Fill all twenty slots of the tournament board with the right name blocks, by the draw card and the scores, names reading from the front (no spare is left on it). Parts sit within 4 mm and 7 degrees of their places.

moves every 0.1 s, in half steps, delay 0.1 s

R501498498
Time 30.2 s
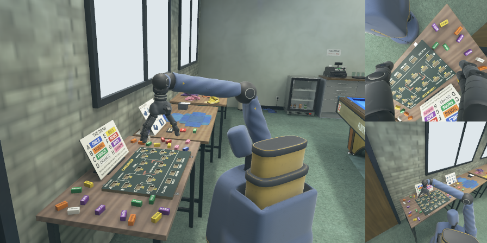C517 R480607552500600500413500450152t500408677i515590678m485590678e590561597

R501496498
R501492498e500494500
R503486499e501486498
R503480499e501478498
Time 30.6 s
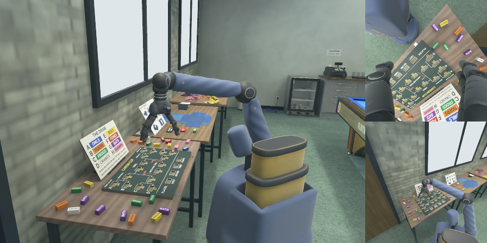C517 R480606552500600500413500450152t500408677i515590678m485590678e590561597

R501474498e500474500
R501466498e498468499
R501460498e498462499
R501456498e499460502
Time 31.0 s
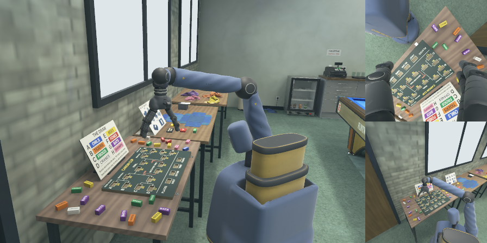C517 R480600552500600500413500450152t500408677i515590678m485590678e590555597

R502452496e496462507
R503450499e495462509
R503454499e498460504
R502456496e499460502
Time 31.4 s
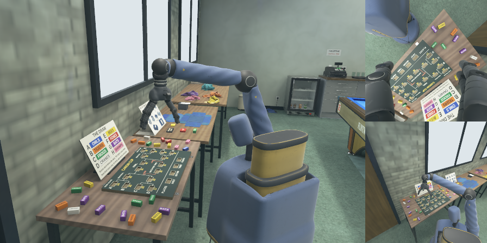C517 R480589552500600500413500450152t500408677i515590678m485590678e590546598

R502458496e497460501
R501458498e500458500
R501458498e501458498
R504458497e500460500
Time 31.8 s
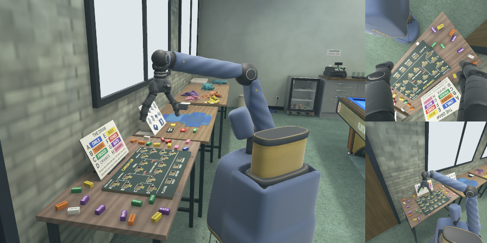C517 R480580552500600500413500450152t500408677i515590678m485590678e590537598

R503460499e500460500
R501458498e499460502
R501458498e497460501
R501456498e499460502
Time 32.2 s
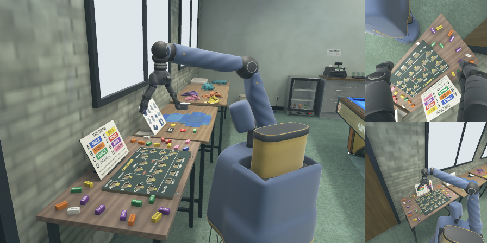C517 R480571552500600500413500450152t500408677i515590678m485590678e590528598

R501458498e500460500
R504460497e500460500
R504458497e499460502
R501456498e499460502
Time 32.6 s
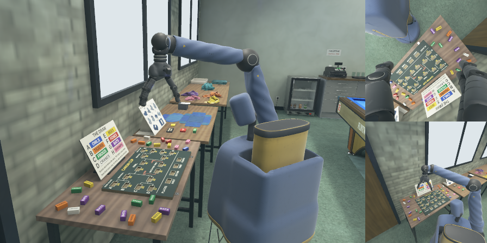C517 R480562552500600500413500450152t500408677i515590678m485590678e590519598

R501458498e498460499
R501460498e500460500
R501460498e500460500
R504458497e499460502
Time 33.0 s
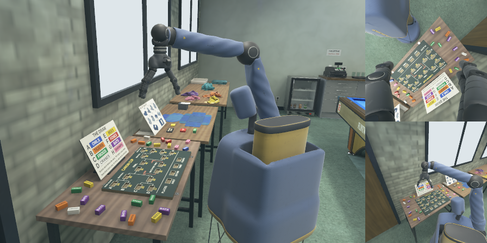C517 R480554552500600500413500450152t500408677i515590678m485590678e590510598

R504458497e499460502
R501460498e500460500
R501458498e497460501
R502458496e500458500
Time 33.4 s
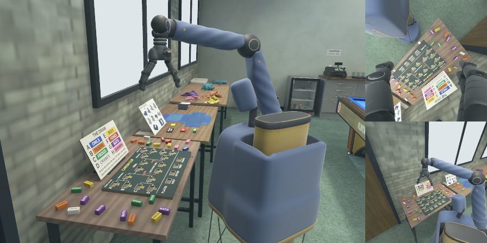C517 R480545552500600500413500450152t500408677i515590678m485590678e590501598

R501458498e500458500
R503456499e499460502
R503456499e499460502
R502456496e499460502
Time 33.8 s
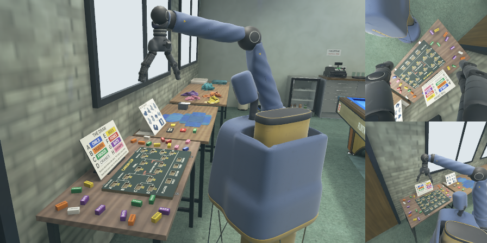C517 R480535552500600500413500450152t500408677i515590678m485590678e590492598

R502458496e500460500
R501462498e500460500
R503460499e499460502
R504458497e499460502
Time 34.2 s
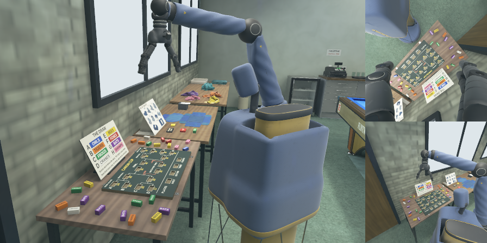C517 R480527552500600500413500450152t500408677i515590678m485590678e590483598

R502456496e499460502
R502458496e499460502
R501458498e499460502
R501460498e500460500
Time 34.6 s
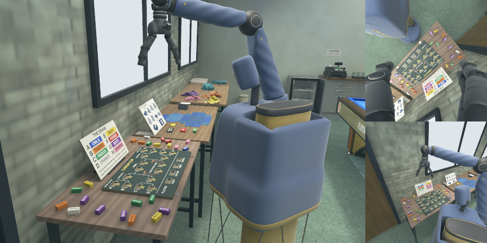C517 R480518552500600500413500450152t500408677i515590678m485590678e590474598

R503462499e501460498
R504468497e503458495
R502474496e504464493
R502480496e500476496
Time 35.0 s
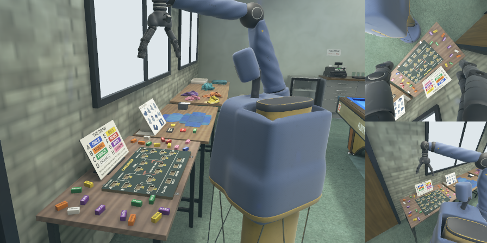C517 R480510552500600500413500450152t500408677i515590678m485590678e590465598

R503486499e499488502
hold
hold
hold
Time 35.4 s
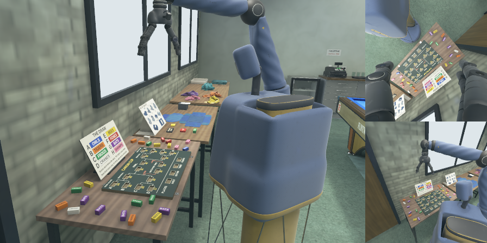C517 R480508552500600500413500450152t500408677i515590678m485590678e591461597

R502496496
hold
hold
R501492498e499494502
R501478498e499482502
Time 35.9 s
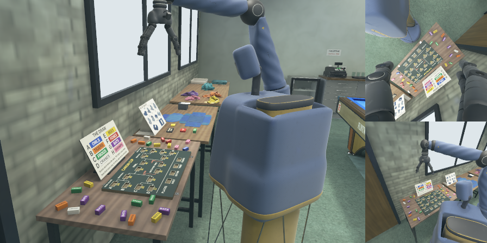C517 R480508552500600500413500450152t500408677i515590678m485590678e591461597

R504464497e499468502
R504454497e498462504
R502448496e495462509
R502454496e495462506
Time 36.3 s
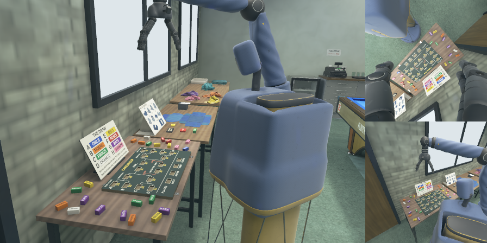C517 R480501552500600500413500450152t500408677i515590678m485590678e590455598

R501456498e496460503
R503458499e500458500
R504456497e499458502
R504458497e500458500
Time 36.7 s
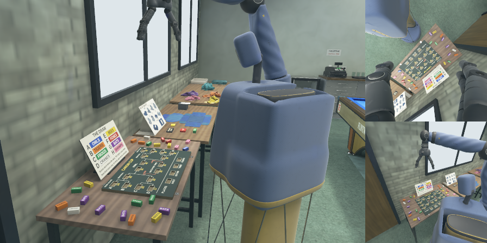C517 R480491552500600500413500450152t500408677i515590678m485590678e590446598

R502458496e500460500
R502458496e499462502
R502460496e497462501
R501462498e501460498
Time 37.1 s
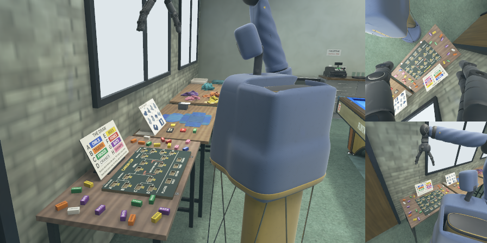C517 R480483552500600500413500450152t500408677i515590678m485590678e590437598

R503468499e503458495
R504480497e504468493
Re502488496
hold
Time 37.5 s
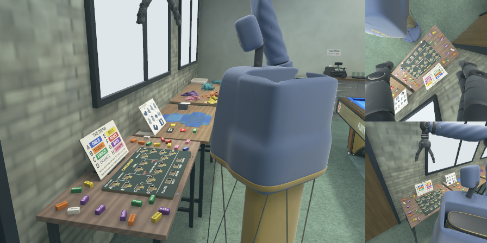C517 R480475552500600500413500450152t500408677i515590678m485590678e591428597

hold
hold
hold
B500500502
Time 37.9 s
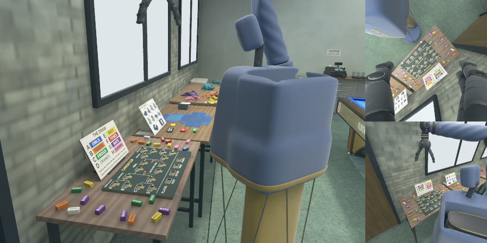C517 R480475552500600500413500450152t500408677i515590678m485590678e591429597

B499502509
B497504519
B495506530
B494508540
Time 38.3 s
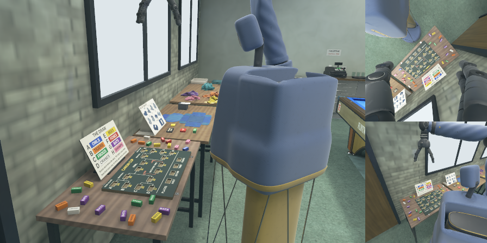C517 R480475549500600500414499449152t500408677i515590678m485590678e589429596

B493510549
B491511558
B490512565
B489514570
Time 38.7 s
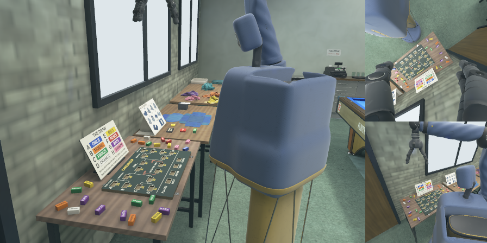C517 R480475529500600500422500438152t500408677i515590678m485590678e581429589

B488515573
B488515576
B488515578
B488515577
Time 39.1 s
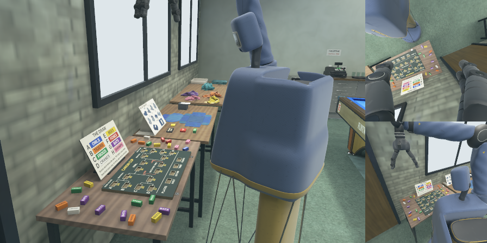C517 R486475491500600500440500420152t500408677i515590678m485590678e570429575

B488514575
B489513571
B490513566
B491512559
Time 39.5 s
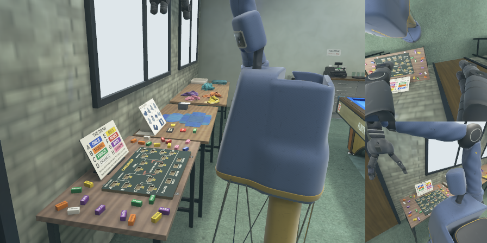C517 R501475458500600500460500408152t500408677i515590678m485590678e563429560

B492510551
B493509543
B495507534
B497504523
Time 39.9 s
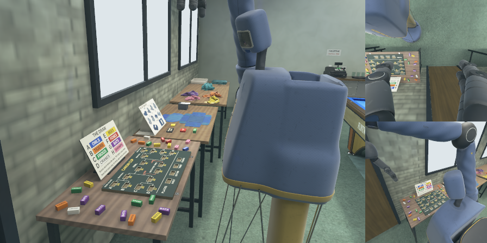C517 R515475437500600500475500403152t500408677i515590678m485590678e560429548

B498502512
hold
hold
hold
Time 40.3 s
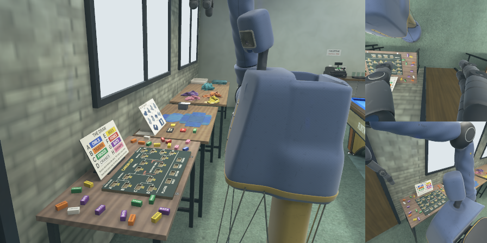C517 R520475433500600500480500402152t500408677i515590678m485590678e559429545

hold
hold
R501500498500502500500t500508500i500492500m500492500
R495500497499504497500t500512500i500488500m500488500
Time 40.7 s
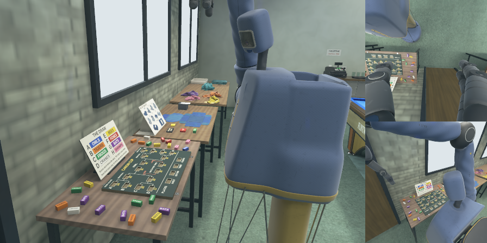C517 R520475433500600500480500402152t500408677i515590678m485590678e559429545

R482504495495510493500t500511500i500489500m500489500
R467510494492518489500t500509499i500490499m500490499
R454516492492526485500t500507499i500489499m500489499
R446520488489530481500t500506500i500489500m500489500
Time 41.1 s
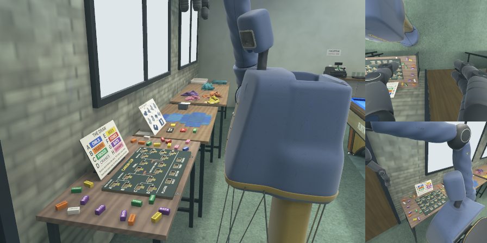C517 R514477432506600495469498405129t500423677i515575678m485575678e554430546

R439522487489532483500t500506500i500488500m500488500
R438522486489534483500t500507500i500488500m500488500
R438524486489534483500t500508500i500488500m500488500e454514519
R434526489490534484500t500508500i500488500m500488500e456514520
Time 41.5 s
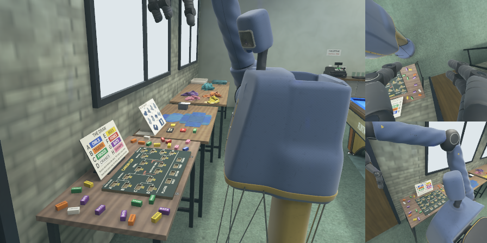C517 R499482428518597484446497416107t500431677i515560678m485560678e541434549

R429530490490534484500t500509500i500488500m500488500e454516519
R426534491491534486500t500509500i500488500m500488500e452516518
R422536494491534486500t500509500i500488500m500488500e456520520
R422538494493534487500t500509500i500488500m500488500e453522521
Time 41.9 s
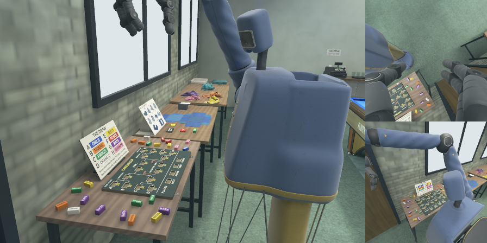C517 R483490426526593473426501433083t500441677i515546678m485546678e530438553

R420542497493534487500t500509500i500488500m500488500e452522523
R420544499495534488500t500511500i500488500m500488500e451524522
R416548502495536488500t500512500i500489500m500489500
R415552504497536489500t500512500i500495500m500495500
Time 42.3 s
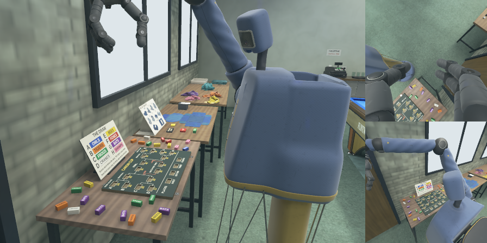C517 R464500425528588462412508454057t500453677i515532678m485532678e519444557

R416556506497536489500t500512500i500496500m500496500
R417562509498536490500t500512500
R417564513498534490500t500503499i500496499m500496499
R416568515500534491500t500510497i500490498m500490498
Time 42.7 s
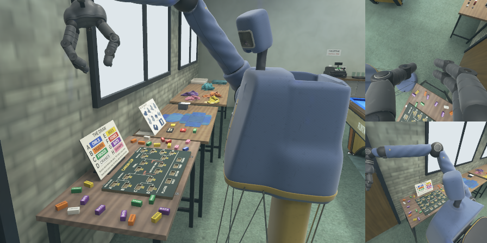C517 R447511426525585454404516476039t500466677i515528678m485528678e508451560

R416572520503536490500t500502500i500499500m500499500
R418576523503536490500t500511498i500495499m500495499
R419582526502534492500t500500501i500505501m500505501
R422584530504534493500
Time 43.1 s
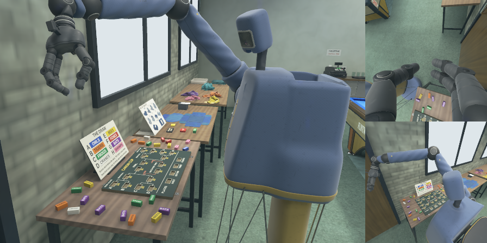C517 R427528430520584449403525502028t500472676i515523677m485523677e499459562

R425588536506534492500
R428590539508534493500
R431594543507534495500
R434598545507534495500
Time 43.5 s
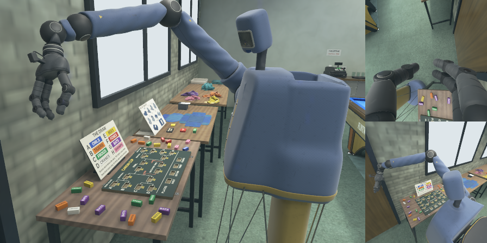C517 R407551439513585448410532530032t500472676i515526678m485526678e491467563

R439602549510534494500e460546509
R443604554513532493500e458552512
R448606558514532494500e457556514
R453606561513532496500e460554513
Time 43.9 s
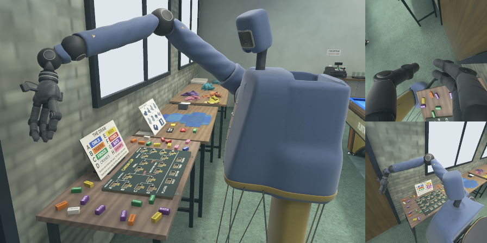C517 R393574451506588452423535554032t500472676i515526678m485526678e483476566

R461608563515530497500e460558513
R466610566516528495500e458564512
R469610569518528496500e462564508
R474610572518528496500e462568512
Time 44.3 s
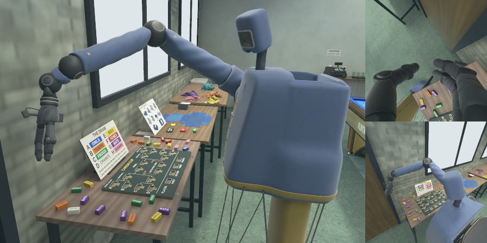C517 R385596464501591459437532571032t500472676i515526678m485526678e474489571

R482610574521528495500e461576514
R487610579521526495500e467570508
R492610581522524496500e470570510
R498606582522524496500e470574507
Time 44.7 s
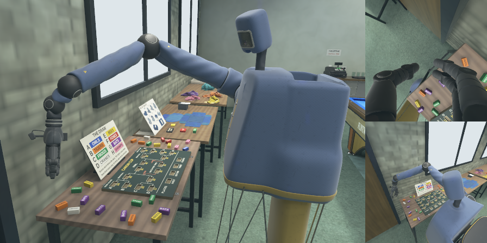C517 R379625483498597474457523587032t500472676i515526678m485526678e466503575

R505604579522522496500e471578508
R508600576521520498500e474574502
R510594568520516497500e478574504
R511586557517514497500e479574501
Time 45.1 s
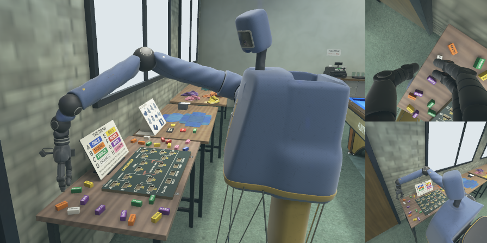C517 R380648501499599489473510596032t500472676i515526678m485526678e460518579

R511576544514510498500e482574500
R510564532512506499500e486566497
R508552520509504500500
R506542510504504500500
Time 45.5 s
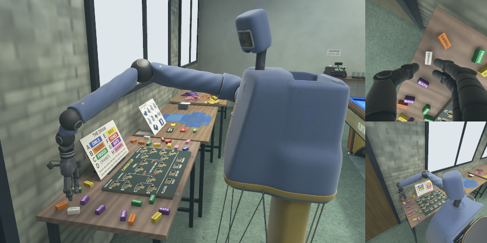C517 R382665511500600498480502598032t500472676i515526678m485526678e457532581

R504536505
R502530501502500501500
R501524498e496532491
R504520497e495538497
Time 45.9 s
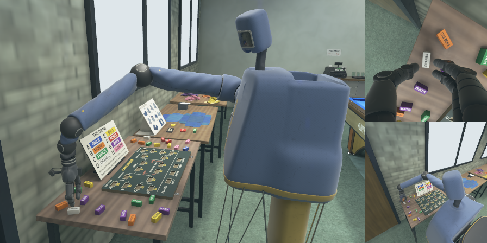C517 R382673512500600500481500598032t500472676i515526678m485526678e456538580

R503514499e496534500
R502508501e497524501
Re498518499
hold
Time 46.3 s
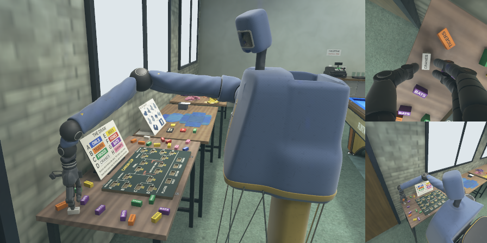C517 R382677512500600500481500598032t500472676i515526678m485526678e455544581

hold
hold
hold
R501498498
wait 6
R504496497
R504494497
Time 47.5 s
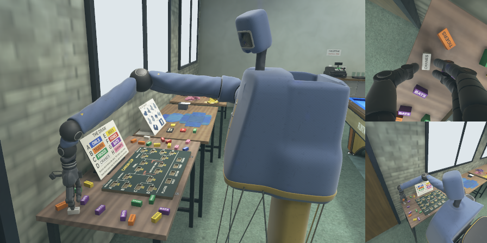C517 R382677512500600500481500598032t500472676i515526678m485526678e455544581

hold
hold
hold
R499508497
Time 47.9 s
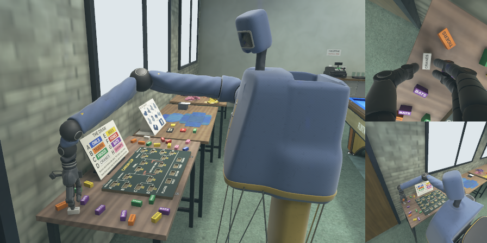C517 R382676512500600500481500598032t500472676i515526678m485526678e455544581

R496518498
R498526499500502500500
R498528499t500503500i500496500m500496500
R500522500
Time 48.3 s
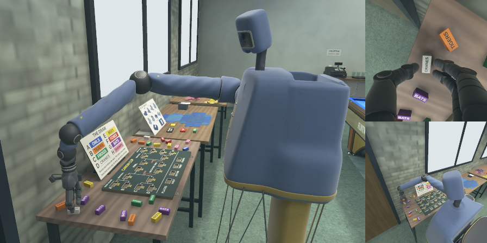C517 R381681512500600500482500598032t500472676i515526678m485526678e455547580

R502514501t500504500i500495500m500495500
Rt500504500i500495500m500495500
R503500499i500495500m500495500
Rt500504500i500495500m500495500
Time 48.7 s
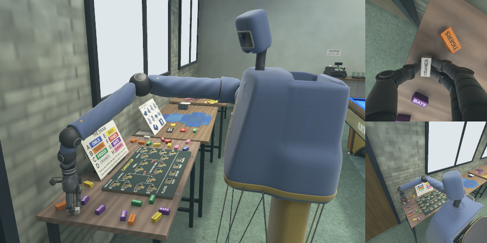C517 R381684512500600500482500598022t500476676i515521678m485521678e455550580

R501496498t500501500i500499500m500499500
R501488498t500504499i500497499m500497499
R503480499t500508497i500495498m500495498
R504468500t500509496i500493497m500493497
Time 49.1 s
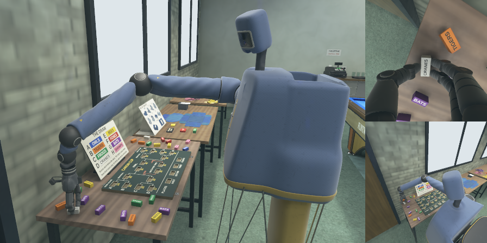C517 R381683512500600500482500598021t500476677i515520678m485520678e455549579

R506460501500502500500t500510496i500492497m500492497
R518460509500510500500t500509497
R535466520500522500500
R560480537500540500500
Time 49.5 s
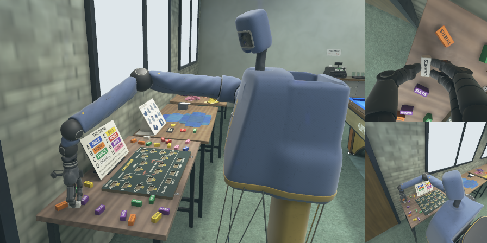C517 R383676513500600500485500599019t500478676i515519678m485519678e455544583

R583492549501554498500
R595498556501560498500
R600498558501564498500
R604498560499568497500
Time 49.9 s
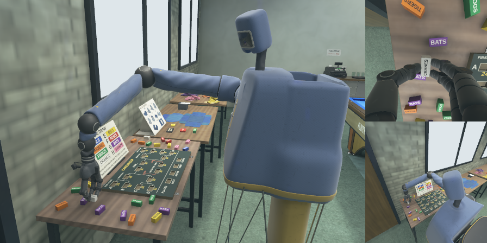C517 R402673524499600500528500596019t500478676i515519678m485519678e457543604

R604498560499568497500
R603500562501568498500
R604500560501568498500e528520586
R604500560501568498500e530488578
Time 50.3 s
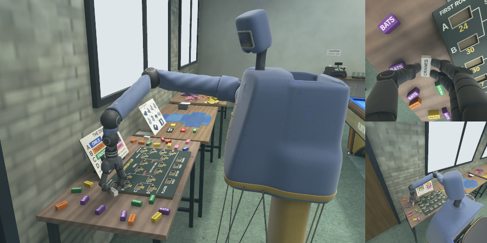C517 R425673538499600500573501569019t500478676i515519678m485519678e462547629

R604500560501568498500e531478567
R602498559502566496500e533498571
R604500560500566496500e538518576
R597500556501564498500e537518573
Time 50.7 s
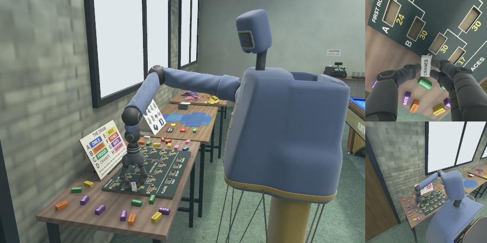C517 R447673552499600500597501524019t500478676i515519678m485519678e470545646

R590504553501558498500e535522563
R568510537502544496500e526520549
R544512523502528496500e517520529
R521514511501516498500e510516516
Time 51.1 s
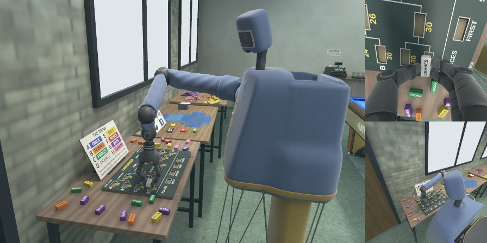C517 R465675562499600500599501485019t500478676i515519678m485519678e477549660

R508514502e504512509
R503510499
R504508497
hold
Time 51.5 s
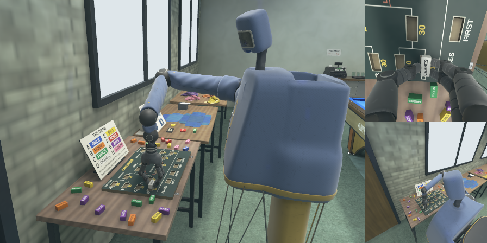C517 R466678563500600500598500481019t500478676i515519678m485519678e478551661

hold
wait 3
R499498497
hold
hold
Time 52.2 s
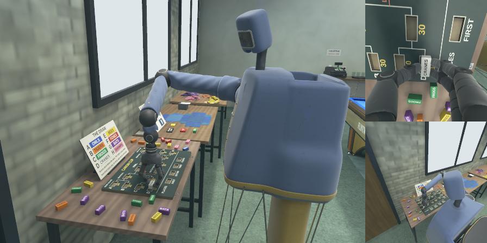C517 R466678563500600500598500481019t500478676i515519678m485519678e478552661

R502498496
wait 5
R500498496
R497500492
R496500491
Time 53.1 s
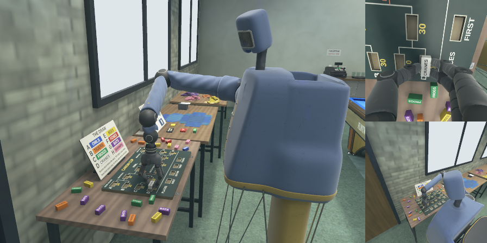C517 R466679563500600500598500481019t500478676i515519678m485519678e478552661

R496500494
R500502496
R501504498
R501506498
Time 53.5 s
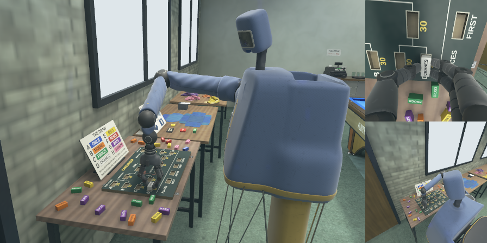C517 R465680562500600500598500481019t500478676i515519678m485519678e477553660

R501508498
R501506498
hold
hold
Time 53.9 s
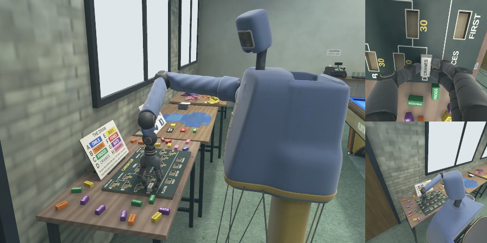C517 R465681562500600500598500481019t500478676i515519678m485519678e477554659

hold
R504500497t500505499i500496499m500496499
Rt500499500i500499500m500499500
R501500498t500499500i500502500m500502500
R501500498t500497500i500503500m500503500
R501494498t500497500i500504500m500504500
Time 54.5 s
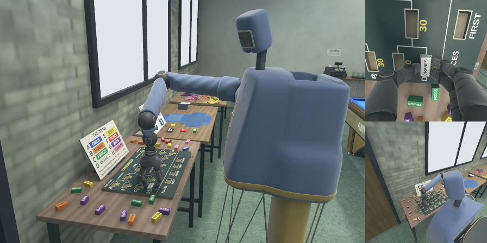C517 R465682562500600500598500481021t500476676i515520678m485520678e477555660

R502482496t500497500i500504500m500504500
R503472495i500505500m500505500
R503468486
R507468461500498500500
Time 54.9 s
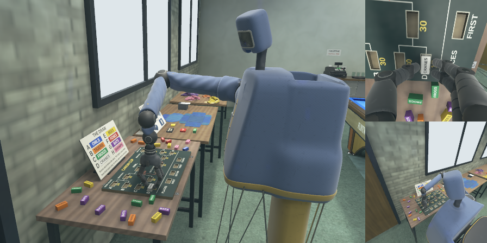C517 R465679561500600500598500481029t500473676i515524678m485524678e477553660

R514474433500494500500t500499500e469484446
R518488413502492501500e454470414
R519500406503494499500e451464394
R516510425501496498500e466486422
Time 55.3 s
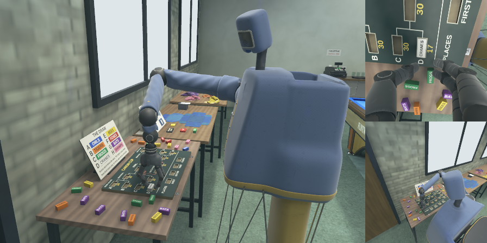C517 R467674548499600500599501484032t500472676i515527678m485527678e470547647

R510512454498496499500
R506512480
R505508496
R503504499
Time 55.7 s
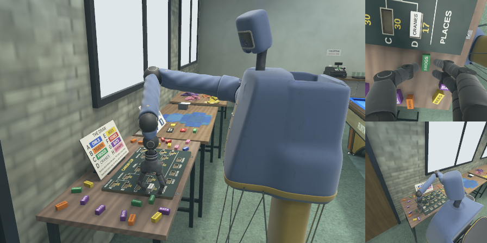C517 R470677537500600500599500487032t500472676i515527678m485527678e465547634

hold
hold
hold
R500506496
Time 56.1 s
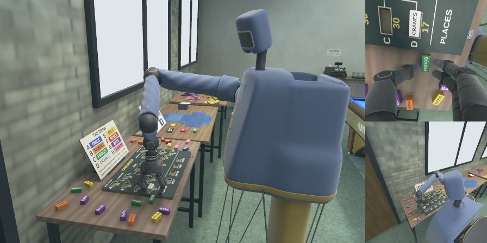C517 R470678537500600500599500487032t500472676i515527678m485527678e465547634

R500514496
R500522496
R499526497t500504500i500496500m500496500
R501520498i500495500m500495500
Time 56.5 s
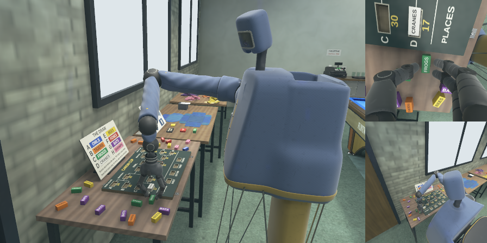C517 R469681537500600500599500487032t500472676i515527678m485527678e464550634

R502512496t500504500i500495500m500495500
R502504496t500504500i500495500m500495500
Rt500504500i500495500m500495500
Rt500504500i500495500m500495500
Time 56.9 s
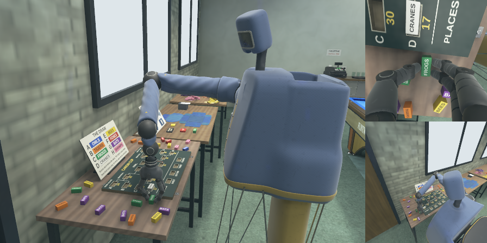C517 R469684537500600500599500487023t500476676i515522678m485522678e464553633

R501496498t500501499i500499499m500499499
R501488498t500505498i500496498m500496498
R501480498t500509496i500494497m500494497
R501468498t500510497i500493498m500493498
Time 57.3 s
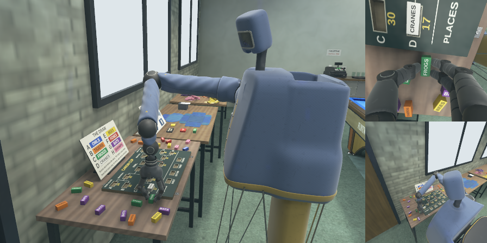C517 R469683537500600500599500487020t500477676i515520678m485520678e464552634

R501460503e506466510
R495460518
R486466536
R477480562500502500500
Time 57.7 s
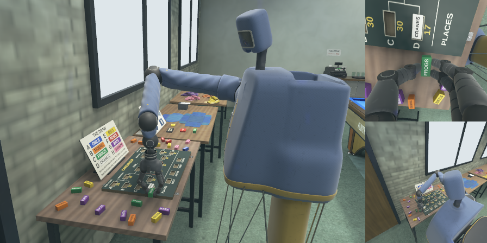C517 R468675540500600500599500487019t500478676i515520678m485520678e465545636

R467492586500504500500
R460498603
R458498609502502501500e555490594
R460498608502502501500e557488586
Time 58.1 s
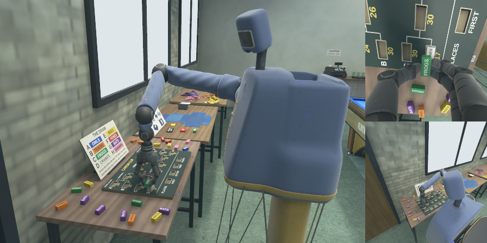C517 R460674560500600499599500485019t500478676i515520678m485520678e475543654

R460496608e559492582
R458496609500504500500e561496578
R457496610e561496574
R459500610502502501500e556498562
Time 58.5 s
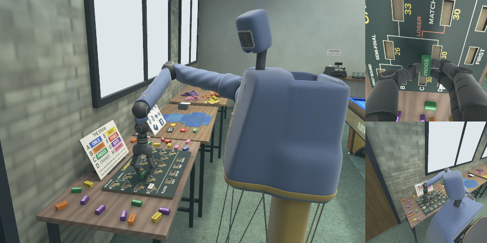C517 R451673585500600499599500483019t500478676i515520678m485520678e488541672

R459498607502502501500
R460500603502502501500
R463500594502502501500
R473506569502502501500
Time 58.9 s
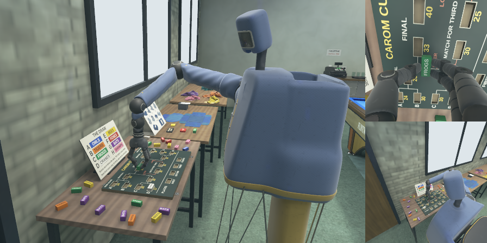C517 R442674609500600499598499482019t500478676i515520678m485520678e500540685

R483510545502502501500e515504514
R492512520
R498512504
R501510498
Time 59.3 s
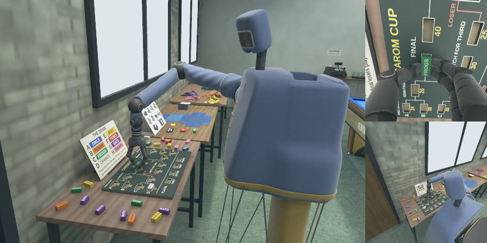C517 R439677619500600500598500481019t500478676i515520678m485520678e504541689

R501506498
R502502496
hold
hold
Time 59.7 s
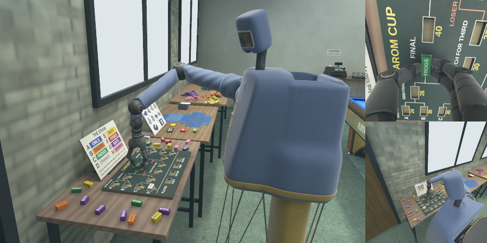C517 R439679619500600500598500481019t500478676i515520678m485520678e504543689

hold
R502498496
R503500495500498500500
hold
R504502497
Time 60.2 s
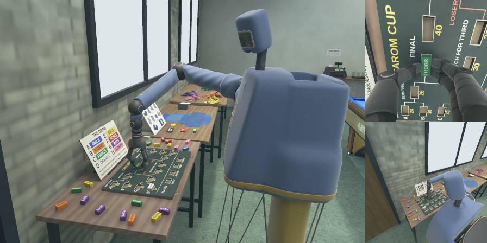C517 R439679618500600500598500482019t500478676i515520678m485520678e503543688

R503508499
R501512498
R502508496
hold
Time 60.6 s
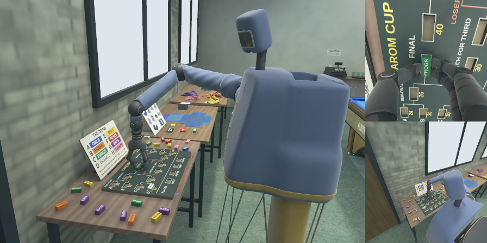C517 R439681618500600500598500482019t500478676i515520678m485520678e503544688

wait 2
R501496498
Rt500506498i500494498m500495498
R501498498t500502499i500498499m500498499
R501500498t500499500i500501500m500501500
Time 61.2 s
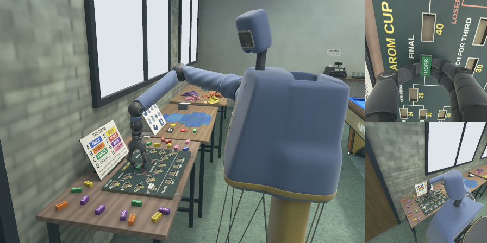C517 R439682618500600500598500482019t500478676i515520678m485520678e503545688

Rt500498500i500502500m500502500
Rt500497500i500504500m500503500
R503492499t500496500i500505500m500504500
R501484498t500494500i500506500m500505500
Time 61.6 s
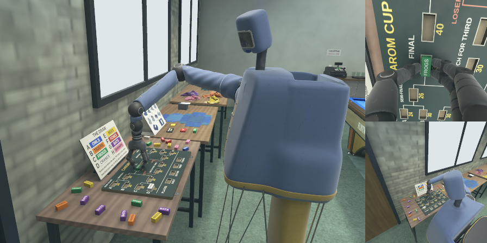C517 R439682618500600500598500482023t500476676i515522678m485522678e503545688

R501472494t500497500i500504500
R499466488t500496500i500504500m500505500
R493468470500504500500t500489500i500511500m500512500
R485474445500506500500t500487500i500513500m500514500e467488467
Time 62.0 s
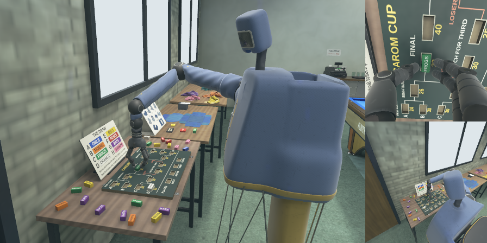C517 R439677617500600500598500482033t500471676i515527678m485527678e503542688

R473482417502508501500e443494444
R463490398502510501500e432504431
R456496390500512500500e427514420
R450498391500512500500e430512417
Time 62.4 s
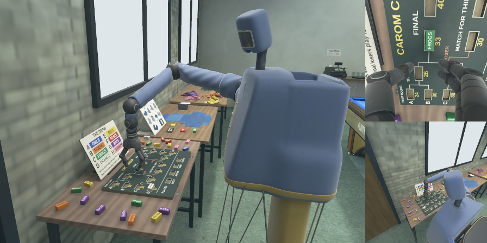C517 R433673601500600500597500475058t500459676i515540678m485540678e492540677

R435498399500512500500e434514414
R422498411500512500500e437518412
R409498424499512502500e443518410
R397498443499512502500e450516414
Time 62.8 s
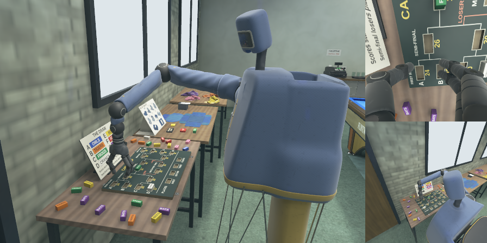C517 R418674579501600500594499466059t500459676i515540678m485541678e476543657

R388496465499512502500
R386496482501512503500
R395502495501512503500
R408506504501510503500
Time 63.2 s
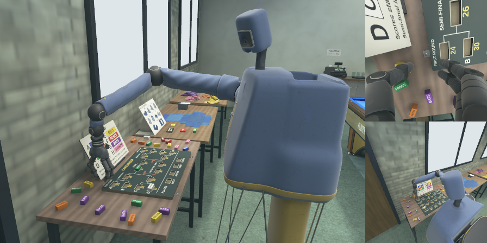C517 R396673570501600500591499459059t500459676i515540678m485541678e466546638

R435510509500506504500
R465512507500504504500
R487512504501502503500
R497508501
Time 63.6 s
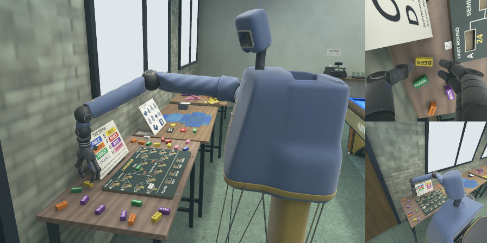C517 R378676571501600499588499452059t500459676i515540678m485541678e462551629

hold
hold
hold
hold
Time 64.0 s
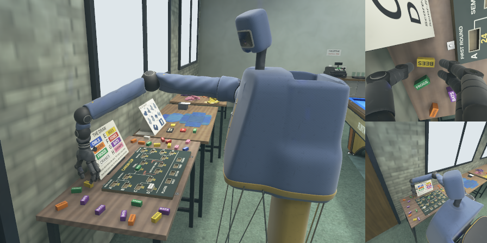C517 R377678571500600500588500452059t500459676i515540678m485541678e462552628

R502504501
R502514501
R502522501
R502524501t500504500i500496500m500496500e496516491
R503518499i500495500m500495500
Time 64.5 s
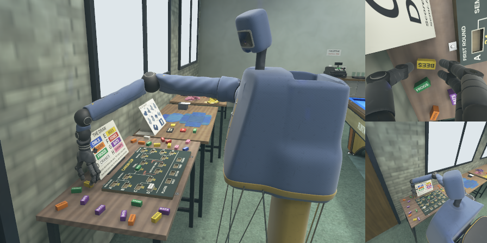C517 R377681572500600500588500452059t500459676i515540678m485541678e462554628

R502510496t500504500i500495500m500495500
Rt500504500i500495500m500495500
R503500499t500504500i500495500m500495500
Rt500504500i500495500m500495500
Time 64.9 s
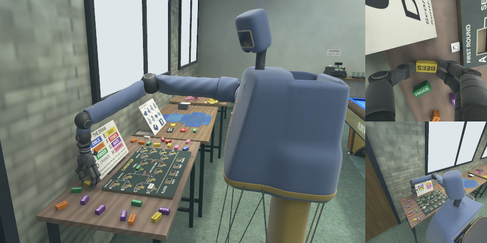C517 R377684572500600500588500452050t500463676i515535678m485536678e461555627

R503496499t500500501i500499500m500499500
R501488498t500504499i500497499m500498499
R501478498t500508498i500494498m500495498
R504466497t500511497i500492498m500493498
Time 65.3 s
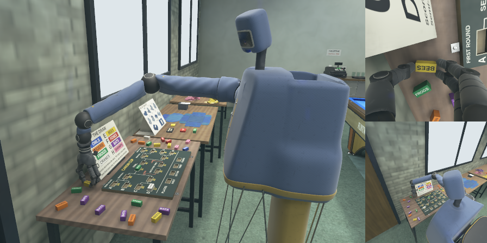C517 R377683572500600500588500452048t500463677i515534678m485534678e462554628

R507458495
R519458489t500510498m500493499
R538466483
R569480479
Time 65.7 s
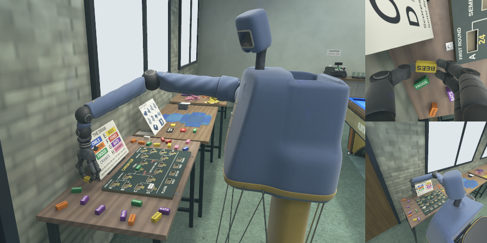C517 R379676571500600500588500452045t500465676i515533678m485533678e463550630

R593490485e520488549
R605496509
R606496539501504498500
R595498569499514497500
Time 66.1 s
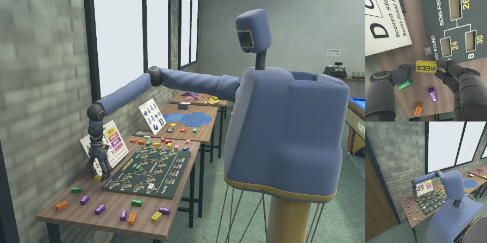C517 R395673569499600500588501452045t500465676i515533678m485533678e468546642

R578500589499522497500
R563500604499528497500e561504596
R552498610501534498500e563504591
R544496610501536498500e567508588
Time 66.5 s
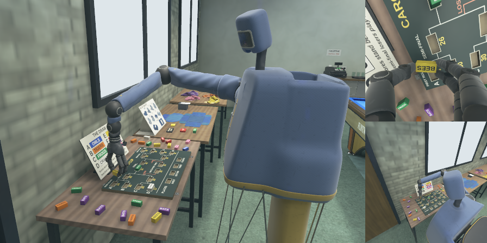C517 R414673585499600500581501442045t500465676i515533678m485533678e481546664

R539498612501536498500e568508582
R532498618501536498500e569508576
R528498616501536498500e568508569
R526496617500536500500e572506566
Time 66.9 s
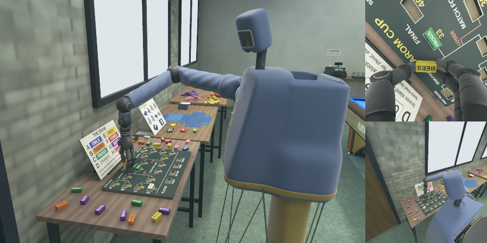C517 R424674614500600500560500420045t500465676i515533678m485533678e497547683

R523496617500536500500e572506562
R521496617503536499500e568508555
R519496616503536499500e565510549
R518496615502536501500e561510543
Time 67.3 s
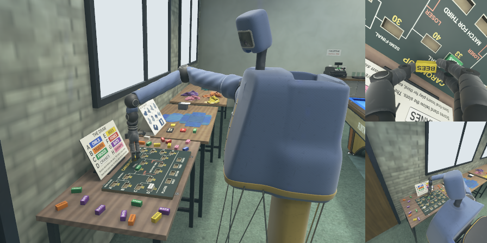C517 R430673641500600500535500406045t500465676i515533678m485533678e513548697

R518498617502536501500e558508536
R518498617501536498500e553506532
R517496616501536498500
R512496612502534501500
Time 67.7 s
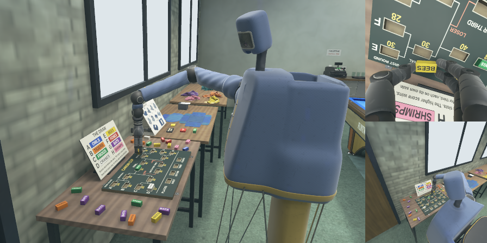C517 R433674664500600500511500401045t500465676i515533678m485533678e527549706

R513502601502530501500
R511506575502524501500e520508510
R508510547503516499500e505506503
R502512521
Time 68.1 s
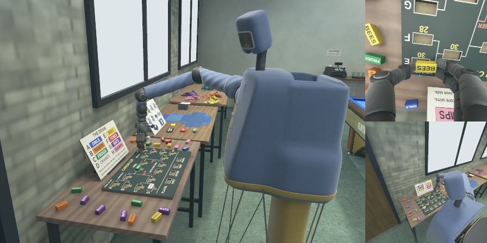C517 R436675690500600499484499401045t500465676i515533678m485533678e536551710

R502512505502502501500
R503508499
R504506497
R502502496
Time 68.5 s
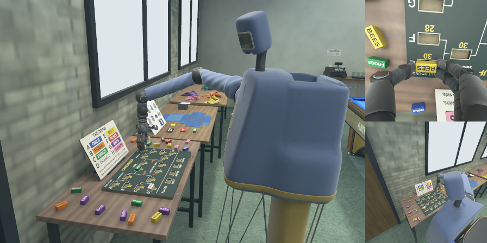C517 R437678693500600500481500402045t500465676i515533678m485533678e537552711

hold
hold
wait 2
R499496497
R496498495500502500500
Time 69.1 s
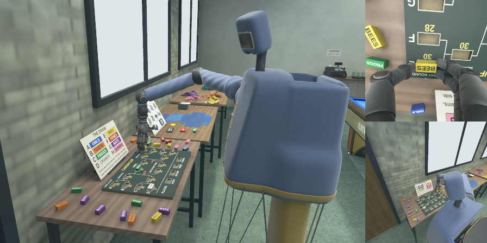C517 R437679693500600500481500402045t500465676i515533678m485533678e536553711

R496498494
R498498495500502500500
R499498497
R501502498
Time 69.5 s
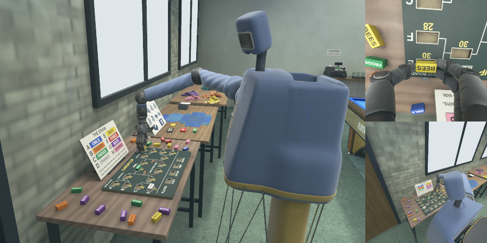C517 R436679692500600500480500402045t500465676i515533678m485533678e535553710

R502504496
R502506496
hold
hold
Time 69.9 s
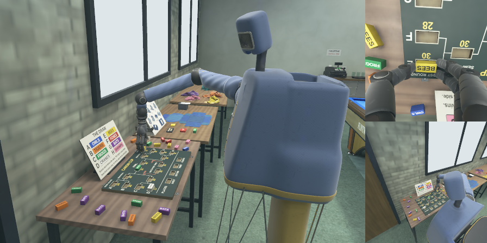C517 R436681692500600500480500402045t500465676i515533678m485533678e535554710

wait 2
R501498498t500508498i500494499m500495499
R501500498t500503500i500498500m500498500
R501502498t500499500i500501500m500501500
Rt500498500i500502500m500502500
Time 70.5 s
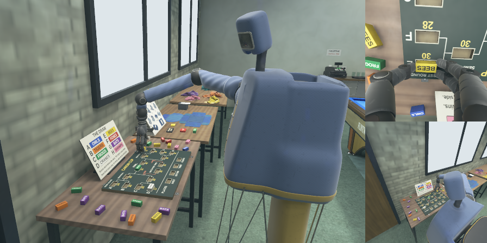C517 R436681692500600500480500402045t500465676i515533678m485533678e535554710

R504490497t500497500i500503500m500503500
R504480497t500496500i500504500m500504500
R502472501t500495500i500505500m500505500
R499468506t500505500i500495500m500495500
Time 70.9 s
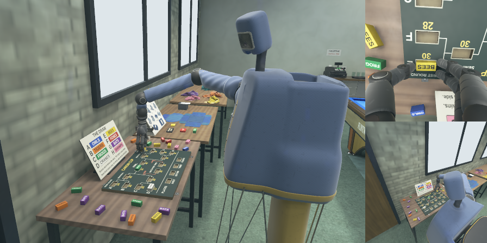C517 R436680692500600500480500402052t500462677i515536678m485536678e535554710

R495468522t500512500i500491500m500491500
R491472545t500502500i500498500m500498500
R484482570500502500500t500505499i500495499m500495499e489496495
R479492588500504500500t500501500i500499500m500499500e480498490
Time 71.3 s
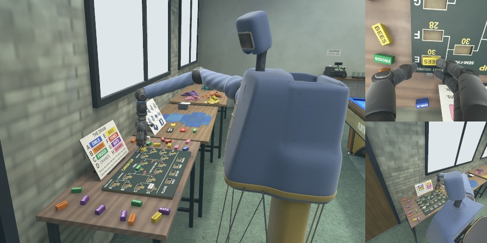C517 R435674698500600500480500402041t500468677i515532678m485532678e536551710

R478496596t500506499i500495499m500496499
R477496598502502501500t500508498i500494499m500494499
R480498591t500501500i500499500m500499500
R487504579504502502500t500502500i500498500m500498500
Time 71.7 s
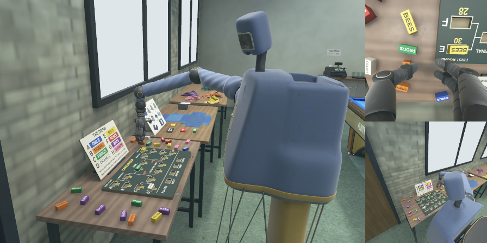C517 R429673719500600499478499403035t500471676i515529678m485529677e532551708

R490508554t500499502m500499501
R494510529503502499500t500502500i500498500m500498500
R499508511t500499501i500499501m500499501
R500506500502500501500t500499500
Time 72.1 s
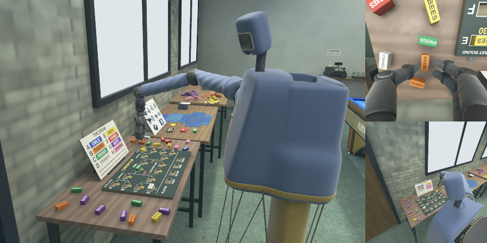C517 R427676733500600499476499403032t500472677i515527678m485527678e527554706

R502502496
hold
hold
hold
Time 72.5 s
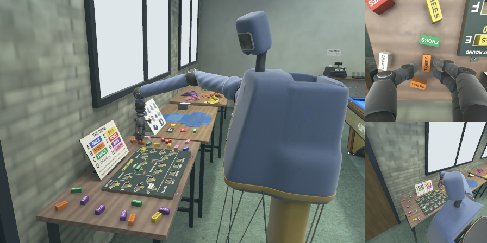C517 R427677733500600500476500403032t500472677i515527678m485527679e527555706

hold
R502504496
R502514496
R502522496e482514491
R502522496t500504500i500495500m500495500
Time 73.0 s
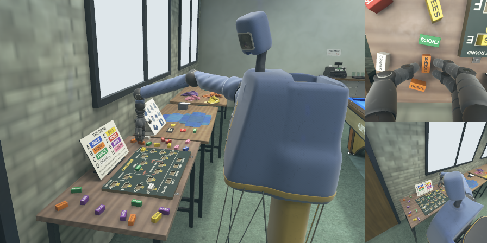C517 R427680733500600500476500403032t500472677i515526679m485526679e527556706

R502516496t500505500i500494500m500494500
R503512499t500505500i500494499m500494499
R501504498t500505500i500494499m500494499
R502498496t500505500i500494500m500494500
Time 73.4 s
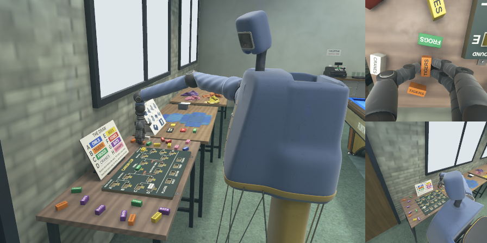C517 R427684733500600500476500403023t500476677i515522678m485522678e526557705

Rt500501500i500499500m500499500
R504494497t500504498i500498499m500498499
R503488499t500508496i500495497m500495497
R501476498t500510496i500493497m500493497
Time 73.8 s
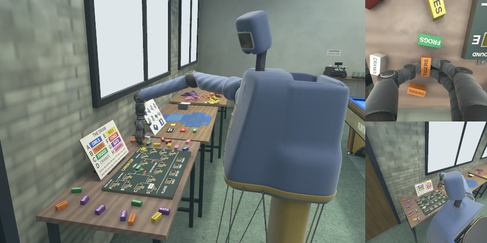C517 R427684733500600500476500403020t500477677i515520678m485520678e526557705

R500464496
R502458492t500509497i500493498m500493498
R503458477500494500500
R503464454500488500500
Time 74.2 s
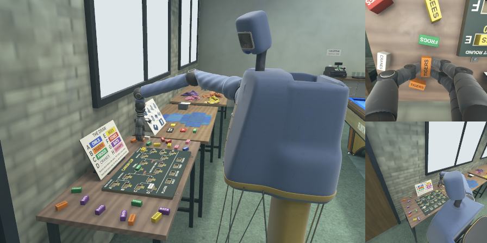C517 R427678733500600500476500403019t500478676i515520678m485520678e527555706

R505478424500480500500
R506490397500472500500e500490500
R506496379499466497500e490486493
R503496371498464499500e485490490
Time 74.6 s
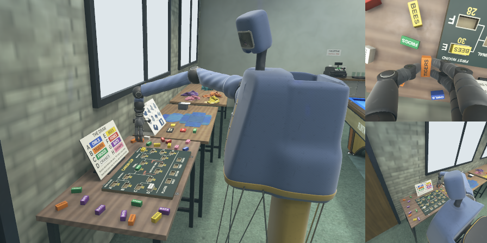C517 R427673714499600500494500400019t500478676i515519678m485519678e531551708

R504498369498464499500
R505494372498464499500
R506498370498464499500
R506496370498464499500e467494481
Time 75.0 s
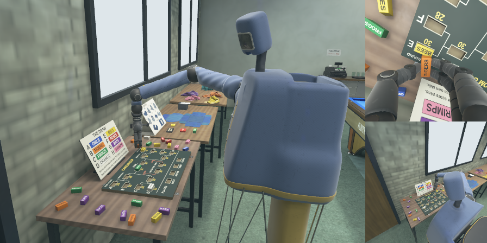C517 R428673689500600501519501402019t500478676i515520678m485519678e528548706

R506498370498464499500e459488475
R506496370498464499500
R504496369498464499500
R503496371498464499500
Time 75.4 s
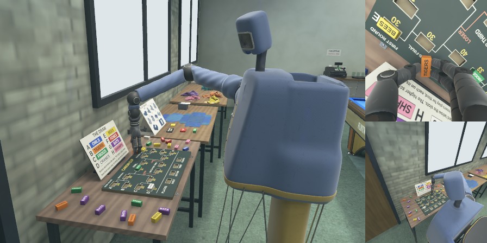C517 R428673660500600501545500411019t500478676i515520678m485520678e519546701

R505498372498464499500e448496462
R506498370500464500500e442492455
R506496370500464500500e439494448
R506496370498464499500e440500447
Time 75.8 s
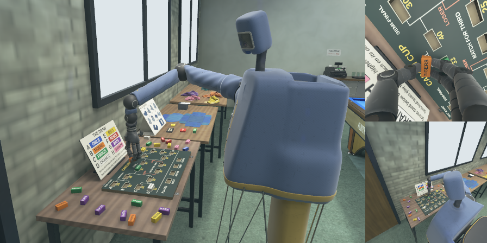C517 R429674628500600501571501430019t500478676i515520678m485520678e507544691

R504496369498464499500e438500441
R505498372498464499500e438500437
R505498372498464499500e438502432
R505496372499464502500e439500426
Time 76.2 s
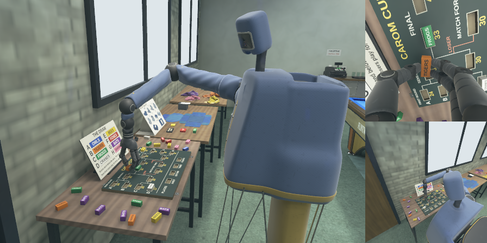C517 R429673603500600501586500449019t500478676i515520678m485520678e492543677

R505498377499466502500e441502422
R506502388498468499500e449506429
R503506416498476499500
R503512445500484500500
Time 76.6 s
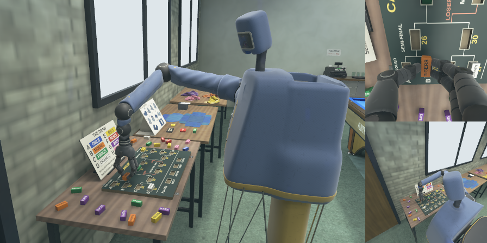C517 R430674574500600500597500476019t500478676i515520678m485520678e479542660

R503514472
R503516490
R501512498497500501500
R501506498
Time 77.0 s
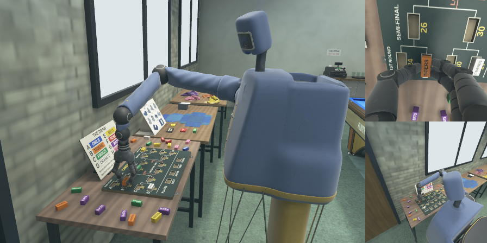C517 R430678569500600500598500480019t500478676i515520678m485520678e475545654

hold
R501498498
hold
hold
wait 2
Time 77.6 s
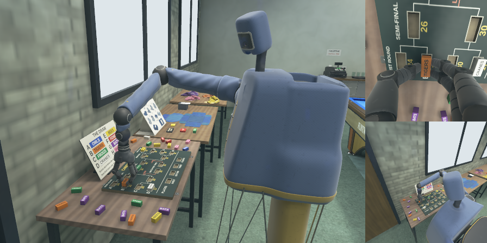C517 R430679569500600499598500481019t500478676i515520678m485519678e475546655

hold
hold
hold
R503498499
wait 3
R504500497
R504504497
R504508497
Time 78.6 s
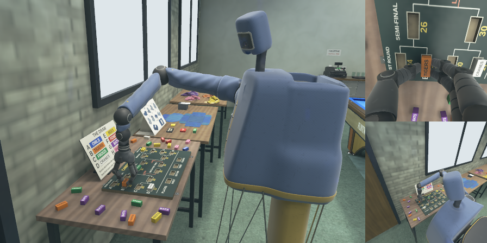C517 R430679569500600499598500481019t500478676i515520678m485519678e475546655

R502508496
R501504498
hold
R503498499
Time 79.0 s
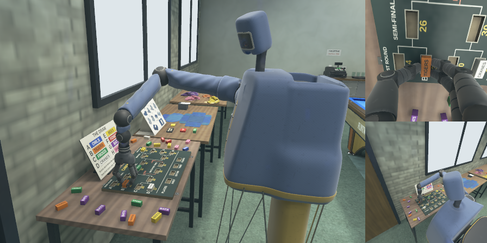C517 R430681569500600499598500481019t500478676i515520678m485519678e475548655

hold
Rt500506498i500494498m500494498
R501500498t500502499i500498499m500498499
Rt500499500i500501500m500501500
R502500496t500498500i500502500m500502500
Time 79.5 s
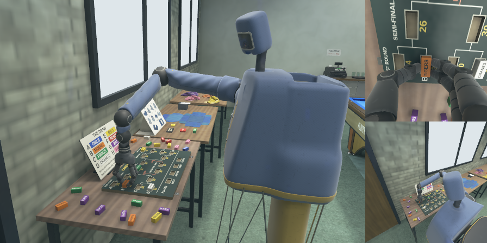C517 R430681569500600499598500481019t500478676i515520678m485520678e475548655

Rt500497500i500504500m500504500
R501492498t500496500i500504500m500504500
R501482498i500505500m500505500
R499472497502498501500
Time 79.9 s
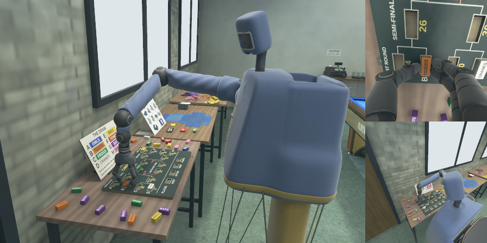C517 R430682569500600499598500481025t500475676i515522678m485522678e475548655

R495468493
R480468478
R462474465500498500500e480484460
R441484449500496500500
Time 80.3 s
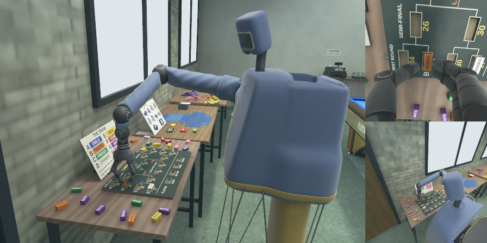C517 R428675567500600500598500481031t500472676i515526678m485526678e474544653

R425492437500494500500t500499500
R418498428500494500500
R416498428500494500500
R416496428501494503500
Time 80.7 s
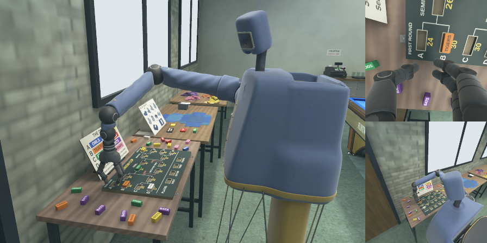C517 R414673556500600500599500485032t500472676i515527678m485527678e466544637

R415496429501494503500e467510398
R421500435e472512400
R433506443501496503500
R455512461
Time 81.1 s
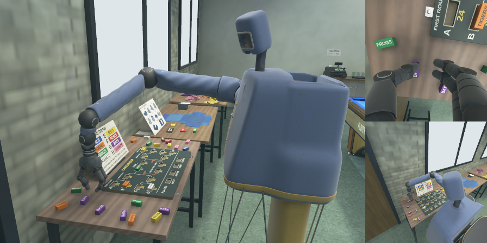C517 R393674540501600500599499489032t500472676i515527678m485527678e459546615

R475512478499498502500
R491512491
R499508497
R503502499501500503500
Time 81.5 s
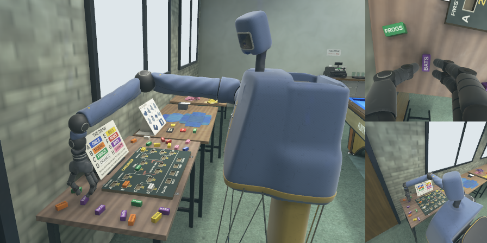C517 R386677534501600500600499491032t500472676i515527678m485527678e457549606

hold
hold
hold
R502506496
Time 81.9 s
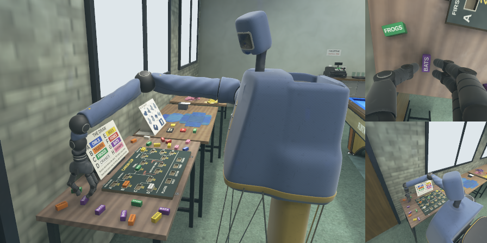C517 R386677534500600500600500491032t500472676i515527678m485527678e456550606

R502514496
R502522496
R502526496t500503500i500496500m500496500
R502520496t500504500i500495500m500495500
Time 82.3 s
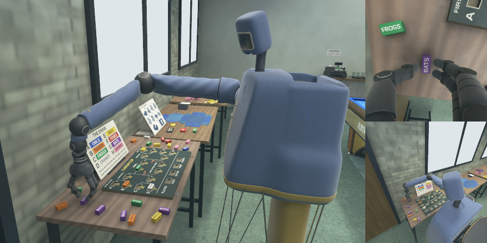C517 R386680534500600500600500491032t500472676i515526678m485527678e456552605

R501510498t500504500
R503504499t500504500i500495500m500495500
Rt500504500i500495500m500495500
Rt500504500i500495500m500495500
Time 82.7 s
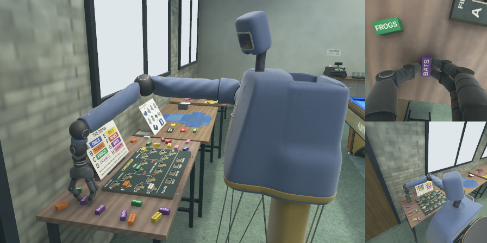C517 R386684534500600500600500491023t500476676i515522678m485522678e456554605

R501496498t500501500i500499500m500499500
R501488498t500504498i500497498m500497498
R501478498t500508497i500494498m500494498
R503466499t500510496i500493497m500493497
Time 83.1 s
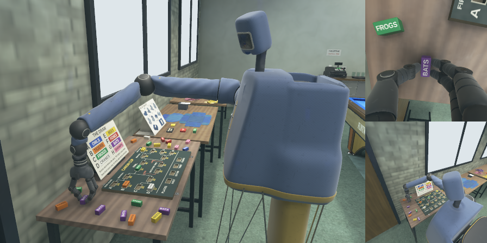C517 R386683534500600500600500491020t500477676i515520678m485520678e456554605

R504458502
R512460515t500509497i500493498m500493498
R523466534
R535480563e515480566
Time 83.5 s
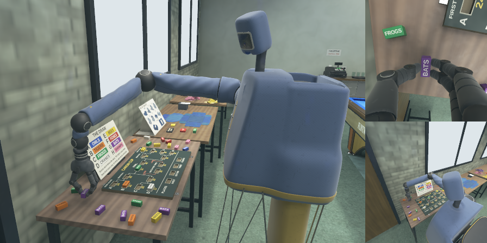C517 R388675536500600500600500491019t500478676i515519678m485519678e457549608

R547492587500502500500e523486591
R558496602e531492606
R561496605499502497500e537492607
R561498605499502497500e543492605
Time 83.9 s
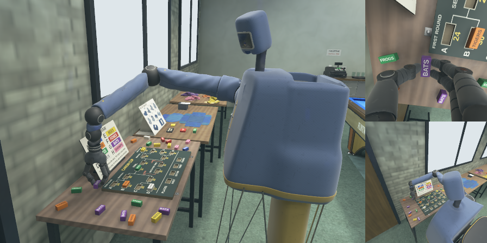C517 R398673556499600500600501490019t500478676i515519678m485519678e463544629

R561498605501502498500e545494600
R562496606501502498500e552494601
R561498608501502498500e557494599
R561498608501504498500e560498594
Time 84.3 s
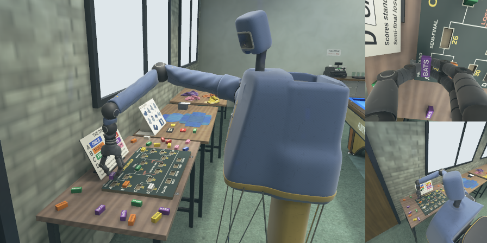C517 R412673580499600500599501488019t500478676i515519678m485519678e474541653

R560496607e565496592
R561498605e568496587
R561498605501502498500e573496585
R561496605e577500582
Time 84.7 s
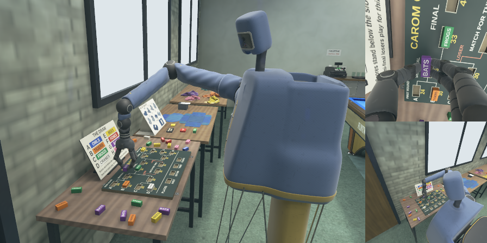C517 R426674605500600500599500487019t500478676i515519678m485519678e490539674

R562496606501502498500e582502580
R561498608e585502575
R560496607500502500500e588504570
R561496605501504498500e590504566
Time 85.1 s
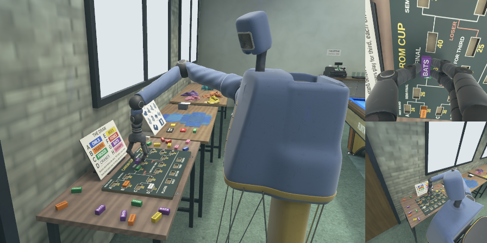C517 R439673629500600500599500485019t500478676i515519678m485519678e509539692

R560496607e595506565
R560498607502502501500e598510559
R561498605502502501500e599510553
R562496606501502498500e599514548
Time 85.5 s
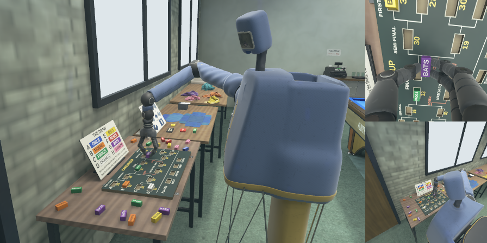C517 R453673653499600500599501483019t500478676i515519678m485519678e531540707

R561496605501502498500e599520544
R557500599e599534540
R552502592503502499500e591538533
R540506570
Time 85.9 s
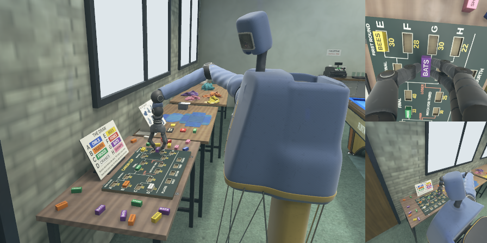C517 R466674677500600499598500482019t500478676i515519678m485519678e554544717

R525510544
R512516520501502498500
R504514505
R503510499502500501500
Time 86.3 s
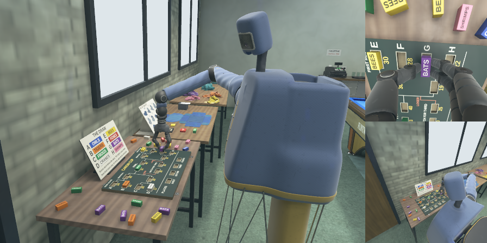C517 R471677686500600499598499481019t500478676i515519678m485519678e564548719

R502506496
hold
hold
R501496498
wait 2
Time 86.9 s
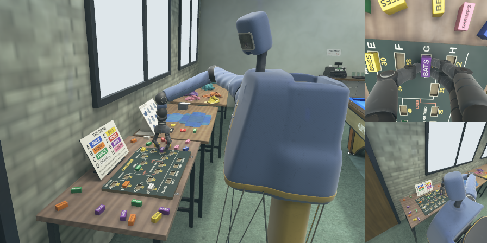C517 R471679686500600500598500481019t500478676i515519678m485519678e564549720

hold
hold
R500496496
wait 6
R503496499
R504498502
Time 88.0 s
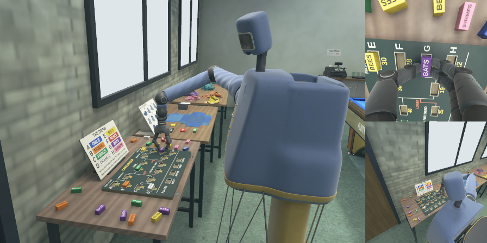C517 R471679685500600500598500481019t500478676i515519678m485519678e564549719

R504500502
R503502499
R502506496
R502508496
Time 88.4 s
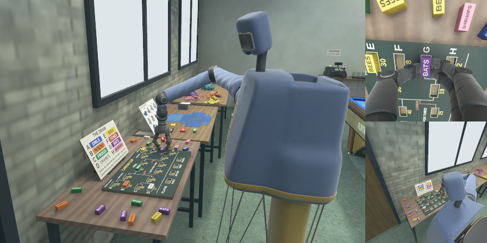C517 R471680686500600500598500481019t500478676i515519678m485519678e564550720

R502504496
hold
hold
hold
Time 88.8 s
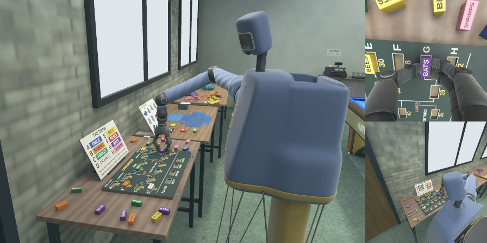C517 R471681686500600500598500481019t500478676i515519678m485519678e564550720

R501498498t500506498i500494498m500494498
R501500498t500502499i500498499m500498499
R501500498t500499500i500501500m500501500
Rt500498500i500502500m500502500
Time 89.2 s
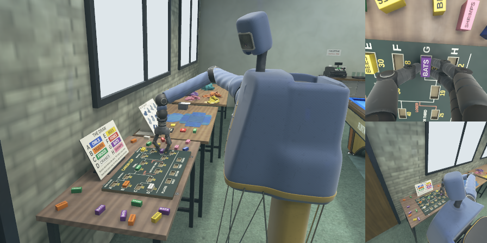C517 R471682686500600500598500481020t500477676i515520678m485519678e563550720

R503492499t500497500i500504500m500504500
R503482499t500496500i500504500m500504500
R500470500i500505500m500505500
R496466507500496500500t500497500i500505500m500505500
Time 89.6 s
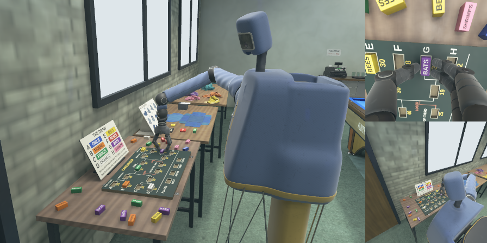C517 R471680686500600500598500481026t500474676i515523678m485523678e564550720

R489468530500490500500t500490500i500512500m500512500
R480472557500482500500t500486500i500515500m500515500
R466482588500474500500
R459492610500468500500
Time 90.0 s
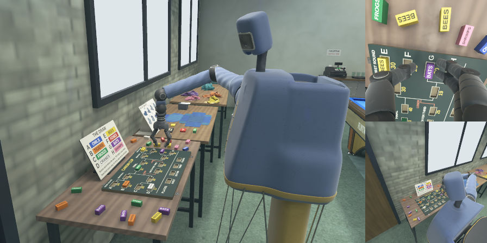C517 R468674696500600500600500491051t500462676i515536678m485536678e566549720

R459500611500468500500
R462506600502470501500e466494492
R475510570504478502500e466500492
R487510538504488502500e474504493
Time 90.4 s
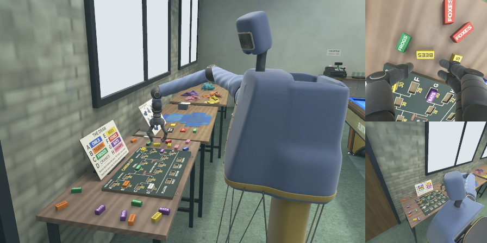C517 R460675717500600499599500512059t500458676i515540678m485540678e561548719

R497510514e484510496
R501506503502498501500
hold
hold
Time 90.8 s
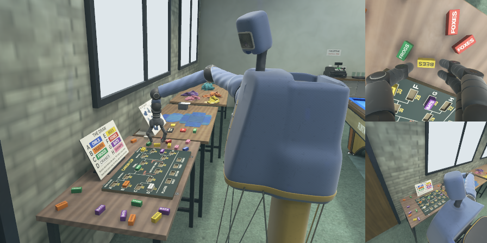C517 R458677723500600500598500518059t500458676i515541678m485540678e558548718

hold
R502506496
R502514496e496520500
R503520499e497530501
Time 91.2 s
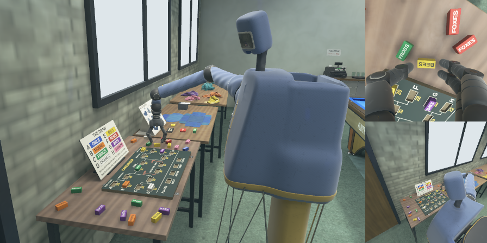C517 R458678723500600500598500518059t500458676i515541678m485540678e558549718

R503524499t500504501i500496500m500496500e493530501
R504518497i500495500m500495500e489516499
R502510496t500505500i500495500m500495500
R502506496t500505500i500495500m500495500
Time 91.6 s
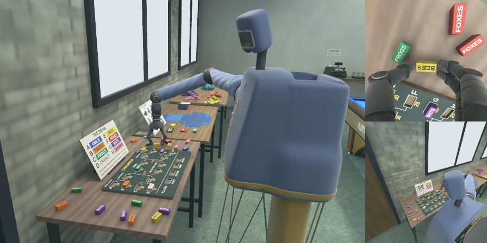C517 R458684723500600500598500518053t500462677i515537678m485537678e558553718

Rt500506500i500495500m500495500
Rt500505500i500495500m500495500
R503494499t500502499i500498499m500499499
R501486498t500506498i500496499m500496499
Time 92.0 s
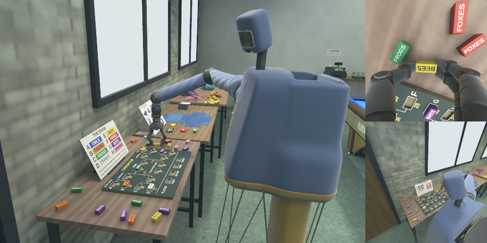C517 R458685723500600500598500518047t500465677i515534679m485534679e558553718

R501476498t500510497i500493498m500493498
R502464496t500511497i500492498
R502456492m500492498
R505456478500508500500i500492498
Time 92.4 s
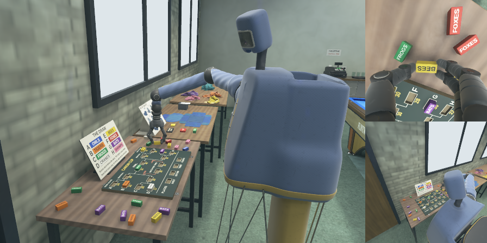C517 R458679723500600500598500518045t500466676i515534678m485534678e559552719

R510464458500516500500
R517478428500526500500
R522490404501538498500
R526496388501544498500e500504500
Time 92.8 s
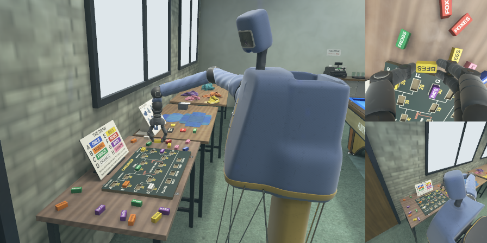C517 R461673711499600500600501502045t500466676i515534678m485534678e563551720

R528498380498546499500e498500499
R527496377498548499500e492502498
R526494379498548499500e482504495
R529498378498548499500e474506493
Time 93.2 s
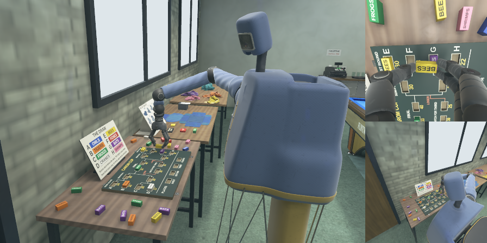C517 R466673685499600501594501467045t500466676i515534678m485534678e563551719

R529498378498548499500e470508493
R527498377498548499500e459506488
R527500377498548499500e452506484
R529498378498548499500e447504482
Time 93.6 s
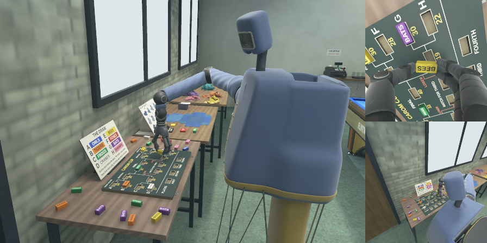C517 R472674658500600501576501435045t500466676i515534678m485534678e555552718

R529494378498548499500e439504478
R527496377498548499500e432504474
R527498377498548499500e426508469
R527498377498548499500e417506460
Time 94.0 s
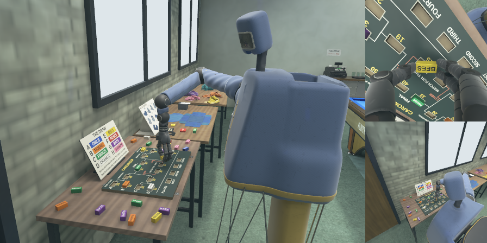C517 R477673635500600501551501414045t500466676i515534678m485534678e541552712

R529498378498548499500e414508453
R528496380500548500500e409504449
R528498380500548500500e405510440
R525500385498546499500e409512433
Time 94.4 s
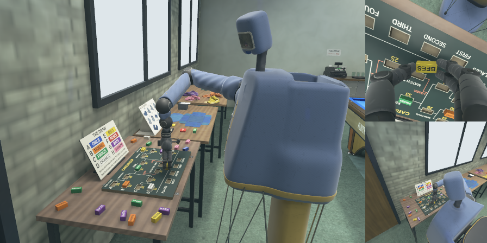C517 R483673605500600501512501401045t500466676i515534678m485533678e519552701

R524502396498542499500e418512433
R521506421498532499500e435492442
R513512448498522499500e456480455
R507512474e481490479
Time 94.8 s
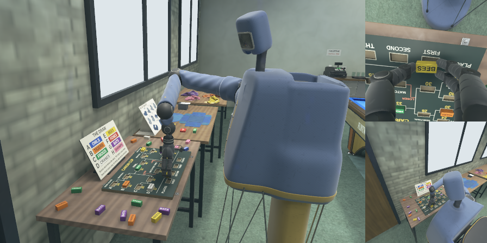C517 R488675584500600501484501401045t500466676i515534678m485534678e498553685

R503512490499504502500
R503510499
R501506498
R501502498
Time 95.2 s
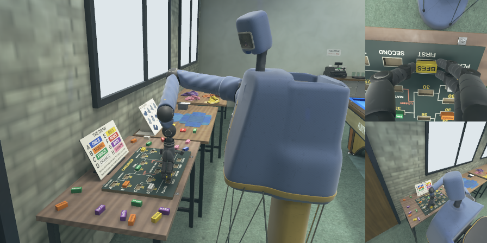C517 R488678582500600500480500402045t500466676i515534678m485533678e494552681

hold
hold
hold
hold
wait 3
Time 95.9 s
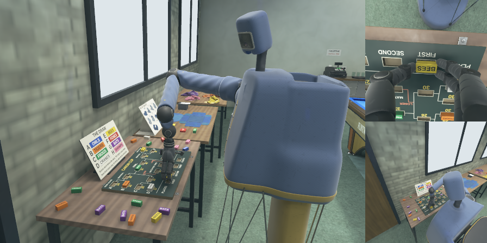C517 R488678582500600500480500402045t500466676i515534678m485533678e494553681

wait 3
R501502498
R498508499500502500500
R498510499
R501510498
R502506496
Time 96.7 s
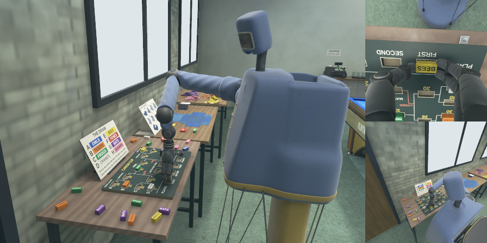C517 R488680583500600500479500402045t500466676i515534678m485533678e494554681

R502502496
R502500496
hold
hold
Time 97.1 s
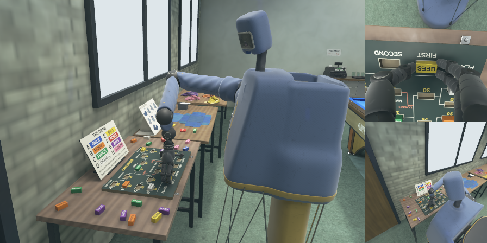C517 R488681583500600500479500402045t500466676i515534678m485533678e494555681

R501498498t500507499i500494499m500494499
R501500498t500502500i500498500m500498500
Rt500499500i500501500m500501500
Rt500498500i500502500m500502500
R501492498t500497500i500504500m500504500
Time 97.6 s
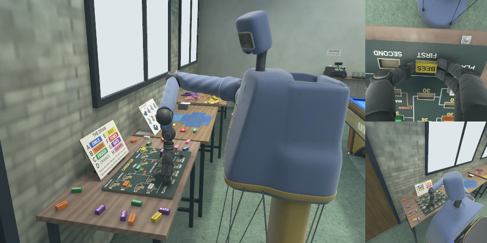C517 R488682583500600500479500402048t500464677i515535678m485534678e494556681

R502482496t500496500i500504500m500504500
R503472495500498500500t500495500i500504500m500504500
R501468489500494500500t500505500i500495500m500495500
R498468465501486498500t500508500i500493500m500493500
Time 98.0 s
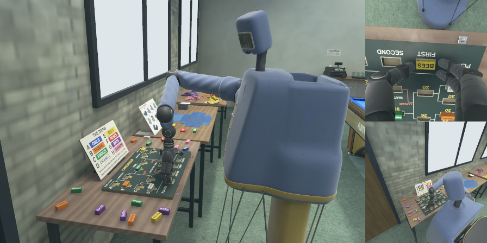C517 R488679582499600500480500402055t500460677i515538678m485538678e494553681

R493474438501474498500t500504500i500497500m500498500e454480445
R490484405500460500500t500502500i500497500m500498500e431484415
R489492382500450500500t500505500i500495500m500495500
R489496373500444500500t500505500m500495500
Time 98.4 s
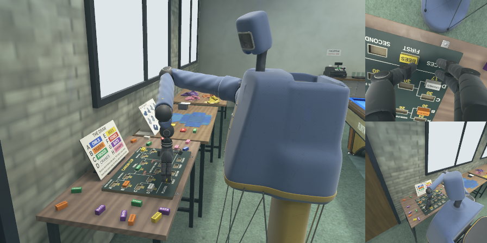C517 R486674569500600500500500400045t500466677i515533678m485534678e484549668

R489500373500442500500t500505500i500495500m500495500e430504379
R488498370500442500500i500498500m500499500e436500371
R487496367499442502500t500506498i500495499m500496499e446504373
R488496366497442501500t500501500i500499500m500498500e457504374
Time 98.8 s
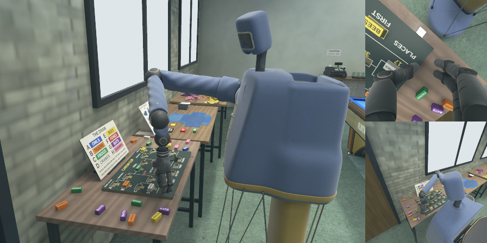C517 R482673538500600501548501412034t500472677i515528678m485528678e466549638

R489500368498442499500t500499500e465498372
R489502377498446499500e475462370
R489506393499454502500e483458384
R494512425499468502500e491488421
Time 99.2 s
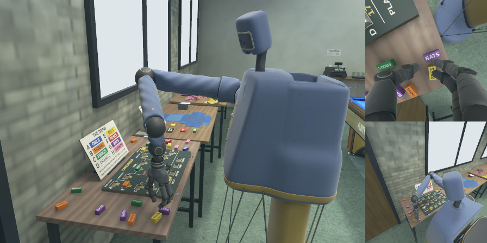C517 R479674510501600501580500440032t500472676i515526678m485527678e457545607

R498516456497482501500
R497514483497492501500
R499510497
hold
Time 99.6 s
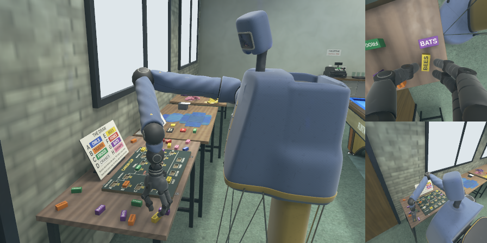C517 R478677501500600501587500451032t500472676i515527678m485527678e456545595

R503500499
hold
hold
R503506499
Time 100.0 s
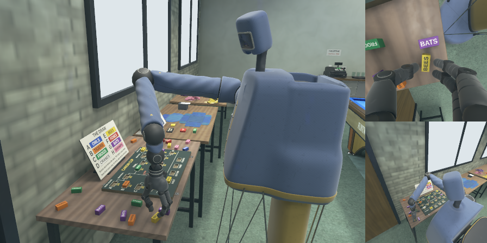C517 R478678501500600500587500451032t500472676i515527678m485527678e456545595

R503516499
R503522499
R501524498t500504500i500496500m500496500
R501520498i500495500
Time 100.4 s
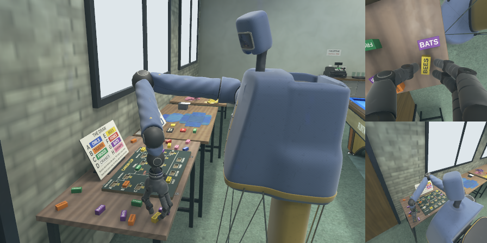C517 R479682501500600500587500451032t500472676i515526678m485526678e455548595

R501512498t500504500m500495500
R503506499t500504500i500495500m500495500
Rt500504500i500495500m500496500
Rt500504500i500495500m500495500
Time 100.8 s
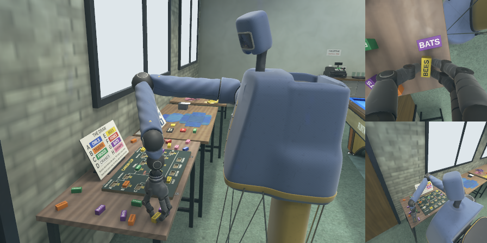C517 R478685501500600500587500451022t500477676i515521678m485521678e455551594

R501496498t500501500i500499500m500499500
R501488498t500505498i500497498m500497498
R503478499t500509496i500494497m500494497
R502466501t500510496i500493497m500493497
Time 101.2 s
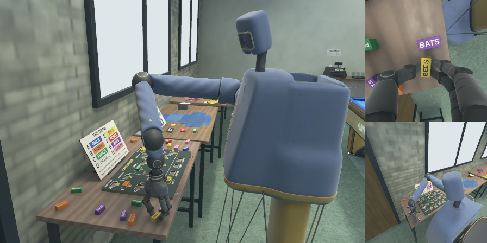C517 R478683502500600500587500451020t500477677i515520678m485520678e455550594

R499458502i500493498m500493498
R496458516500498500500e506464528
R492466538e509468543
R483480568500496500500e514478574
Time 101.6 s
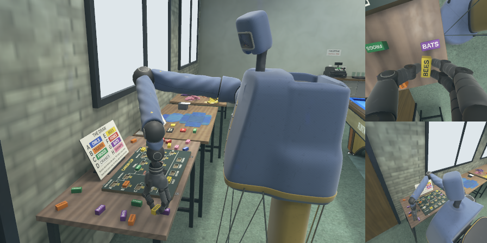C517 R478675505500600500587500452019t500478676i515520678m485520678e456544598

R479492593500494500500e519488604
R476496609500494500500e527490615
R473498614501494498500e533488620
R474498617501494498500e540490619
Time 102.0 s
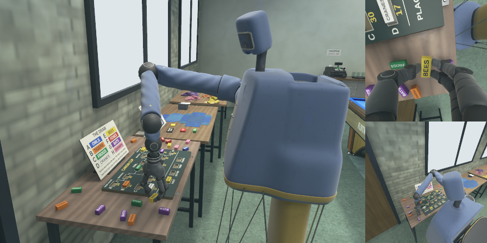C517 R473673523500600500589500455019t500478676i515520678m485520678e460539618

R472498616502494501500e545490622
R475498615502494501500e551490616
R475498615502494501500e555490611
R472498616503494499500e560492607
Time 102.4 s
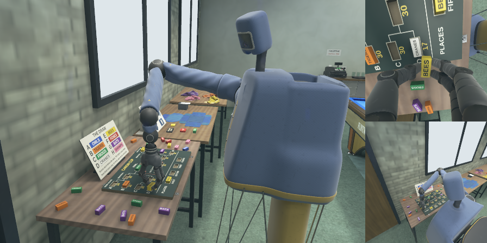C517 R467673553500600499591500460019t500478676i515520678m485520678e471537644

R472498616501494498500e565492601
R474498617500492500500e571494599
R472496616502492501500e570494592
R473498614502494501500e568498582
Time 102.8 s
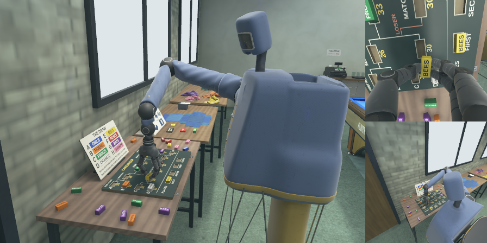C517 R461673580500600499594499465019t500478676i515520678m485520678e485534667

R473498614502494501500e569498576
R474496617502494501500e570498570
R472496616502494501500e571506568
R473498614502494501500e573532571
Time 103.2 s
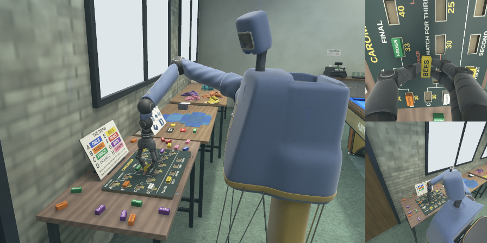C517 R454673606500600499595500469019t500478676i515520678m485520678e501533684

R472498616502494501500e569534562
R472498616502494501500e562516550
R472496616502494501500e554506539
R473496614502494501500e547502531
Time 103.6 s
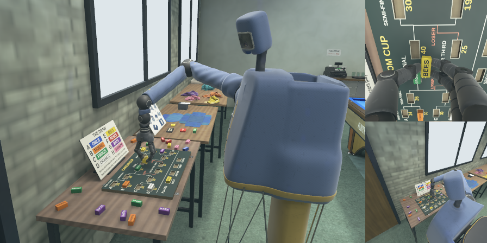C517 R449674630500600499596500474019t500478676i515520678m485520678e517538698

R473496614502494501500e548522534
R475498611502494501500e543536531
R477504601502494501500
R482508574
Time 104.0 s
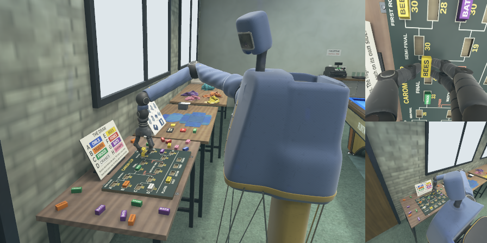C517 R443674658500600499598499479019t500478676i515520678m485520678e528541705

R488510545502498501500
R496512521
R500514504
R501512498
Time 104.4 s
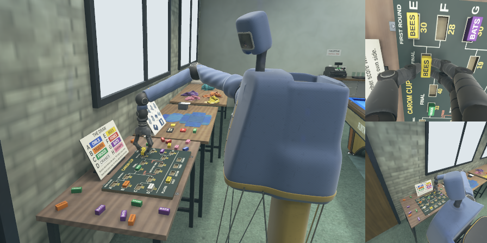C517 R440677668500600499598499481019t500478676i515520678m485520678e530544707

R501506498502500501500
hold
hold
hold
hold
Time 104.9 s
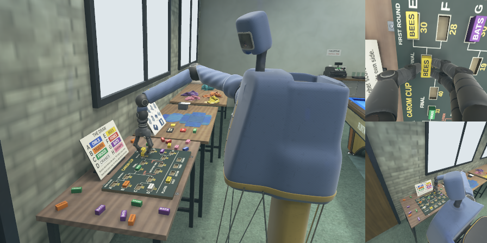C517 R440679668500600500598500480019t500478676i515520678m485520678e530545707

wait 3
R500502496e494502499
R501506494e492504498
R503508495e491502495
R504508497e495508497
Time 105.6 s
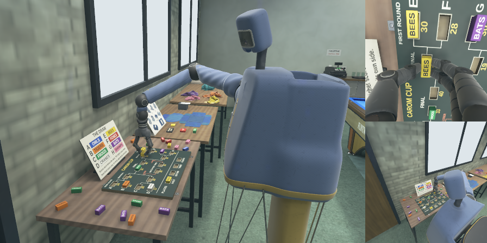C517 R440679668500600500598500480019t500478676i515520678m485520678e529545706

hold
hold
R502498496
hold
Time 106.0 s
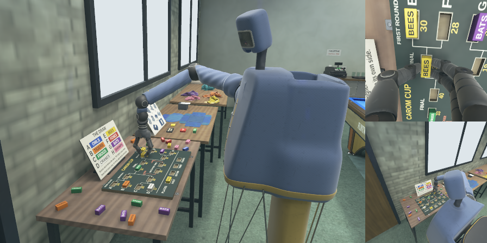C517 R440681668500600500598500480019t500478676i515520678m485520678e529545706

Rt500506498i500494498m500495498
Rt500502499i500498499m500498499
R501498498t500499500i500501500m500501500
Rt500498500i500502500m500502500
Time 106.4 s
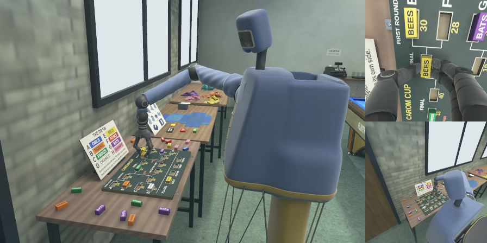C517 R440681668500600500598500480019t500478676i515520678m485520678e528545706

Rt500497500i500504500m500503500
R502490496t500496500i500504500m500504500
R501482498t500497500i500504500m500504500
R502472501i500503500
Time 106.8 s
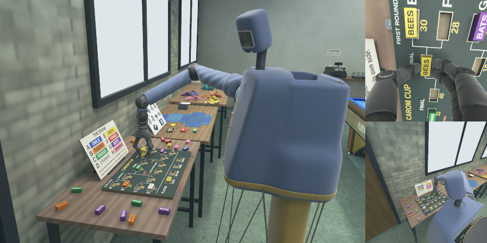C517 R440681668500600500598500480024t500475676i515523678m485522678e529545706

R504468506t500499500m500502500
R501468528500502500500
R502472553500504500500t500499500
R504482581500506500500
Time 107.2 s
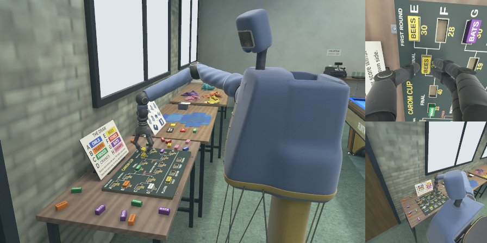C517 R440675671500600500598500480031t500473676i515526678m485526678e532543707

R503492603500508500500e527504514
R504498615500508500500e521504511
R503496616502510501500e518508509
R503496616502510501500e516512508
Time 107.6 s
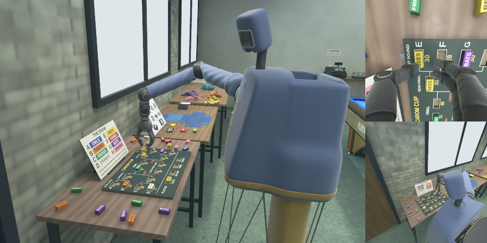C517 R441673692500600499597500475031t500472676i515526678m485526678e538543711

R504496615502508501500
R502500606502508501500e508528506
R503504591502508501500e496536503
R504512563503506499500e494524499
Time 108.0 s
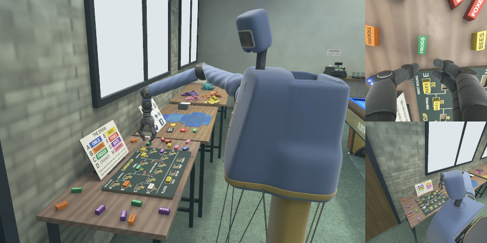C517 R441673718500600499595500468031t500472676i515526678m485526678e543546713

R503514533
R501510512
R500504500
R502502496
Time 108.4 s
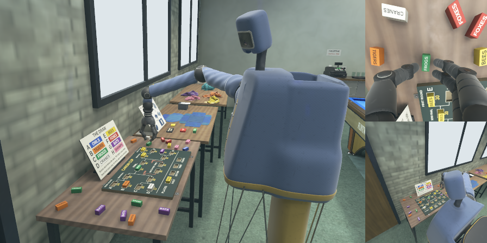C517 R442677728500600499594499466032t500472676i515526678m485526678e542549713

hold
hold
hold
R502504496
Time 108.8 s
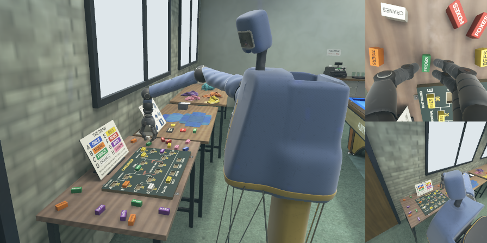C517 R442678728500600500594500466032t500472676i515526678m485526678e542549713

R502512496500502500500
R502520496
R502524496t500503500i500496500m500497500
R502518496t500504500i500495500m500496500
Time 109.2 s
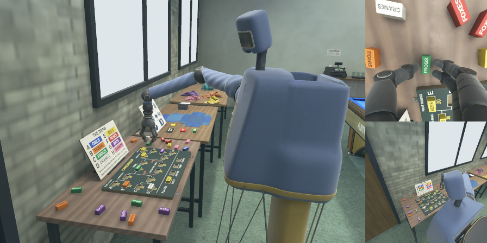C517 R442682728501600500594499465031t500472676i515526678m485526678e541551713

R501508498m500496500
R503502499t500504500i500495500m500496500
Rt500504500i500495500m500496500
Rt500504500i500495500m500496500
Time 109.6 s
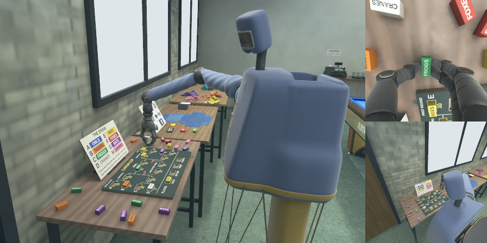C517 R442684728500600500594500465022t500477676i515521678m485522678e540552712

R502494496t500499500i500499500m500501500
R502486496t500503499i500497499m500498499
R501478498t500507497i500495497m500495498
R501464498t500510496i500493497m500493498
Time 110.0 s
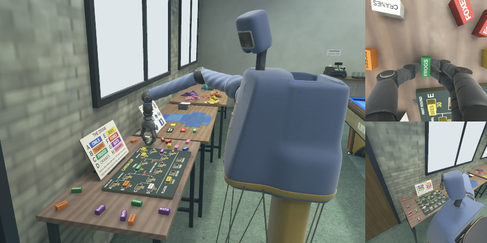C517 R442683728500600500594500465021t500477677i515519678m485521678e541552712

R502456492
R503456477t500509497i500493498
R503464454
R503478425500498500500e496492498
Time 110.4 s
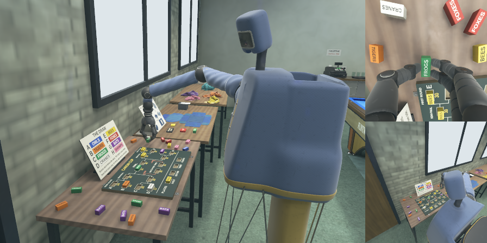C517 R442675725500600500594500465019t500478676i515519678m485520678e543549713

R506490397500496500500e495490497
R508496380500496500500
R507496373500496500500
R508496371498496499500
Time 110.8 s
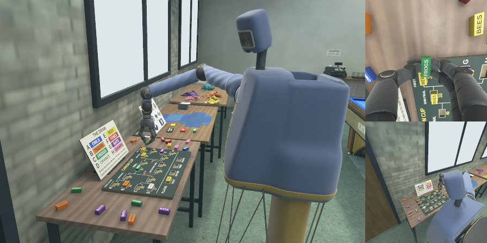C517 R443673702500600501594501467019t500478676i515519678m485520678e544546713

R508498371498496499500e469498486
R508498371498496499500
R508496371498496499500
R508498371
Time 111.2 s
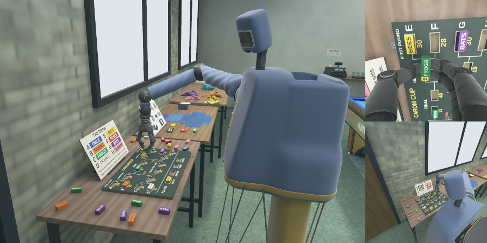C517 R444673673500600501595501470019t500478676i515519678m485520678e538546711

R507498373498496499500e447500473
R508496371498496499500e442494468
R506496370500496500500
R508496371500496500500
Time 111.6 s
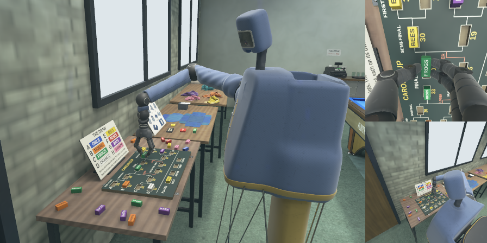C517 R445673649500600500596500472019t500478676i515519678m485520678e526545705

R508496371498496499500e434506457
R507498373498496499500e431504451
R505498372498496499500e427506445
R506496370498496499500e427506440
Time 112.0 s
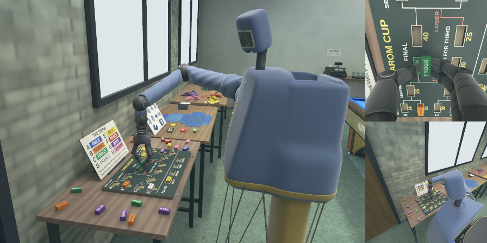C517 R446673617500600501597500475019t500478676i515519678m485520678e510545694

R508496371e426506433
R509498372500496500500e429508432
R507496373e431510429
R507500378497496501500e436512424
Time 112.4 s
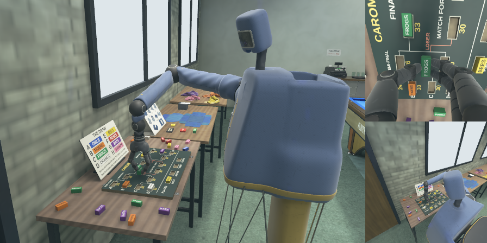C517 R447673588500600501598500478019t500478676i515519678m485520678e493546679

R507504389498496499500e443512428
R506508418
R503512445500498500500
R503514472
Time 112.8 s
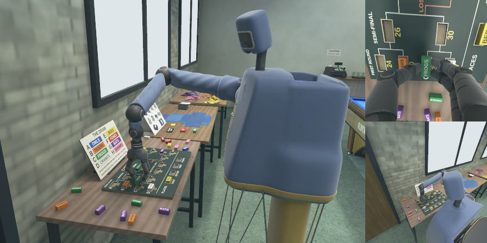C517 R447675567501600500598500480019t500478676i515519678m485520678e479548662

R503516490
R501512498
R501508498499500502500
R501502498
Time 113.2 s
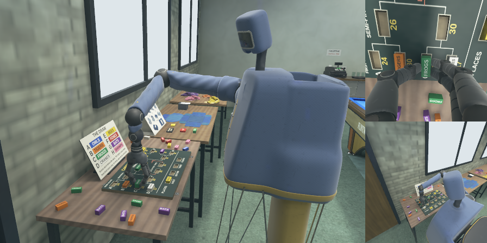C517 R448678565500600500598500481019t500478676i515519678m485520678e477551659

hold
hold
R504500502500504500500
R505500503500506500500
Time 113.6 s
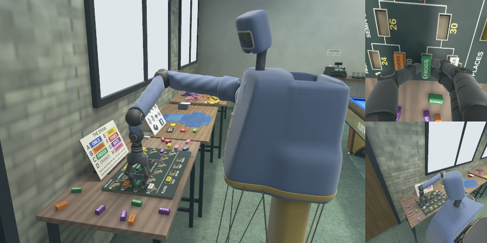C517 R447679565500600500598500480019t500478676i515519678m485520678e477552659

R504502502500504500500
R501504498
R502508496
R502510496
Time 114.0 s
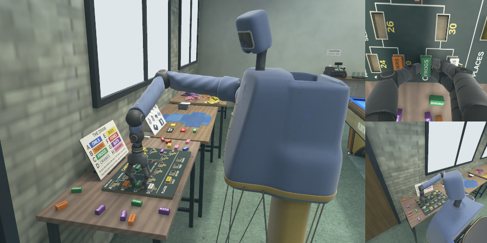C517 R448680566500600500597500478019t500478676i515519678m485520678e478553660

R501506498
hold
hold
R501502498t500506498i500494498m500494498
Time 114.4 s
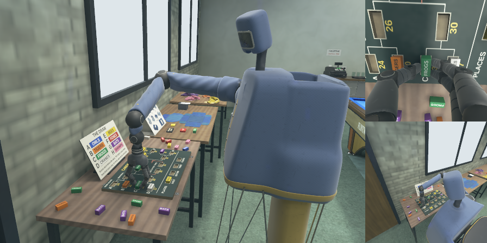C517 R448681566500600500597500478019t500479676i515519678m485521678e477554660

R501504498t500502499i500498499m500498499
Rt500499500i500501500m500501500
Rt500498500i500502500m500502500
R503494499t500497500i500503500m500504500
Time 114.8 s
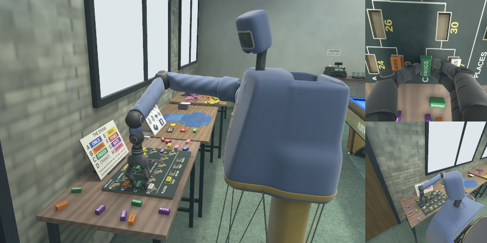C517 R448682566500600500597500478021t500477676i515520678m485521678e477554660

R503484499t500496500i500504500m500505500
R500472496t500497500i500504500
R497464489i500504500e498476495
R483466471500502500500e487474477
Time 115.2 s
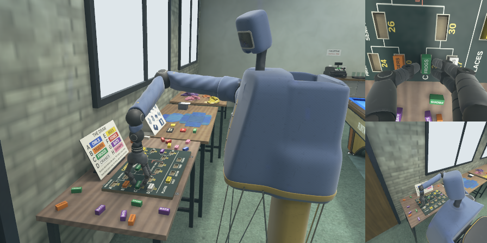C517 R448678565500600500597500478029t500473676i515524678m485526678e478553660

R469472450500504500500t500499500e475486456
R450484427500504500500
R437492407500506500500
R430494399502506501500t500499500
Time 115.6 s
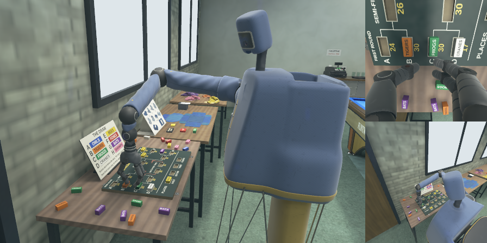C517 R441674556500600500597500476031t500473676i515526678m485526678e472549651

R432498396502506501500t500499500e454508393
R430498395499506502500e460508394
R430498396499506502500e465508392
R437504405499506502500t500500501e472484384
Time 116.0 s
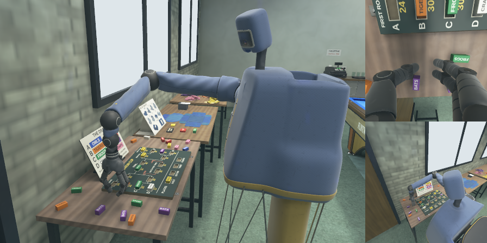C517 R422673530501600500595499470032t500472676i515526678m485526678e461550627

R445506418501506503500e479484397
R462508442e487502433
R481514468499502502500
R492516489
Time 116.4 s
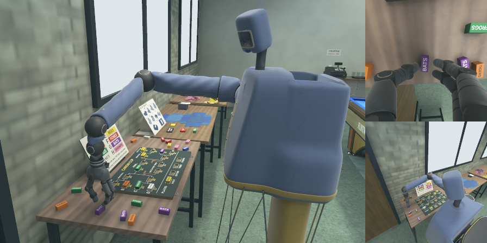C517 R412676515501600501594499467032t500471677i515526678m485526678e456548605

R499510497
R503504499
R503500499499500502500
hold
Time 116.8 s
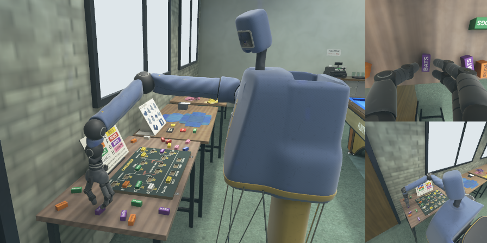C517 R411678514501600500594500467032t500472677i515526678m485526678e456550603

hold
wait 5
R503506499
R503516499
R501522498
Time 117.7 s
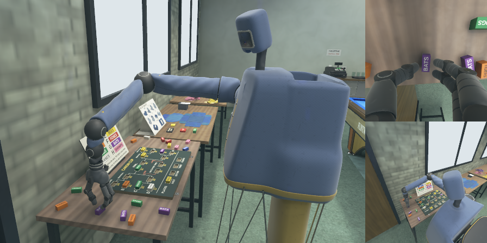C517 R411678514500600500594500467032t500472677i515526678m485526678e456551604

R501524498t500505500i500497501m500497501
R501518498i500496501m500496501
R501512498t500506500i500496500m500495500
Rt500506500i500494500m500494500
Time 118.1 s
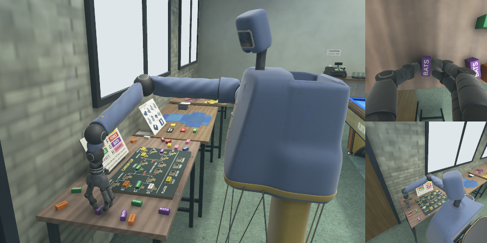C517 R411683514500600500594500467029t500474677i515525678m485525678e456554603

Rt500505500i500494500m500494500
Rt500501500i500498500m500499500
Rt500504498i500497498m500497498
R503490499t500508496i500495497m500495497
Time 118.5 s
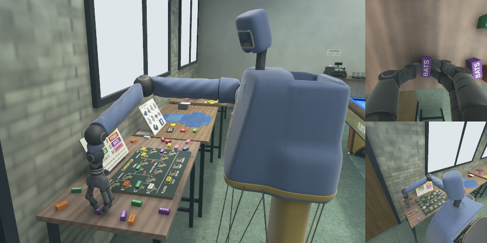C517 R411684514500600500594500467021t500478677i515521679m485521679e456555603

R503478499t500511496i500493497m500492497
R503464499
R504458500
R512460515
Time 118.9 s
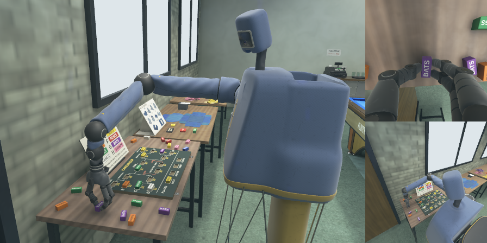C517 R411679515500600500594500467019t500479676i515521678m485521678e456552604

R523466534500498500500e509474540
R541480564e515478564
R556492587501498498500
R565496601501496498500
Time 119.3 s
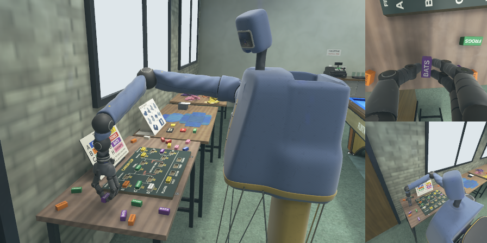C517 R418674525499600500595500468019t500479676i515521678m485521678e458546614

R571498606
R573500607500498500500e543494614
R573498607501496498500e547492610
R571496606e553494608
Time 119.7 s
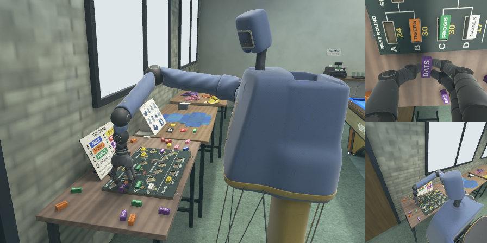C517 R434673549499600500595501470019t500479676i515521678m485521678e467544639

R570498608501498498500e560496607
R570498608501496498500e568494609
R570498608501496498500e571496602
R572498609e579498601
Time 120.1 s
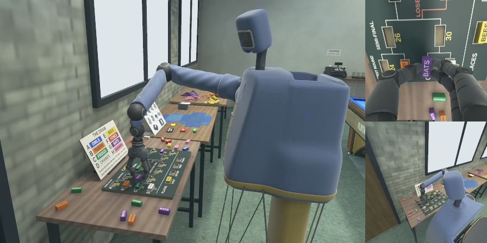C517 R449673573499600499596501473019t500479676i515521678m485521678e480542663

R570498608501498498500e585498597
R571498606501496498500e594498598
R570496605501496498500e602502595
R571498606501496498500e610506592
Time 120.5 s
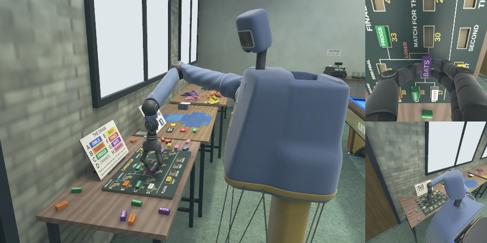C517 R465673598499600499597500475019t500479676i515521678m485521678e500541685

R571498606e617506587
R570498608503498499500e624508582
R571498606503496499500e633514577
R570496605e640514569
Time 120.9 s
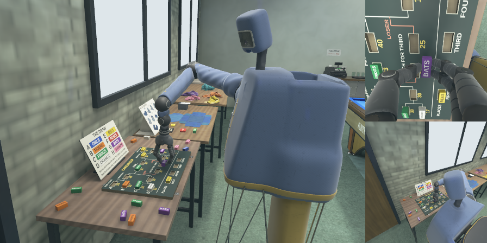C517 R481674622500600500597500477019t500479676i515521678m485521678e527542705

R567496602501498498500e645518563
R567500597501496498500e641524550
R561502592e638524542
R547508571503498499500e605524527
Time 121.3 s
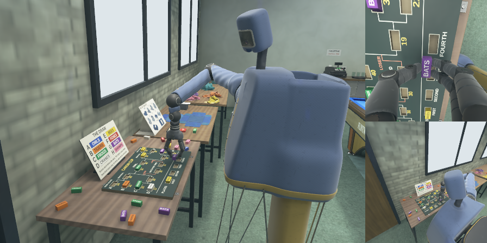C517 R496674645500600499598500480019t500479676i515521678m485521678e559546718

R530512547e565522513
R516514522e529512506
R506514505
R501512498
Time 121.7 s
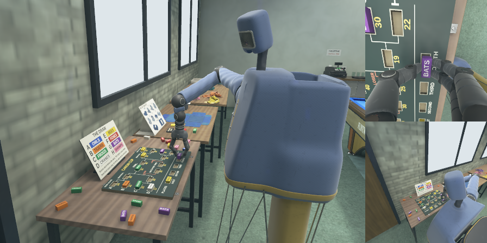C517 R502677654500600500598500481019t500479676i515521678m485521678e575550722

R501510498
hold
hold
hold
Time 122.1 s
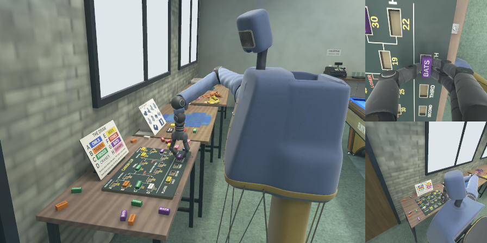C517 R502679655500600500598500480019t500479676i515521678m485521678e574551722

hold
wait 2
R500496496
hold
hold
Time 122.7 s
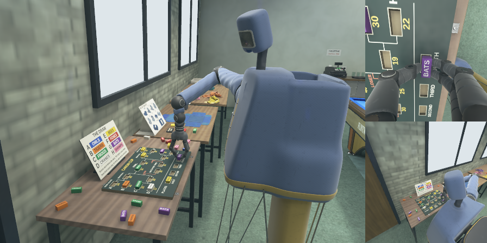C517 R502679655500600500598500480019t500479676i515521678m485521678e573551722

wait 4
R500498500500498500500
R499500502
R499502502
R501504498e512518504
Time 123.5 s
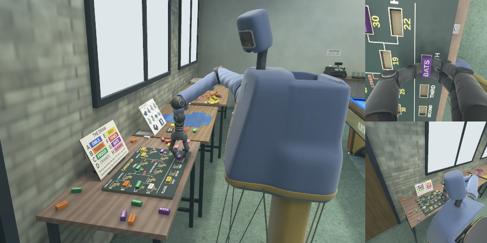C517 R502680655500600500598500481019t500479676i515521678m485521678e573551722

R502506496
R501506498
hold
hold
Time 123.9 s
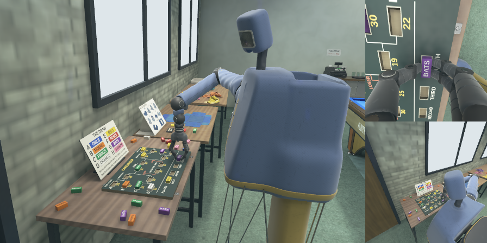C517 R502681655500600500598500481018t500480676i515521678m485521678e573553722

R501500498t500507497i500494498m500494498
R501502498t500502499i500498499m500498499
R503502499t500499500i500501500m500501500
Rt500498500i500502500m500502500
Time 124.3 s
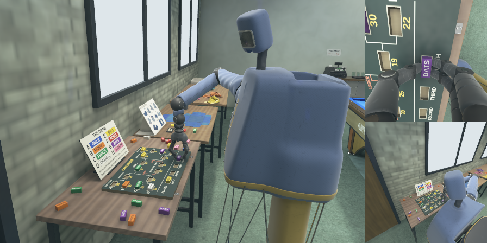C517 R501682655500600500598500481020t500479676i515521678m485521678e573553722

R502492496t500497500i500503500m500504500
R501484498t500496500i500504500m500504500
R502472501t500495500i500504500m500504500
R504466506500502500500
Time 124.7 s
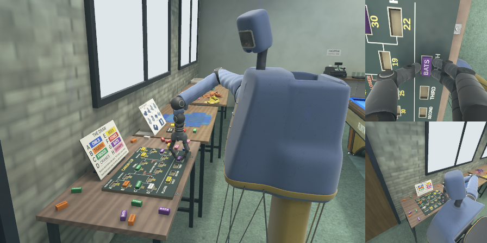C517 R502680655500600500598500481027t500475676i515525678m485525678e574553722

R509466527500508500500
R515472555500514500500
R521484585500522500500
R527494606502528501500
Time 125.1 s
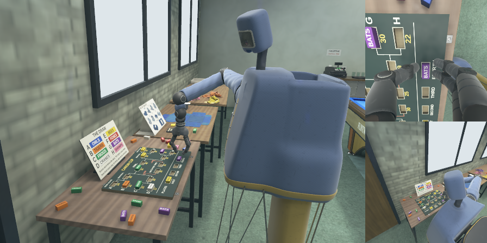C517 R504674664500600500596500474032t500472677i515527678m485527678e584553723

R529496618502532501500
R529498618500532500500
R529502609503530499500
R524506593503524499500
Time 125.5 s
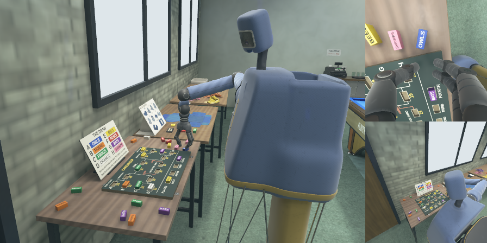C517 R510674691500600499587500452032t500472677i515527678m485527678e607559723

R516510565503516499500
R510514537503510499500
R504512513
R502508501502502501500
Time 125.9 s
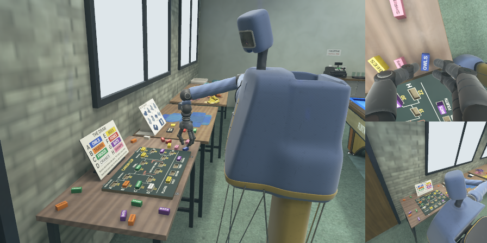C517 R514677704500600499581499442032t500472677i515527678m485527678e615562722

hold
hold
hold
R499504497
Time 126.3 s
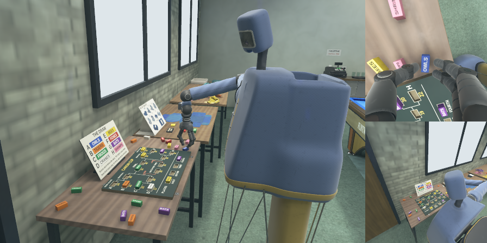C517 R514678704500600500581500441032t500472677i515527678m485527678e615562722

R497514496
R497522496
R499524497t500504500i500496500m500496500
R502518496t500505500i500495500m500495500
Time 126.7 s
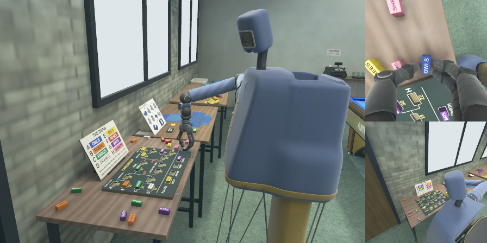C517 R513682704500600500581500441032t500472677i515527678m485527678e613562722

R502508496t500505500m500495500
R501502498t500505500i500495500m500495500
Rt500505500i500495500m500495500
Rt500499500i500495500m500499500
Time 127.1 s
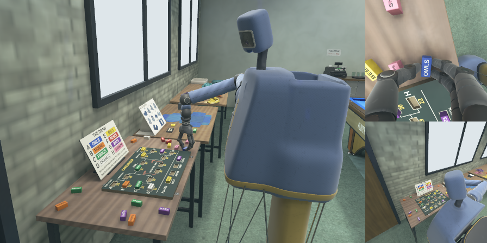C517 R513685704500600500581500441021t500478677i515522678m485521678e612562722

R501496498t500503499i500498499m500498499
R501488498t500507497i500496498m500495498
R502478496t500511496i500495498m500493498
R500464496i500494498
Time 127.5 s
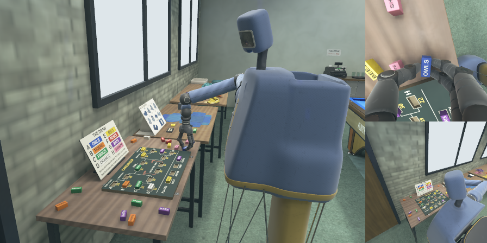C517 R513683704500600500581500441019t500478676i515520678m485520678e613562722

R499456493t500510497i500493498m500493498
R489458481t500509497
R475466465500498500500m500492497
R455480439501494498500
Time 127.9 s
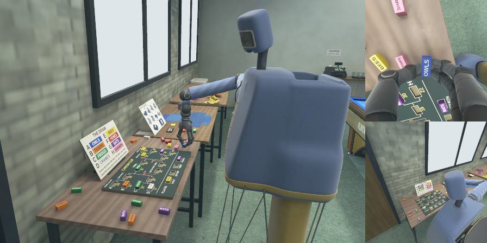C517 R511675701499600500581500442019t500479676i515521678m485520678e614561722

R437490416501492498500e405474505
R427496402500490500500e385468501
R425496396500490500500e380470497
R426496395500490500500e377476491
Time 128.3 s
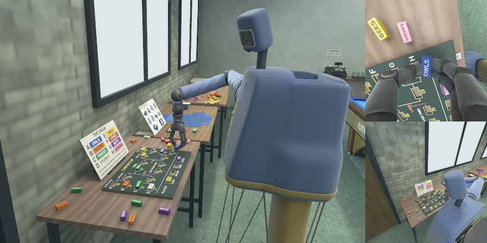C517 R497674682500600500585500447018t500479676i515520678m485520678e593556724

R426496395499490502500e376478483
R426496395497490501500e375480476
R424498394497490501500e372484466
R425498396500490500500
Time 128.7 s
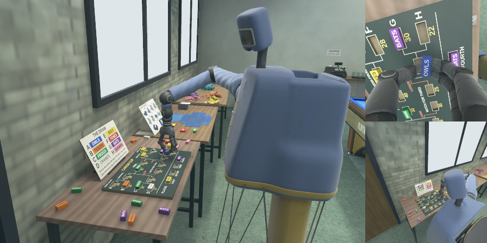C517 R479674660500600500589500454018t500479676i515520678m485520678e563550720

R423494395499490502500
R424494394499490502500
R425498396500492500500e384494445
R425496396499492502500e387494435
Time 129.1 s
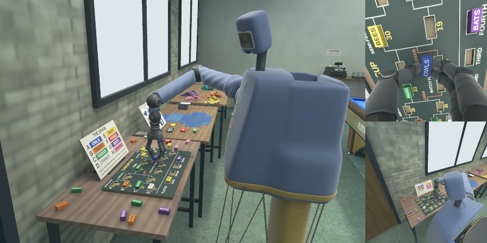C517 R462674637500600501592500461018t500479676i515520678m485520678e534548709

R425498396499490502500e393498432
R425498396499490502500e400504428
R423496395499490502500e404506424
R426498395499490502500e409506419
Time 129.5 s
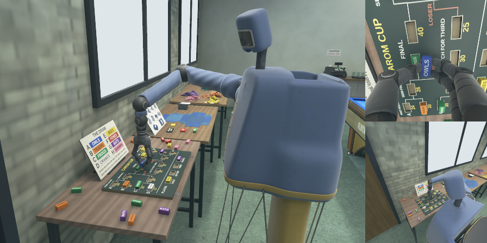C517 R446674617500600501594500466018t500479676i515520678m485520678e509546693

R426496395499490502500e412504412
R423496395499490502500e417504408
R425496396499490502500
R429498401499490502500
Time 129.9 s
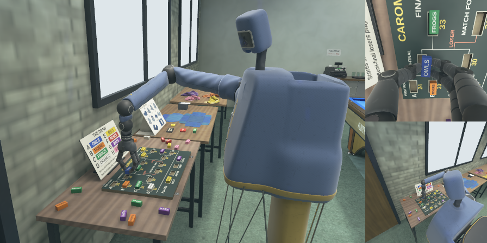C517 R427674591501600500597500475018t500479676i515520678m485520678e488546673

R436504411499492502500
R452508431499494502500
R471512456
R486514479501498503500
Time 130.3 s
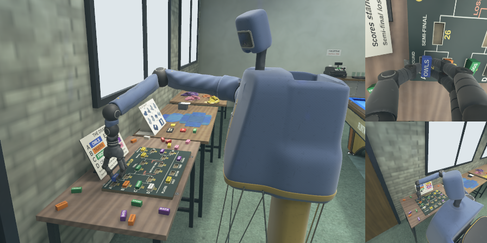C517 R415675575501600500598499480018t500479676i515520678m485520678e474549655

R497516492e495508493
R501512498
R503506499
R501502498
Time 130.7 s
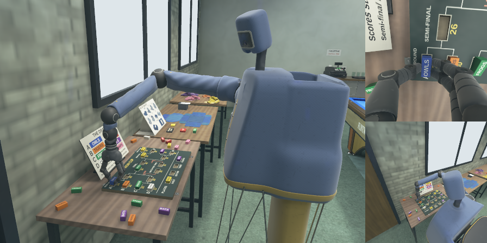C517 R412679572500600500598500481018t500479676i515520678m485520678e472551651

hold
hold
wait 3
R503496499
hold
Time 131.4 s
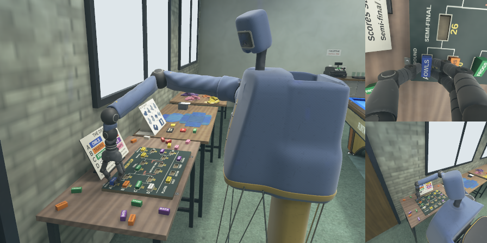C517 R412679572500600500598500481018t500479676i515520678m485520678e472551651

R503498499
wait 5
R502496496
hold
hold
R504496497500498500500
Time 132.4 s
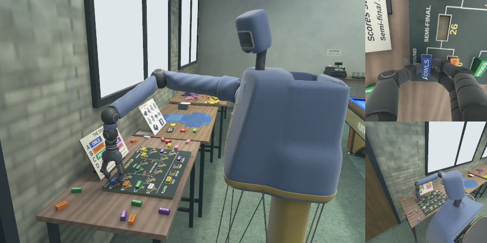C517 R413679572500600500598500481018t500479676i515520678m485520678e472551652

R504498497
R501502498
R501506498
R501508498i500492497m500493498
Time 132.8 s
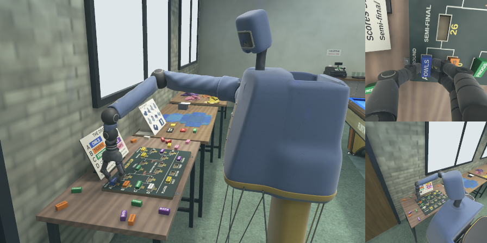C517 R413680572500600500598500482018t500479676i515520678m485520678e472551652

hold
hold
R503498499
hold
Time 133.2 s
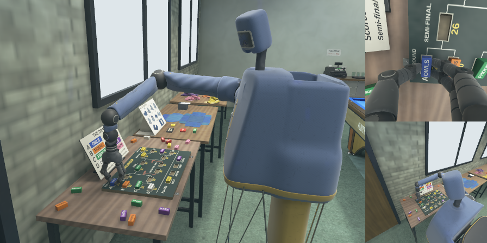C517 R413681572500600500598500482018t500479676i515520678m485520678e472552651

hold
R501496498
R501498498t500504499i500496499m500496499
Rt500499500i500499500m500499500
R501500498t500499500i500502500m500502500
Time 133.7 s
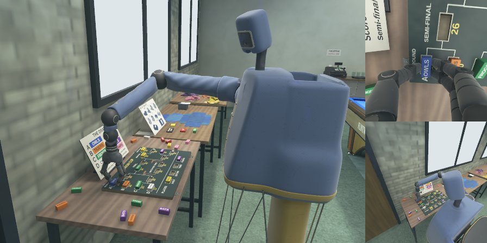C517 R413681572500600500598500482019t500478676i515520678m485520678e472552652

R501500498t500498500i500503500m500503500
R502496496t500497500i500504500m500504500
R502488496t500495500i500505500m500505500
R502478496
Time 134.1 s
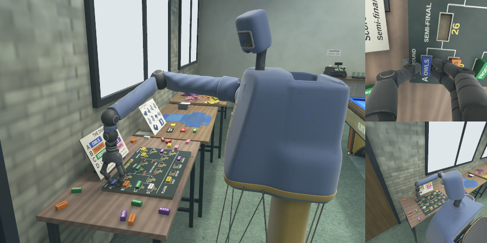C517 R413681572500600500598500482026t500475677i515524678m485524678e472553651

R500470496i500502500
R489468486500504500500
R473472468500508500500
R454480449500514500500
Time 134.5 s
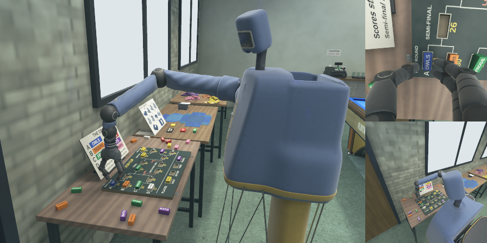C517 R412676571500600500598500480032t500472677i515527678m485527678e472550651

R437490430500520500500e460510416
R428496418500522500500e456500397
R423496413502522501500e457486381
R423496413502524501500e462502382
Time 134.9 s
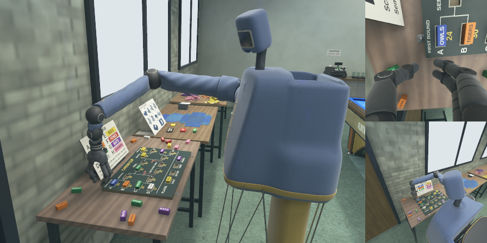C517 R396674555501600500594499465032t500472677i515527678m485527678e464549634

R420494414501524503500e466518377
R422500415501524503500
R420498414501524503500
R425500419501522503500
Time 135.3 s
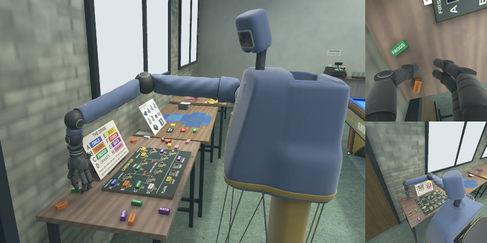C517 R380674539501600500587499451032t500472677i515527678m485527678e456551607

R433504425501520503500
R449508442501516503500
R469512464501510503500
R486514484500506504500
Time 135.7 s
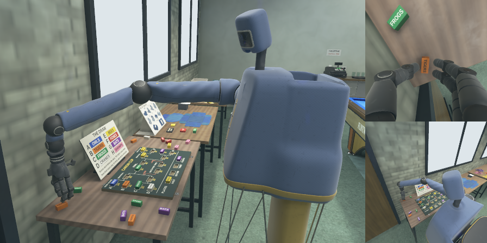C517 R365675523501600500578499438032t500472677i515527678m485527678e454559578

R496510495
R502506501
hold
hold
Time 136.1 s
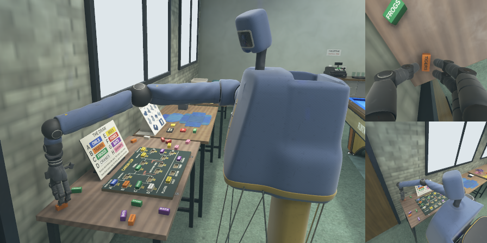C517 R363678521500600500577500436032t500472677i515527678m485527678e454562573

hold
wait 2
R504498502
hold
hold
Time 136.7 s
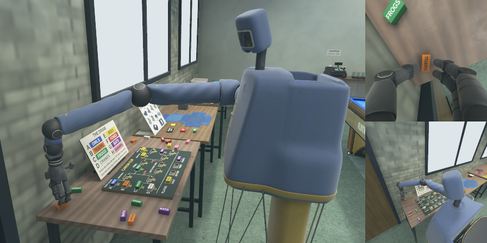C517 R363678521500600500577500436032t500472677i515527678m485527678e454562574

hold
R504504502
R505512503
R504520502
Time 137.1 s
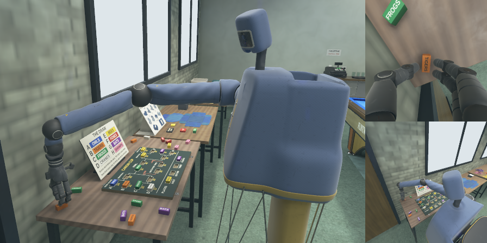C517 R363678521500600500577500436032t500472677i515527678m485527678e454562574

R504524502t500504500i500496500m500495500
R504520500t500505500i500495500
R503510499t500505500i500495500m500495500
Rt500505500i500495500m500495500
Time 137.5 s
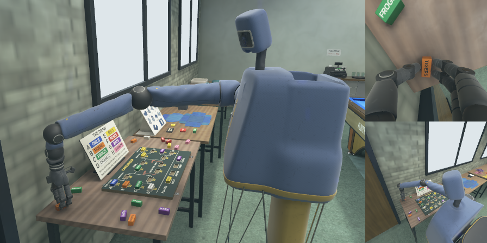C517 R363683522500600500577500436026t500475677i515524678m485524678e455566574

Rt500505500i500495500m500495500
Rt500501500i500495500m500494500
Rt500504499i500497499m500497499
R503490499t500507497i500495498m500495498
R503480499t500512495i500494497m500494497
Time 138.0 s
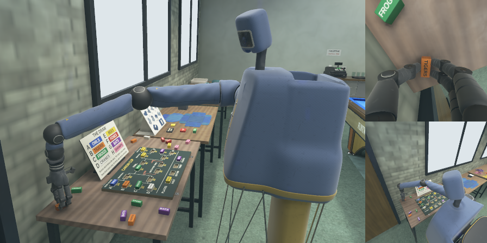C517 R363684522500600500577500436020t500477677i515520679m485520679e455566574

R504466500
R507458504500502500500t500511496i500492497m500492497
R518460514501510498500t500510497m500491497
R535470525501518498500
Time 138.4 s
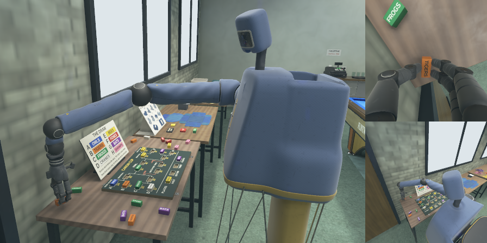C517 R364677522500600500576500435018t500479676i515520678m485520678e454562576

R554480544500528500500
R571490559500538500500e505466613
R585496571498548499500e514450617
R597496574499552497500e518470622
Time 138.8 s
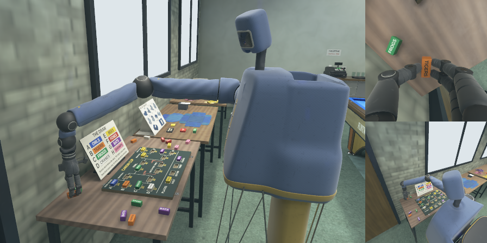C517 R376674533499600501558501418018t500479676i515520678m485520678e455555597

R599496578499554497500e525492623
R597498579499556497500e530478612
R601504579499556497500e536488610
R599498578499554497500
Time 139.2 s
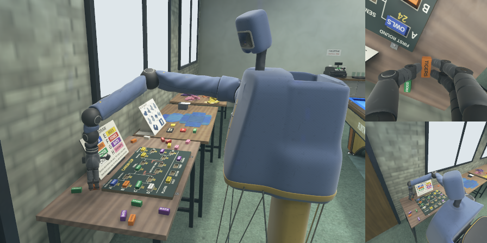C517 R398674550499600500519500402018t500479676i515520678m485520678e461548625

R599498578499554497500
R598500580502556496500e549514606
R597498579502556496500e550482591
R598500577501556498500e552478583
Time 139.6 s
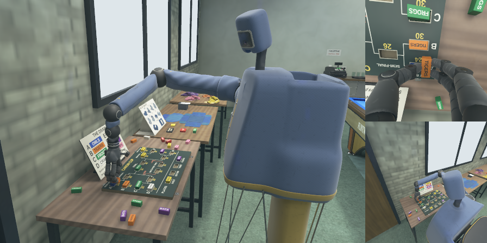C517 R417673565499600500483500402018t500479676i515520678m485520678e472549650

R598498575499556497500e561496592
R599498578499554497500e568512596
R598500580501554498500e571514590
R597500579501554498500e576514588
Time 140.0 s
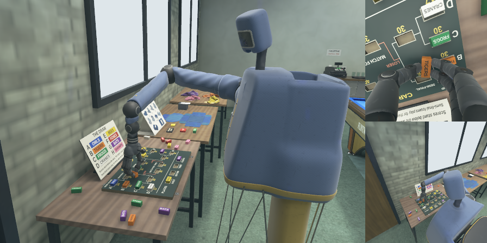C517 R441673585499600500439499421018t500479676i515520678m485520678e486546671

R596498576499554497500e582514585
R598498577499554497500e589514581
R598498577502554496500e593514581
R598496577501556498500e600512576
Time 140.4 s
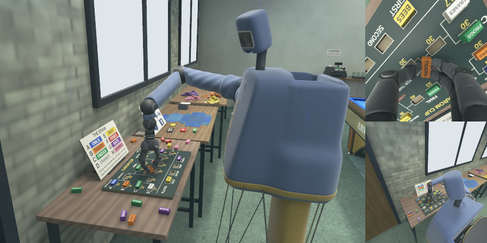C517 R460674600499600499415499448018t500479676i515520678m485520678e505549690

R596498576501554498500e609512576
R596498576501554498500e615514570
R591498572501552498500e617510565
R587502567501548498500e614510554
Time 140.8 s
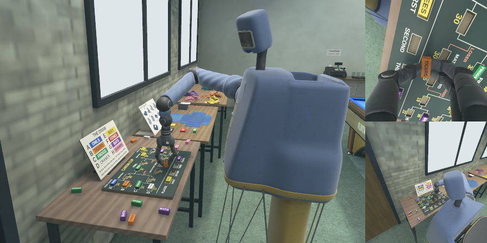C517 R484673620499600500400499493018t500479676i515520678m485520678e529551707

R567506553501538498500
R543510534501526498500
R523514516501514498500
R509514505
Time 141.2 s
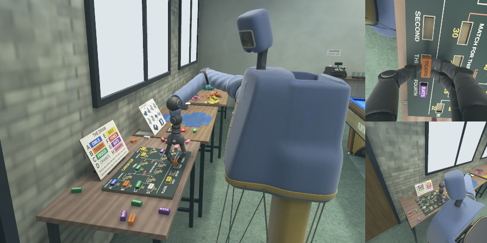C517 R497676630500600499402500519018t500479676i515520678m485520678e549553716

R503512499
R501506498
R501502498
hold
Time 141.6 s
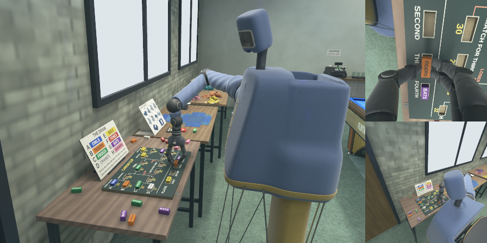C517 R498678631500600500402500520018t500479676i515520678m485520678e550555716

hold
R502496496
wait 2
R500496496
hold
R500496496
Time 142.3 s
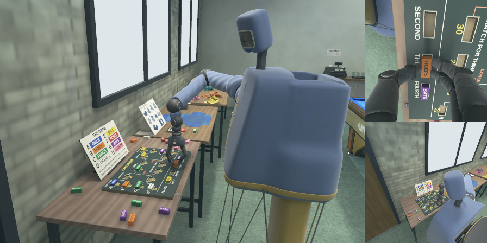C517 R498678631500600500402500519018t500479676i515520678m485520678e550555716

hold
hold
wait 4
R501502498
R499508497
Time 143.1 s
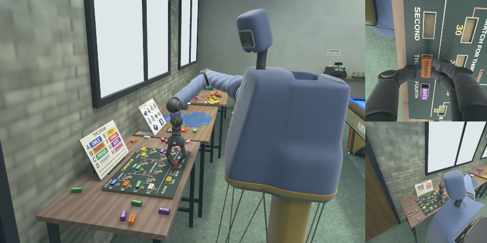C517 R497678630500600500402500519018t500479676i515520678m485520678e549555716

R499512497
R501510498
R501506498
hold
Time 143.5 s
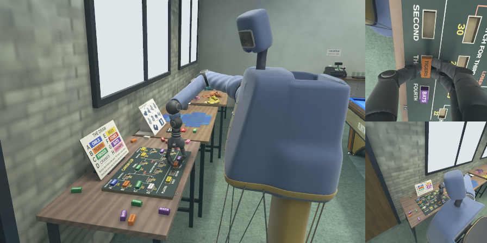C517 R497681630500600500402500519018t500479676i515520678m485520678e549557716

hold
hold
R501498498t500505499i500496499m500495499
R501500498t500501500i500499500m500499500
Rt500499500i500502500m500502500
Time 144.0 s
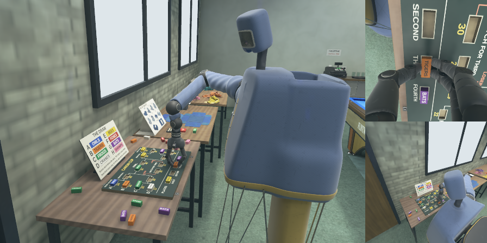C517 R497682630500600500402500519019t500479677i515520678m485520678e549557716

Rt500498500i500503500m500503500
R502492496t500496500i500504500m500504500
R501484498t500495500i500505500m500506500
R502472501m500504500
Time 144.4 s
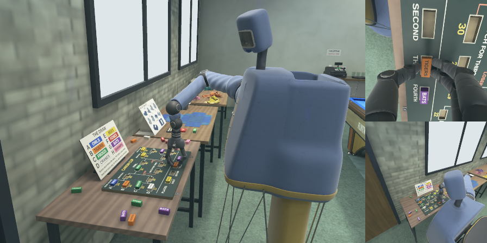C517 R497682630500600500402500519023t500477677i515523678m485522678e549557716

R501466507
R497468528500498500500e537486510
R490472554500496500500e557486516
R487482583500496500500e576496519
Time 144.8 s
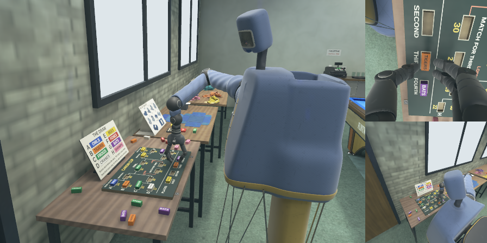C517 R497675634500600500402500519032t500472677i515527678m485527679e553554717

R482492605502496501500e587502522
R480498618502494501500
R480498622500494500500
R481498621501494498500
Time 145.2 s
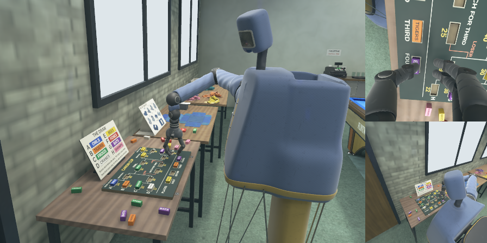C517 R493673653500600500401500516032t500472677i515527678m485527679e571554721

R479496620e548506507
R479496620504496502500e538498504
R478496621504494502500
R479498620502494501500
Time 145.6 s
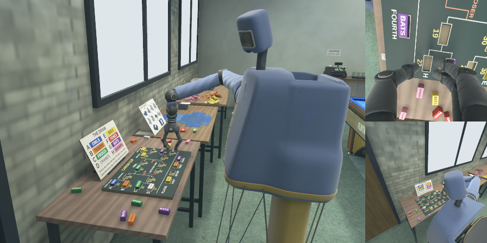C517 R489674680501600499401501512032t500472677i515527678m485527679e583555723

R480500618502494501500
R482500610504494502500
R483504595504496502500
R488510563
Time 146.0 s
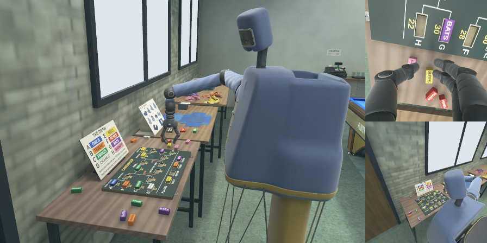C517 R484674711500600499400500506032t500472677i515527678m485527679e586556723

R493514535
R498512513
R500506500502498501500
R500502496
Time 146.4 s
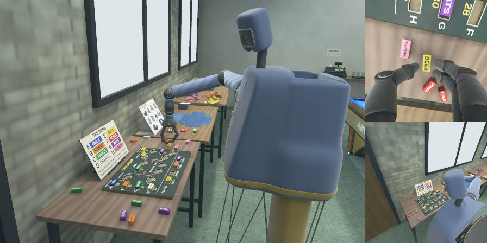C517 R483677721500600499400500506032t500472677i515527678m485527679e585557723

hold
hold
hold
R500504496
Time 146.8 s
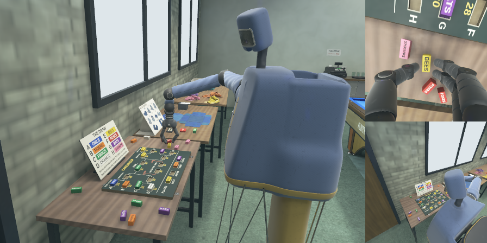C517 R482678721500600500400500505032t500472677i515527678m485527679e585557723

R500512496
R499518497
R499522497t500505500i500495500m500495500
R501518498t500506500i500494500m500494500
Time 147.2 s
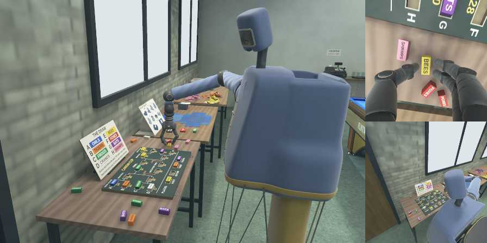C517 R482682720500600500400500505032t500472677i515527678m485527679e583557723

R501510498t500506500m500494500
R504502497t500506500i500494500m500494500
Rt500501500i500494500m500494500
Rt500503499i500498499m500497499
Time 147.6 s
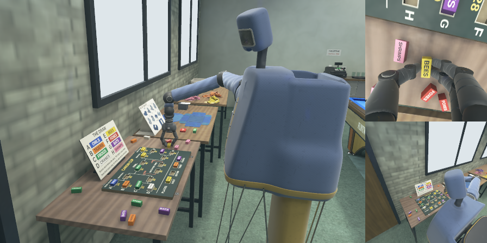C517 R482684720500600500400500505020t500478677i515521679m485521679e583558723

R501496498t500507497i500496498m500495498
R501488498t500512495i500494497m500494497
R501476498i500493497m500493497
R502464496t500511496i500492497m500492497
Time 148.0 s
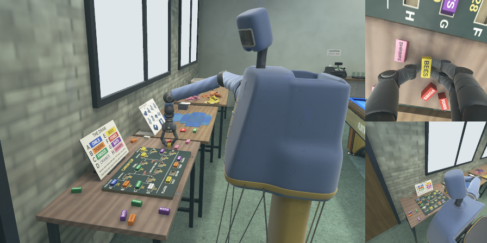C517 R482684720500600500400500505019t500479677i515521678m485520679e583558723

R499456493m500491497
R493458478
R483466460
R469478433501504498500e457490496
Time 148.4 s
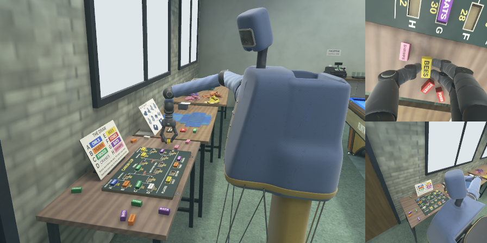C517 R481675717499600500400499505018t500479676i515520678m485520678e584557723

R459490409501506498500e440490494
R450496396500506500500e430492491
R449498389500506500500e425496488
R451498385e417500482
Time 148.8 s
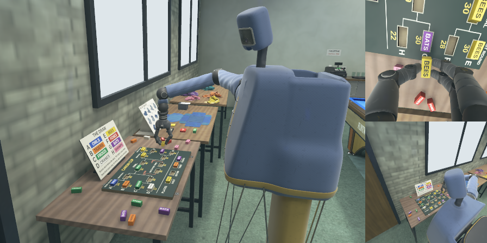C517 R470673698500600500400500509018t500479676i515520678m485520678e572555722

R450496387498504499500e414498479
R449494389498506499500
R448496386499506502500
R449498384499506502500e413502469
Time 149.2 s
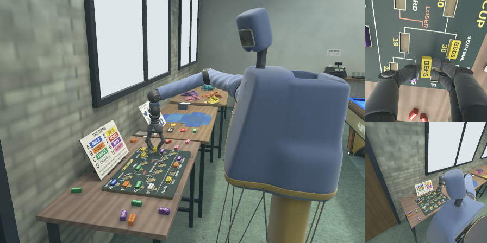C517 R459673673500600500401500513018t500479676i515520678m485520678e553554717

R449496389500506500500e410500465
R452498392500506500500e409504458
R458502402e420506459
R468504427497504501500
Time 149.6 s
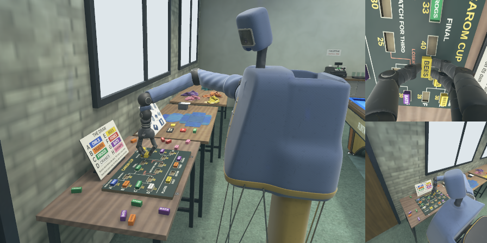C517 R447674649500600501402500518018t500479676i515520678m485520678e532554709

R480508451
R490512475
R497512492
R501510498
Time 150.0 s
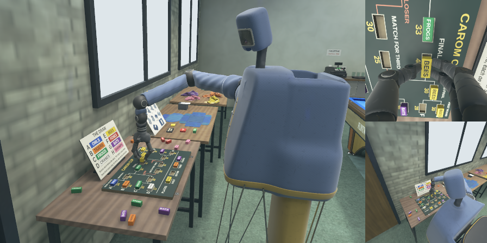C517 R443677640500600500402500519018t500479676i515520678m485520678e522555703

R502506496
hold
hold
hold
hold
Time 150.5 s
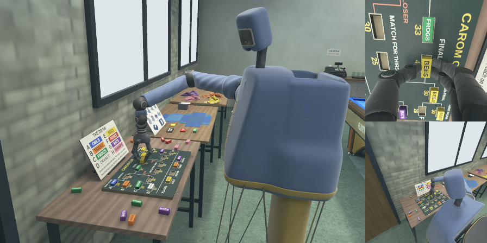C517 R443678640500600499402500519018t500479676i515520678m485520678e522557703

hold
hold
R502498501
hold
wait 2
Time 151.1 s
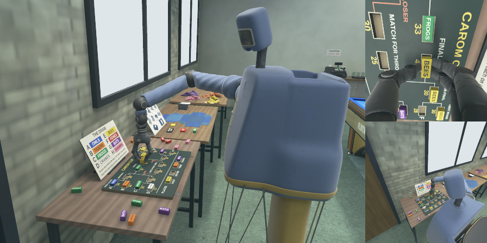C517 R443678640500600499402500519018t500479676i515520678m485520678e522557703

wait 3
R502502496
R502508496502498501500
R502510496
R502508496
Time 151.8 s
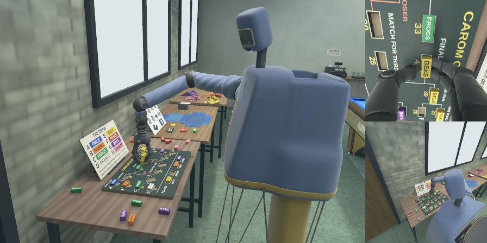C517 R443680640500600500402500518018t500479676i515520678m485520678e522557703

hold
R501498498
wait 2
Rt500507498i500494498m500493498
R501498498t500502499i500498499m500498499
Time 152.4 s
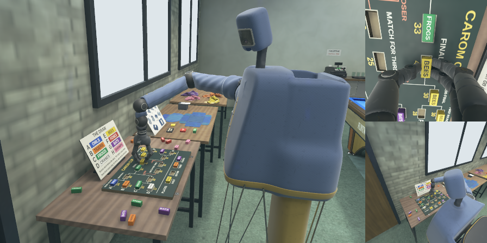C517 R443681640500600500402500518018t500479676i515520678m485520678e522558703

R501500498t500499500i500501500m500501500
Rt500498500i500502500m500502500
R502490496t500497500i500503500m500503500
R502482496t500496500i500504500m500504500
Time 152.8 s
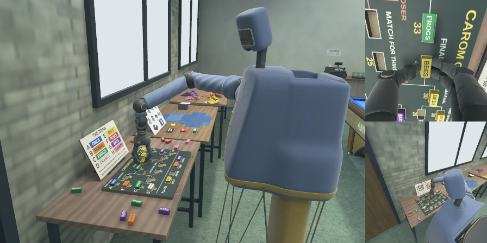C517 R443682640500600500402500518022t500477677i515522678m485522679e521558703

R500474496t500495500i500504500m500505500
R499468488500496500500
R493468470500484500500t500498500e479474485
R483474446500474500500e454460467
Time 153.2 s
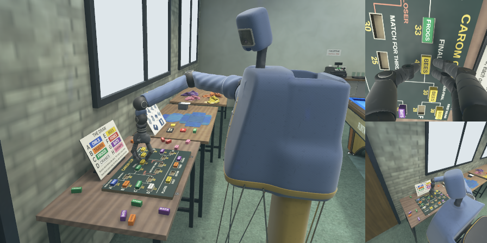C517 R442677639500600500401500517031t500472677i515526678m485526679e522556703

R470482419501460498500e431464451
R459490400501450498500e417482437
R450496391500444500500e415494429
R444498390500442500500e414498422
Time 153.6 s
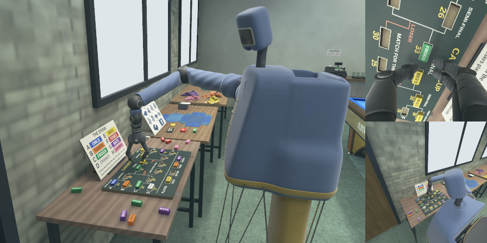C517 R436673623500600500401500488032t500472677i515526678m485527679e507549693

R438496394499442502500e417494417
R434496396499442502500e422494415
R429496401500442500500e425496410
R424496403500442500500e427496402
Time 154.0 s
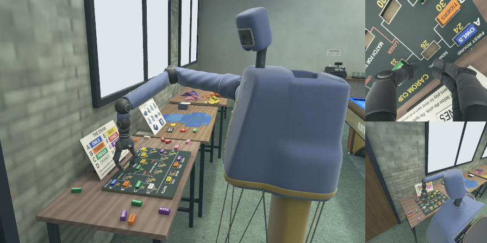C517 R424674602500600500413500451032t500472677i515526678m485527679e488547674

R420498407499442502500e434494401
R417498412499442502500e438494396
R414496418499444502500e443496392
R409496419499444502500e448498388
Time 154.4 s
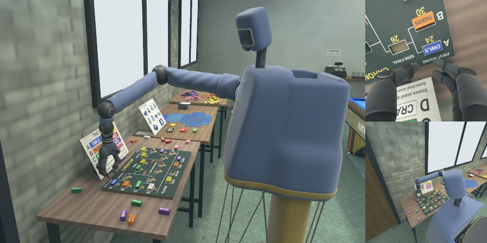C517 R403674579501600500448501414032t500472677i515526678m485527679e472545651

R405498427499442502500e451516385
R401498434499442502500
R407502445501448503500
R416504457501456503500
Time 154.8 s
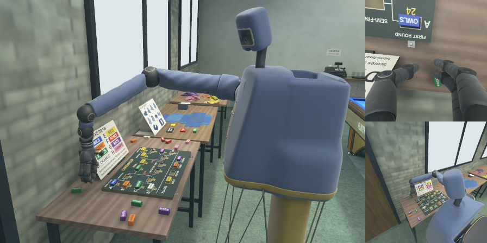C517 R382674563501600500490500400032t500472677i515526678m485527679e461546625

R442508473501468503500
R465512489500482504500
R487512498500492504500
R499508502
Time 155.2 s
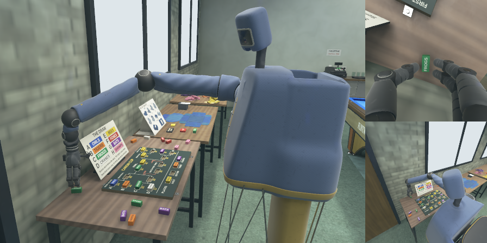C517 R367676557501600500515500401032t500472677i515526678m485527679e457549607

R502502501
hold
hold
R502506496500502500500
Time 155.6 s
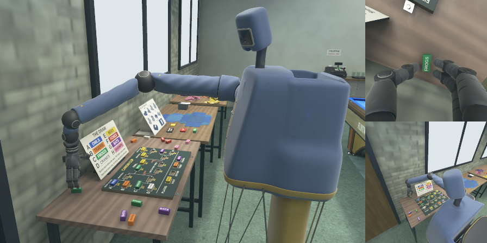C517 R367677557500600500517500401032t500472677i515526678m485527679e456550607

R502516496
R501524498
R501524498t500505500i500495500m500495500
R504520497m500494500
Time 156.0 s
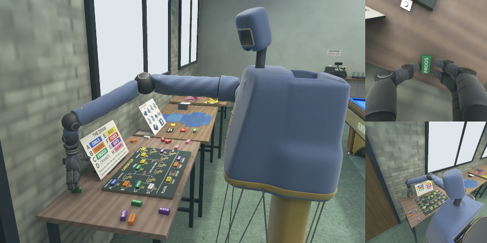C517 R367681557500600500516500401032t500472677i515526678m485527679e456552606

R504512497t500505500i500495500m500494500
R503504499t500505500i500495500m500494500
Rt500505500i500495500m500494500
Rt500501500i500499500m500498500
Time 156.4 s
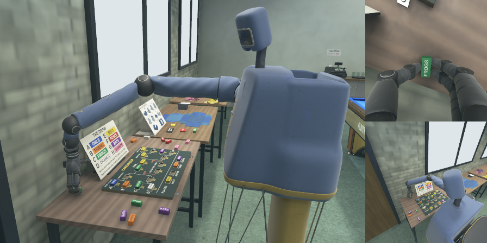C517 R367684557500600500516500401021t500477677i515521678m485521679e456555606

R501496498t500504498i500497499m500496498
R501488498t500508497i500494498m500494497
R503478499t500511496i500492497m500492497
R503466499e500482496
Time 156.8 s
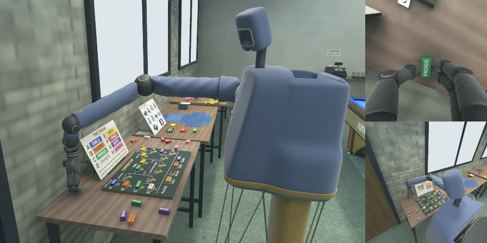C517 R367683557500600500516500401019t500478677i515520678m485520678e456554606

R507458499t500511496i500492497m500491497e501476498
R523458503501494498500e504472518
R542464510500488500500e509468539
R572482521500482500500
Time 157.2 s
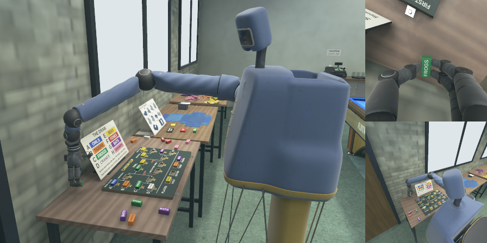C517 R370675558500600500519500402018t500479677i515520678m485520678e457547609

R597490534501474498500
R614496541499470497500
R619496541499468497500e536470593
R622498542499466497500e538468584
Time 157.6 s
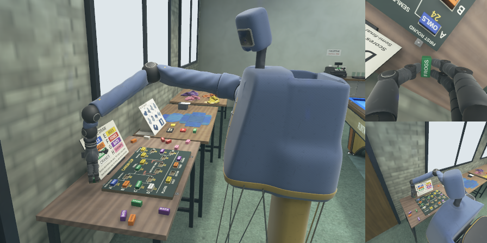C517 R388673564499600500535501406018t500479677i515520678m485520678e463539629

R621498544501466498500e539472581
R620498546501466498500e542480580
R619498548499466497500e546478577
R619498548499468497500
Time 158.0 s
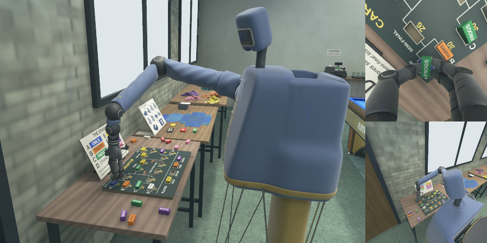C517 R418673575499600500561501420018t500479677i515520678m485520678e473532648

R618498550499468497500
R618500550502466496500
R618498550501466498500e549486561
R619498548501466498500e553488563
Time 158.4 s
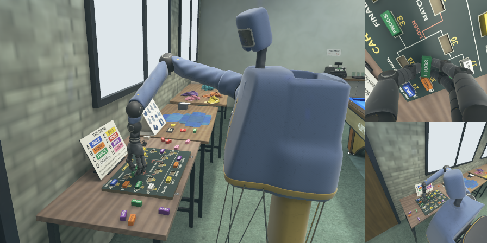C517 R444673586499600500579501438018t500479677i515520678m485520678e484528665

R619496548499466497500e561494570
R618498550499468497500e563496566
R616498550501468498500
R611500546501468498500
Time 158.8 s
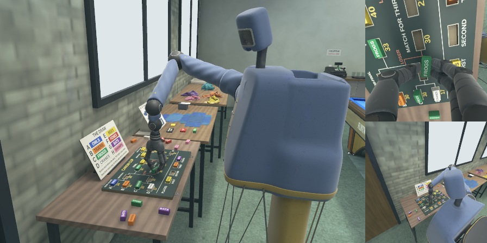C517 R471673597499600500592501460018t500479677i515520678m485520678e498525679

R602504541501472498500
R578508531501478498500e552530552
R549514518501486498500e542548546
R523518507501494498500e525552531
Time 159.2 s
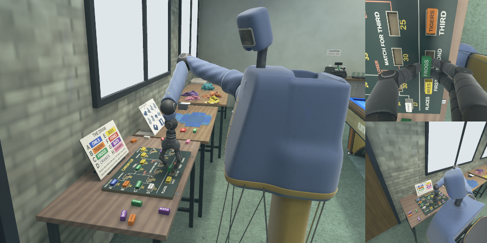C517 R491675606499600499598501479018t500479677i515520678m485520678e511528692

R510518503e513544518
R501512498501500498500e509534514
R502508496e508528511
R502502496e509520509
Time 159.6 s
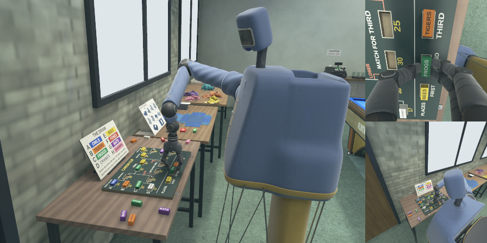C517 R492679607500600500598500480018t500479677i515520678m485520678e514537696

hold
hold
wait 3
R499498497
hold
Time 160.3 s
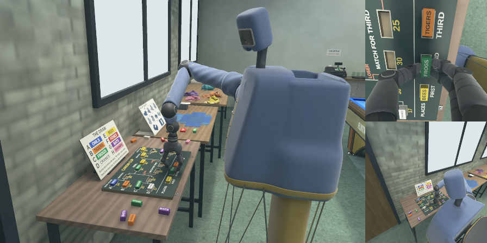C517 R493679607500600500598500480018t500479677i515520678m485520678e514540697

hold
hold
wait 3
R502496496e511512510
Re515522514
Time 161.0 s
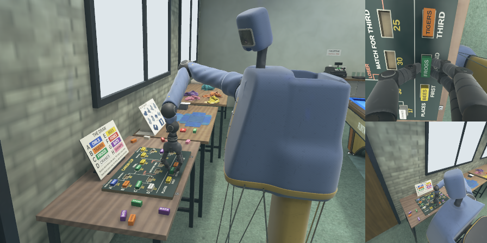C517 R492679606500600500598500480018t500479677i515520678m485520678e514540697

R503496499500498500500e517520515
R504496502500496500500e520522517
R502498501
R503504499
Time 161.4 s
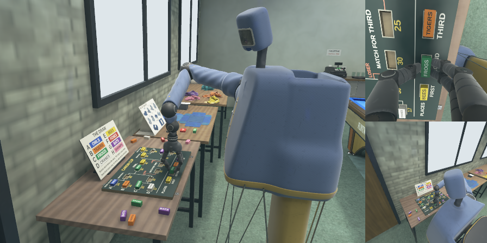C517 R493679607500600500598500482018t500479677i515520678m485520678e517544699

R502508496502500501500
R502512496
hold
hold
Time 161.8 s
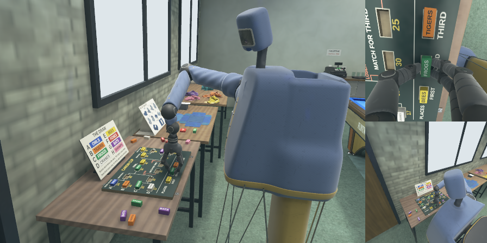C517 R493681607500600500598500482018t500479676i515520678m485520678e516546699

hold
R503502499t500508497i500494498m500494498
Rt500503499i500498499m500498499
R502502496t500499500i500501500m500501500
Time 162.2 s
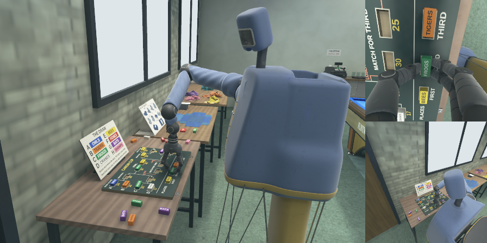C517 R493682607500600500598500482018t500479676i515520678m485520678e516546699

Rt500498500i500502500m500502500
R502492496t500497500i500503500m500503500
R502484496t500496500i500504500m500504500
R502474496500502500500t500495500i500505500m500505500
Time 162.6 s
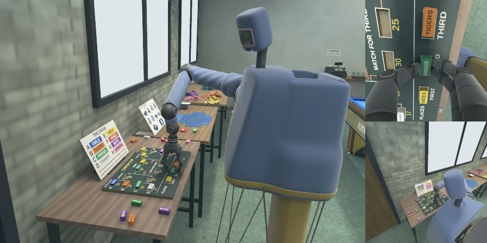C517 R493681607500600500598500482024t500476677i515522678m485523679e516546699

R501466489500504500500
R499466466500516500500t500498500
R498472438500530500500e450484461
R495484410500544500500e417488430
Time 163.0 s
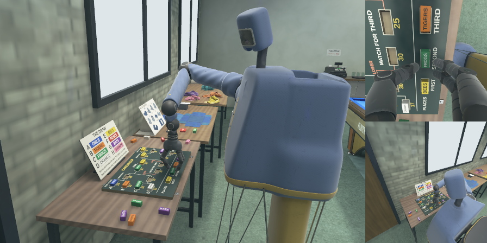C517 R493675604500600500597500476032t500472677i515527678m485527679e514542697

R491492390500554500500e400498410
R493498382500558500500e400510401
R496498381500558500500e406512398
R496498381500560500500e412510392
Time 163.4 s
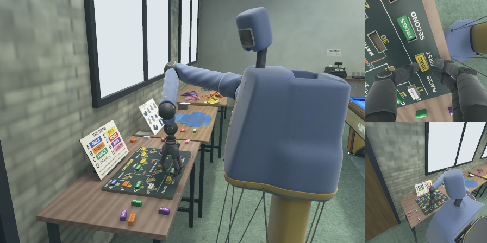C517 R491674581500600500581500441033t500472677i515527678m485527679e492541677

R495496378500562500500e419512386
R497498375500564500500e427518384
R494498371499566502500e435518381
R492498370499566502500e443516379
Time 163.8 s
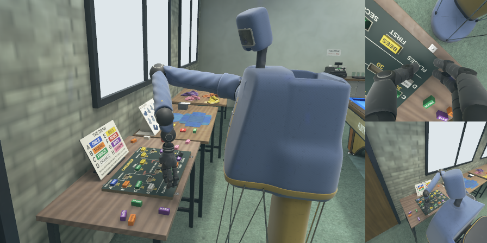C517 R489673555500600501545501411033t500472677i515527678m485527679e472543649

R492498370500564500500e451518381
R495502378499562502500e462528390
R496506390499556502500e472528402
R497510418497542501500e483524433
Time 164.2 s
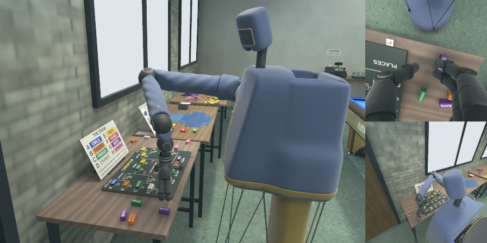C517 R487674526500600501498501400033t500472677i515527678m485527679e460547620

R498512447497526501500
R501514476499512502500
R501510494
R501506498
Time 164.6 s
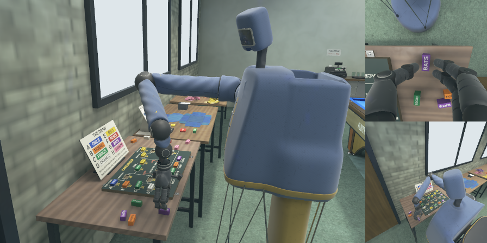C517 R486677514500600501475501403033t500472677i515527678m485527679e457551608

R501502498498500499500
hold
hold
hold
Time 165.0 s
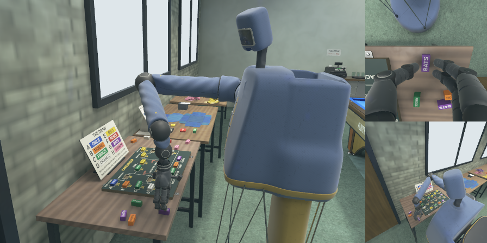C517 R486678513500600500475500403033t500472677i515527678m485527679e457552608

hold
R503498499
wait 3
R501506498
R503516499
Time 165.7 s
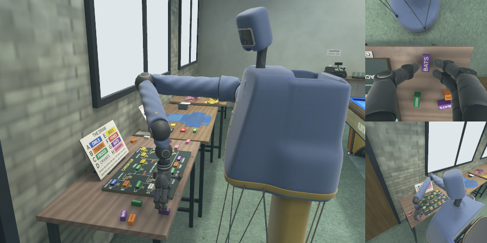C517 R486678514500600500475500403033t500472677i515527678m485527679e457552609

R503522499
R501524498t500504500i500496500m500495499
R501520498t500505500m500494499
R503514499t500505500i500496500m500494500
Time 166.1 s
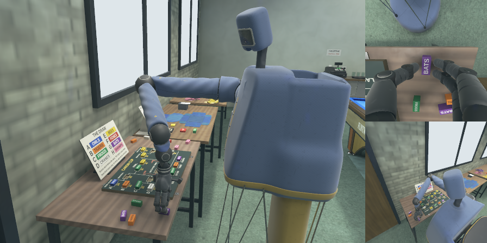C517 R486682514500600500475500403031t500472677i515526678m485526678e456556608

Rt500505500i500495500m500495500
R502500496t500505500m500495500
Rt500501500i500495500m500495500
R501496498t500503499i500499499m500498499
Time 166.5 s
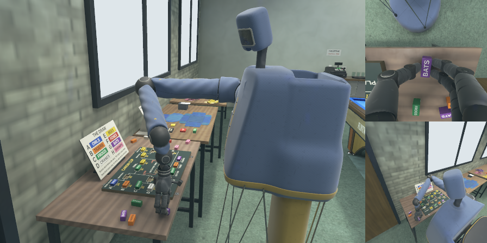C517 R486685514500600500475500403021t500478677i515522678m485520678e456558608

R501490498t500506497i500497498m500496498
R501480498t500511496i500495498m500494497
R501466498i500494498m500493497
R501458503502498501500i500493498
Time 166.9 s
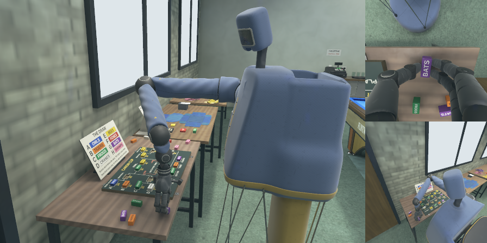C517 R486682514500600500475500403019t500479676i515521678m485520678e457557609

R502460519502492501500e505464525
R498466539500486500500m500492498e512464551
R495480572500478500500e521474583
R492492599501468498500e531484610
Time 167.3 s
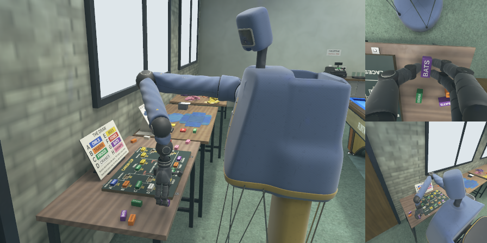C517 R486674519500600500481500402019t500479676i515521678m485520678e458549614

R491498614501464498500e541484627
R492500622500462500500e552486635
R492498622500460500500e562486638
R492498622503460499500e567488631
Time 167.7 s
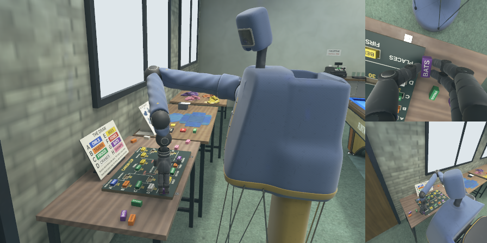C517 R484674544500600499507499400019t500479676i515521678m485520678e467545640

R492496622502460501500e577490625
R491498623502460501500e586488625
R491498623500460500500e596488619
R492498622501460498500e601490615
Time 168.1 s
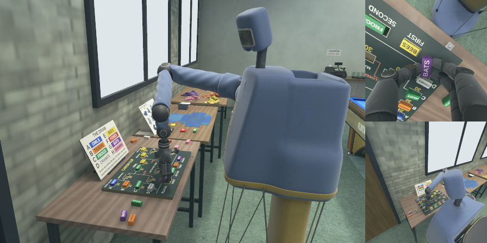C517 R482674572500600499538500407019t500479676i515521678m485520678e484542669

R492498622503460499500e602494604
R489496622502460501500e606494595
R491498623502460501500e610498588
R490496621502460501500e608498578
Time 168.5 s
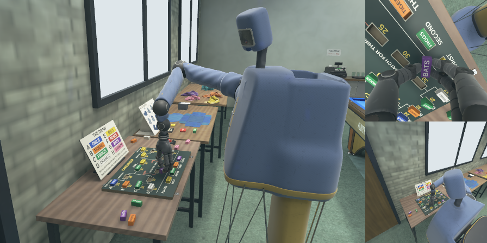C517 R480674596500600499561499421019t500479676i515521678m485520678e508540692

R492498622502460501500e607500568
R489496622502460501500e606502561
R491496623502460501500e601504552
R490498621502460501500e599522548
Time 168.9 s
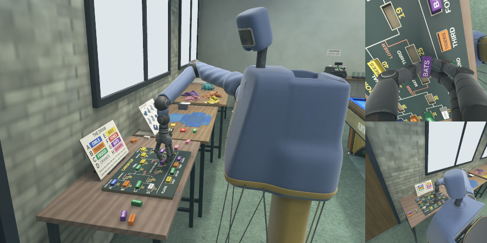C517 R478674628500600499584499446019t500479676i515521678m485520678e532540707

R491500614502462501500e590536539
R494504605502466501500
R494506578502474501500
R495510549502482501500
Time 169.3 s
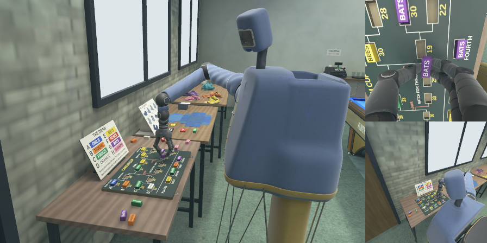C517 R476675654500600499596500472019t500479676i515521678m485520678e552545716

R497514523503490499500
R500514504
R501510498502500501500
R502506496
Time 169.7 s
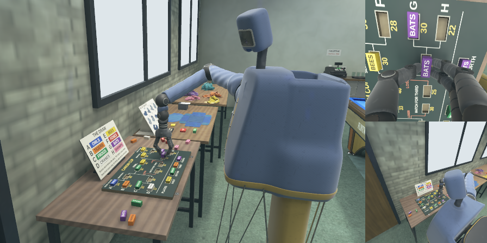C517 R475678661501600499598499481019t500479676i515521678m485520678e555546717

hold
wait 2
R501498498
hold
hold
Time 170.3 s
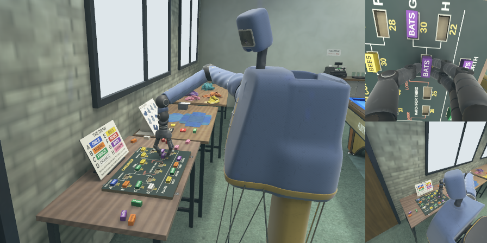C517 R475679661500600500598500481019t500479676i515521678m485520678e555547717

R501496498
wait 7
R502496496
hold
hold
hold
R501496498500496500500
R502498501500492500500
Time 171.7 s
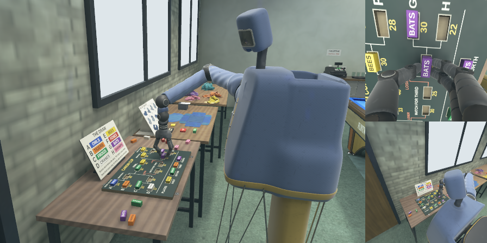C517 R475679661500600500598500481019t500479676i515521678m485520678e555547717

R503504499
R501510498502498501500
R501506498
hold
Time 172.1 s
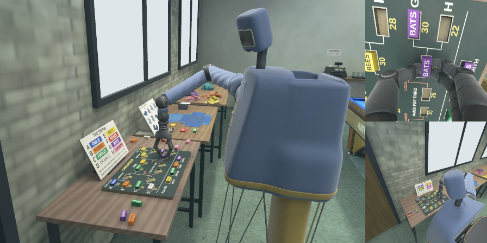C517 R475681662500600500599500485019t500479676i515521678m485520678e554547717

hold
R501500498t500504498i500497499m500496498
Rt500501500i500499500m500499500
R501502498t500498500i500502500m500502500
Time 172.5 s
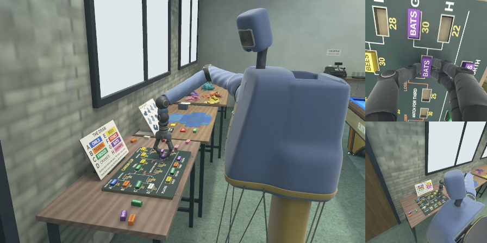C517 R475681661500600500599500485019t500479676i515521678m485520678e554548717

Rt500498500i500503500m500503500
R502492496t500496500i500504500m500504500
R502482496t500496500i500505500m500506500
R503472499t500496500i500503500
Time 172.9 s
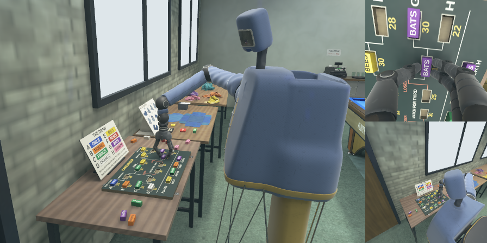C517 R475682662500600500599500485023t500476676i515523678m485522678e554548717

R505466507m500503500
R514468530
R525474556500502500500
R539484585500506500500
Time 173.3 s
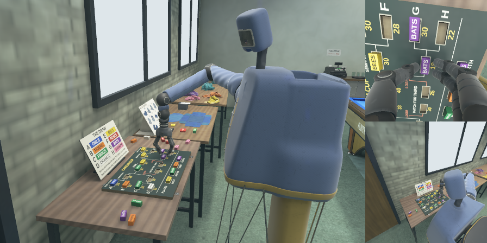C517 R477675665500600500599500485032t500472676i515527678m485527678e559546718

R548492608500508500500
R553496620500506500500e602518516
R553498620500506500500e598518510
R547502610503506499500e580520507
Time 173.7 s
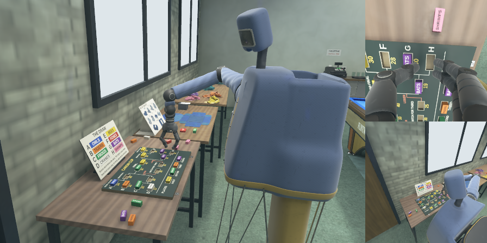C517 R486673687500600499598500480032t500472676i515527678m485527678e581550723

R542506593503506499500e562524502
R529508566
R518516536502502501500
R507512513
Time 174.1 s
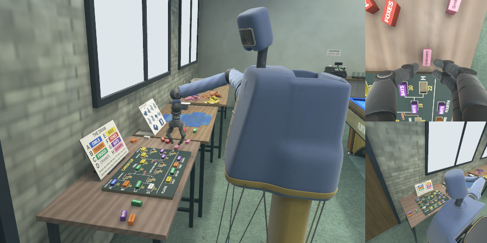C517 R496675708500600499597500477032t500472676i515527678m485527678e596554723

R502506501
R501502498
hold
hold
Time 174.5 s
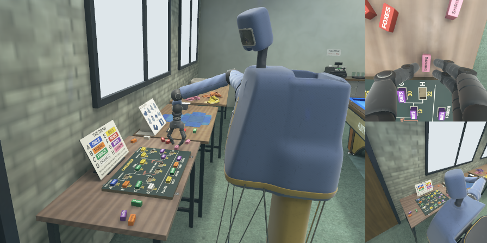C517 R496678711500600500597500476032t500472676i515527678m485527678e597555723

hold
R499504497e494514499
R499512497
R502518496
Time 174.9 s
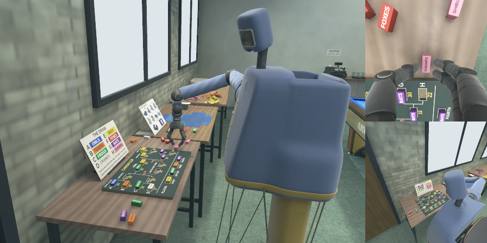C517 R496679710500600500597500476032t500472676i515527678m485527678e597556724

R504520497t500504500i500496500m500495500
R504520497t500505500m500494500
R501510498500502500500i500496500
R501502498t500505500i500496500m500494500
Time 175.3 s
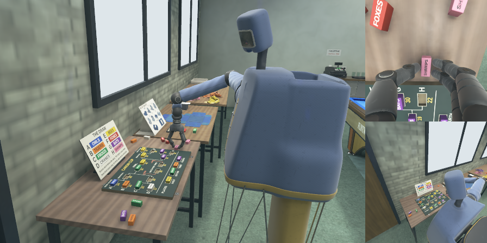C517 R497684710500600500597500476026t500475676i515524678m485524678e596557724

R502498496500500500500t500505500i500496500m500494500e499510502
Rt500500501i500496500m500498500
Rt500502499i500499500m500498499
R501488498t500506498i500497499m500495498
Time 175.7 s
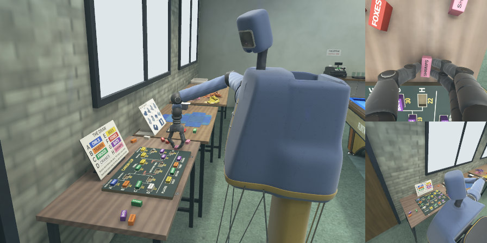C517 R496684710500600500597500475020t500477677i515521678m485520679e596558724

R501478498t500510496i500495498m500493497
R502464496t500510496i500494497m500492497
R501456494t500511496i500493497m500491497
R496458482i500493498
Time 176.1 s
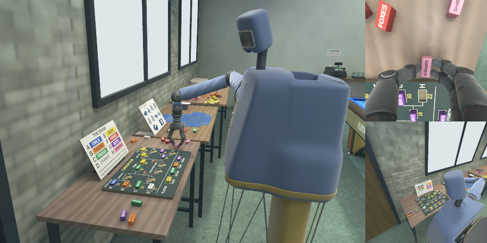C517 R497679710500600500597500475019t500479676i515521678m485519678e597558724

R490466463500498500500t500510497
R485478438501496498500
R478490419501496498500
R477498409500494500500e444486496
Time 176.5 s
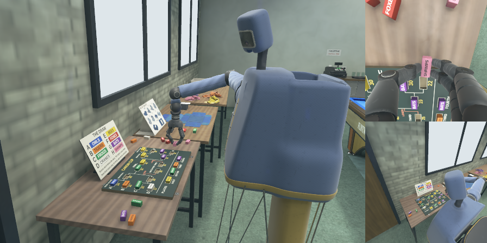C517 R494673703500600500597500477018t500479676i515521678m485519678e595557724

R478502412
R483506433500496500500
R492512455
R494514477
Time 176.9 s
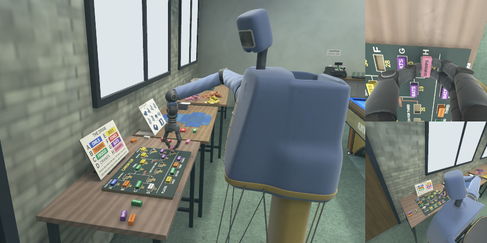C517 R489675684500600501598500481018t500479677i515521678m485519678e583554723

R498514490497500501500
R502510496
R503506499
hold
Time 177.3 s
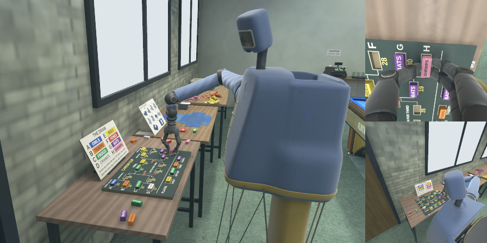C517 R488678682500600500598500481018t500479677i515521678m485519678e580555723

hold
hold
R501500498500494500500
R501506498500490500500
R501510498
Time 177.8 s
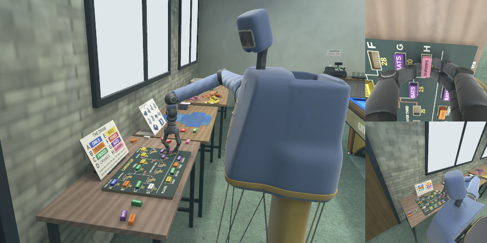C517 R488679682500600500598500481018t500479677i515521678m485519678e580555723

R501510498
hold
R504498497
hold
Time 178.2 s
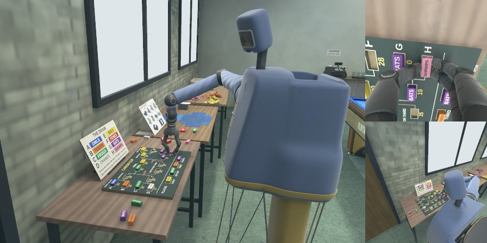C517 R488682683500600500599500485018t500479677i515521678m485519678e579556723

hold
R501498498t500507497i500494498m500494498
Rt500502499i500498499m500498499
R502500496t500499500i500501500m500501500
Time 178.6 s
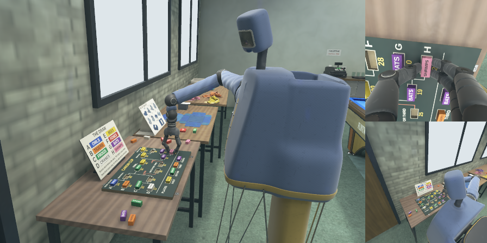C517 R488682682500600500599500485019t500479677i515521678m485519678e580556723

R502498496t500498500i500502500m500502500
R502492496t500497500i500503500m500503500
R501482498500498500500t500496500i500504500m500504500
R500472500t500495500i500505500m500505500
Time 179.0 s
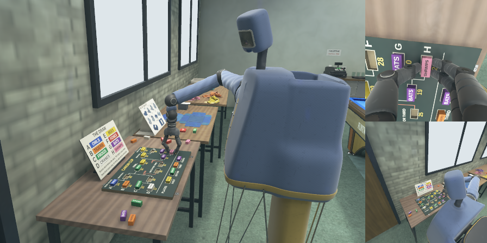C517 R488682682500600500599500485023t500476677i515523678m485522678e580556723

R497466505i500503500
R492468525500496500500t500498500i500501500
R486472549502490501500e507488499
R477482576500484500500
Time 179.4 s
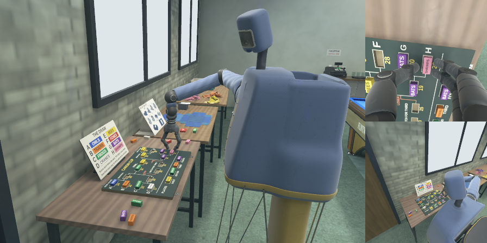C517 R487675685500600500599500487032t500472677i515527678m485526678e582555723

R471492595500482500500
R468496607502480501500
R466496611502480501500
R467496609502480501500
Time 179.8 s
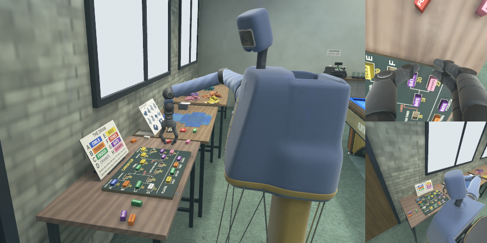C517 R481674706500600499600500501032t500472677i515527678m485527678e582553723

R467496609502480501500e469492495
R467496609502478501500e456492493
R467494609504478502500e454494492
R469500599504482502500
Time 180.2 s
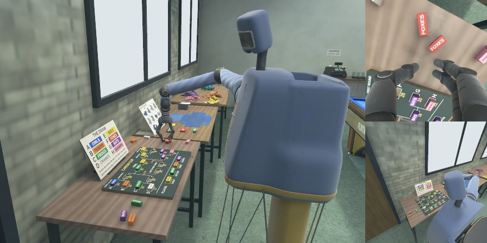C517 R474674731500600499599500517032t500472677i515527678m485527678e576552722

R474506586504484502500
R482510558502488501500
R491514531503494499500
R496512512
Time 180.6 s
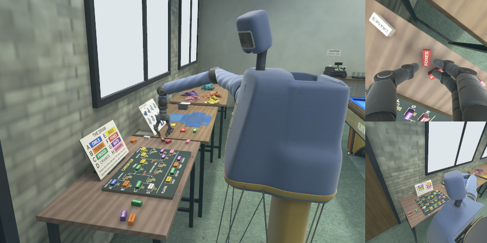C517 R468675749500600499596501528032t500472677i515527678m485527678e567552720

R502508501
hold
R502498496
hold
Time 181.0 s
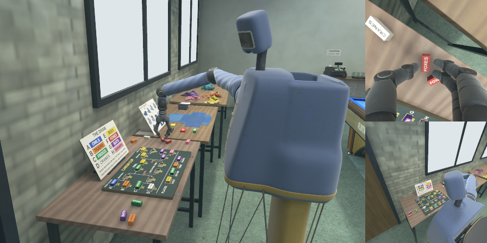C517 R468678752500600500596500529032t500472677i515527678m485527678e565553720

hold
R502504496
R500512496
R500518496
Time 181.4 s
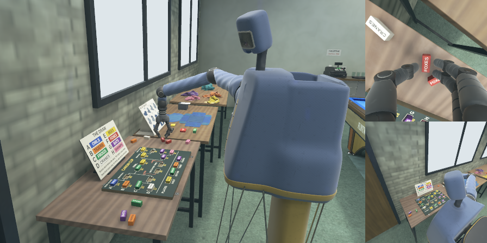C517 R467679751500600500596500529032t500472677i515527678m485527678e565553720

R501520498t500504500i500496500m500495500
R501516498t500505500i500495500m500494500
R502508496t500505500
R502502496t500505500i500495500m500494500
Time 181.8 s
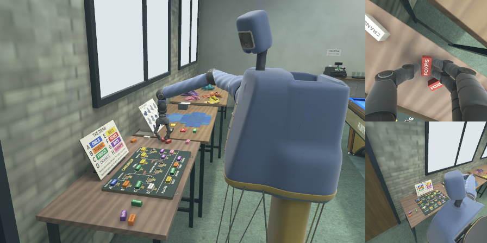C517 R467684751500600500596500529026t500475677i515524678m485523678e563555720

Rt500505500i500495500m500494500
Rt500499500i500495500m500499500
R502494496t500503498i500498499m500497498
R502486496t500507497i500496498m500494497
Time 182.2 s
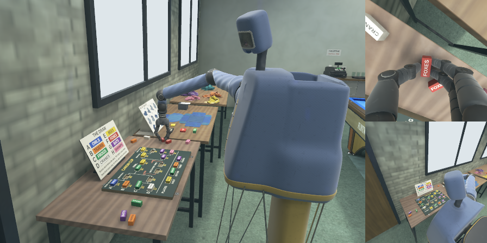C517 R467684751500600500596500529020t500477677i515521679m485520679e563555720

R501476498t500512496i500495498m500492497
R501464498i500494498m500493498
R501458494t500510497
R498458477500504500500e498486499
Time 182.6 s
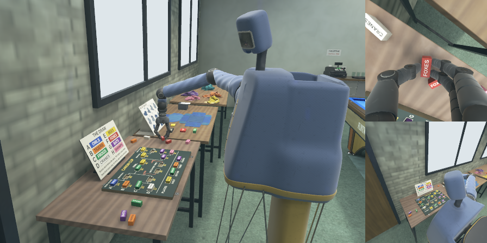C517 R467680751500600500596500529019t500479676i515520678m485519678e565554720

R493464456500510500500e498484499
R485478425500516500500
R480490400500522500500
R477496383500526500500
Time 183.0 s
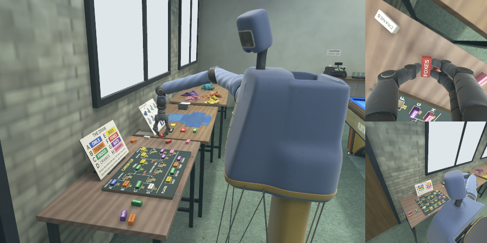C517 R465673742500600500597500522019t500479676i515521678m485520678e566551720

R476498375498528499500
R475498373498528499500e458500490
R474496375500528500500e453498487
R474498379500526500500e453502487
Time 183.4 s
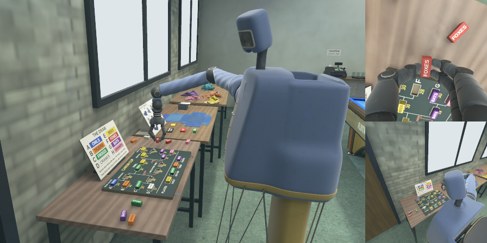C517 R460674719500600500600500504019t500479676i515521678m485520678e561551719

R478502390498524499500e456508489
R484506418497518501500e463506488
R492512446497512501500
R498514474
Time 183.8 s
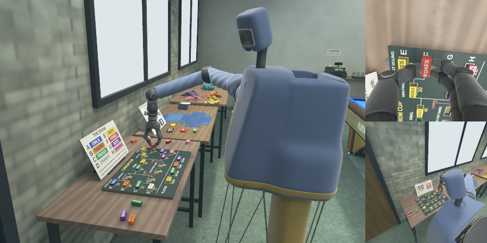C517 R454675692500600501599500484019t500479676i515521678m485520678e552551717

R498510490
R502512496500500500500
R502506496
hold
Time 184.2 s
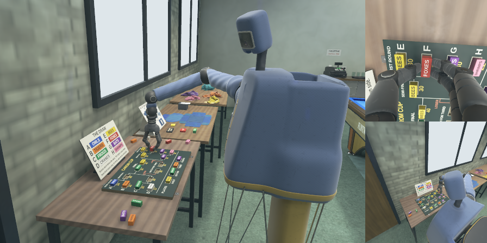C517 R453678689500600500598500481019t500479676i515521678m485520678e550553716

hold
hold
R502498501500498500500
R502502501500494500500
R503504499
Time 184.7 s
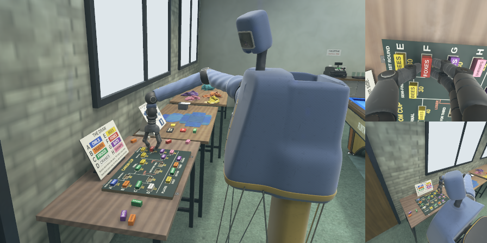C517 R453679689500600500598500482019t500479676i515521678m485520678e550553716

R503504499
R501506498
R501506498
R501504498
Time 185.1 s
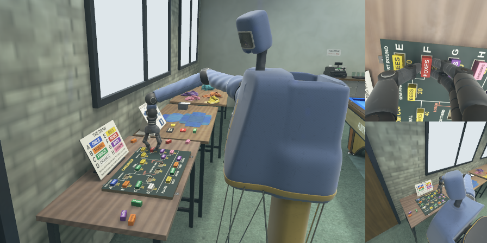C517 R453681689500600500599500484019t500479676i515521678m485520678e550554716

hold
hold
hold
Rt500504499i500496499m500496499
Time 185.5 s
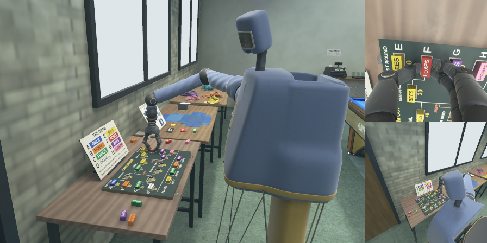C517 R453682689500600500599500484019t500479676i515521678m485520678e550554716

R503498499t500501500i500499500m500499500
Rt500499500i500502500m500502500
Rt500497500i500503500m500503500
R501492498t500496500i500504500m500504500
R501484498t500494500i500505500m500506500
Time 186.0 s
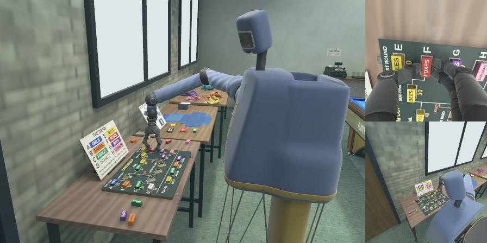C517 R453682689500600500599500484021t500477677i515522678m485521678e550554716

R499472497t500496500i500503500
R496464503
R484466519500504500500
R470472536500508500500
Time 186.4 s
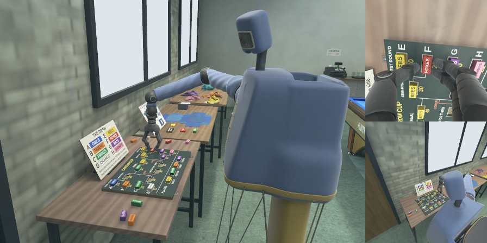C517 R453677690500600500599500484032t500472677i515526678m485527678e551552716

R451482556500512500500e464490486
R438492574500514500500
R431496582502514501500
R430496583502516501500
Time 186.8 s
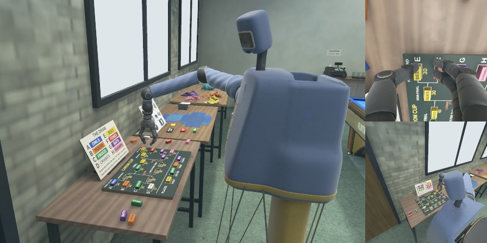C517 R444673700500600499597500477032t500472677i515526678m485527678e544550714

R430496583502516501500
R430496583502516501500
R430496583504516502500
R431498582504516502500e402520441
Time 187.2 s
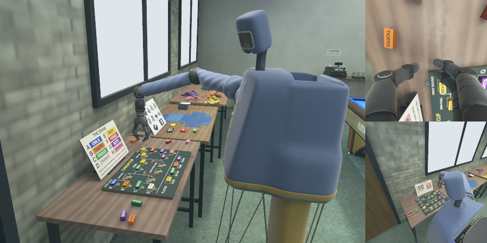C517 R427673722500600499593499464032t500472677i515526678m485527678e529553707

R438502574504514502500
R445504564504512502500
R466512545504510500500
R478512525
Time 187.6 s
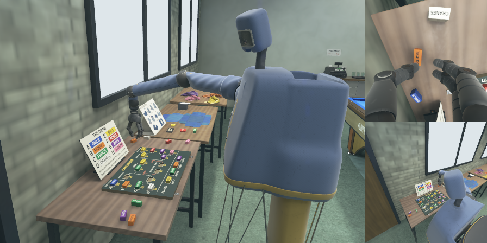C517 R413674739500600499589499454032t500472677i515526678m485527678e509557694

R493510510504502502500
R502508501
R505504498
hold
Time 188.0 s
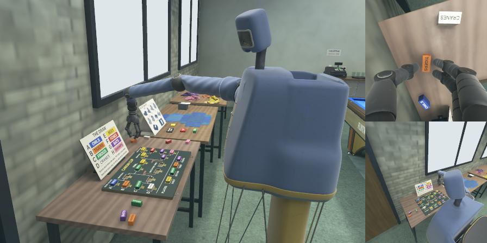C517 R410677743500600500588500452032t500472677i515526678m485527678e503562689

hold
hold
R505504496
R506512496
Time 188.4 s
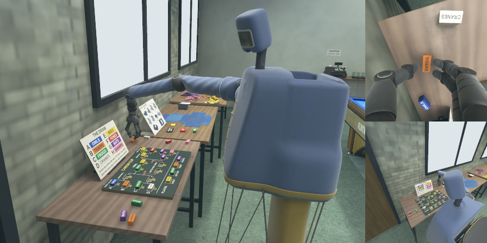C517 R409678743500600500588500452032t500472677i515526678m485527678e503562689

R506520496
R505522496t500504500i500495500m500495500
R504518493t500505500i500494500m500494500
R503508495500500500500t500505500
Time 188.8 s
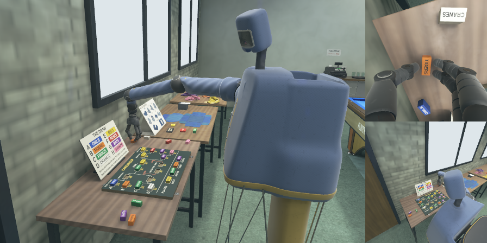C517 R410682743500600500588500452032t500472677i515526678m485527678e502565688

R505500496t500505500i500494500m500494500e481516481
R505498496t500505500i500494500m500494500e484512483
Rt500501500i500499500m500499500
R505494496t500504498i500497498m500497498
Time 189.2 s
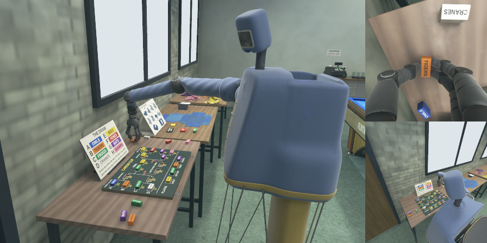C517 R410684743500600500588500452020t500477677i515520679m485520679e502565688

R505488496t500508496i500494497m500494497
R505478496t500511496i500492497m500492497
R505464496
R506456492500504500500t500509497
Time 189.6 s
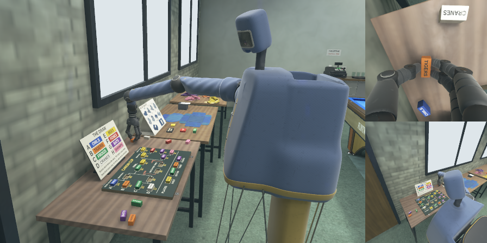C517 R410683743500600500588500452019t500478676i515519678m485520678e502564689

R510458476500512500500
R516466456500522500500
R522478426498540499500
R527490399498554499500
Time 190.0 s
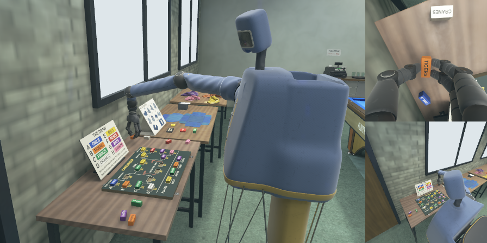C517 R411674738500600501583501444019t500478676i515519678m485520678e509557694

R527496386500560500500
R525496380500564500500
R524498379498564499500e518512514
R524498382496564498500e510512507
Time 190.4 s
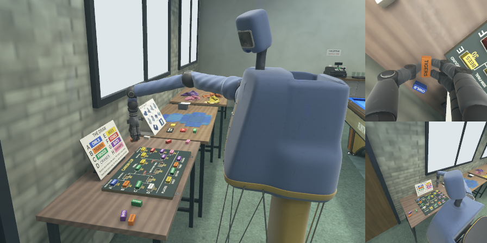C517 R416673714499600501550502414019t500478676i515519678m485520678e521557703

R521498380498564499500e501518503
R520500382498564499500e496520498
R521498380498564499500
R520498378498566499500
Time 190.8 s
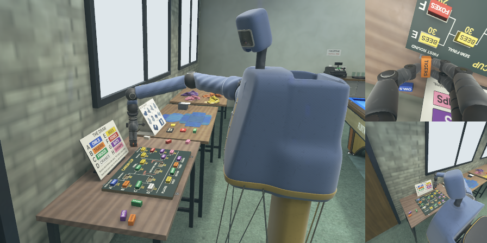C517 R420673689499600501503501400019t500478676i515519678m485520678e524559704

R517496376498566499500
R517500376496566498500e475520483
R512498376498566499500e471518478
R513496374498566499500e462518474
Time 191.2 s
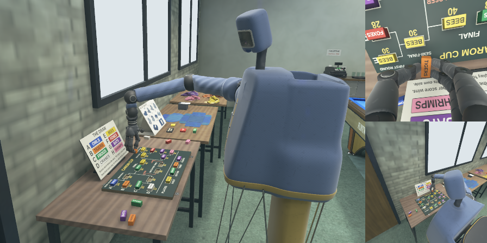C517 R424673665500600501460501408019t500478676i515519678m485520678e520563702

R513498374498566499500
R510500379500566500500
R505494381500564500500e450506461
R508498380498564499500e444486456
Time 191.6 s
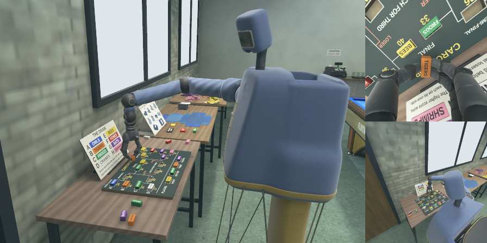C517 R426673635499600501417500445019t500478676i515519678m485520678e511567696

R505496381498564499500e441496449
R502498382498564499500e437486443
R500502386500562500500e432448436
R500504408500550500500e443442439
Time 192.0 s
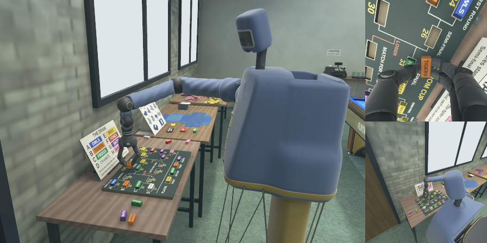C517 R426674609500600500400500490019t500478676i515519678m485520678e497564684

R500508435500534500500
R500510464497520501500
R502518487
R501512498
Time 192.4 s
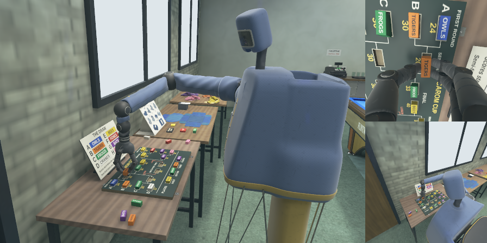C517 R426676593500600501402500519019t500478676i515519678m485520678e488558674

R501506498e498496499
R501502498
R502498496
hold
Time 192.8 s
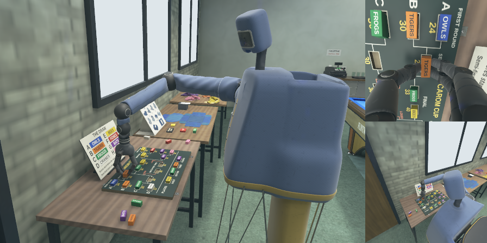C517 R425679593500600500402500519019t500478676i515519678m485520678e487558674

hold
hold
hold
R500500500502502501500
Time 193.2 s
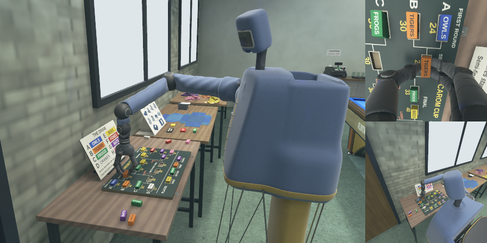C517 R426679593500600500402500519019t500478676i515519678m485520678e488558674

R501502503502504501500
R502504501
R503506499
R501506498
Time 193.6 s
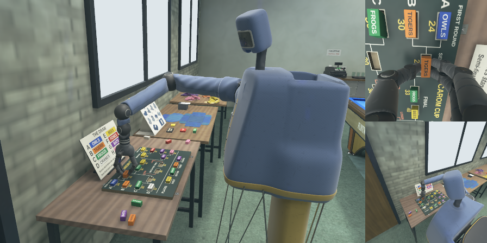C517 R425679594500600500402500521019t500478676i515519678m485520678e488558674

R501504498
R501502498
hold
hold
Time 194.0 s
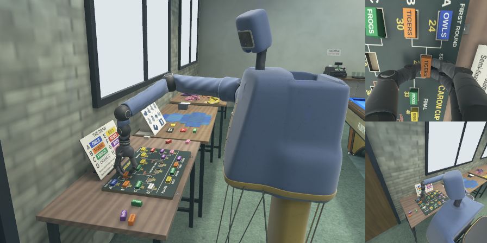C517 R425681594500600500402500521019t500478676i515519678m485520678e487560674

hold
Rt500504499i500496499m500496499
R501500498t500501500i500499500m500499500
Rt500498500i500502500m500502500
Rt500497500i500503500m500503500
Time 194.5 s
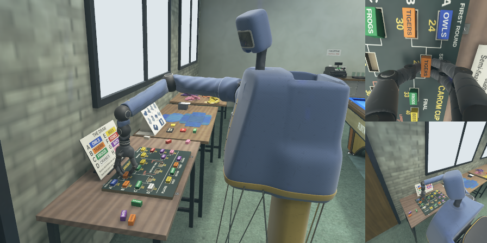C517 R425682594500600500402500521020t500478677i515520678m485520678e487560674

R503492499t500497500i500504500m500504500
R504484497t500496500i500506500m500505500
R503472495
R504466488500496500500t500497500m500503500
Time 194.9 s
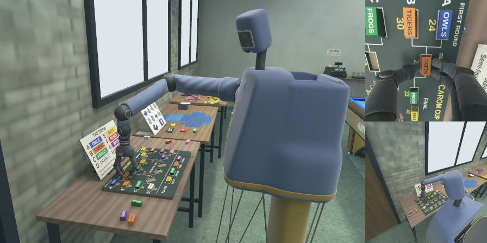C517 R426681594500600500402500521026t500475677i515523678m485524678e488559674

R507468468500486500500t500490500i500510500m500510500e488468485
R515474445500474500500t500486500i500514500m500514500e474448464
R522482417500460500500e461458444
R531492397501448498500e457482440
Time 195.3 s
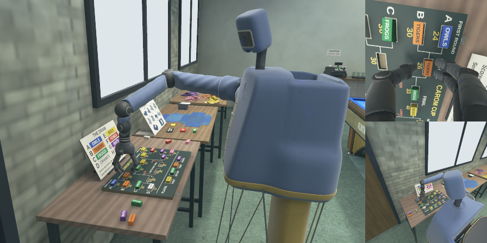C517 R427674588499600500401499510046t500465677i515533678m485533678e485551670

R535496388501442498500e452494428
R534496385500442500500e453492424
R533498382498442499500
R535498383498440499500
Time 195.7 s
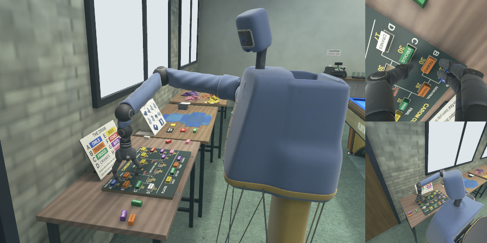C517 R434673564499600501405500468059t500458677i515540678m485540678e474547654

R533496384498440499500e459494414
R533498382500442500500e460492407
R533496382500442500500e463496400
R535498383500442500500e468498400
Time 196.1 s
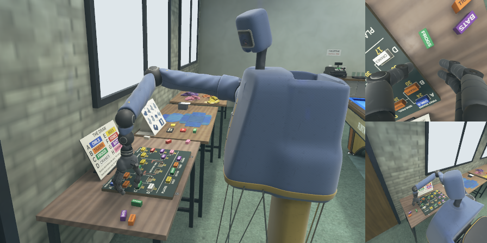C517 R440673538500600500429500429059t500458677i515540678m485540678e464546633

R533498384498442499500e472496396
R532498386498442499500e477496396
R532502395500448500500e482498403
R527506408500456500500e487506417
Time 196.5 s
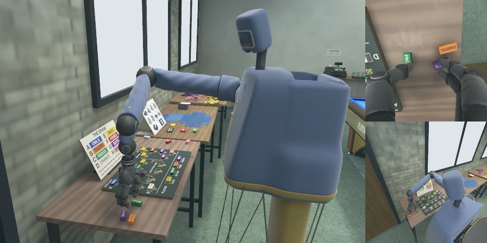C517 R447673512500600500468500405059t500458677i515540678m485540678e458544609

R519512438498468499500e493510440
R511514465497482501500
R506514485499492502500
R505510496
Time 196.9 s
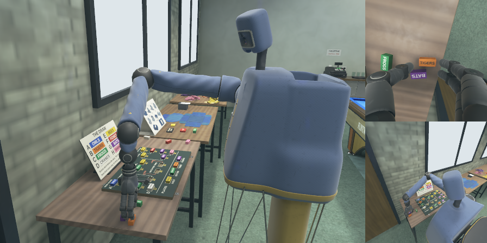C517 R451676498500600500493500400059t500458677i515541678m485540678e455545595

hold
hold
hold
R500506500
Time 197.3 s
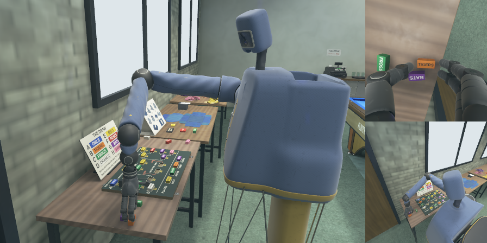C517 R452678497500600500494500400059t500458677i515541678m485540678e455546594

R500514500
R501522498500502500500
R501524498t500504500i500495500m500495500
R501520498t500505500m500494500
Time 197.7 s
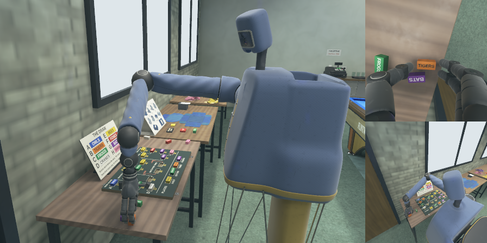C517 R452680497500600500494500400059t500458677i515541678m485540678e455548594

R501512498t500505500i500494500
Rt500505500i500494500m500494500
R503500499t500505500i500494500m500494500
Rt500501500i500494500m500499500
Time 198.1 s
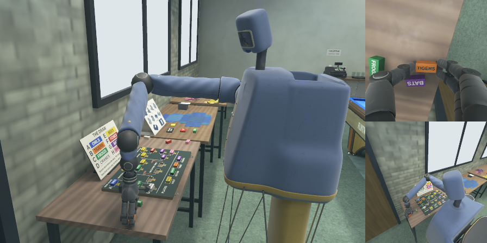C517 R451684497500600500493500400049t500463677i515535678m485535679e455551593

R501496498t500503499i500498499m500498499
R501490498t500507498i500496498m500495498
R501480498t500512497i500493498m500492498
R503466499
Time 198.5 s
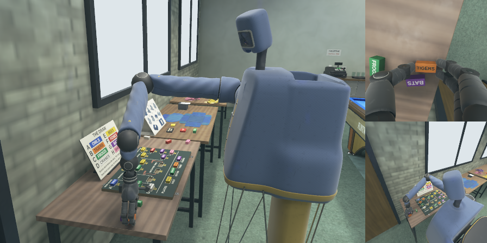C517 R451684497500600500493500400047t500464677i515533678m485533678e455550594

R504458502500496500500
R503460515500488500500i500492498m500492498e505464516
R504468531500476500500
R509480556500458500500
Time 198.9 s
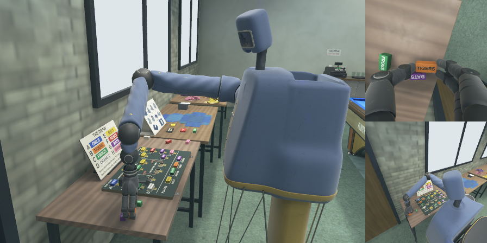C517 R452677498500600500495500400045t500465676i515533678m485533678e456544596

R512490578501442498500
R514496590501432498500e517466576
R514498595500428500500e521464578
R516498596500426500500e524468580
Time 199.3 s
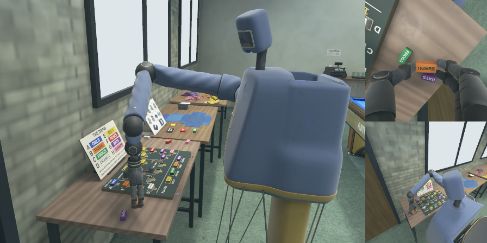C517 R454673515500600500538500407045t500465676i515533678m485533678e459536610

R516498596501426498500e527470579
R514498595501426498500e530472578
R513496597501426498500e533472580
R516498596501426498500e535474576
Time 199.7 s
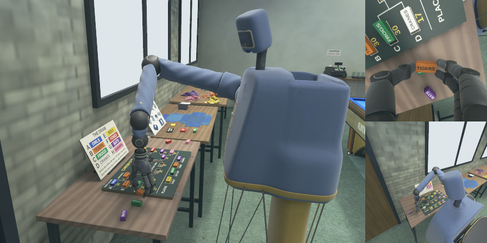C517 R457673537500600500582500443045t500465676i515533678m485533678e465529627

R516498596500426500500e539474576
R514496595500426500500e542476576
R514498595503426499500e543476574
R514498595503426499500e546478573
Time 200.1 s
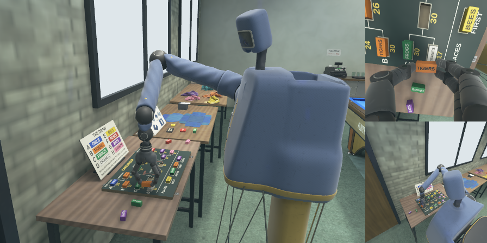C517 R461673559500600499600500496045t500465676i515533678m485533678e474522645

R514498595500426500500e551484576
R516496596500424500500e556482576
R516498596501426498500e556484571
R513496592501428498500e557484568
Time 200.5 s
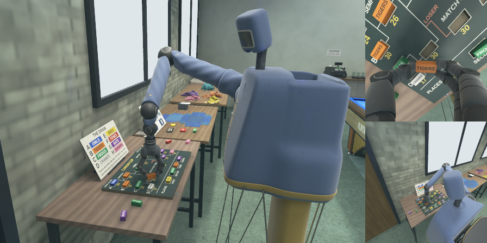C517 R464673581500600500586500552045t500465676i515533678m485533678e485518661

R514496590500428500500
R513498588500432500500e570520587
R513502583502436501500e576560602
R512508565502450501500e563570587
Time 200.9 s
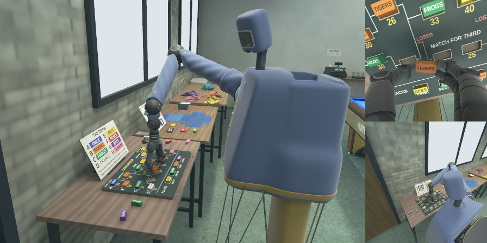C517 R467673599500600499552500585045t500465676i515533678m485533678e500517677

R508514542503466499500e541560559
R503514517503482499500e519548532
R501516503502494501500e509538518
R501512498502498501500e505532512
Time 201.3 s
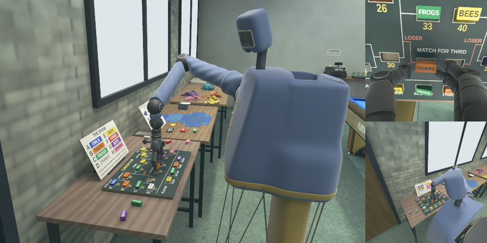C517 R469676612500600500521500598045t500465676i515533678m485533678e510530691

R503508499e507530513
Re506520510
R501498498
hold
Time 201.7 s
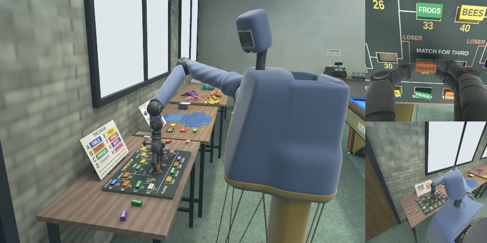C517 R469679613500600500519500598045t500465676i515533678m485533678e511535693

hold
R502500496500502500500e507516508
R502504496e511528514
R502508496e509532514
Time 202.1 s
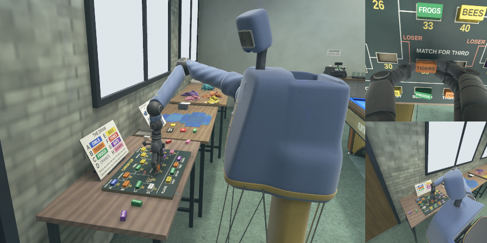C517 R469679613500600500520500598045t500465676i515533678m485533678e511536693

R501508498e507528513
R501506498
hold
hold
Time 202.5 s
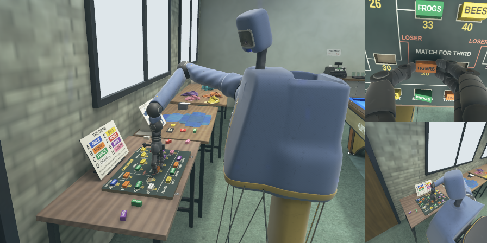C517 R468681613500600500520500598045t500465676i515533678m485533678e511541695

hold
R502498496t500505499i500496499m500496499e509516509
R502500496t500501500i500499500m500499500e511526513
R501500498t500498500i500502500m500502500e511528513
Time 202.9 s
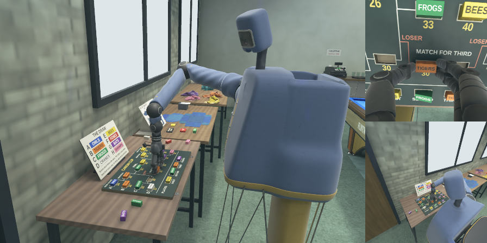C517 R469681612500600500520500598045t500465676i515533678m485533678e512543695

Rt500497500i500503500m500503500e510522512
R502492496t500496500i500504500m500504500
R502484496t500495500i500506500m500506500
R500474496t500497500
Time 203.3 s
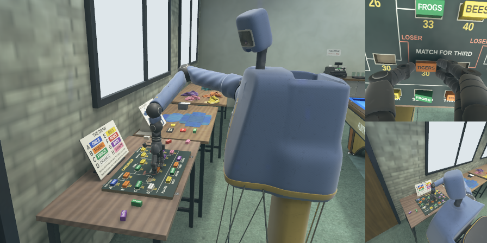C517 R469681612500600500520500598051t500462677i515536678m485536678e513546696

R498466490t500505500i500495500m500495500
R496466469t500512500i500488500m500488500
R492474446500502500500t500512500i500488500m500488500
R486484418t500503499i500498499m500498499e439492448
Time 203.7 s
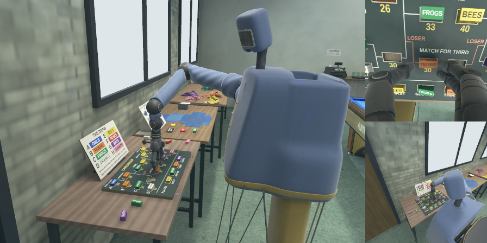C517 R468675609500600500520500598048t500464677i515534678m485534678e512543695

R481492396500502500500t500503500i500497500m500498500e421496430
R480496386500504500500t500503499m500498499e416502419
R479498383t500508498i500494499m500494499e419506416
R479498383500502500500t500501500i500498500m500498500e423510413
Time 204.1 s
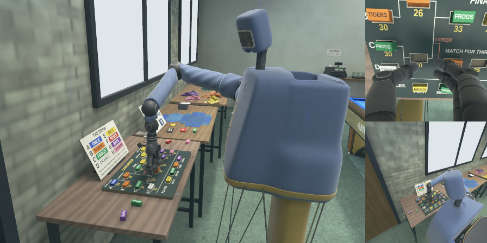C517 R464673589500600500523500597035t500471676i515528678m485529678e495541680

R481498384500502500500t500501500i500498499m500499500e428510409
R479496383499504502500t500497502i500501501m500501501e434510405
R481498384t500498501e440512406
R479498383500502500500e443512401
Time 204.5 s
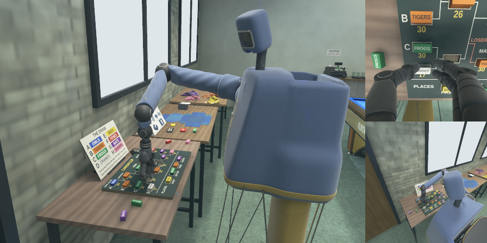C517 R459673566500600501524499597030t500473676i515526677m485526677e477543658

R478498385500502500500e449512402
R482502394499504502500e459516409
R486506410e469518425
R490512436e479518449
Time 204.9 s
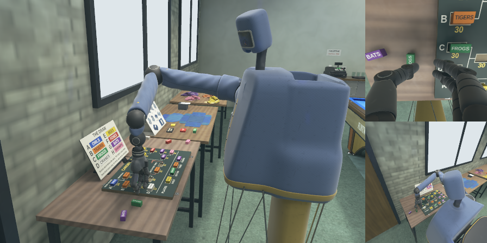C517 R453674538500600501527499596033t500472677i515527678m485527678e465545635

R494516463
R498514486
R500508496
R503504499
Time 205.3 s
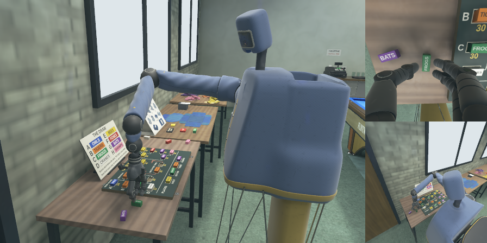C517 R451677529500600501527499596033t500472677i515527678m485527678e461548626

hold
hold
hold
R503506499
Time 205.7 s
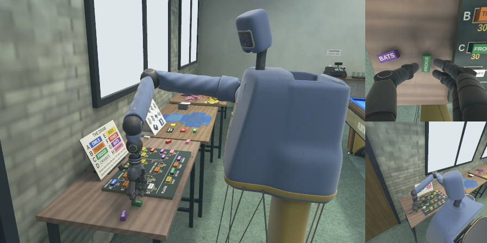C517 R451678529500600500527500596033t500472677i515527678m485527678e461549626

R503514499500502500500
R504522497
R504526497t500505500i500495500m500496500
R503520499i500494500m500495500
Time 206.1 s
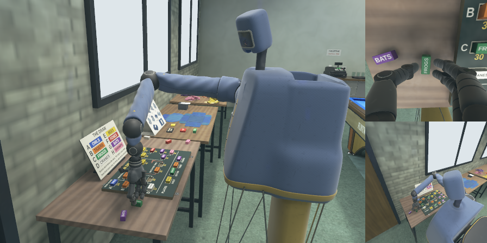C517 R452682529500600500528500596032t500472677i515527678m485527678e461551626

R501510498t500505500m500495500
R502504496t500505500i500494500m500495500
Rt500505500i500494500m500495500
Rt500501500i500499500m500499500
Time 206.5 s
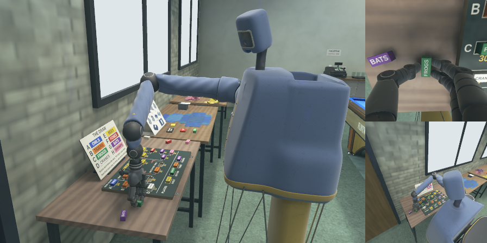C517 R452685529500600500528500596021t500477677i515521679m485521678e461554626

R501496498t500504498i500497498m500498499
R501490498t500508497i500494497m500495498
R501480498t500511496i500492497m500493497
R501466498
R502456501500502500500m500492498
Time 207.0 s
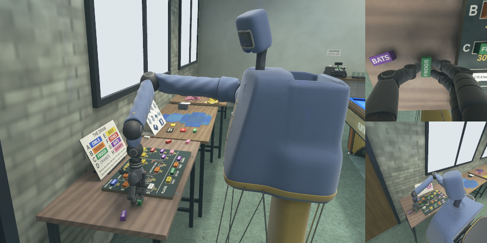C517 R452683529500600500528500596019t500479677i515520678m485521678e461552626

R504456513500512500500i500492498
R507466530500524500500
R509480552500540500500e522492558
R513492572501554498500e529502571
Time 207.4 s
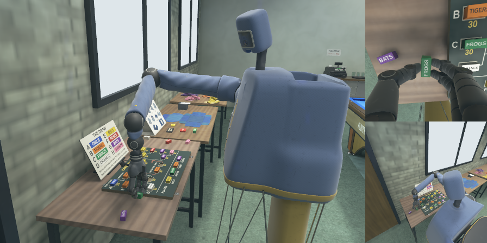C517 R452675532500600500534500594019t500479676i515520678m485520678e463547631

R513496583501562498500e537510586
R514498590500568500500e544514590
R516498591502570501500e547512592
R516498591503570499500e550512586
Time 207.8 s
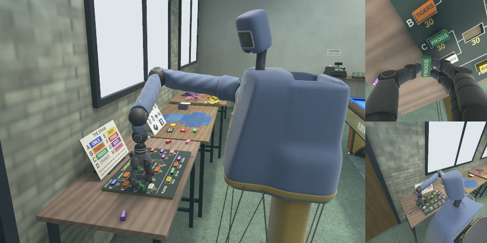C517 R455673551500600499575500566019t500479676i515520678m485520678e472548650

R515498589501568498500e553486581
R515498589500568500500e555468573
R514498586502566501500e553482568
R513502579503560499500e553506568
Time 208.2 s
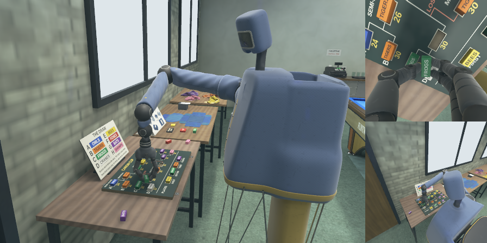C517 R459673572500600499598500519019t500479676i515520678m485520678e483545667

R510508559501546498500e544516554
R508514538500530500500e528514532
R503514517502514501500e512516515
R501516503e501514503
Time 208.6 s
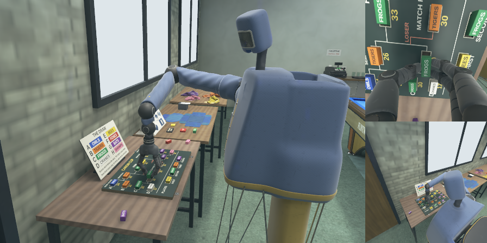C517 R461676586500600499598500482019t500479676i515520678m485520678e493547679

R504514497e501514503
R502506496e501508503
R503502499
hold
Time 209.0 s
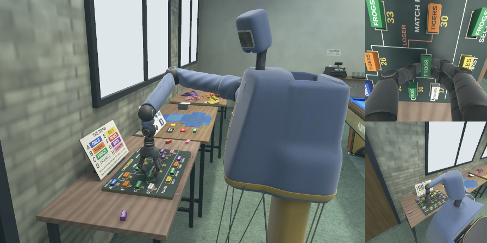C517 R461679586500600500598500481019t500479676i515520678m485520678e493549679

R501498498500502500500
hold
hold
R501498498500502500500
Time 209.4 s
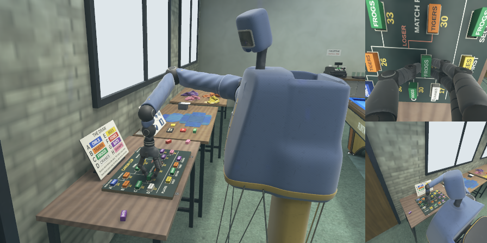C517 R461679587500600500598500480019t500479676i515520678m485520678e493549679

R501500498500504500500
R501506498
R501512498
hold
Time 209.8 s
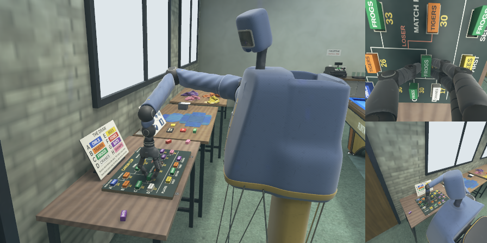C517 R461680587500600500598500478019t500479676i515520678m485520678e493550679

R502500496
hold
hold
R501498498t500507498i500494498m500494498
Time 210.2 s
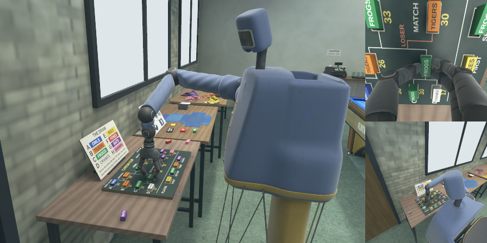C517 R461681587500600500598500478018t500479676i515520678m485520678e492551679

R501500498t500502499i500498499m500498499
R501502498t500499500i500501500m500501500
Rt500498500i500502500m500502500
R502492496t500497500i500503500m500503500
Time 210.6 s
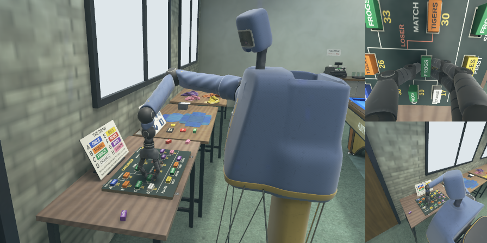C517 R461682587500600500598500478020t500477677i515520678m485521678e492551679

R502482496t500496500i500504500m500504500
R502472496t500496500i500505500m500505500
R500466491m500503500
R495468470500498500500t500498500
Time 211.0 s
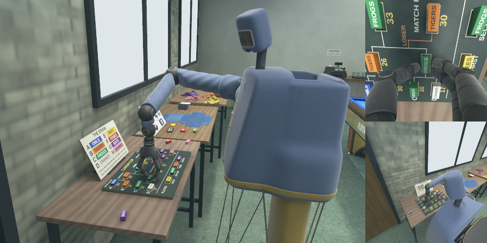C517 R461678586500600500598500478030t500473677i515525679m485526678e493550679

R490474445502496501500e466484460
R481484418502492501500e445490431
R476492398500490500500e438500419
R474496388500490500500e435504408
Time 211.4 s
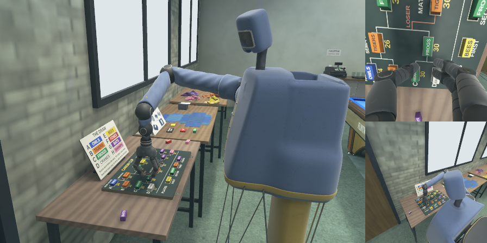C517 R457673572500600500599500483032t500472677i515527679m485526678e485546670

R478498385500490500500e438510405
R476498384500490500500e443510401
R477500387500488500500e449510402
R476496384499488502500e455506403
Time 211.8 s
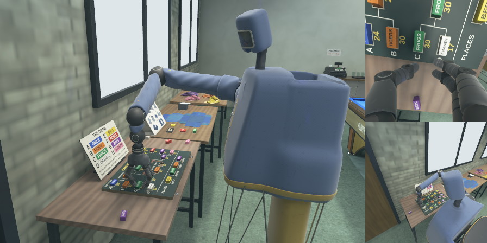C517 R451674547500600501600500491032t500472677i515527679m485526678e470547647

R476496384499490502500e460508399
R476498384500490500500e464510396
R475498386499490502500e470502397
R477504396499490502500e477474392
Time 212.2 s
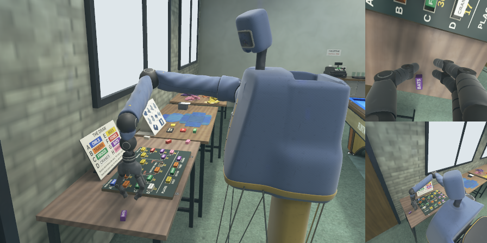C517 R445673522501600501600499499032t500472677i515527679m485526678e460548623

R480508411499492502500e484474404
R486508439499494502500
R495514466
R498514486
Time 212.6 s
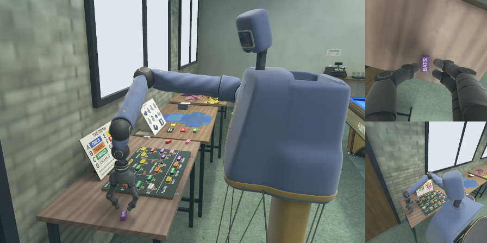C517 R441676505500600501600500505032t500472677i515527679m485526678e456544602

R501512498
hold
hold
hold
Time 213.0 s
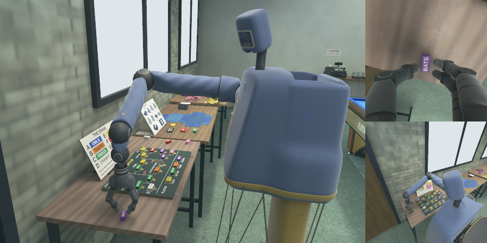C517 R441678504500600500600500505032t500472677i515527679m485526678e456547601

R501506498500498500500
R501514498
R501522498
R501524498t500505500i500495500m500495500
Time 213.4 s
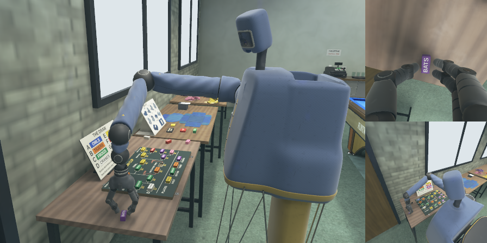C517 R441680504500600500600500506032t500472677i515527679m485526678e456548600

R501520498i500494500
R501512498t500505500i500494500m500495500
R503504499500498500500t500505500i500494500m500494500
Rt500505500i500494500m500495500
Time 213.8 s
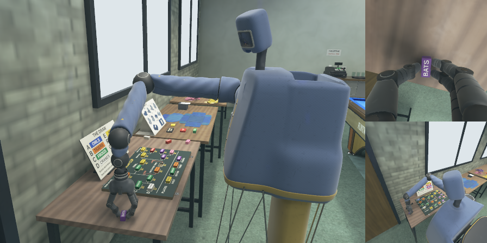C517 R441684504500600500600500506022t500477677i515521679m485522678e455551600

R501498498t500501500i500498500m500499500
R501498498t500505498i500496498m500497498
R501490498t500508496i500494497m500494497
R501478498t500511496i500492497m500492497
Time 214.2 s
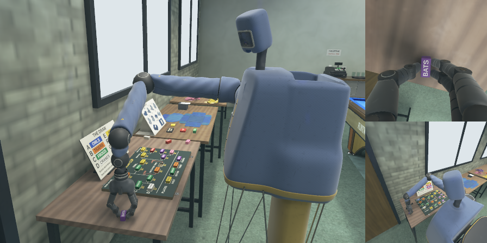C517 R441684505500600500600500506020t500477677i515520679m485520678e455551600

R503466499i500492497
R504458502
R507460517500502500500
R511466539e509476540
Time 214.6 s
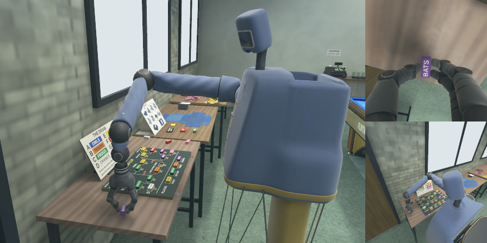C517 R441677505500600500600500506018t500478676i515519678m485520678e456547602

R518480570500504500500e514476568
R525492596500506500500
R527496613500506500500
R529496618501508498500
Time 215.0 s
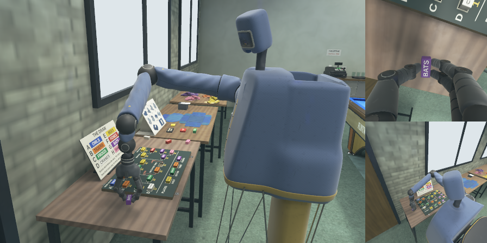C517 R445674520499600500600501503018t500478676i515519678m485520678e459542616

R531498619501508498500e540498615
R531500619501506498500e546492611
R531498619501506498500e553492611
R531498619503506499500e559496613
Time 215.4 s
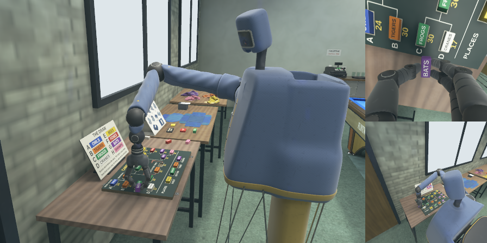C517 R452673550500600499600500497018t500478676i515519678m485520678e469540642

R530498621503508499500e565496610
R529498618501508498500e574496610
R531498619501506498500e580498606
R531496619502506501500e587498603
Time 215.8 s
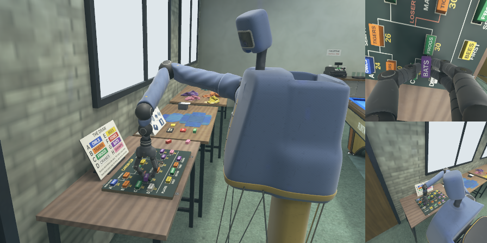C517 R459674578500600499600500492018t500478676i515519678m485520678e484539667

R531496619502508501500e593500599
R531498619501508498500e597502592
R531498619501506498500e603502589
R529498618503506499500e606506583
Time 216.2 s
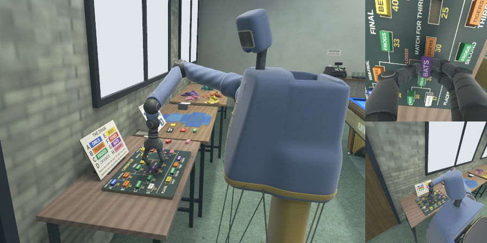C517 R465673602500600499599500487018t500478676i515519678m485520678e505539689

R527498613503506499500e602508573
R525502600502506501500e593510559
R520508575502506501500e569512540
R515512550
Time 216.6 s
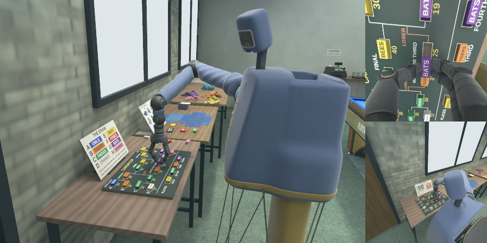C517 R472674629500600499598500482018t500478676i515519678m485520678e528540705

R506514523
R502514505e509524509
R501510498e507530508
R502508496e504532505
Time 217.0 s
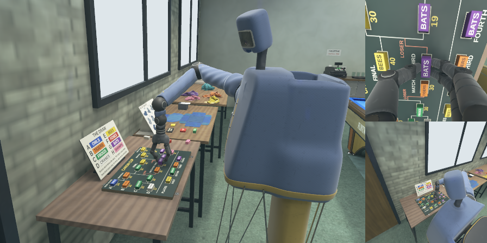C517 R473678634500600500598500481018t500478676i515519678m485520678e534543709

hold
R501498498
hold
hold
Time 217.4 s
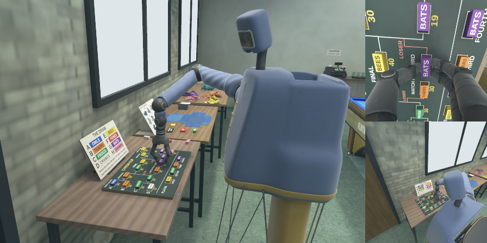C517 R473679634500600500598500481018t500478676i515519678m485520678e534547709

R503498499500502500500
R504498502500504500500
R502498501
R501500498
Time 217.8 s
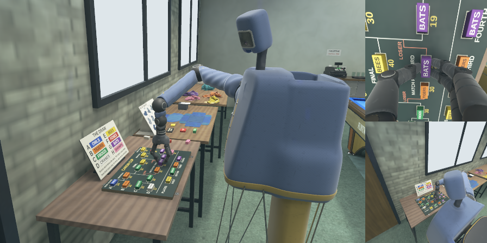C517 R473679635500600500598500479018t500478676i515519678m485520678e535547710

R501506498
R501508498
hold
hold
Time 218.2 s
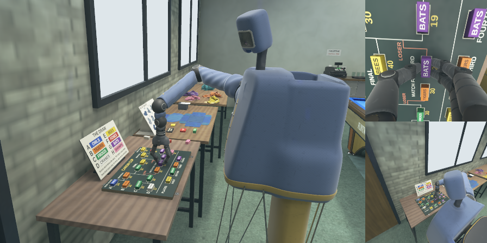C517 R473681635500600500598500479018t500478676i515519678m485520678e535548709

R504502497t500507497i500494498m500494498
Rt500503499i500498499m500498499
R501502498t500499500i500501500m500501500
Rt500498500i500502500m500502500
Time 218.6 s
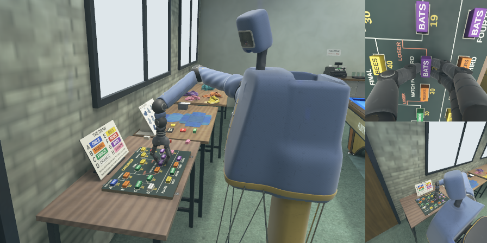C517 R473681635500600500598500479019t500478676i515520678m485520678e534548709

R502494496t500497500i500503500m500503500
R502482496t500496500i500504500m500504500
R502464496t500496500i500506500m500504500
R501448498m500503500
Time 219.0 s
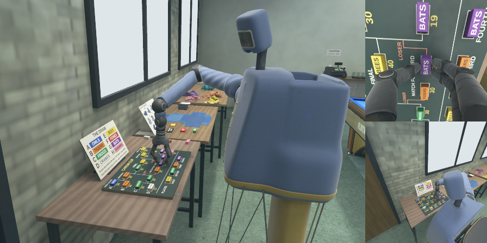C517 R473679635500600500598500479027t500474677i515523678m485524678e535548710

R501430498i500503500m500502500e518466505
R502420496i500501500e517460502
R501416498e522462505
R501418498e520466501
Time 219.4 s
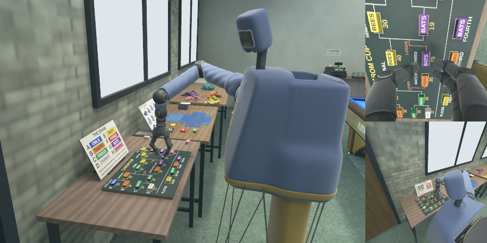C517 R473664634499600500598501479032t500472677i515527678m485526678e538541710

R501428498
R501442498
R499464497
R499482497
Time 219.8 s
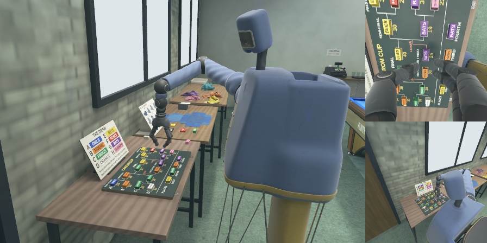C517 R473650635499600500598501479032t500472677i515527678m485527678e542534711

R502492496
hold
hold
R501504498503500499500
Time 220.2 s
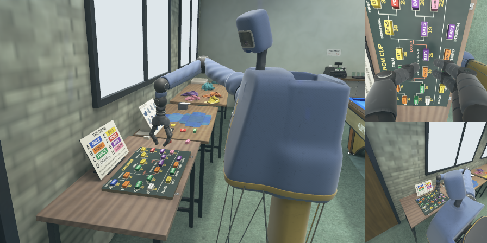C517 R473649635500600500598500479032t500472677i515527678m485527678e543533711

R501518498505500498500
R501546498510500498500
R501572498514498498500e446522479
R501586498517498497500e431526469
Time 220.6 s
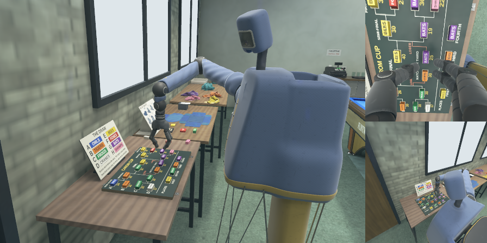C517 R473656635501600505598500480032t500472677i515527678m485527678e538534709

R501586498519498498500e431534469
R503566499514498498500e447532475
R503538499509498500500
R503516499504500500500
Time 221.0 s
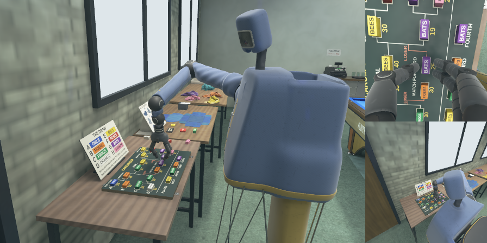C517 R473672636503599516598500481032t500472677i515527678m485527678e523540702

hold
R502496496
hold
hold
hold
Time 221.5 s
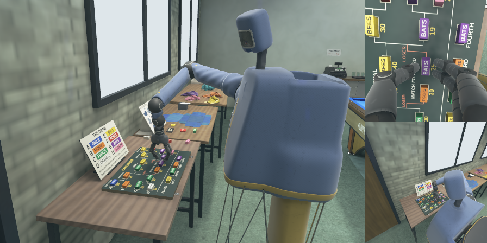C517 R473675636504598518598500481032t500472677i515527678m485527678e520541701

R502504496
R502512496500498500500
R500520496
R502522496t500504500i500496500m500496500
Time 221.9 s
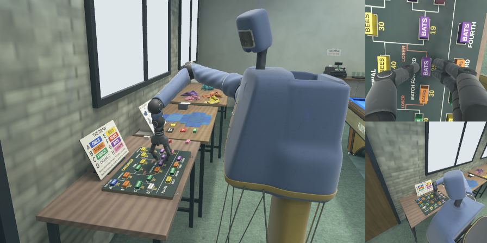C517 R473677635503598518598500482032t500472677i515527678m485527678e520542701

R501516498t500505500i500495500m500495500
R501508498t500505500i500495500m500495500
R503504499t500505500i500495500m500495500
Rt500505500i500495500m500495500
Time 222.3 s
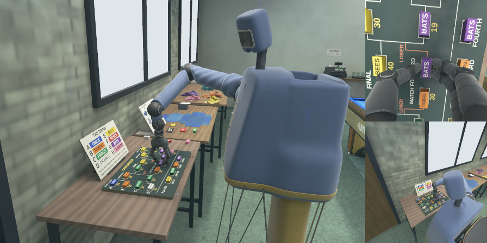C517 R473680635504598518598500482024t500476677i515523678m485522678e519545700

Rt500499500i500499500m500499500
Rt500503499i500498499m500497499
R502496496t500507497i500495498m500495498
R502494496t500511496i500493497m500493497
R501490498495500502500
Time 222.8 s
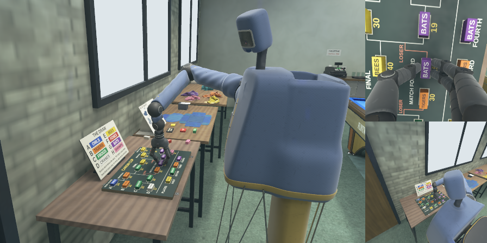C517 R473681635503598518598500482020t500478677i515521678m485520678e519545700

R502486501487502503500i500493498m500493498
R504486502482502504500
R504490502479500505500
R502494501483500503500
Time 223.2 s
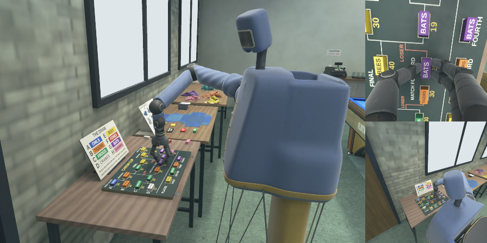C517 R473679636502600510598500481019t500479676i515520678m485520678e527546706

R500496500487502503500
hold
hold
R502496496
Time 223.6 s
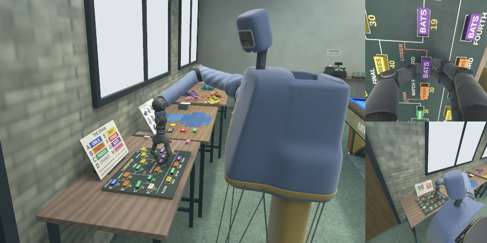C517 R473678636500600500598500480019t500479676i515520678m485520678e536548710

hold
hold
hold
R501500498500498500500e502494501
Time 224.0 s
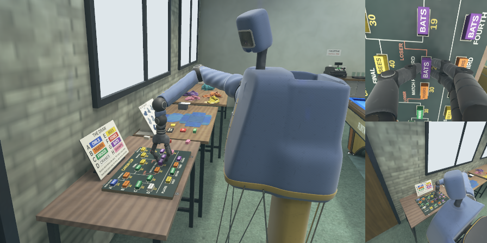C517 R473678636500600500598500480019t500479676i515520678m485520678e536548710

R504502497500496500500e502496501
R504508497e500508500
R503514499
R501508498
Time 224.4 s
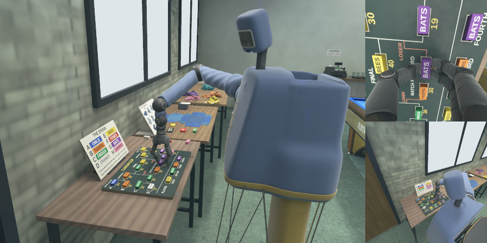C517 R473679636500600500598500482019t500479676i515520678m485520678e536547710

hold
hold
R504498497
hold
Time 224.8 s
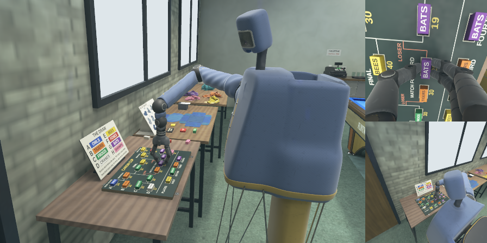C517 R473681636500600500598500482019t500479676i515520678m485520678e535548710

hold
R501498498t500505499i500496499m500496499
R501500498t500501500i500500501m500499500
Rt500498500i500502500m500502500
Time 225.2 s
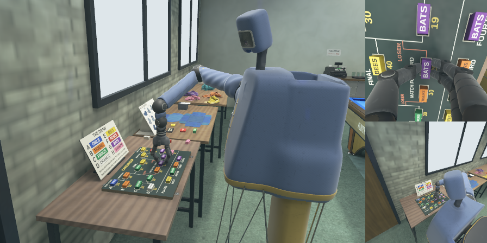C517 R473681636500600500598500482019t500479676i515520678m485520678e536548710

Rt500497500i500503500m500503500
R502492496t500496499i500504499m500504499
R502484496t500496500i500504500m500505500
R500474496
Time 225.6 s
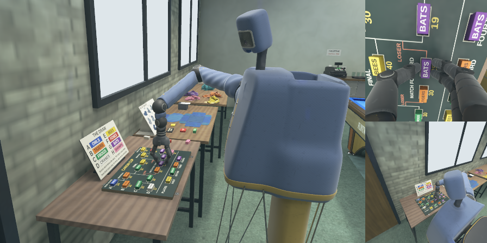C517 R473681636500600500598500482024t500476677i515523678m485522678e535548710

R498466490t500498500i500502500
R490468470503500499500
R481474445505500498500t500499500
R472484418507500499500e407482445
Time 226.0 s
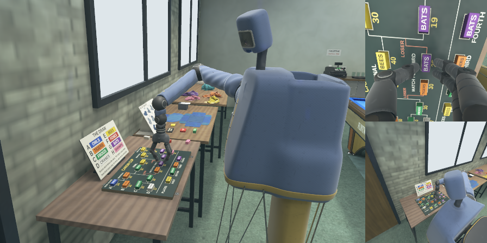C517 R472675633500600500598500482031t500472676i515526678m485526678e534545709

R467492398508500497500e384484425
R462496386508500497500e377492412
R461498383509500500500e381498403
R462496386509500500500e388498395
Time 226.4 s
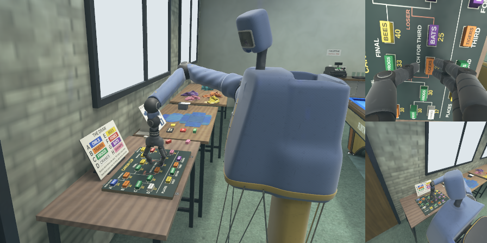C517 R465674612502600506598499482032t500472676i515527678m485526678e508542692

R463498384507502499500e394500387
R461496383507502499500
R462498386507500499500
R464500396507500499500
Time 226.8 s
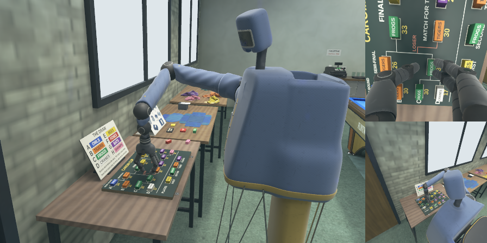C517 R456673587503599512598500481032t500472676i515527678m485526678e484541667

R470500410507500499500e442506403
R481502436504500500500e461494426
R491504464e480484456
R498502486e492482476
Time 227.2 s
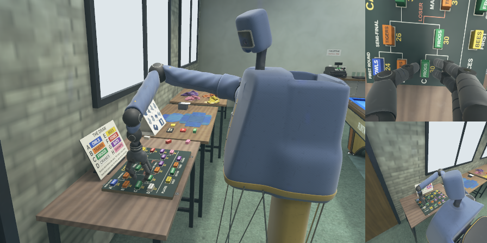C517 R448674568504598518598500481032t500472676i515527678m485526678e470541645

R499500497e498482486
hold
hold
hold
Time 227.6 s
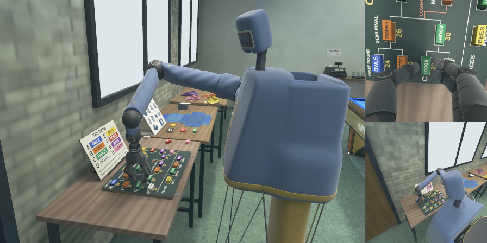C517 R448675566503598518598500481032t500472676i515527678m485526678e469537641

R501506498
R502512501
R502518501
R500522500t500504500i500496500m500495500
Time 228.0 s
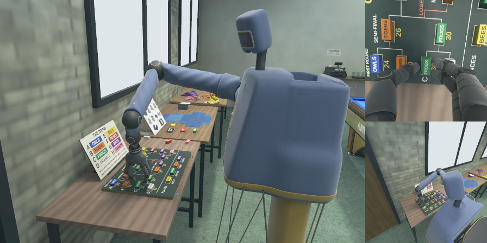C517 R448677566504598517598500481032t500472676i515527678m485526678e469538641

R501518498i500495500
R502510496t500504500i500495500m500494500
Rt500504500i500495500m500494500
Rt500504500i500495500m500494500
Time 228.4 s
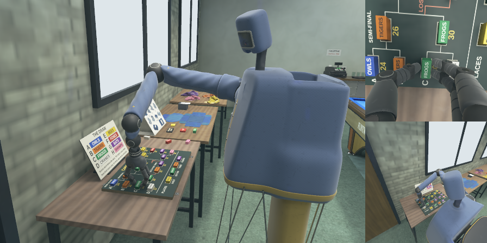C517 R448681567504598517598500481024t500476676i515522678m485522678e468542641

Rt500499500i500495500m500499500
Rt500502499i500498499m500497499
R501496498t500506498i500496498m500495498
R501494498t500510496i500495497m500492497
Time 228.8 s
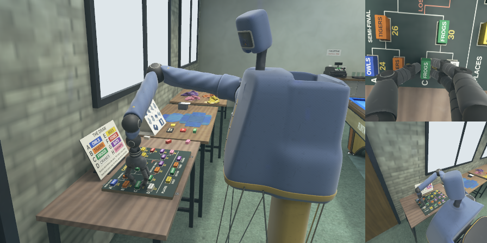C517 R448681567503598517598500481021t500476677i515520679m485520679e468542641

R503492499495500502500t500510497i500494498
R503490499489500503500t500510497i500493498m500492497
R504488502483500503500
R503490504480500503500t500509497
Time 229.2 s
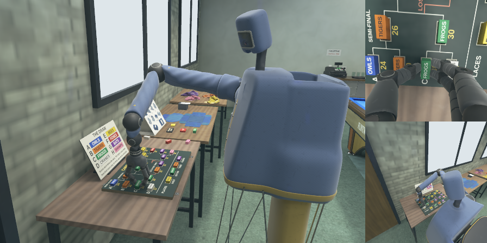C517 R448680567502599513598500481019t500478676i515520678m485519678e470541645

R502494501482502504500
R501496498487500503500
hold
R502498496498500499500
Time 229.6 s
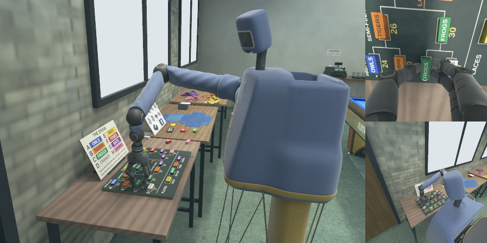C517 R448679567500600501598500481019t500478676i515519678m485519678e476543657

hold
hold
hold
hold
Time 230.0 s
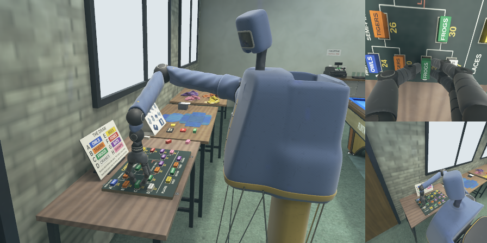C517 R448679567500600500598500481019t500478676i515519678m485519678e477544658

R503498499
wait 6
R503498499
R502500501
R500508500
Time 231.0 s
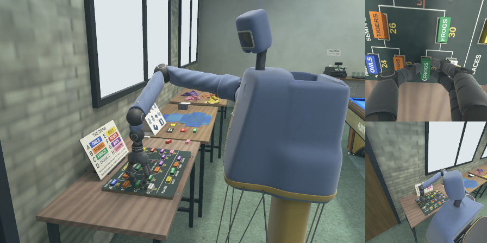C517 R448679567500600500598500481019t500478676i515519678m485519678e477544658

R501514498
hold
R501500498
hold
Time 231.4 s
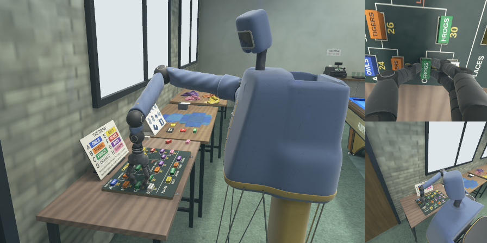C517 R448681567500600500598500481019t500478676i515519678m485519678e477546658

hold
R501500498t500505499i500497499m500496499
Rt500501500i500499500m500499500
R501500498t500498500i500502500m500502500
Rt500497500i500503500m500503500
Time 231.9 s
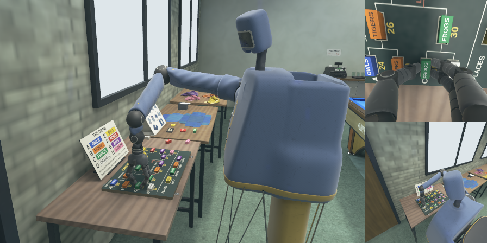C517 R448682567500600500598500481020t500477677i515520678m485520679e477546658

R504492497t500496500i500504500m500504500e499492497
R504484497t500495500i500505500m500506500
R503474499t500498500
R507468504502498501500t500499500i500503500
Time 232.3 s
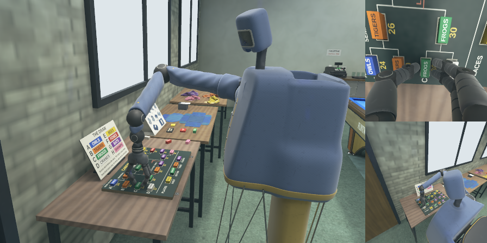C517 R448680567500600500598500481030t500472677i515525678m485525679e477544658

R522468518
R543474535505500498500
R564484555508500497500
R578492567510500498500e535486545
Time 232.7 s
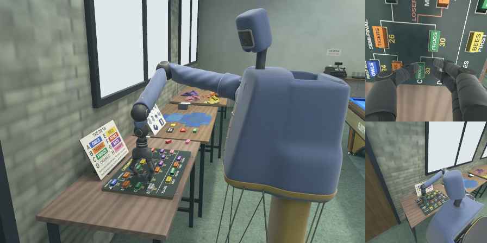C517 R455674573500600503598500481032t500472677i515527678m485527679e480540662

R585498575510500498500e542488551
R589498577511500497500e544492554
R590496578511500497500e544496550
R589498577513498497500e545498552
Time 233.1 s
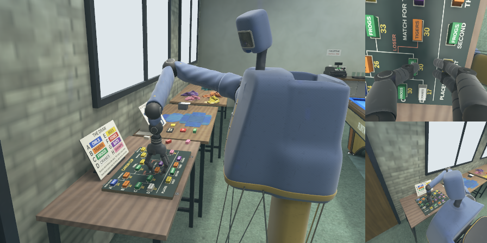C517 R474674591501600509598501481032t500472677i515527678m485527679e489537673

R581500571511498497500e542500544
R570500561511500497500
R549500541
R528502521505500498500
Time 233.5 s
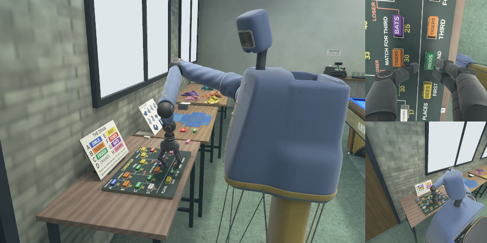C517 R491674606502599516598501482032t500472677i515527678m485527679e499536683

R513502509
hold
R501500498
hold
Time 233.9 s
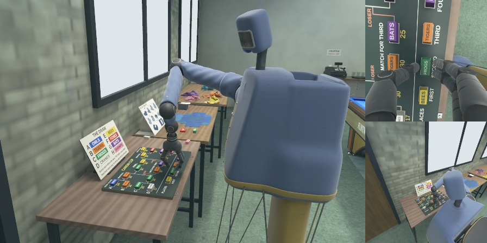C517 R493675608503598518598500482032t500472677i515527678m485527679e500537684

hold
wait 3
R500496496
hold
hold
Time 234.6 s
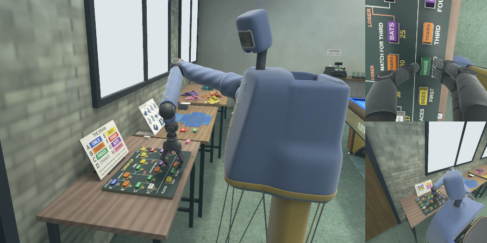C517 R493675608503598518598500482032t500472677i515527678m485527679e500537684

hold
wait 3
R501506498
R501514498500502500500
R501520498
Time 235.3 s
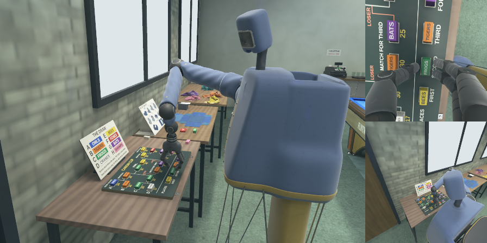C517 R493676608503598518598500482032t500472677i515527678m485527679e500538684

R502522496t500504500i500495500m500495500
R502518496t500505500i500494500m500494500
R501510498t500505500m500494500
Rt500505500i500494500m500494500
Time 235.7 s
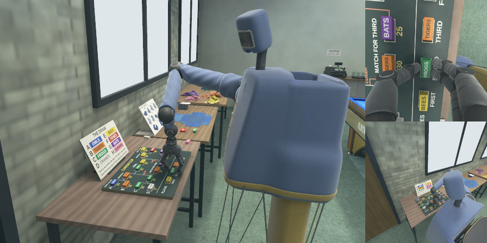C517 R493681608503598518598500481024t500476677i515522678m485523679e498542684

Rt500505500i500494500m500494500
Rt500501499i500499499m500498499
Rt500504498i500497498m500496498
R501496498t500508496i500495497m500494497
R501492498t500511496i500493497m500492497
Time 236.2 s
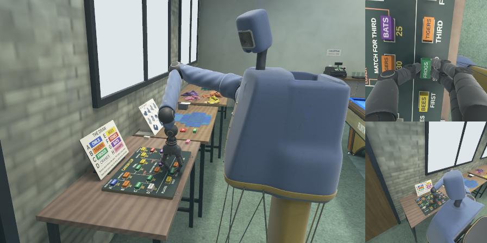C517 R493681608503598518598500481020t500477677i515520678m485520679e498542684

R503488499495500502500i500493498e527492525
R503486499487500503500
R503486499482500504500
R502488501480500503500
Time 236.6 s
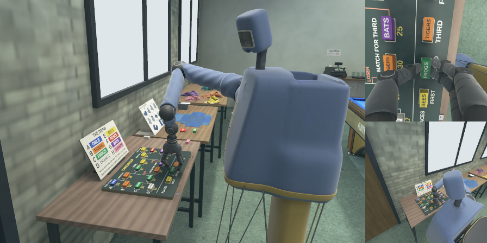C517 R493679608502599512598500481019t500478676i515520678m485520678e504541688

R502492501483502503500
R501496498487502503500
R500498496493500501500
hold
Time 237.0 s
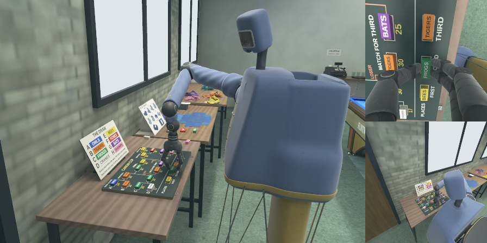C517 R493678608500600500598500481019t500478676i515520678m485520678e517543699

hold
R503496499
hold
hold
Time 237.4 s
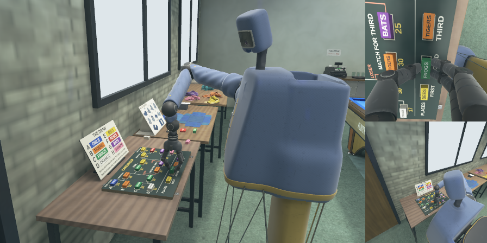C517 R493678608500600500598500481019t500478676i515520678m485520678e518543700

R503500499
R504502500
R503504499
R503506499
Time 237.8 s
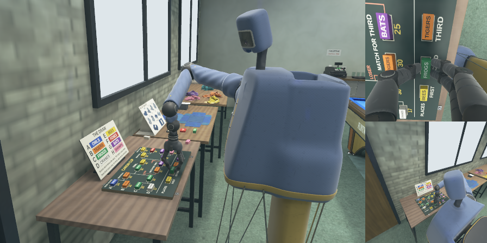C517 R493678608500600500598500481019t500478676i515520678m485520678e519544700

R501510498
R501512498
hold
R502502496
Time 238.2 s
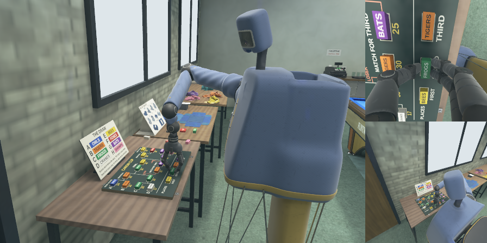C517 R493681608500600500598500481018t500478676i515520678m485520678e518546700

hold
hold
R503492499
R503486499
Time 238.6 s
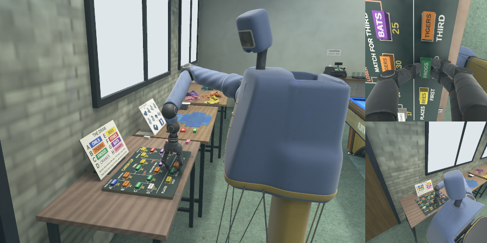C517 R493681608500600500598500481018t500478676i515520678m485520678e518546700

R501488494
R498494490
R499498493
R502502496e504502502
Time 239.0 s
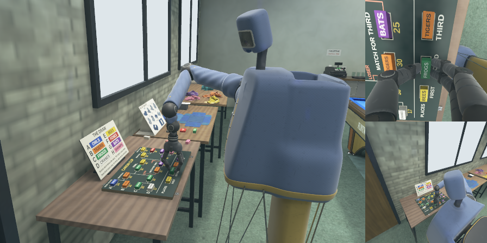C517 R493679608500600500598500481019t500478676i515520678m485520678e518545700

R501508498e502504501
R501512498
R501508498
hold
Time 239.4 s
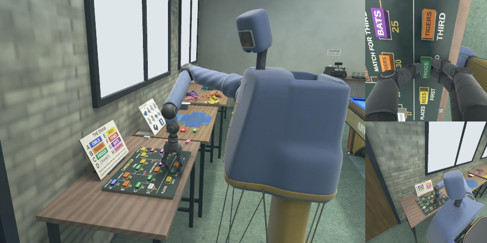C517 R493681608500600500598500481019t500478676i515520678m485520678e517545699

hold
R502500496t500507498i500494498m500494498
Rt500502499i500498499m500498499
R502500496t500499500i500501500m500501500e508512506
Rt500498500i500502500m500502500e512520511
R503494499t500497500i500504500m500504500
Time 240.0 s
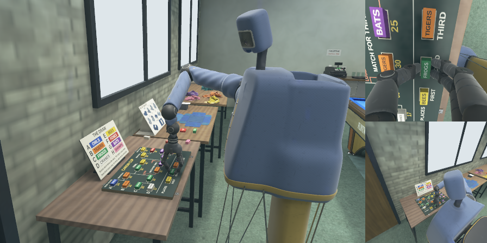C517 R493682607500600500598500481020t500478676i515520678m485520678e517547699

R501486498t500496500i500505500m500505500
R501466498t500495500i500505500m500505500
R501448498t500497500
R502432496
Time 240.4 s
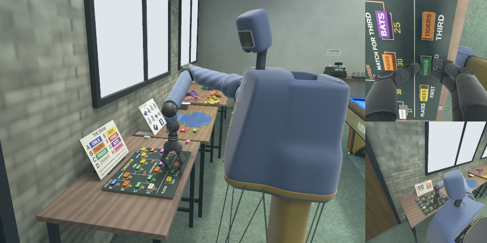C517 R493677608500600500598500481030t500473676i515526678m485525678e519546700

R502420496e525450508
R501416498e528444507
R501418498e526448502
R501430498
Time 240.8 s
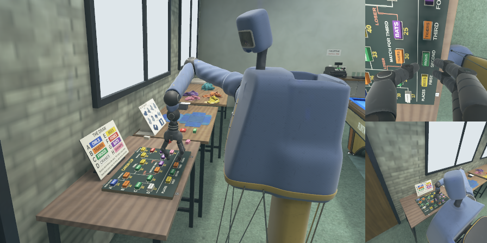C517 R493660608499600500598500481032t500472676i515527678m485527678e523535701

R502444496
R501464498
R499482497
hold
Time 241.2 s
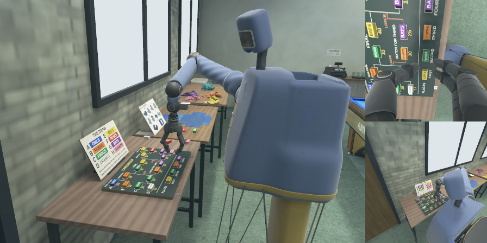C517 R493650608500600500598500481032t500472676i515527678m485527678e527527702

R502496496
hold
hold
hold
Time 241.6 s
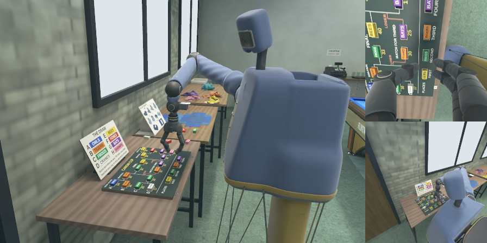C517 R493650608500600500598500481032t500472676i515527678m485527678e527527702

hold
hold
hold
hold
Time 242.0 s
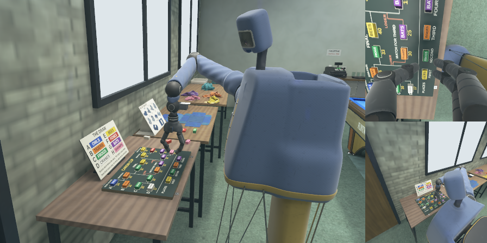C517 R493650608500600500598500481032t500472676i515527678m485527678e527527702

done
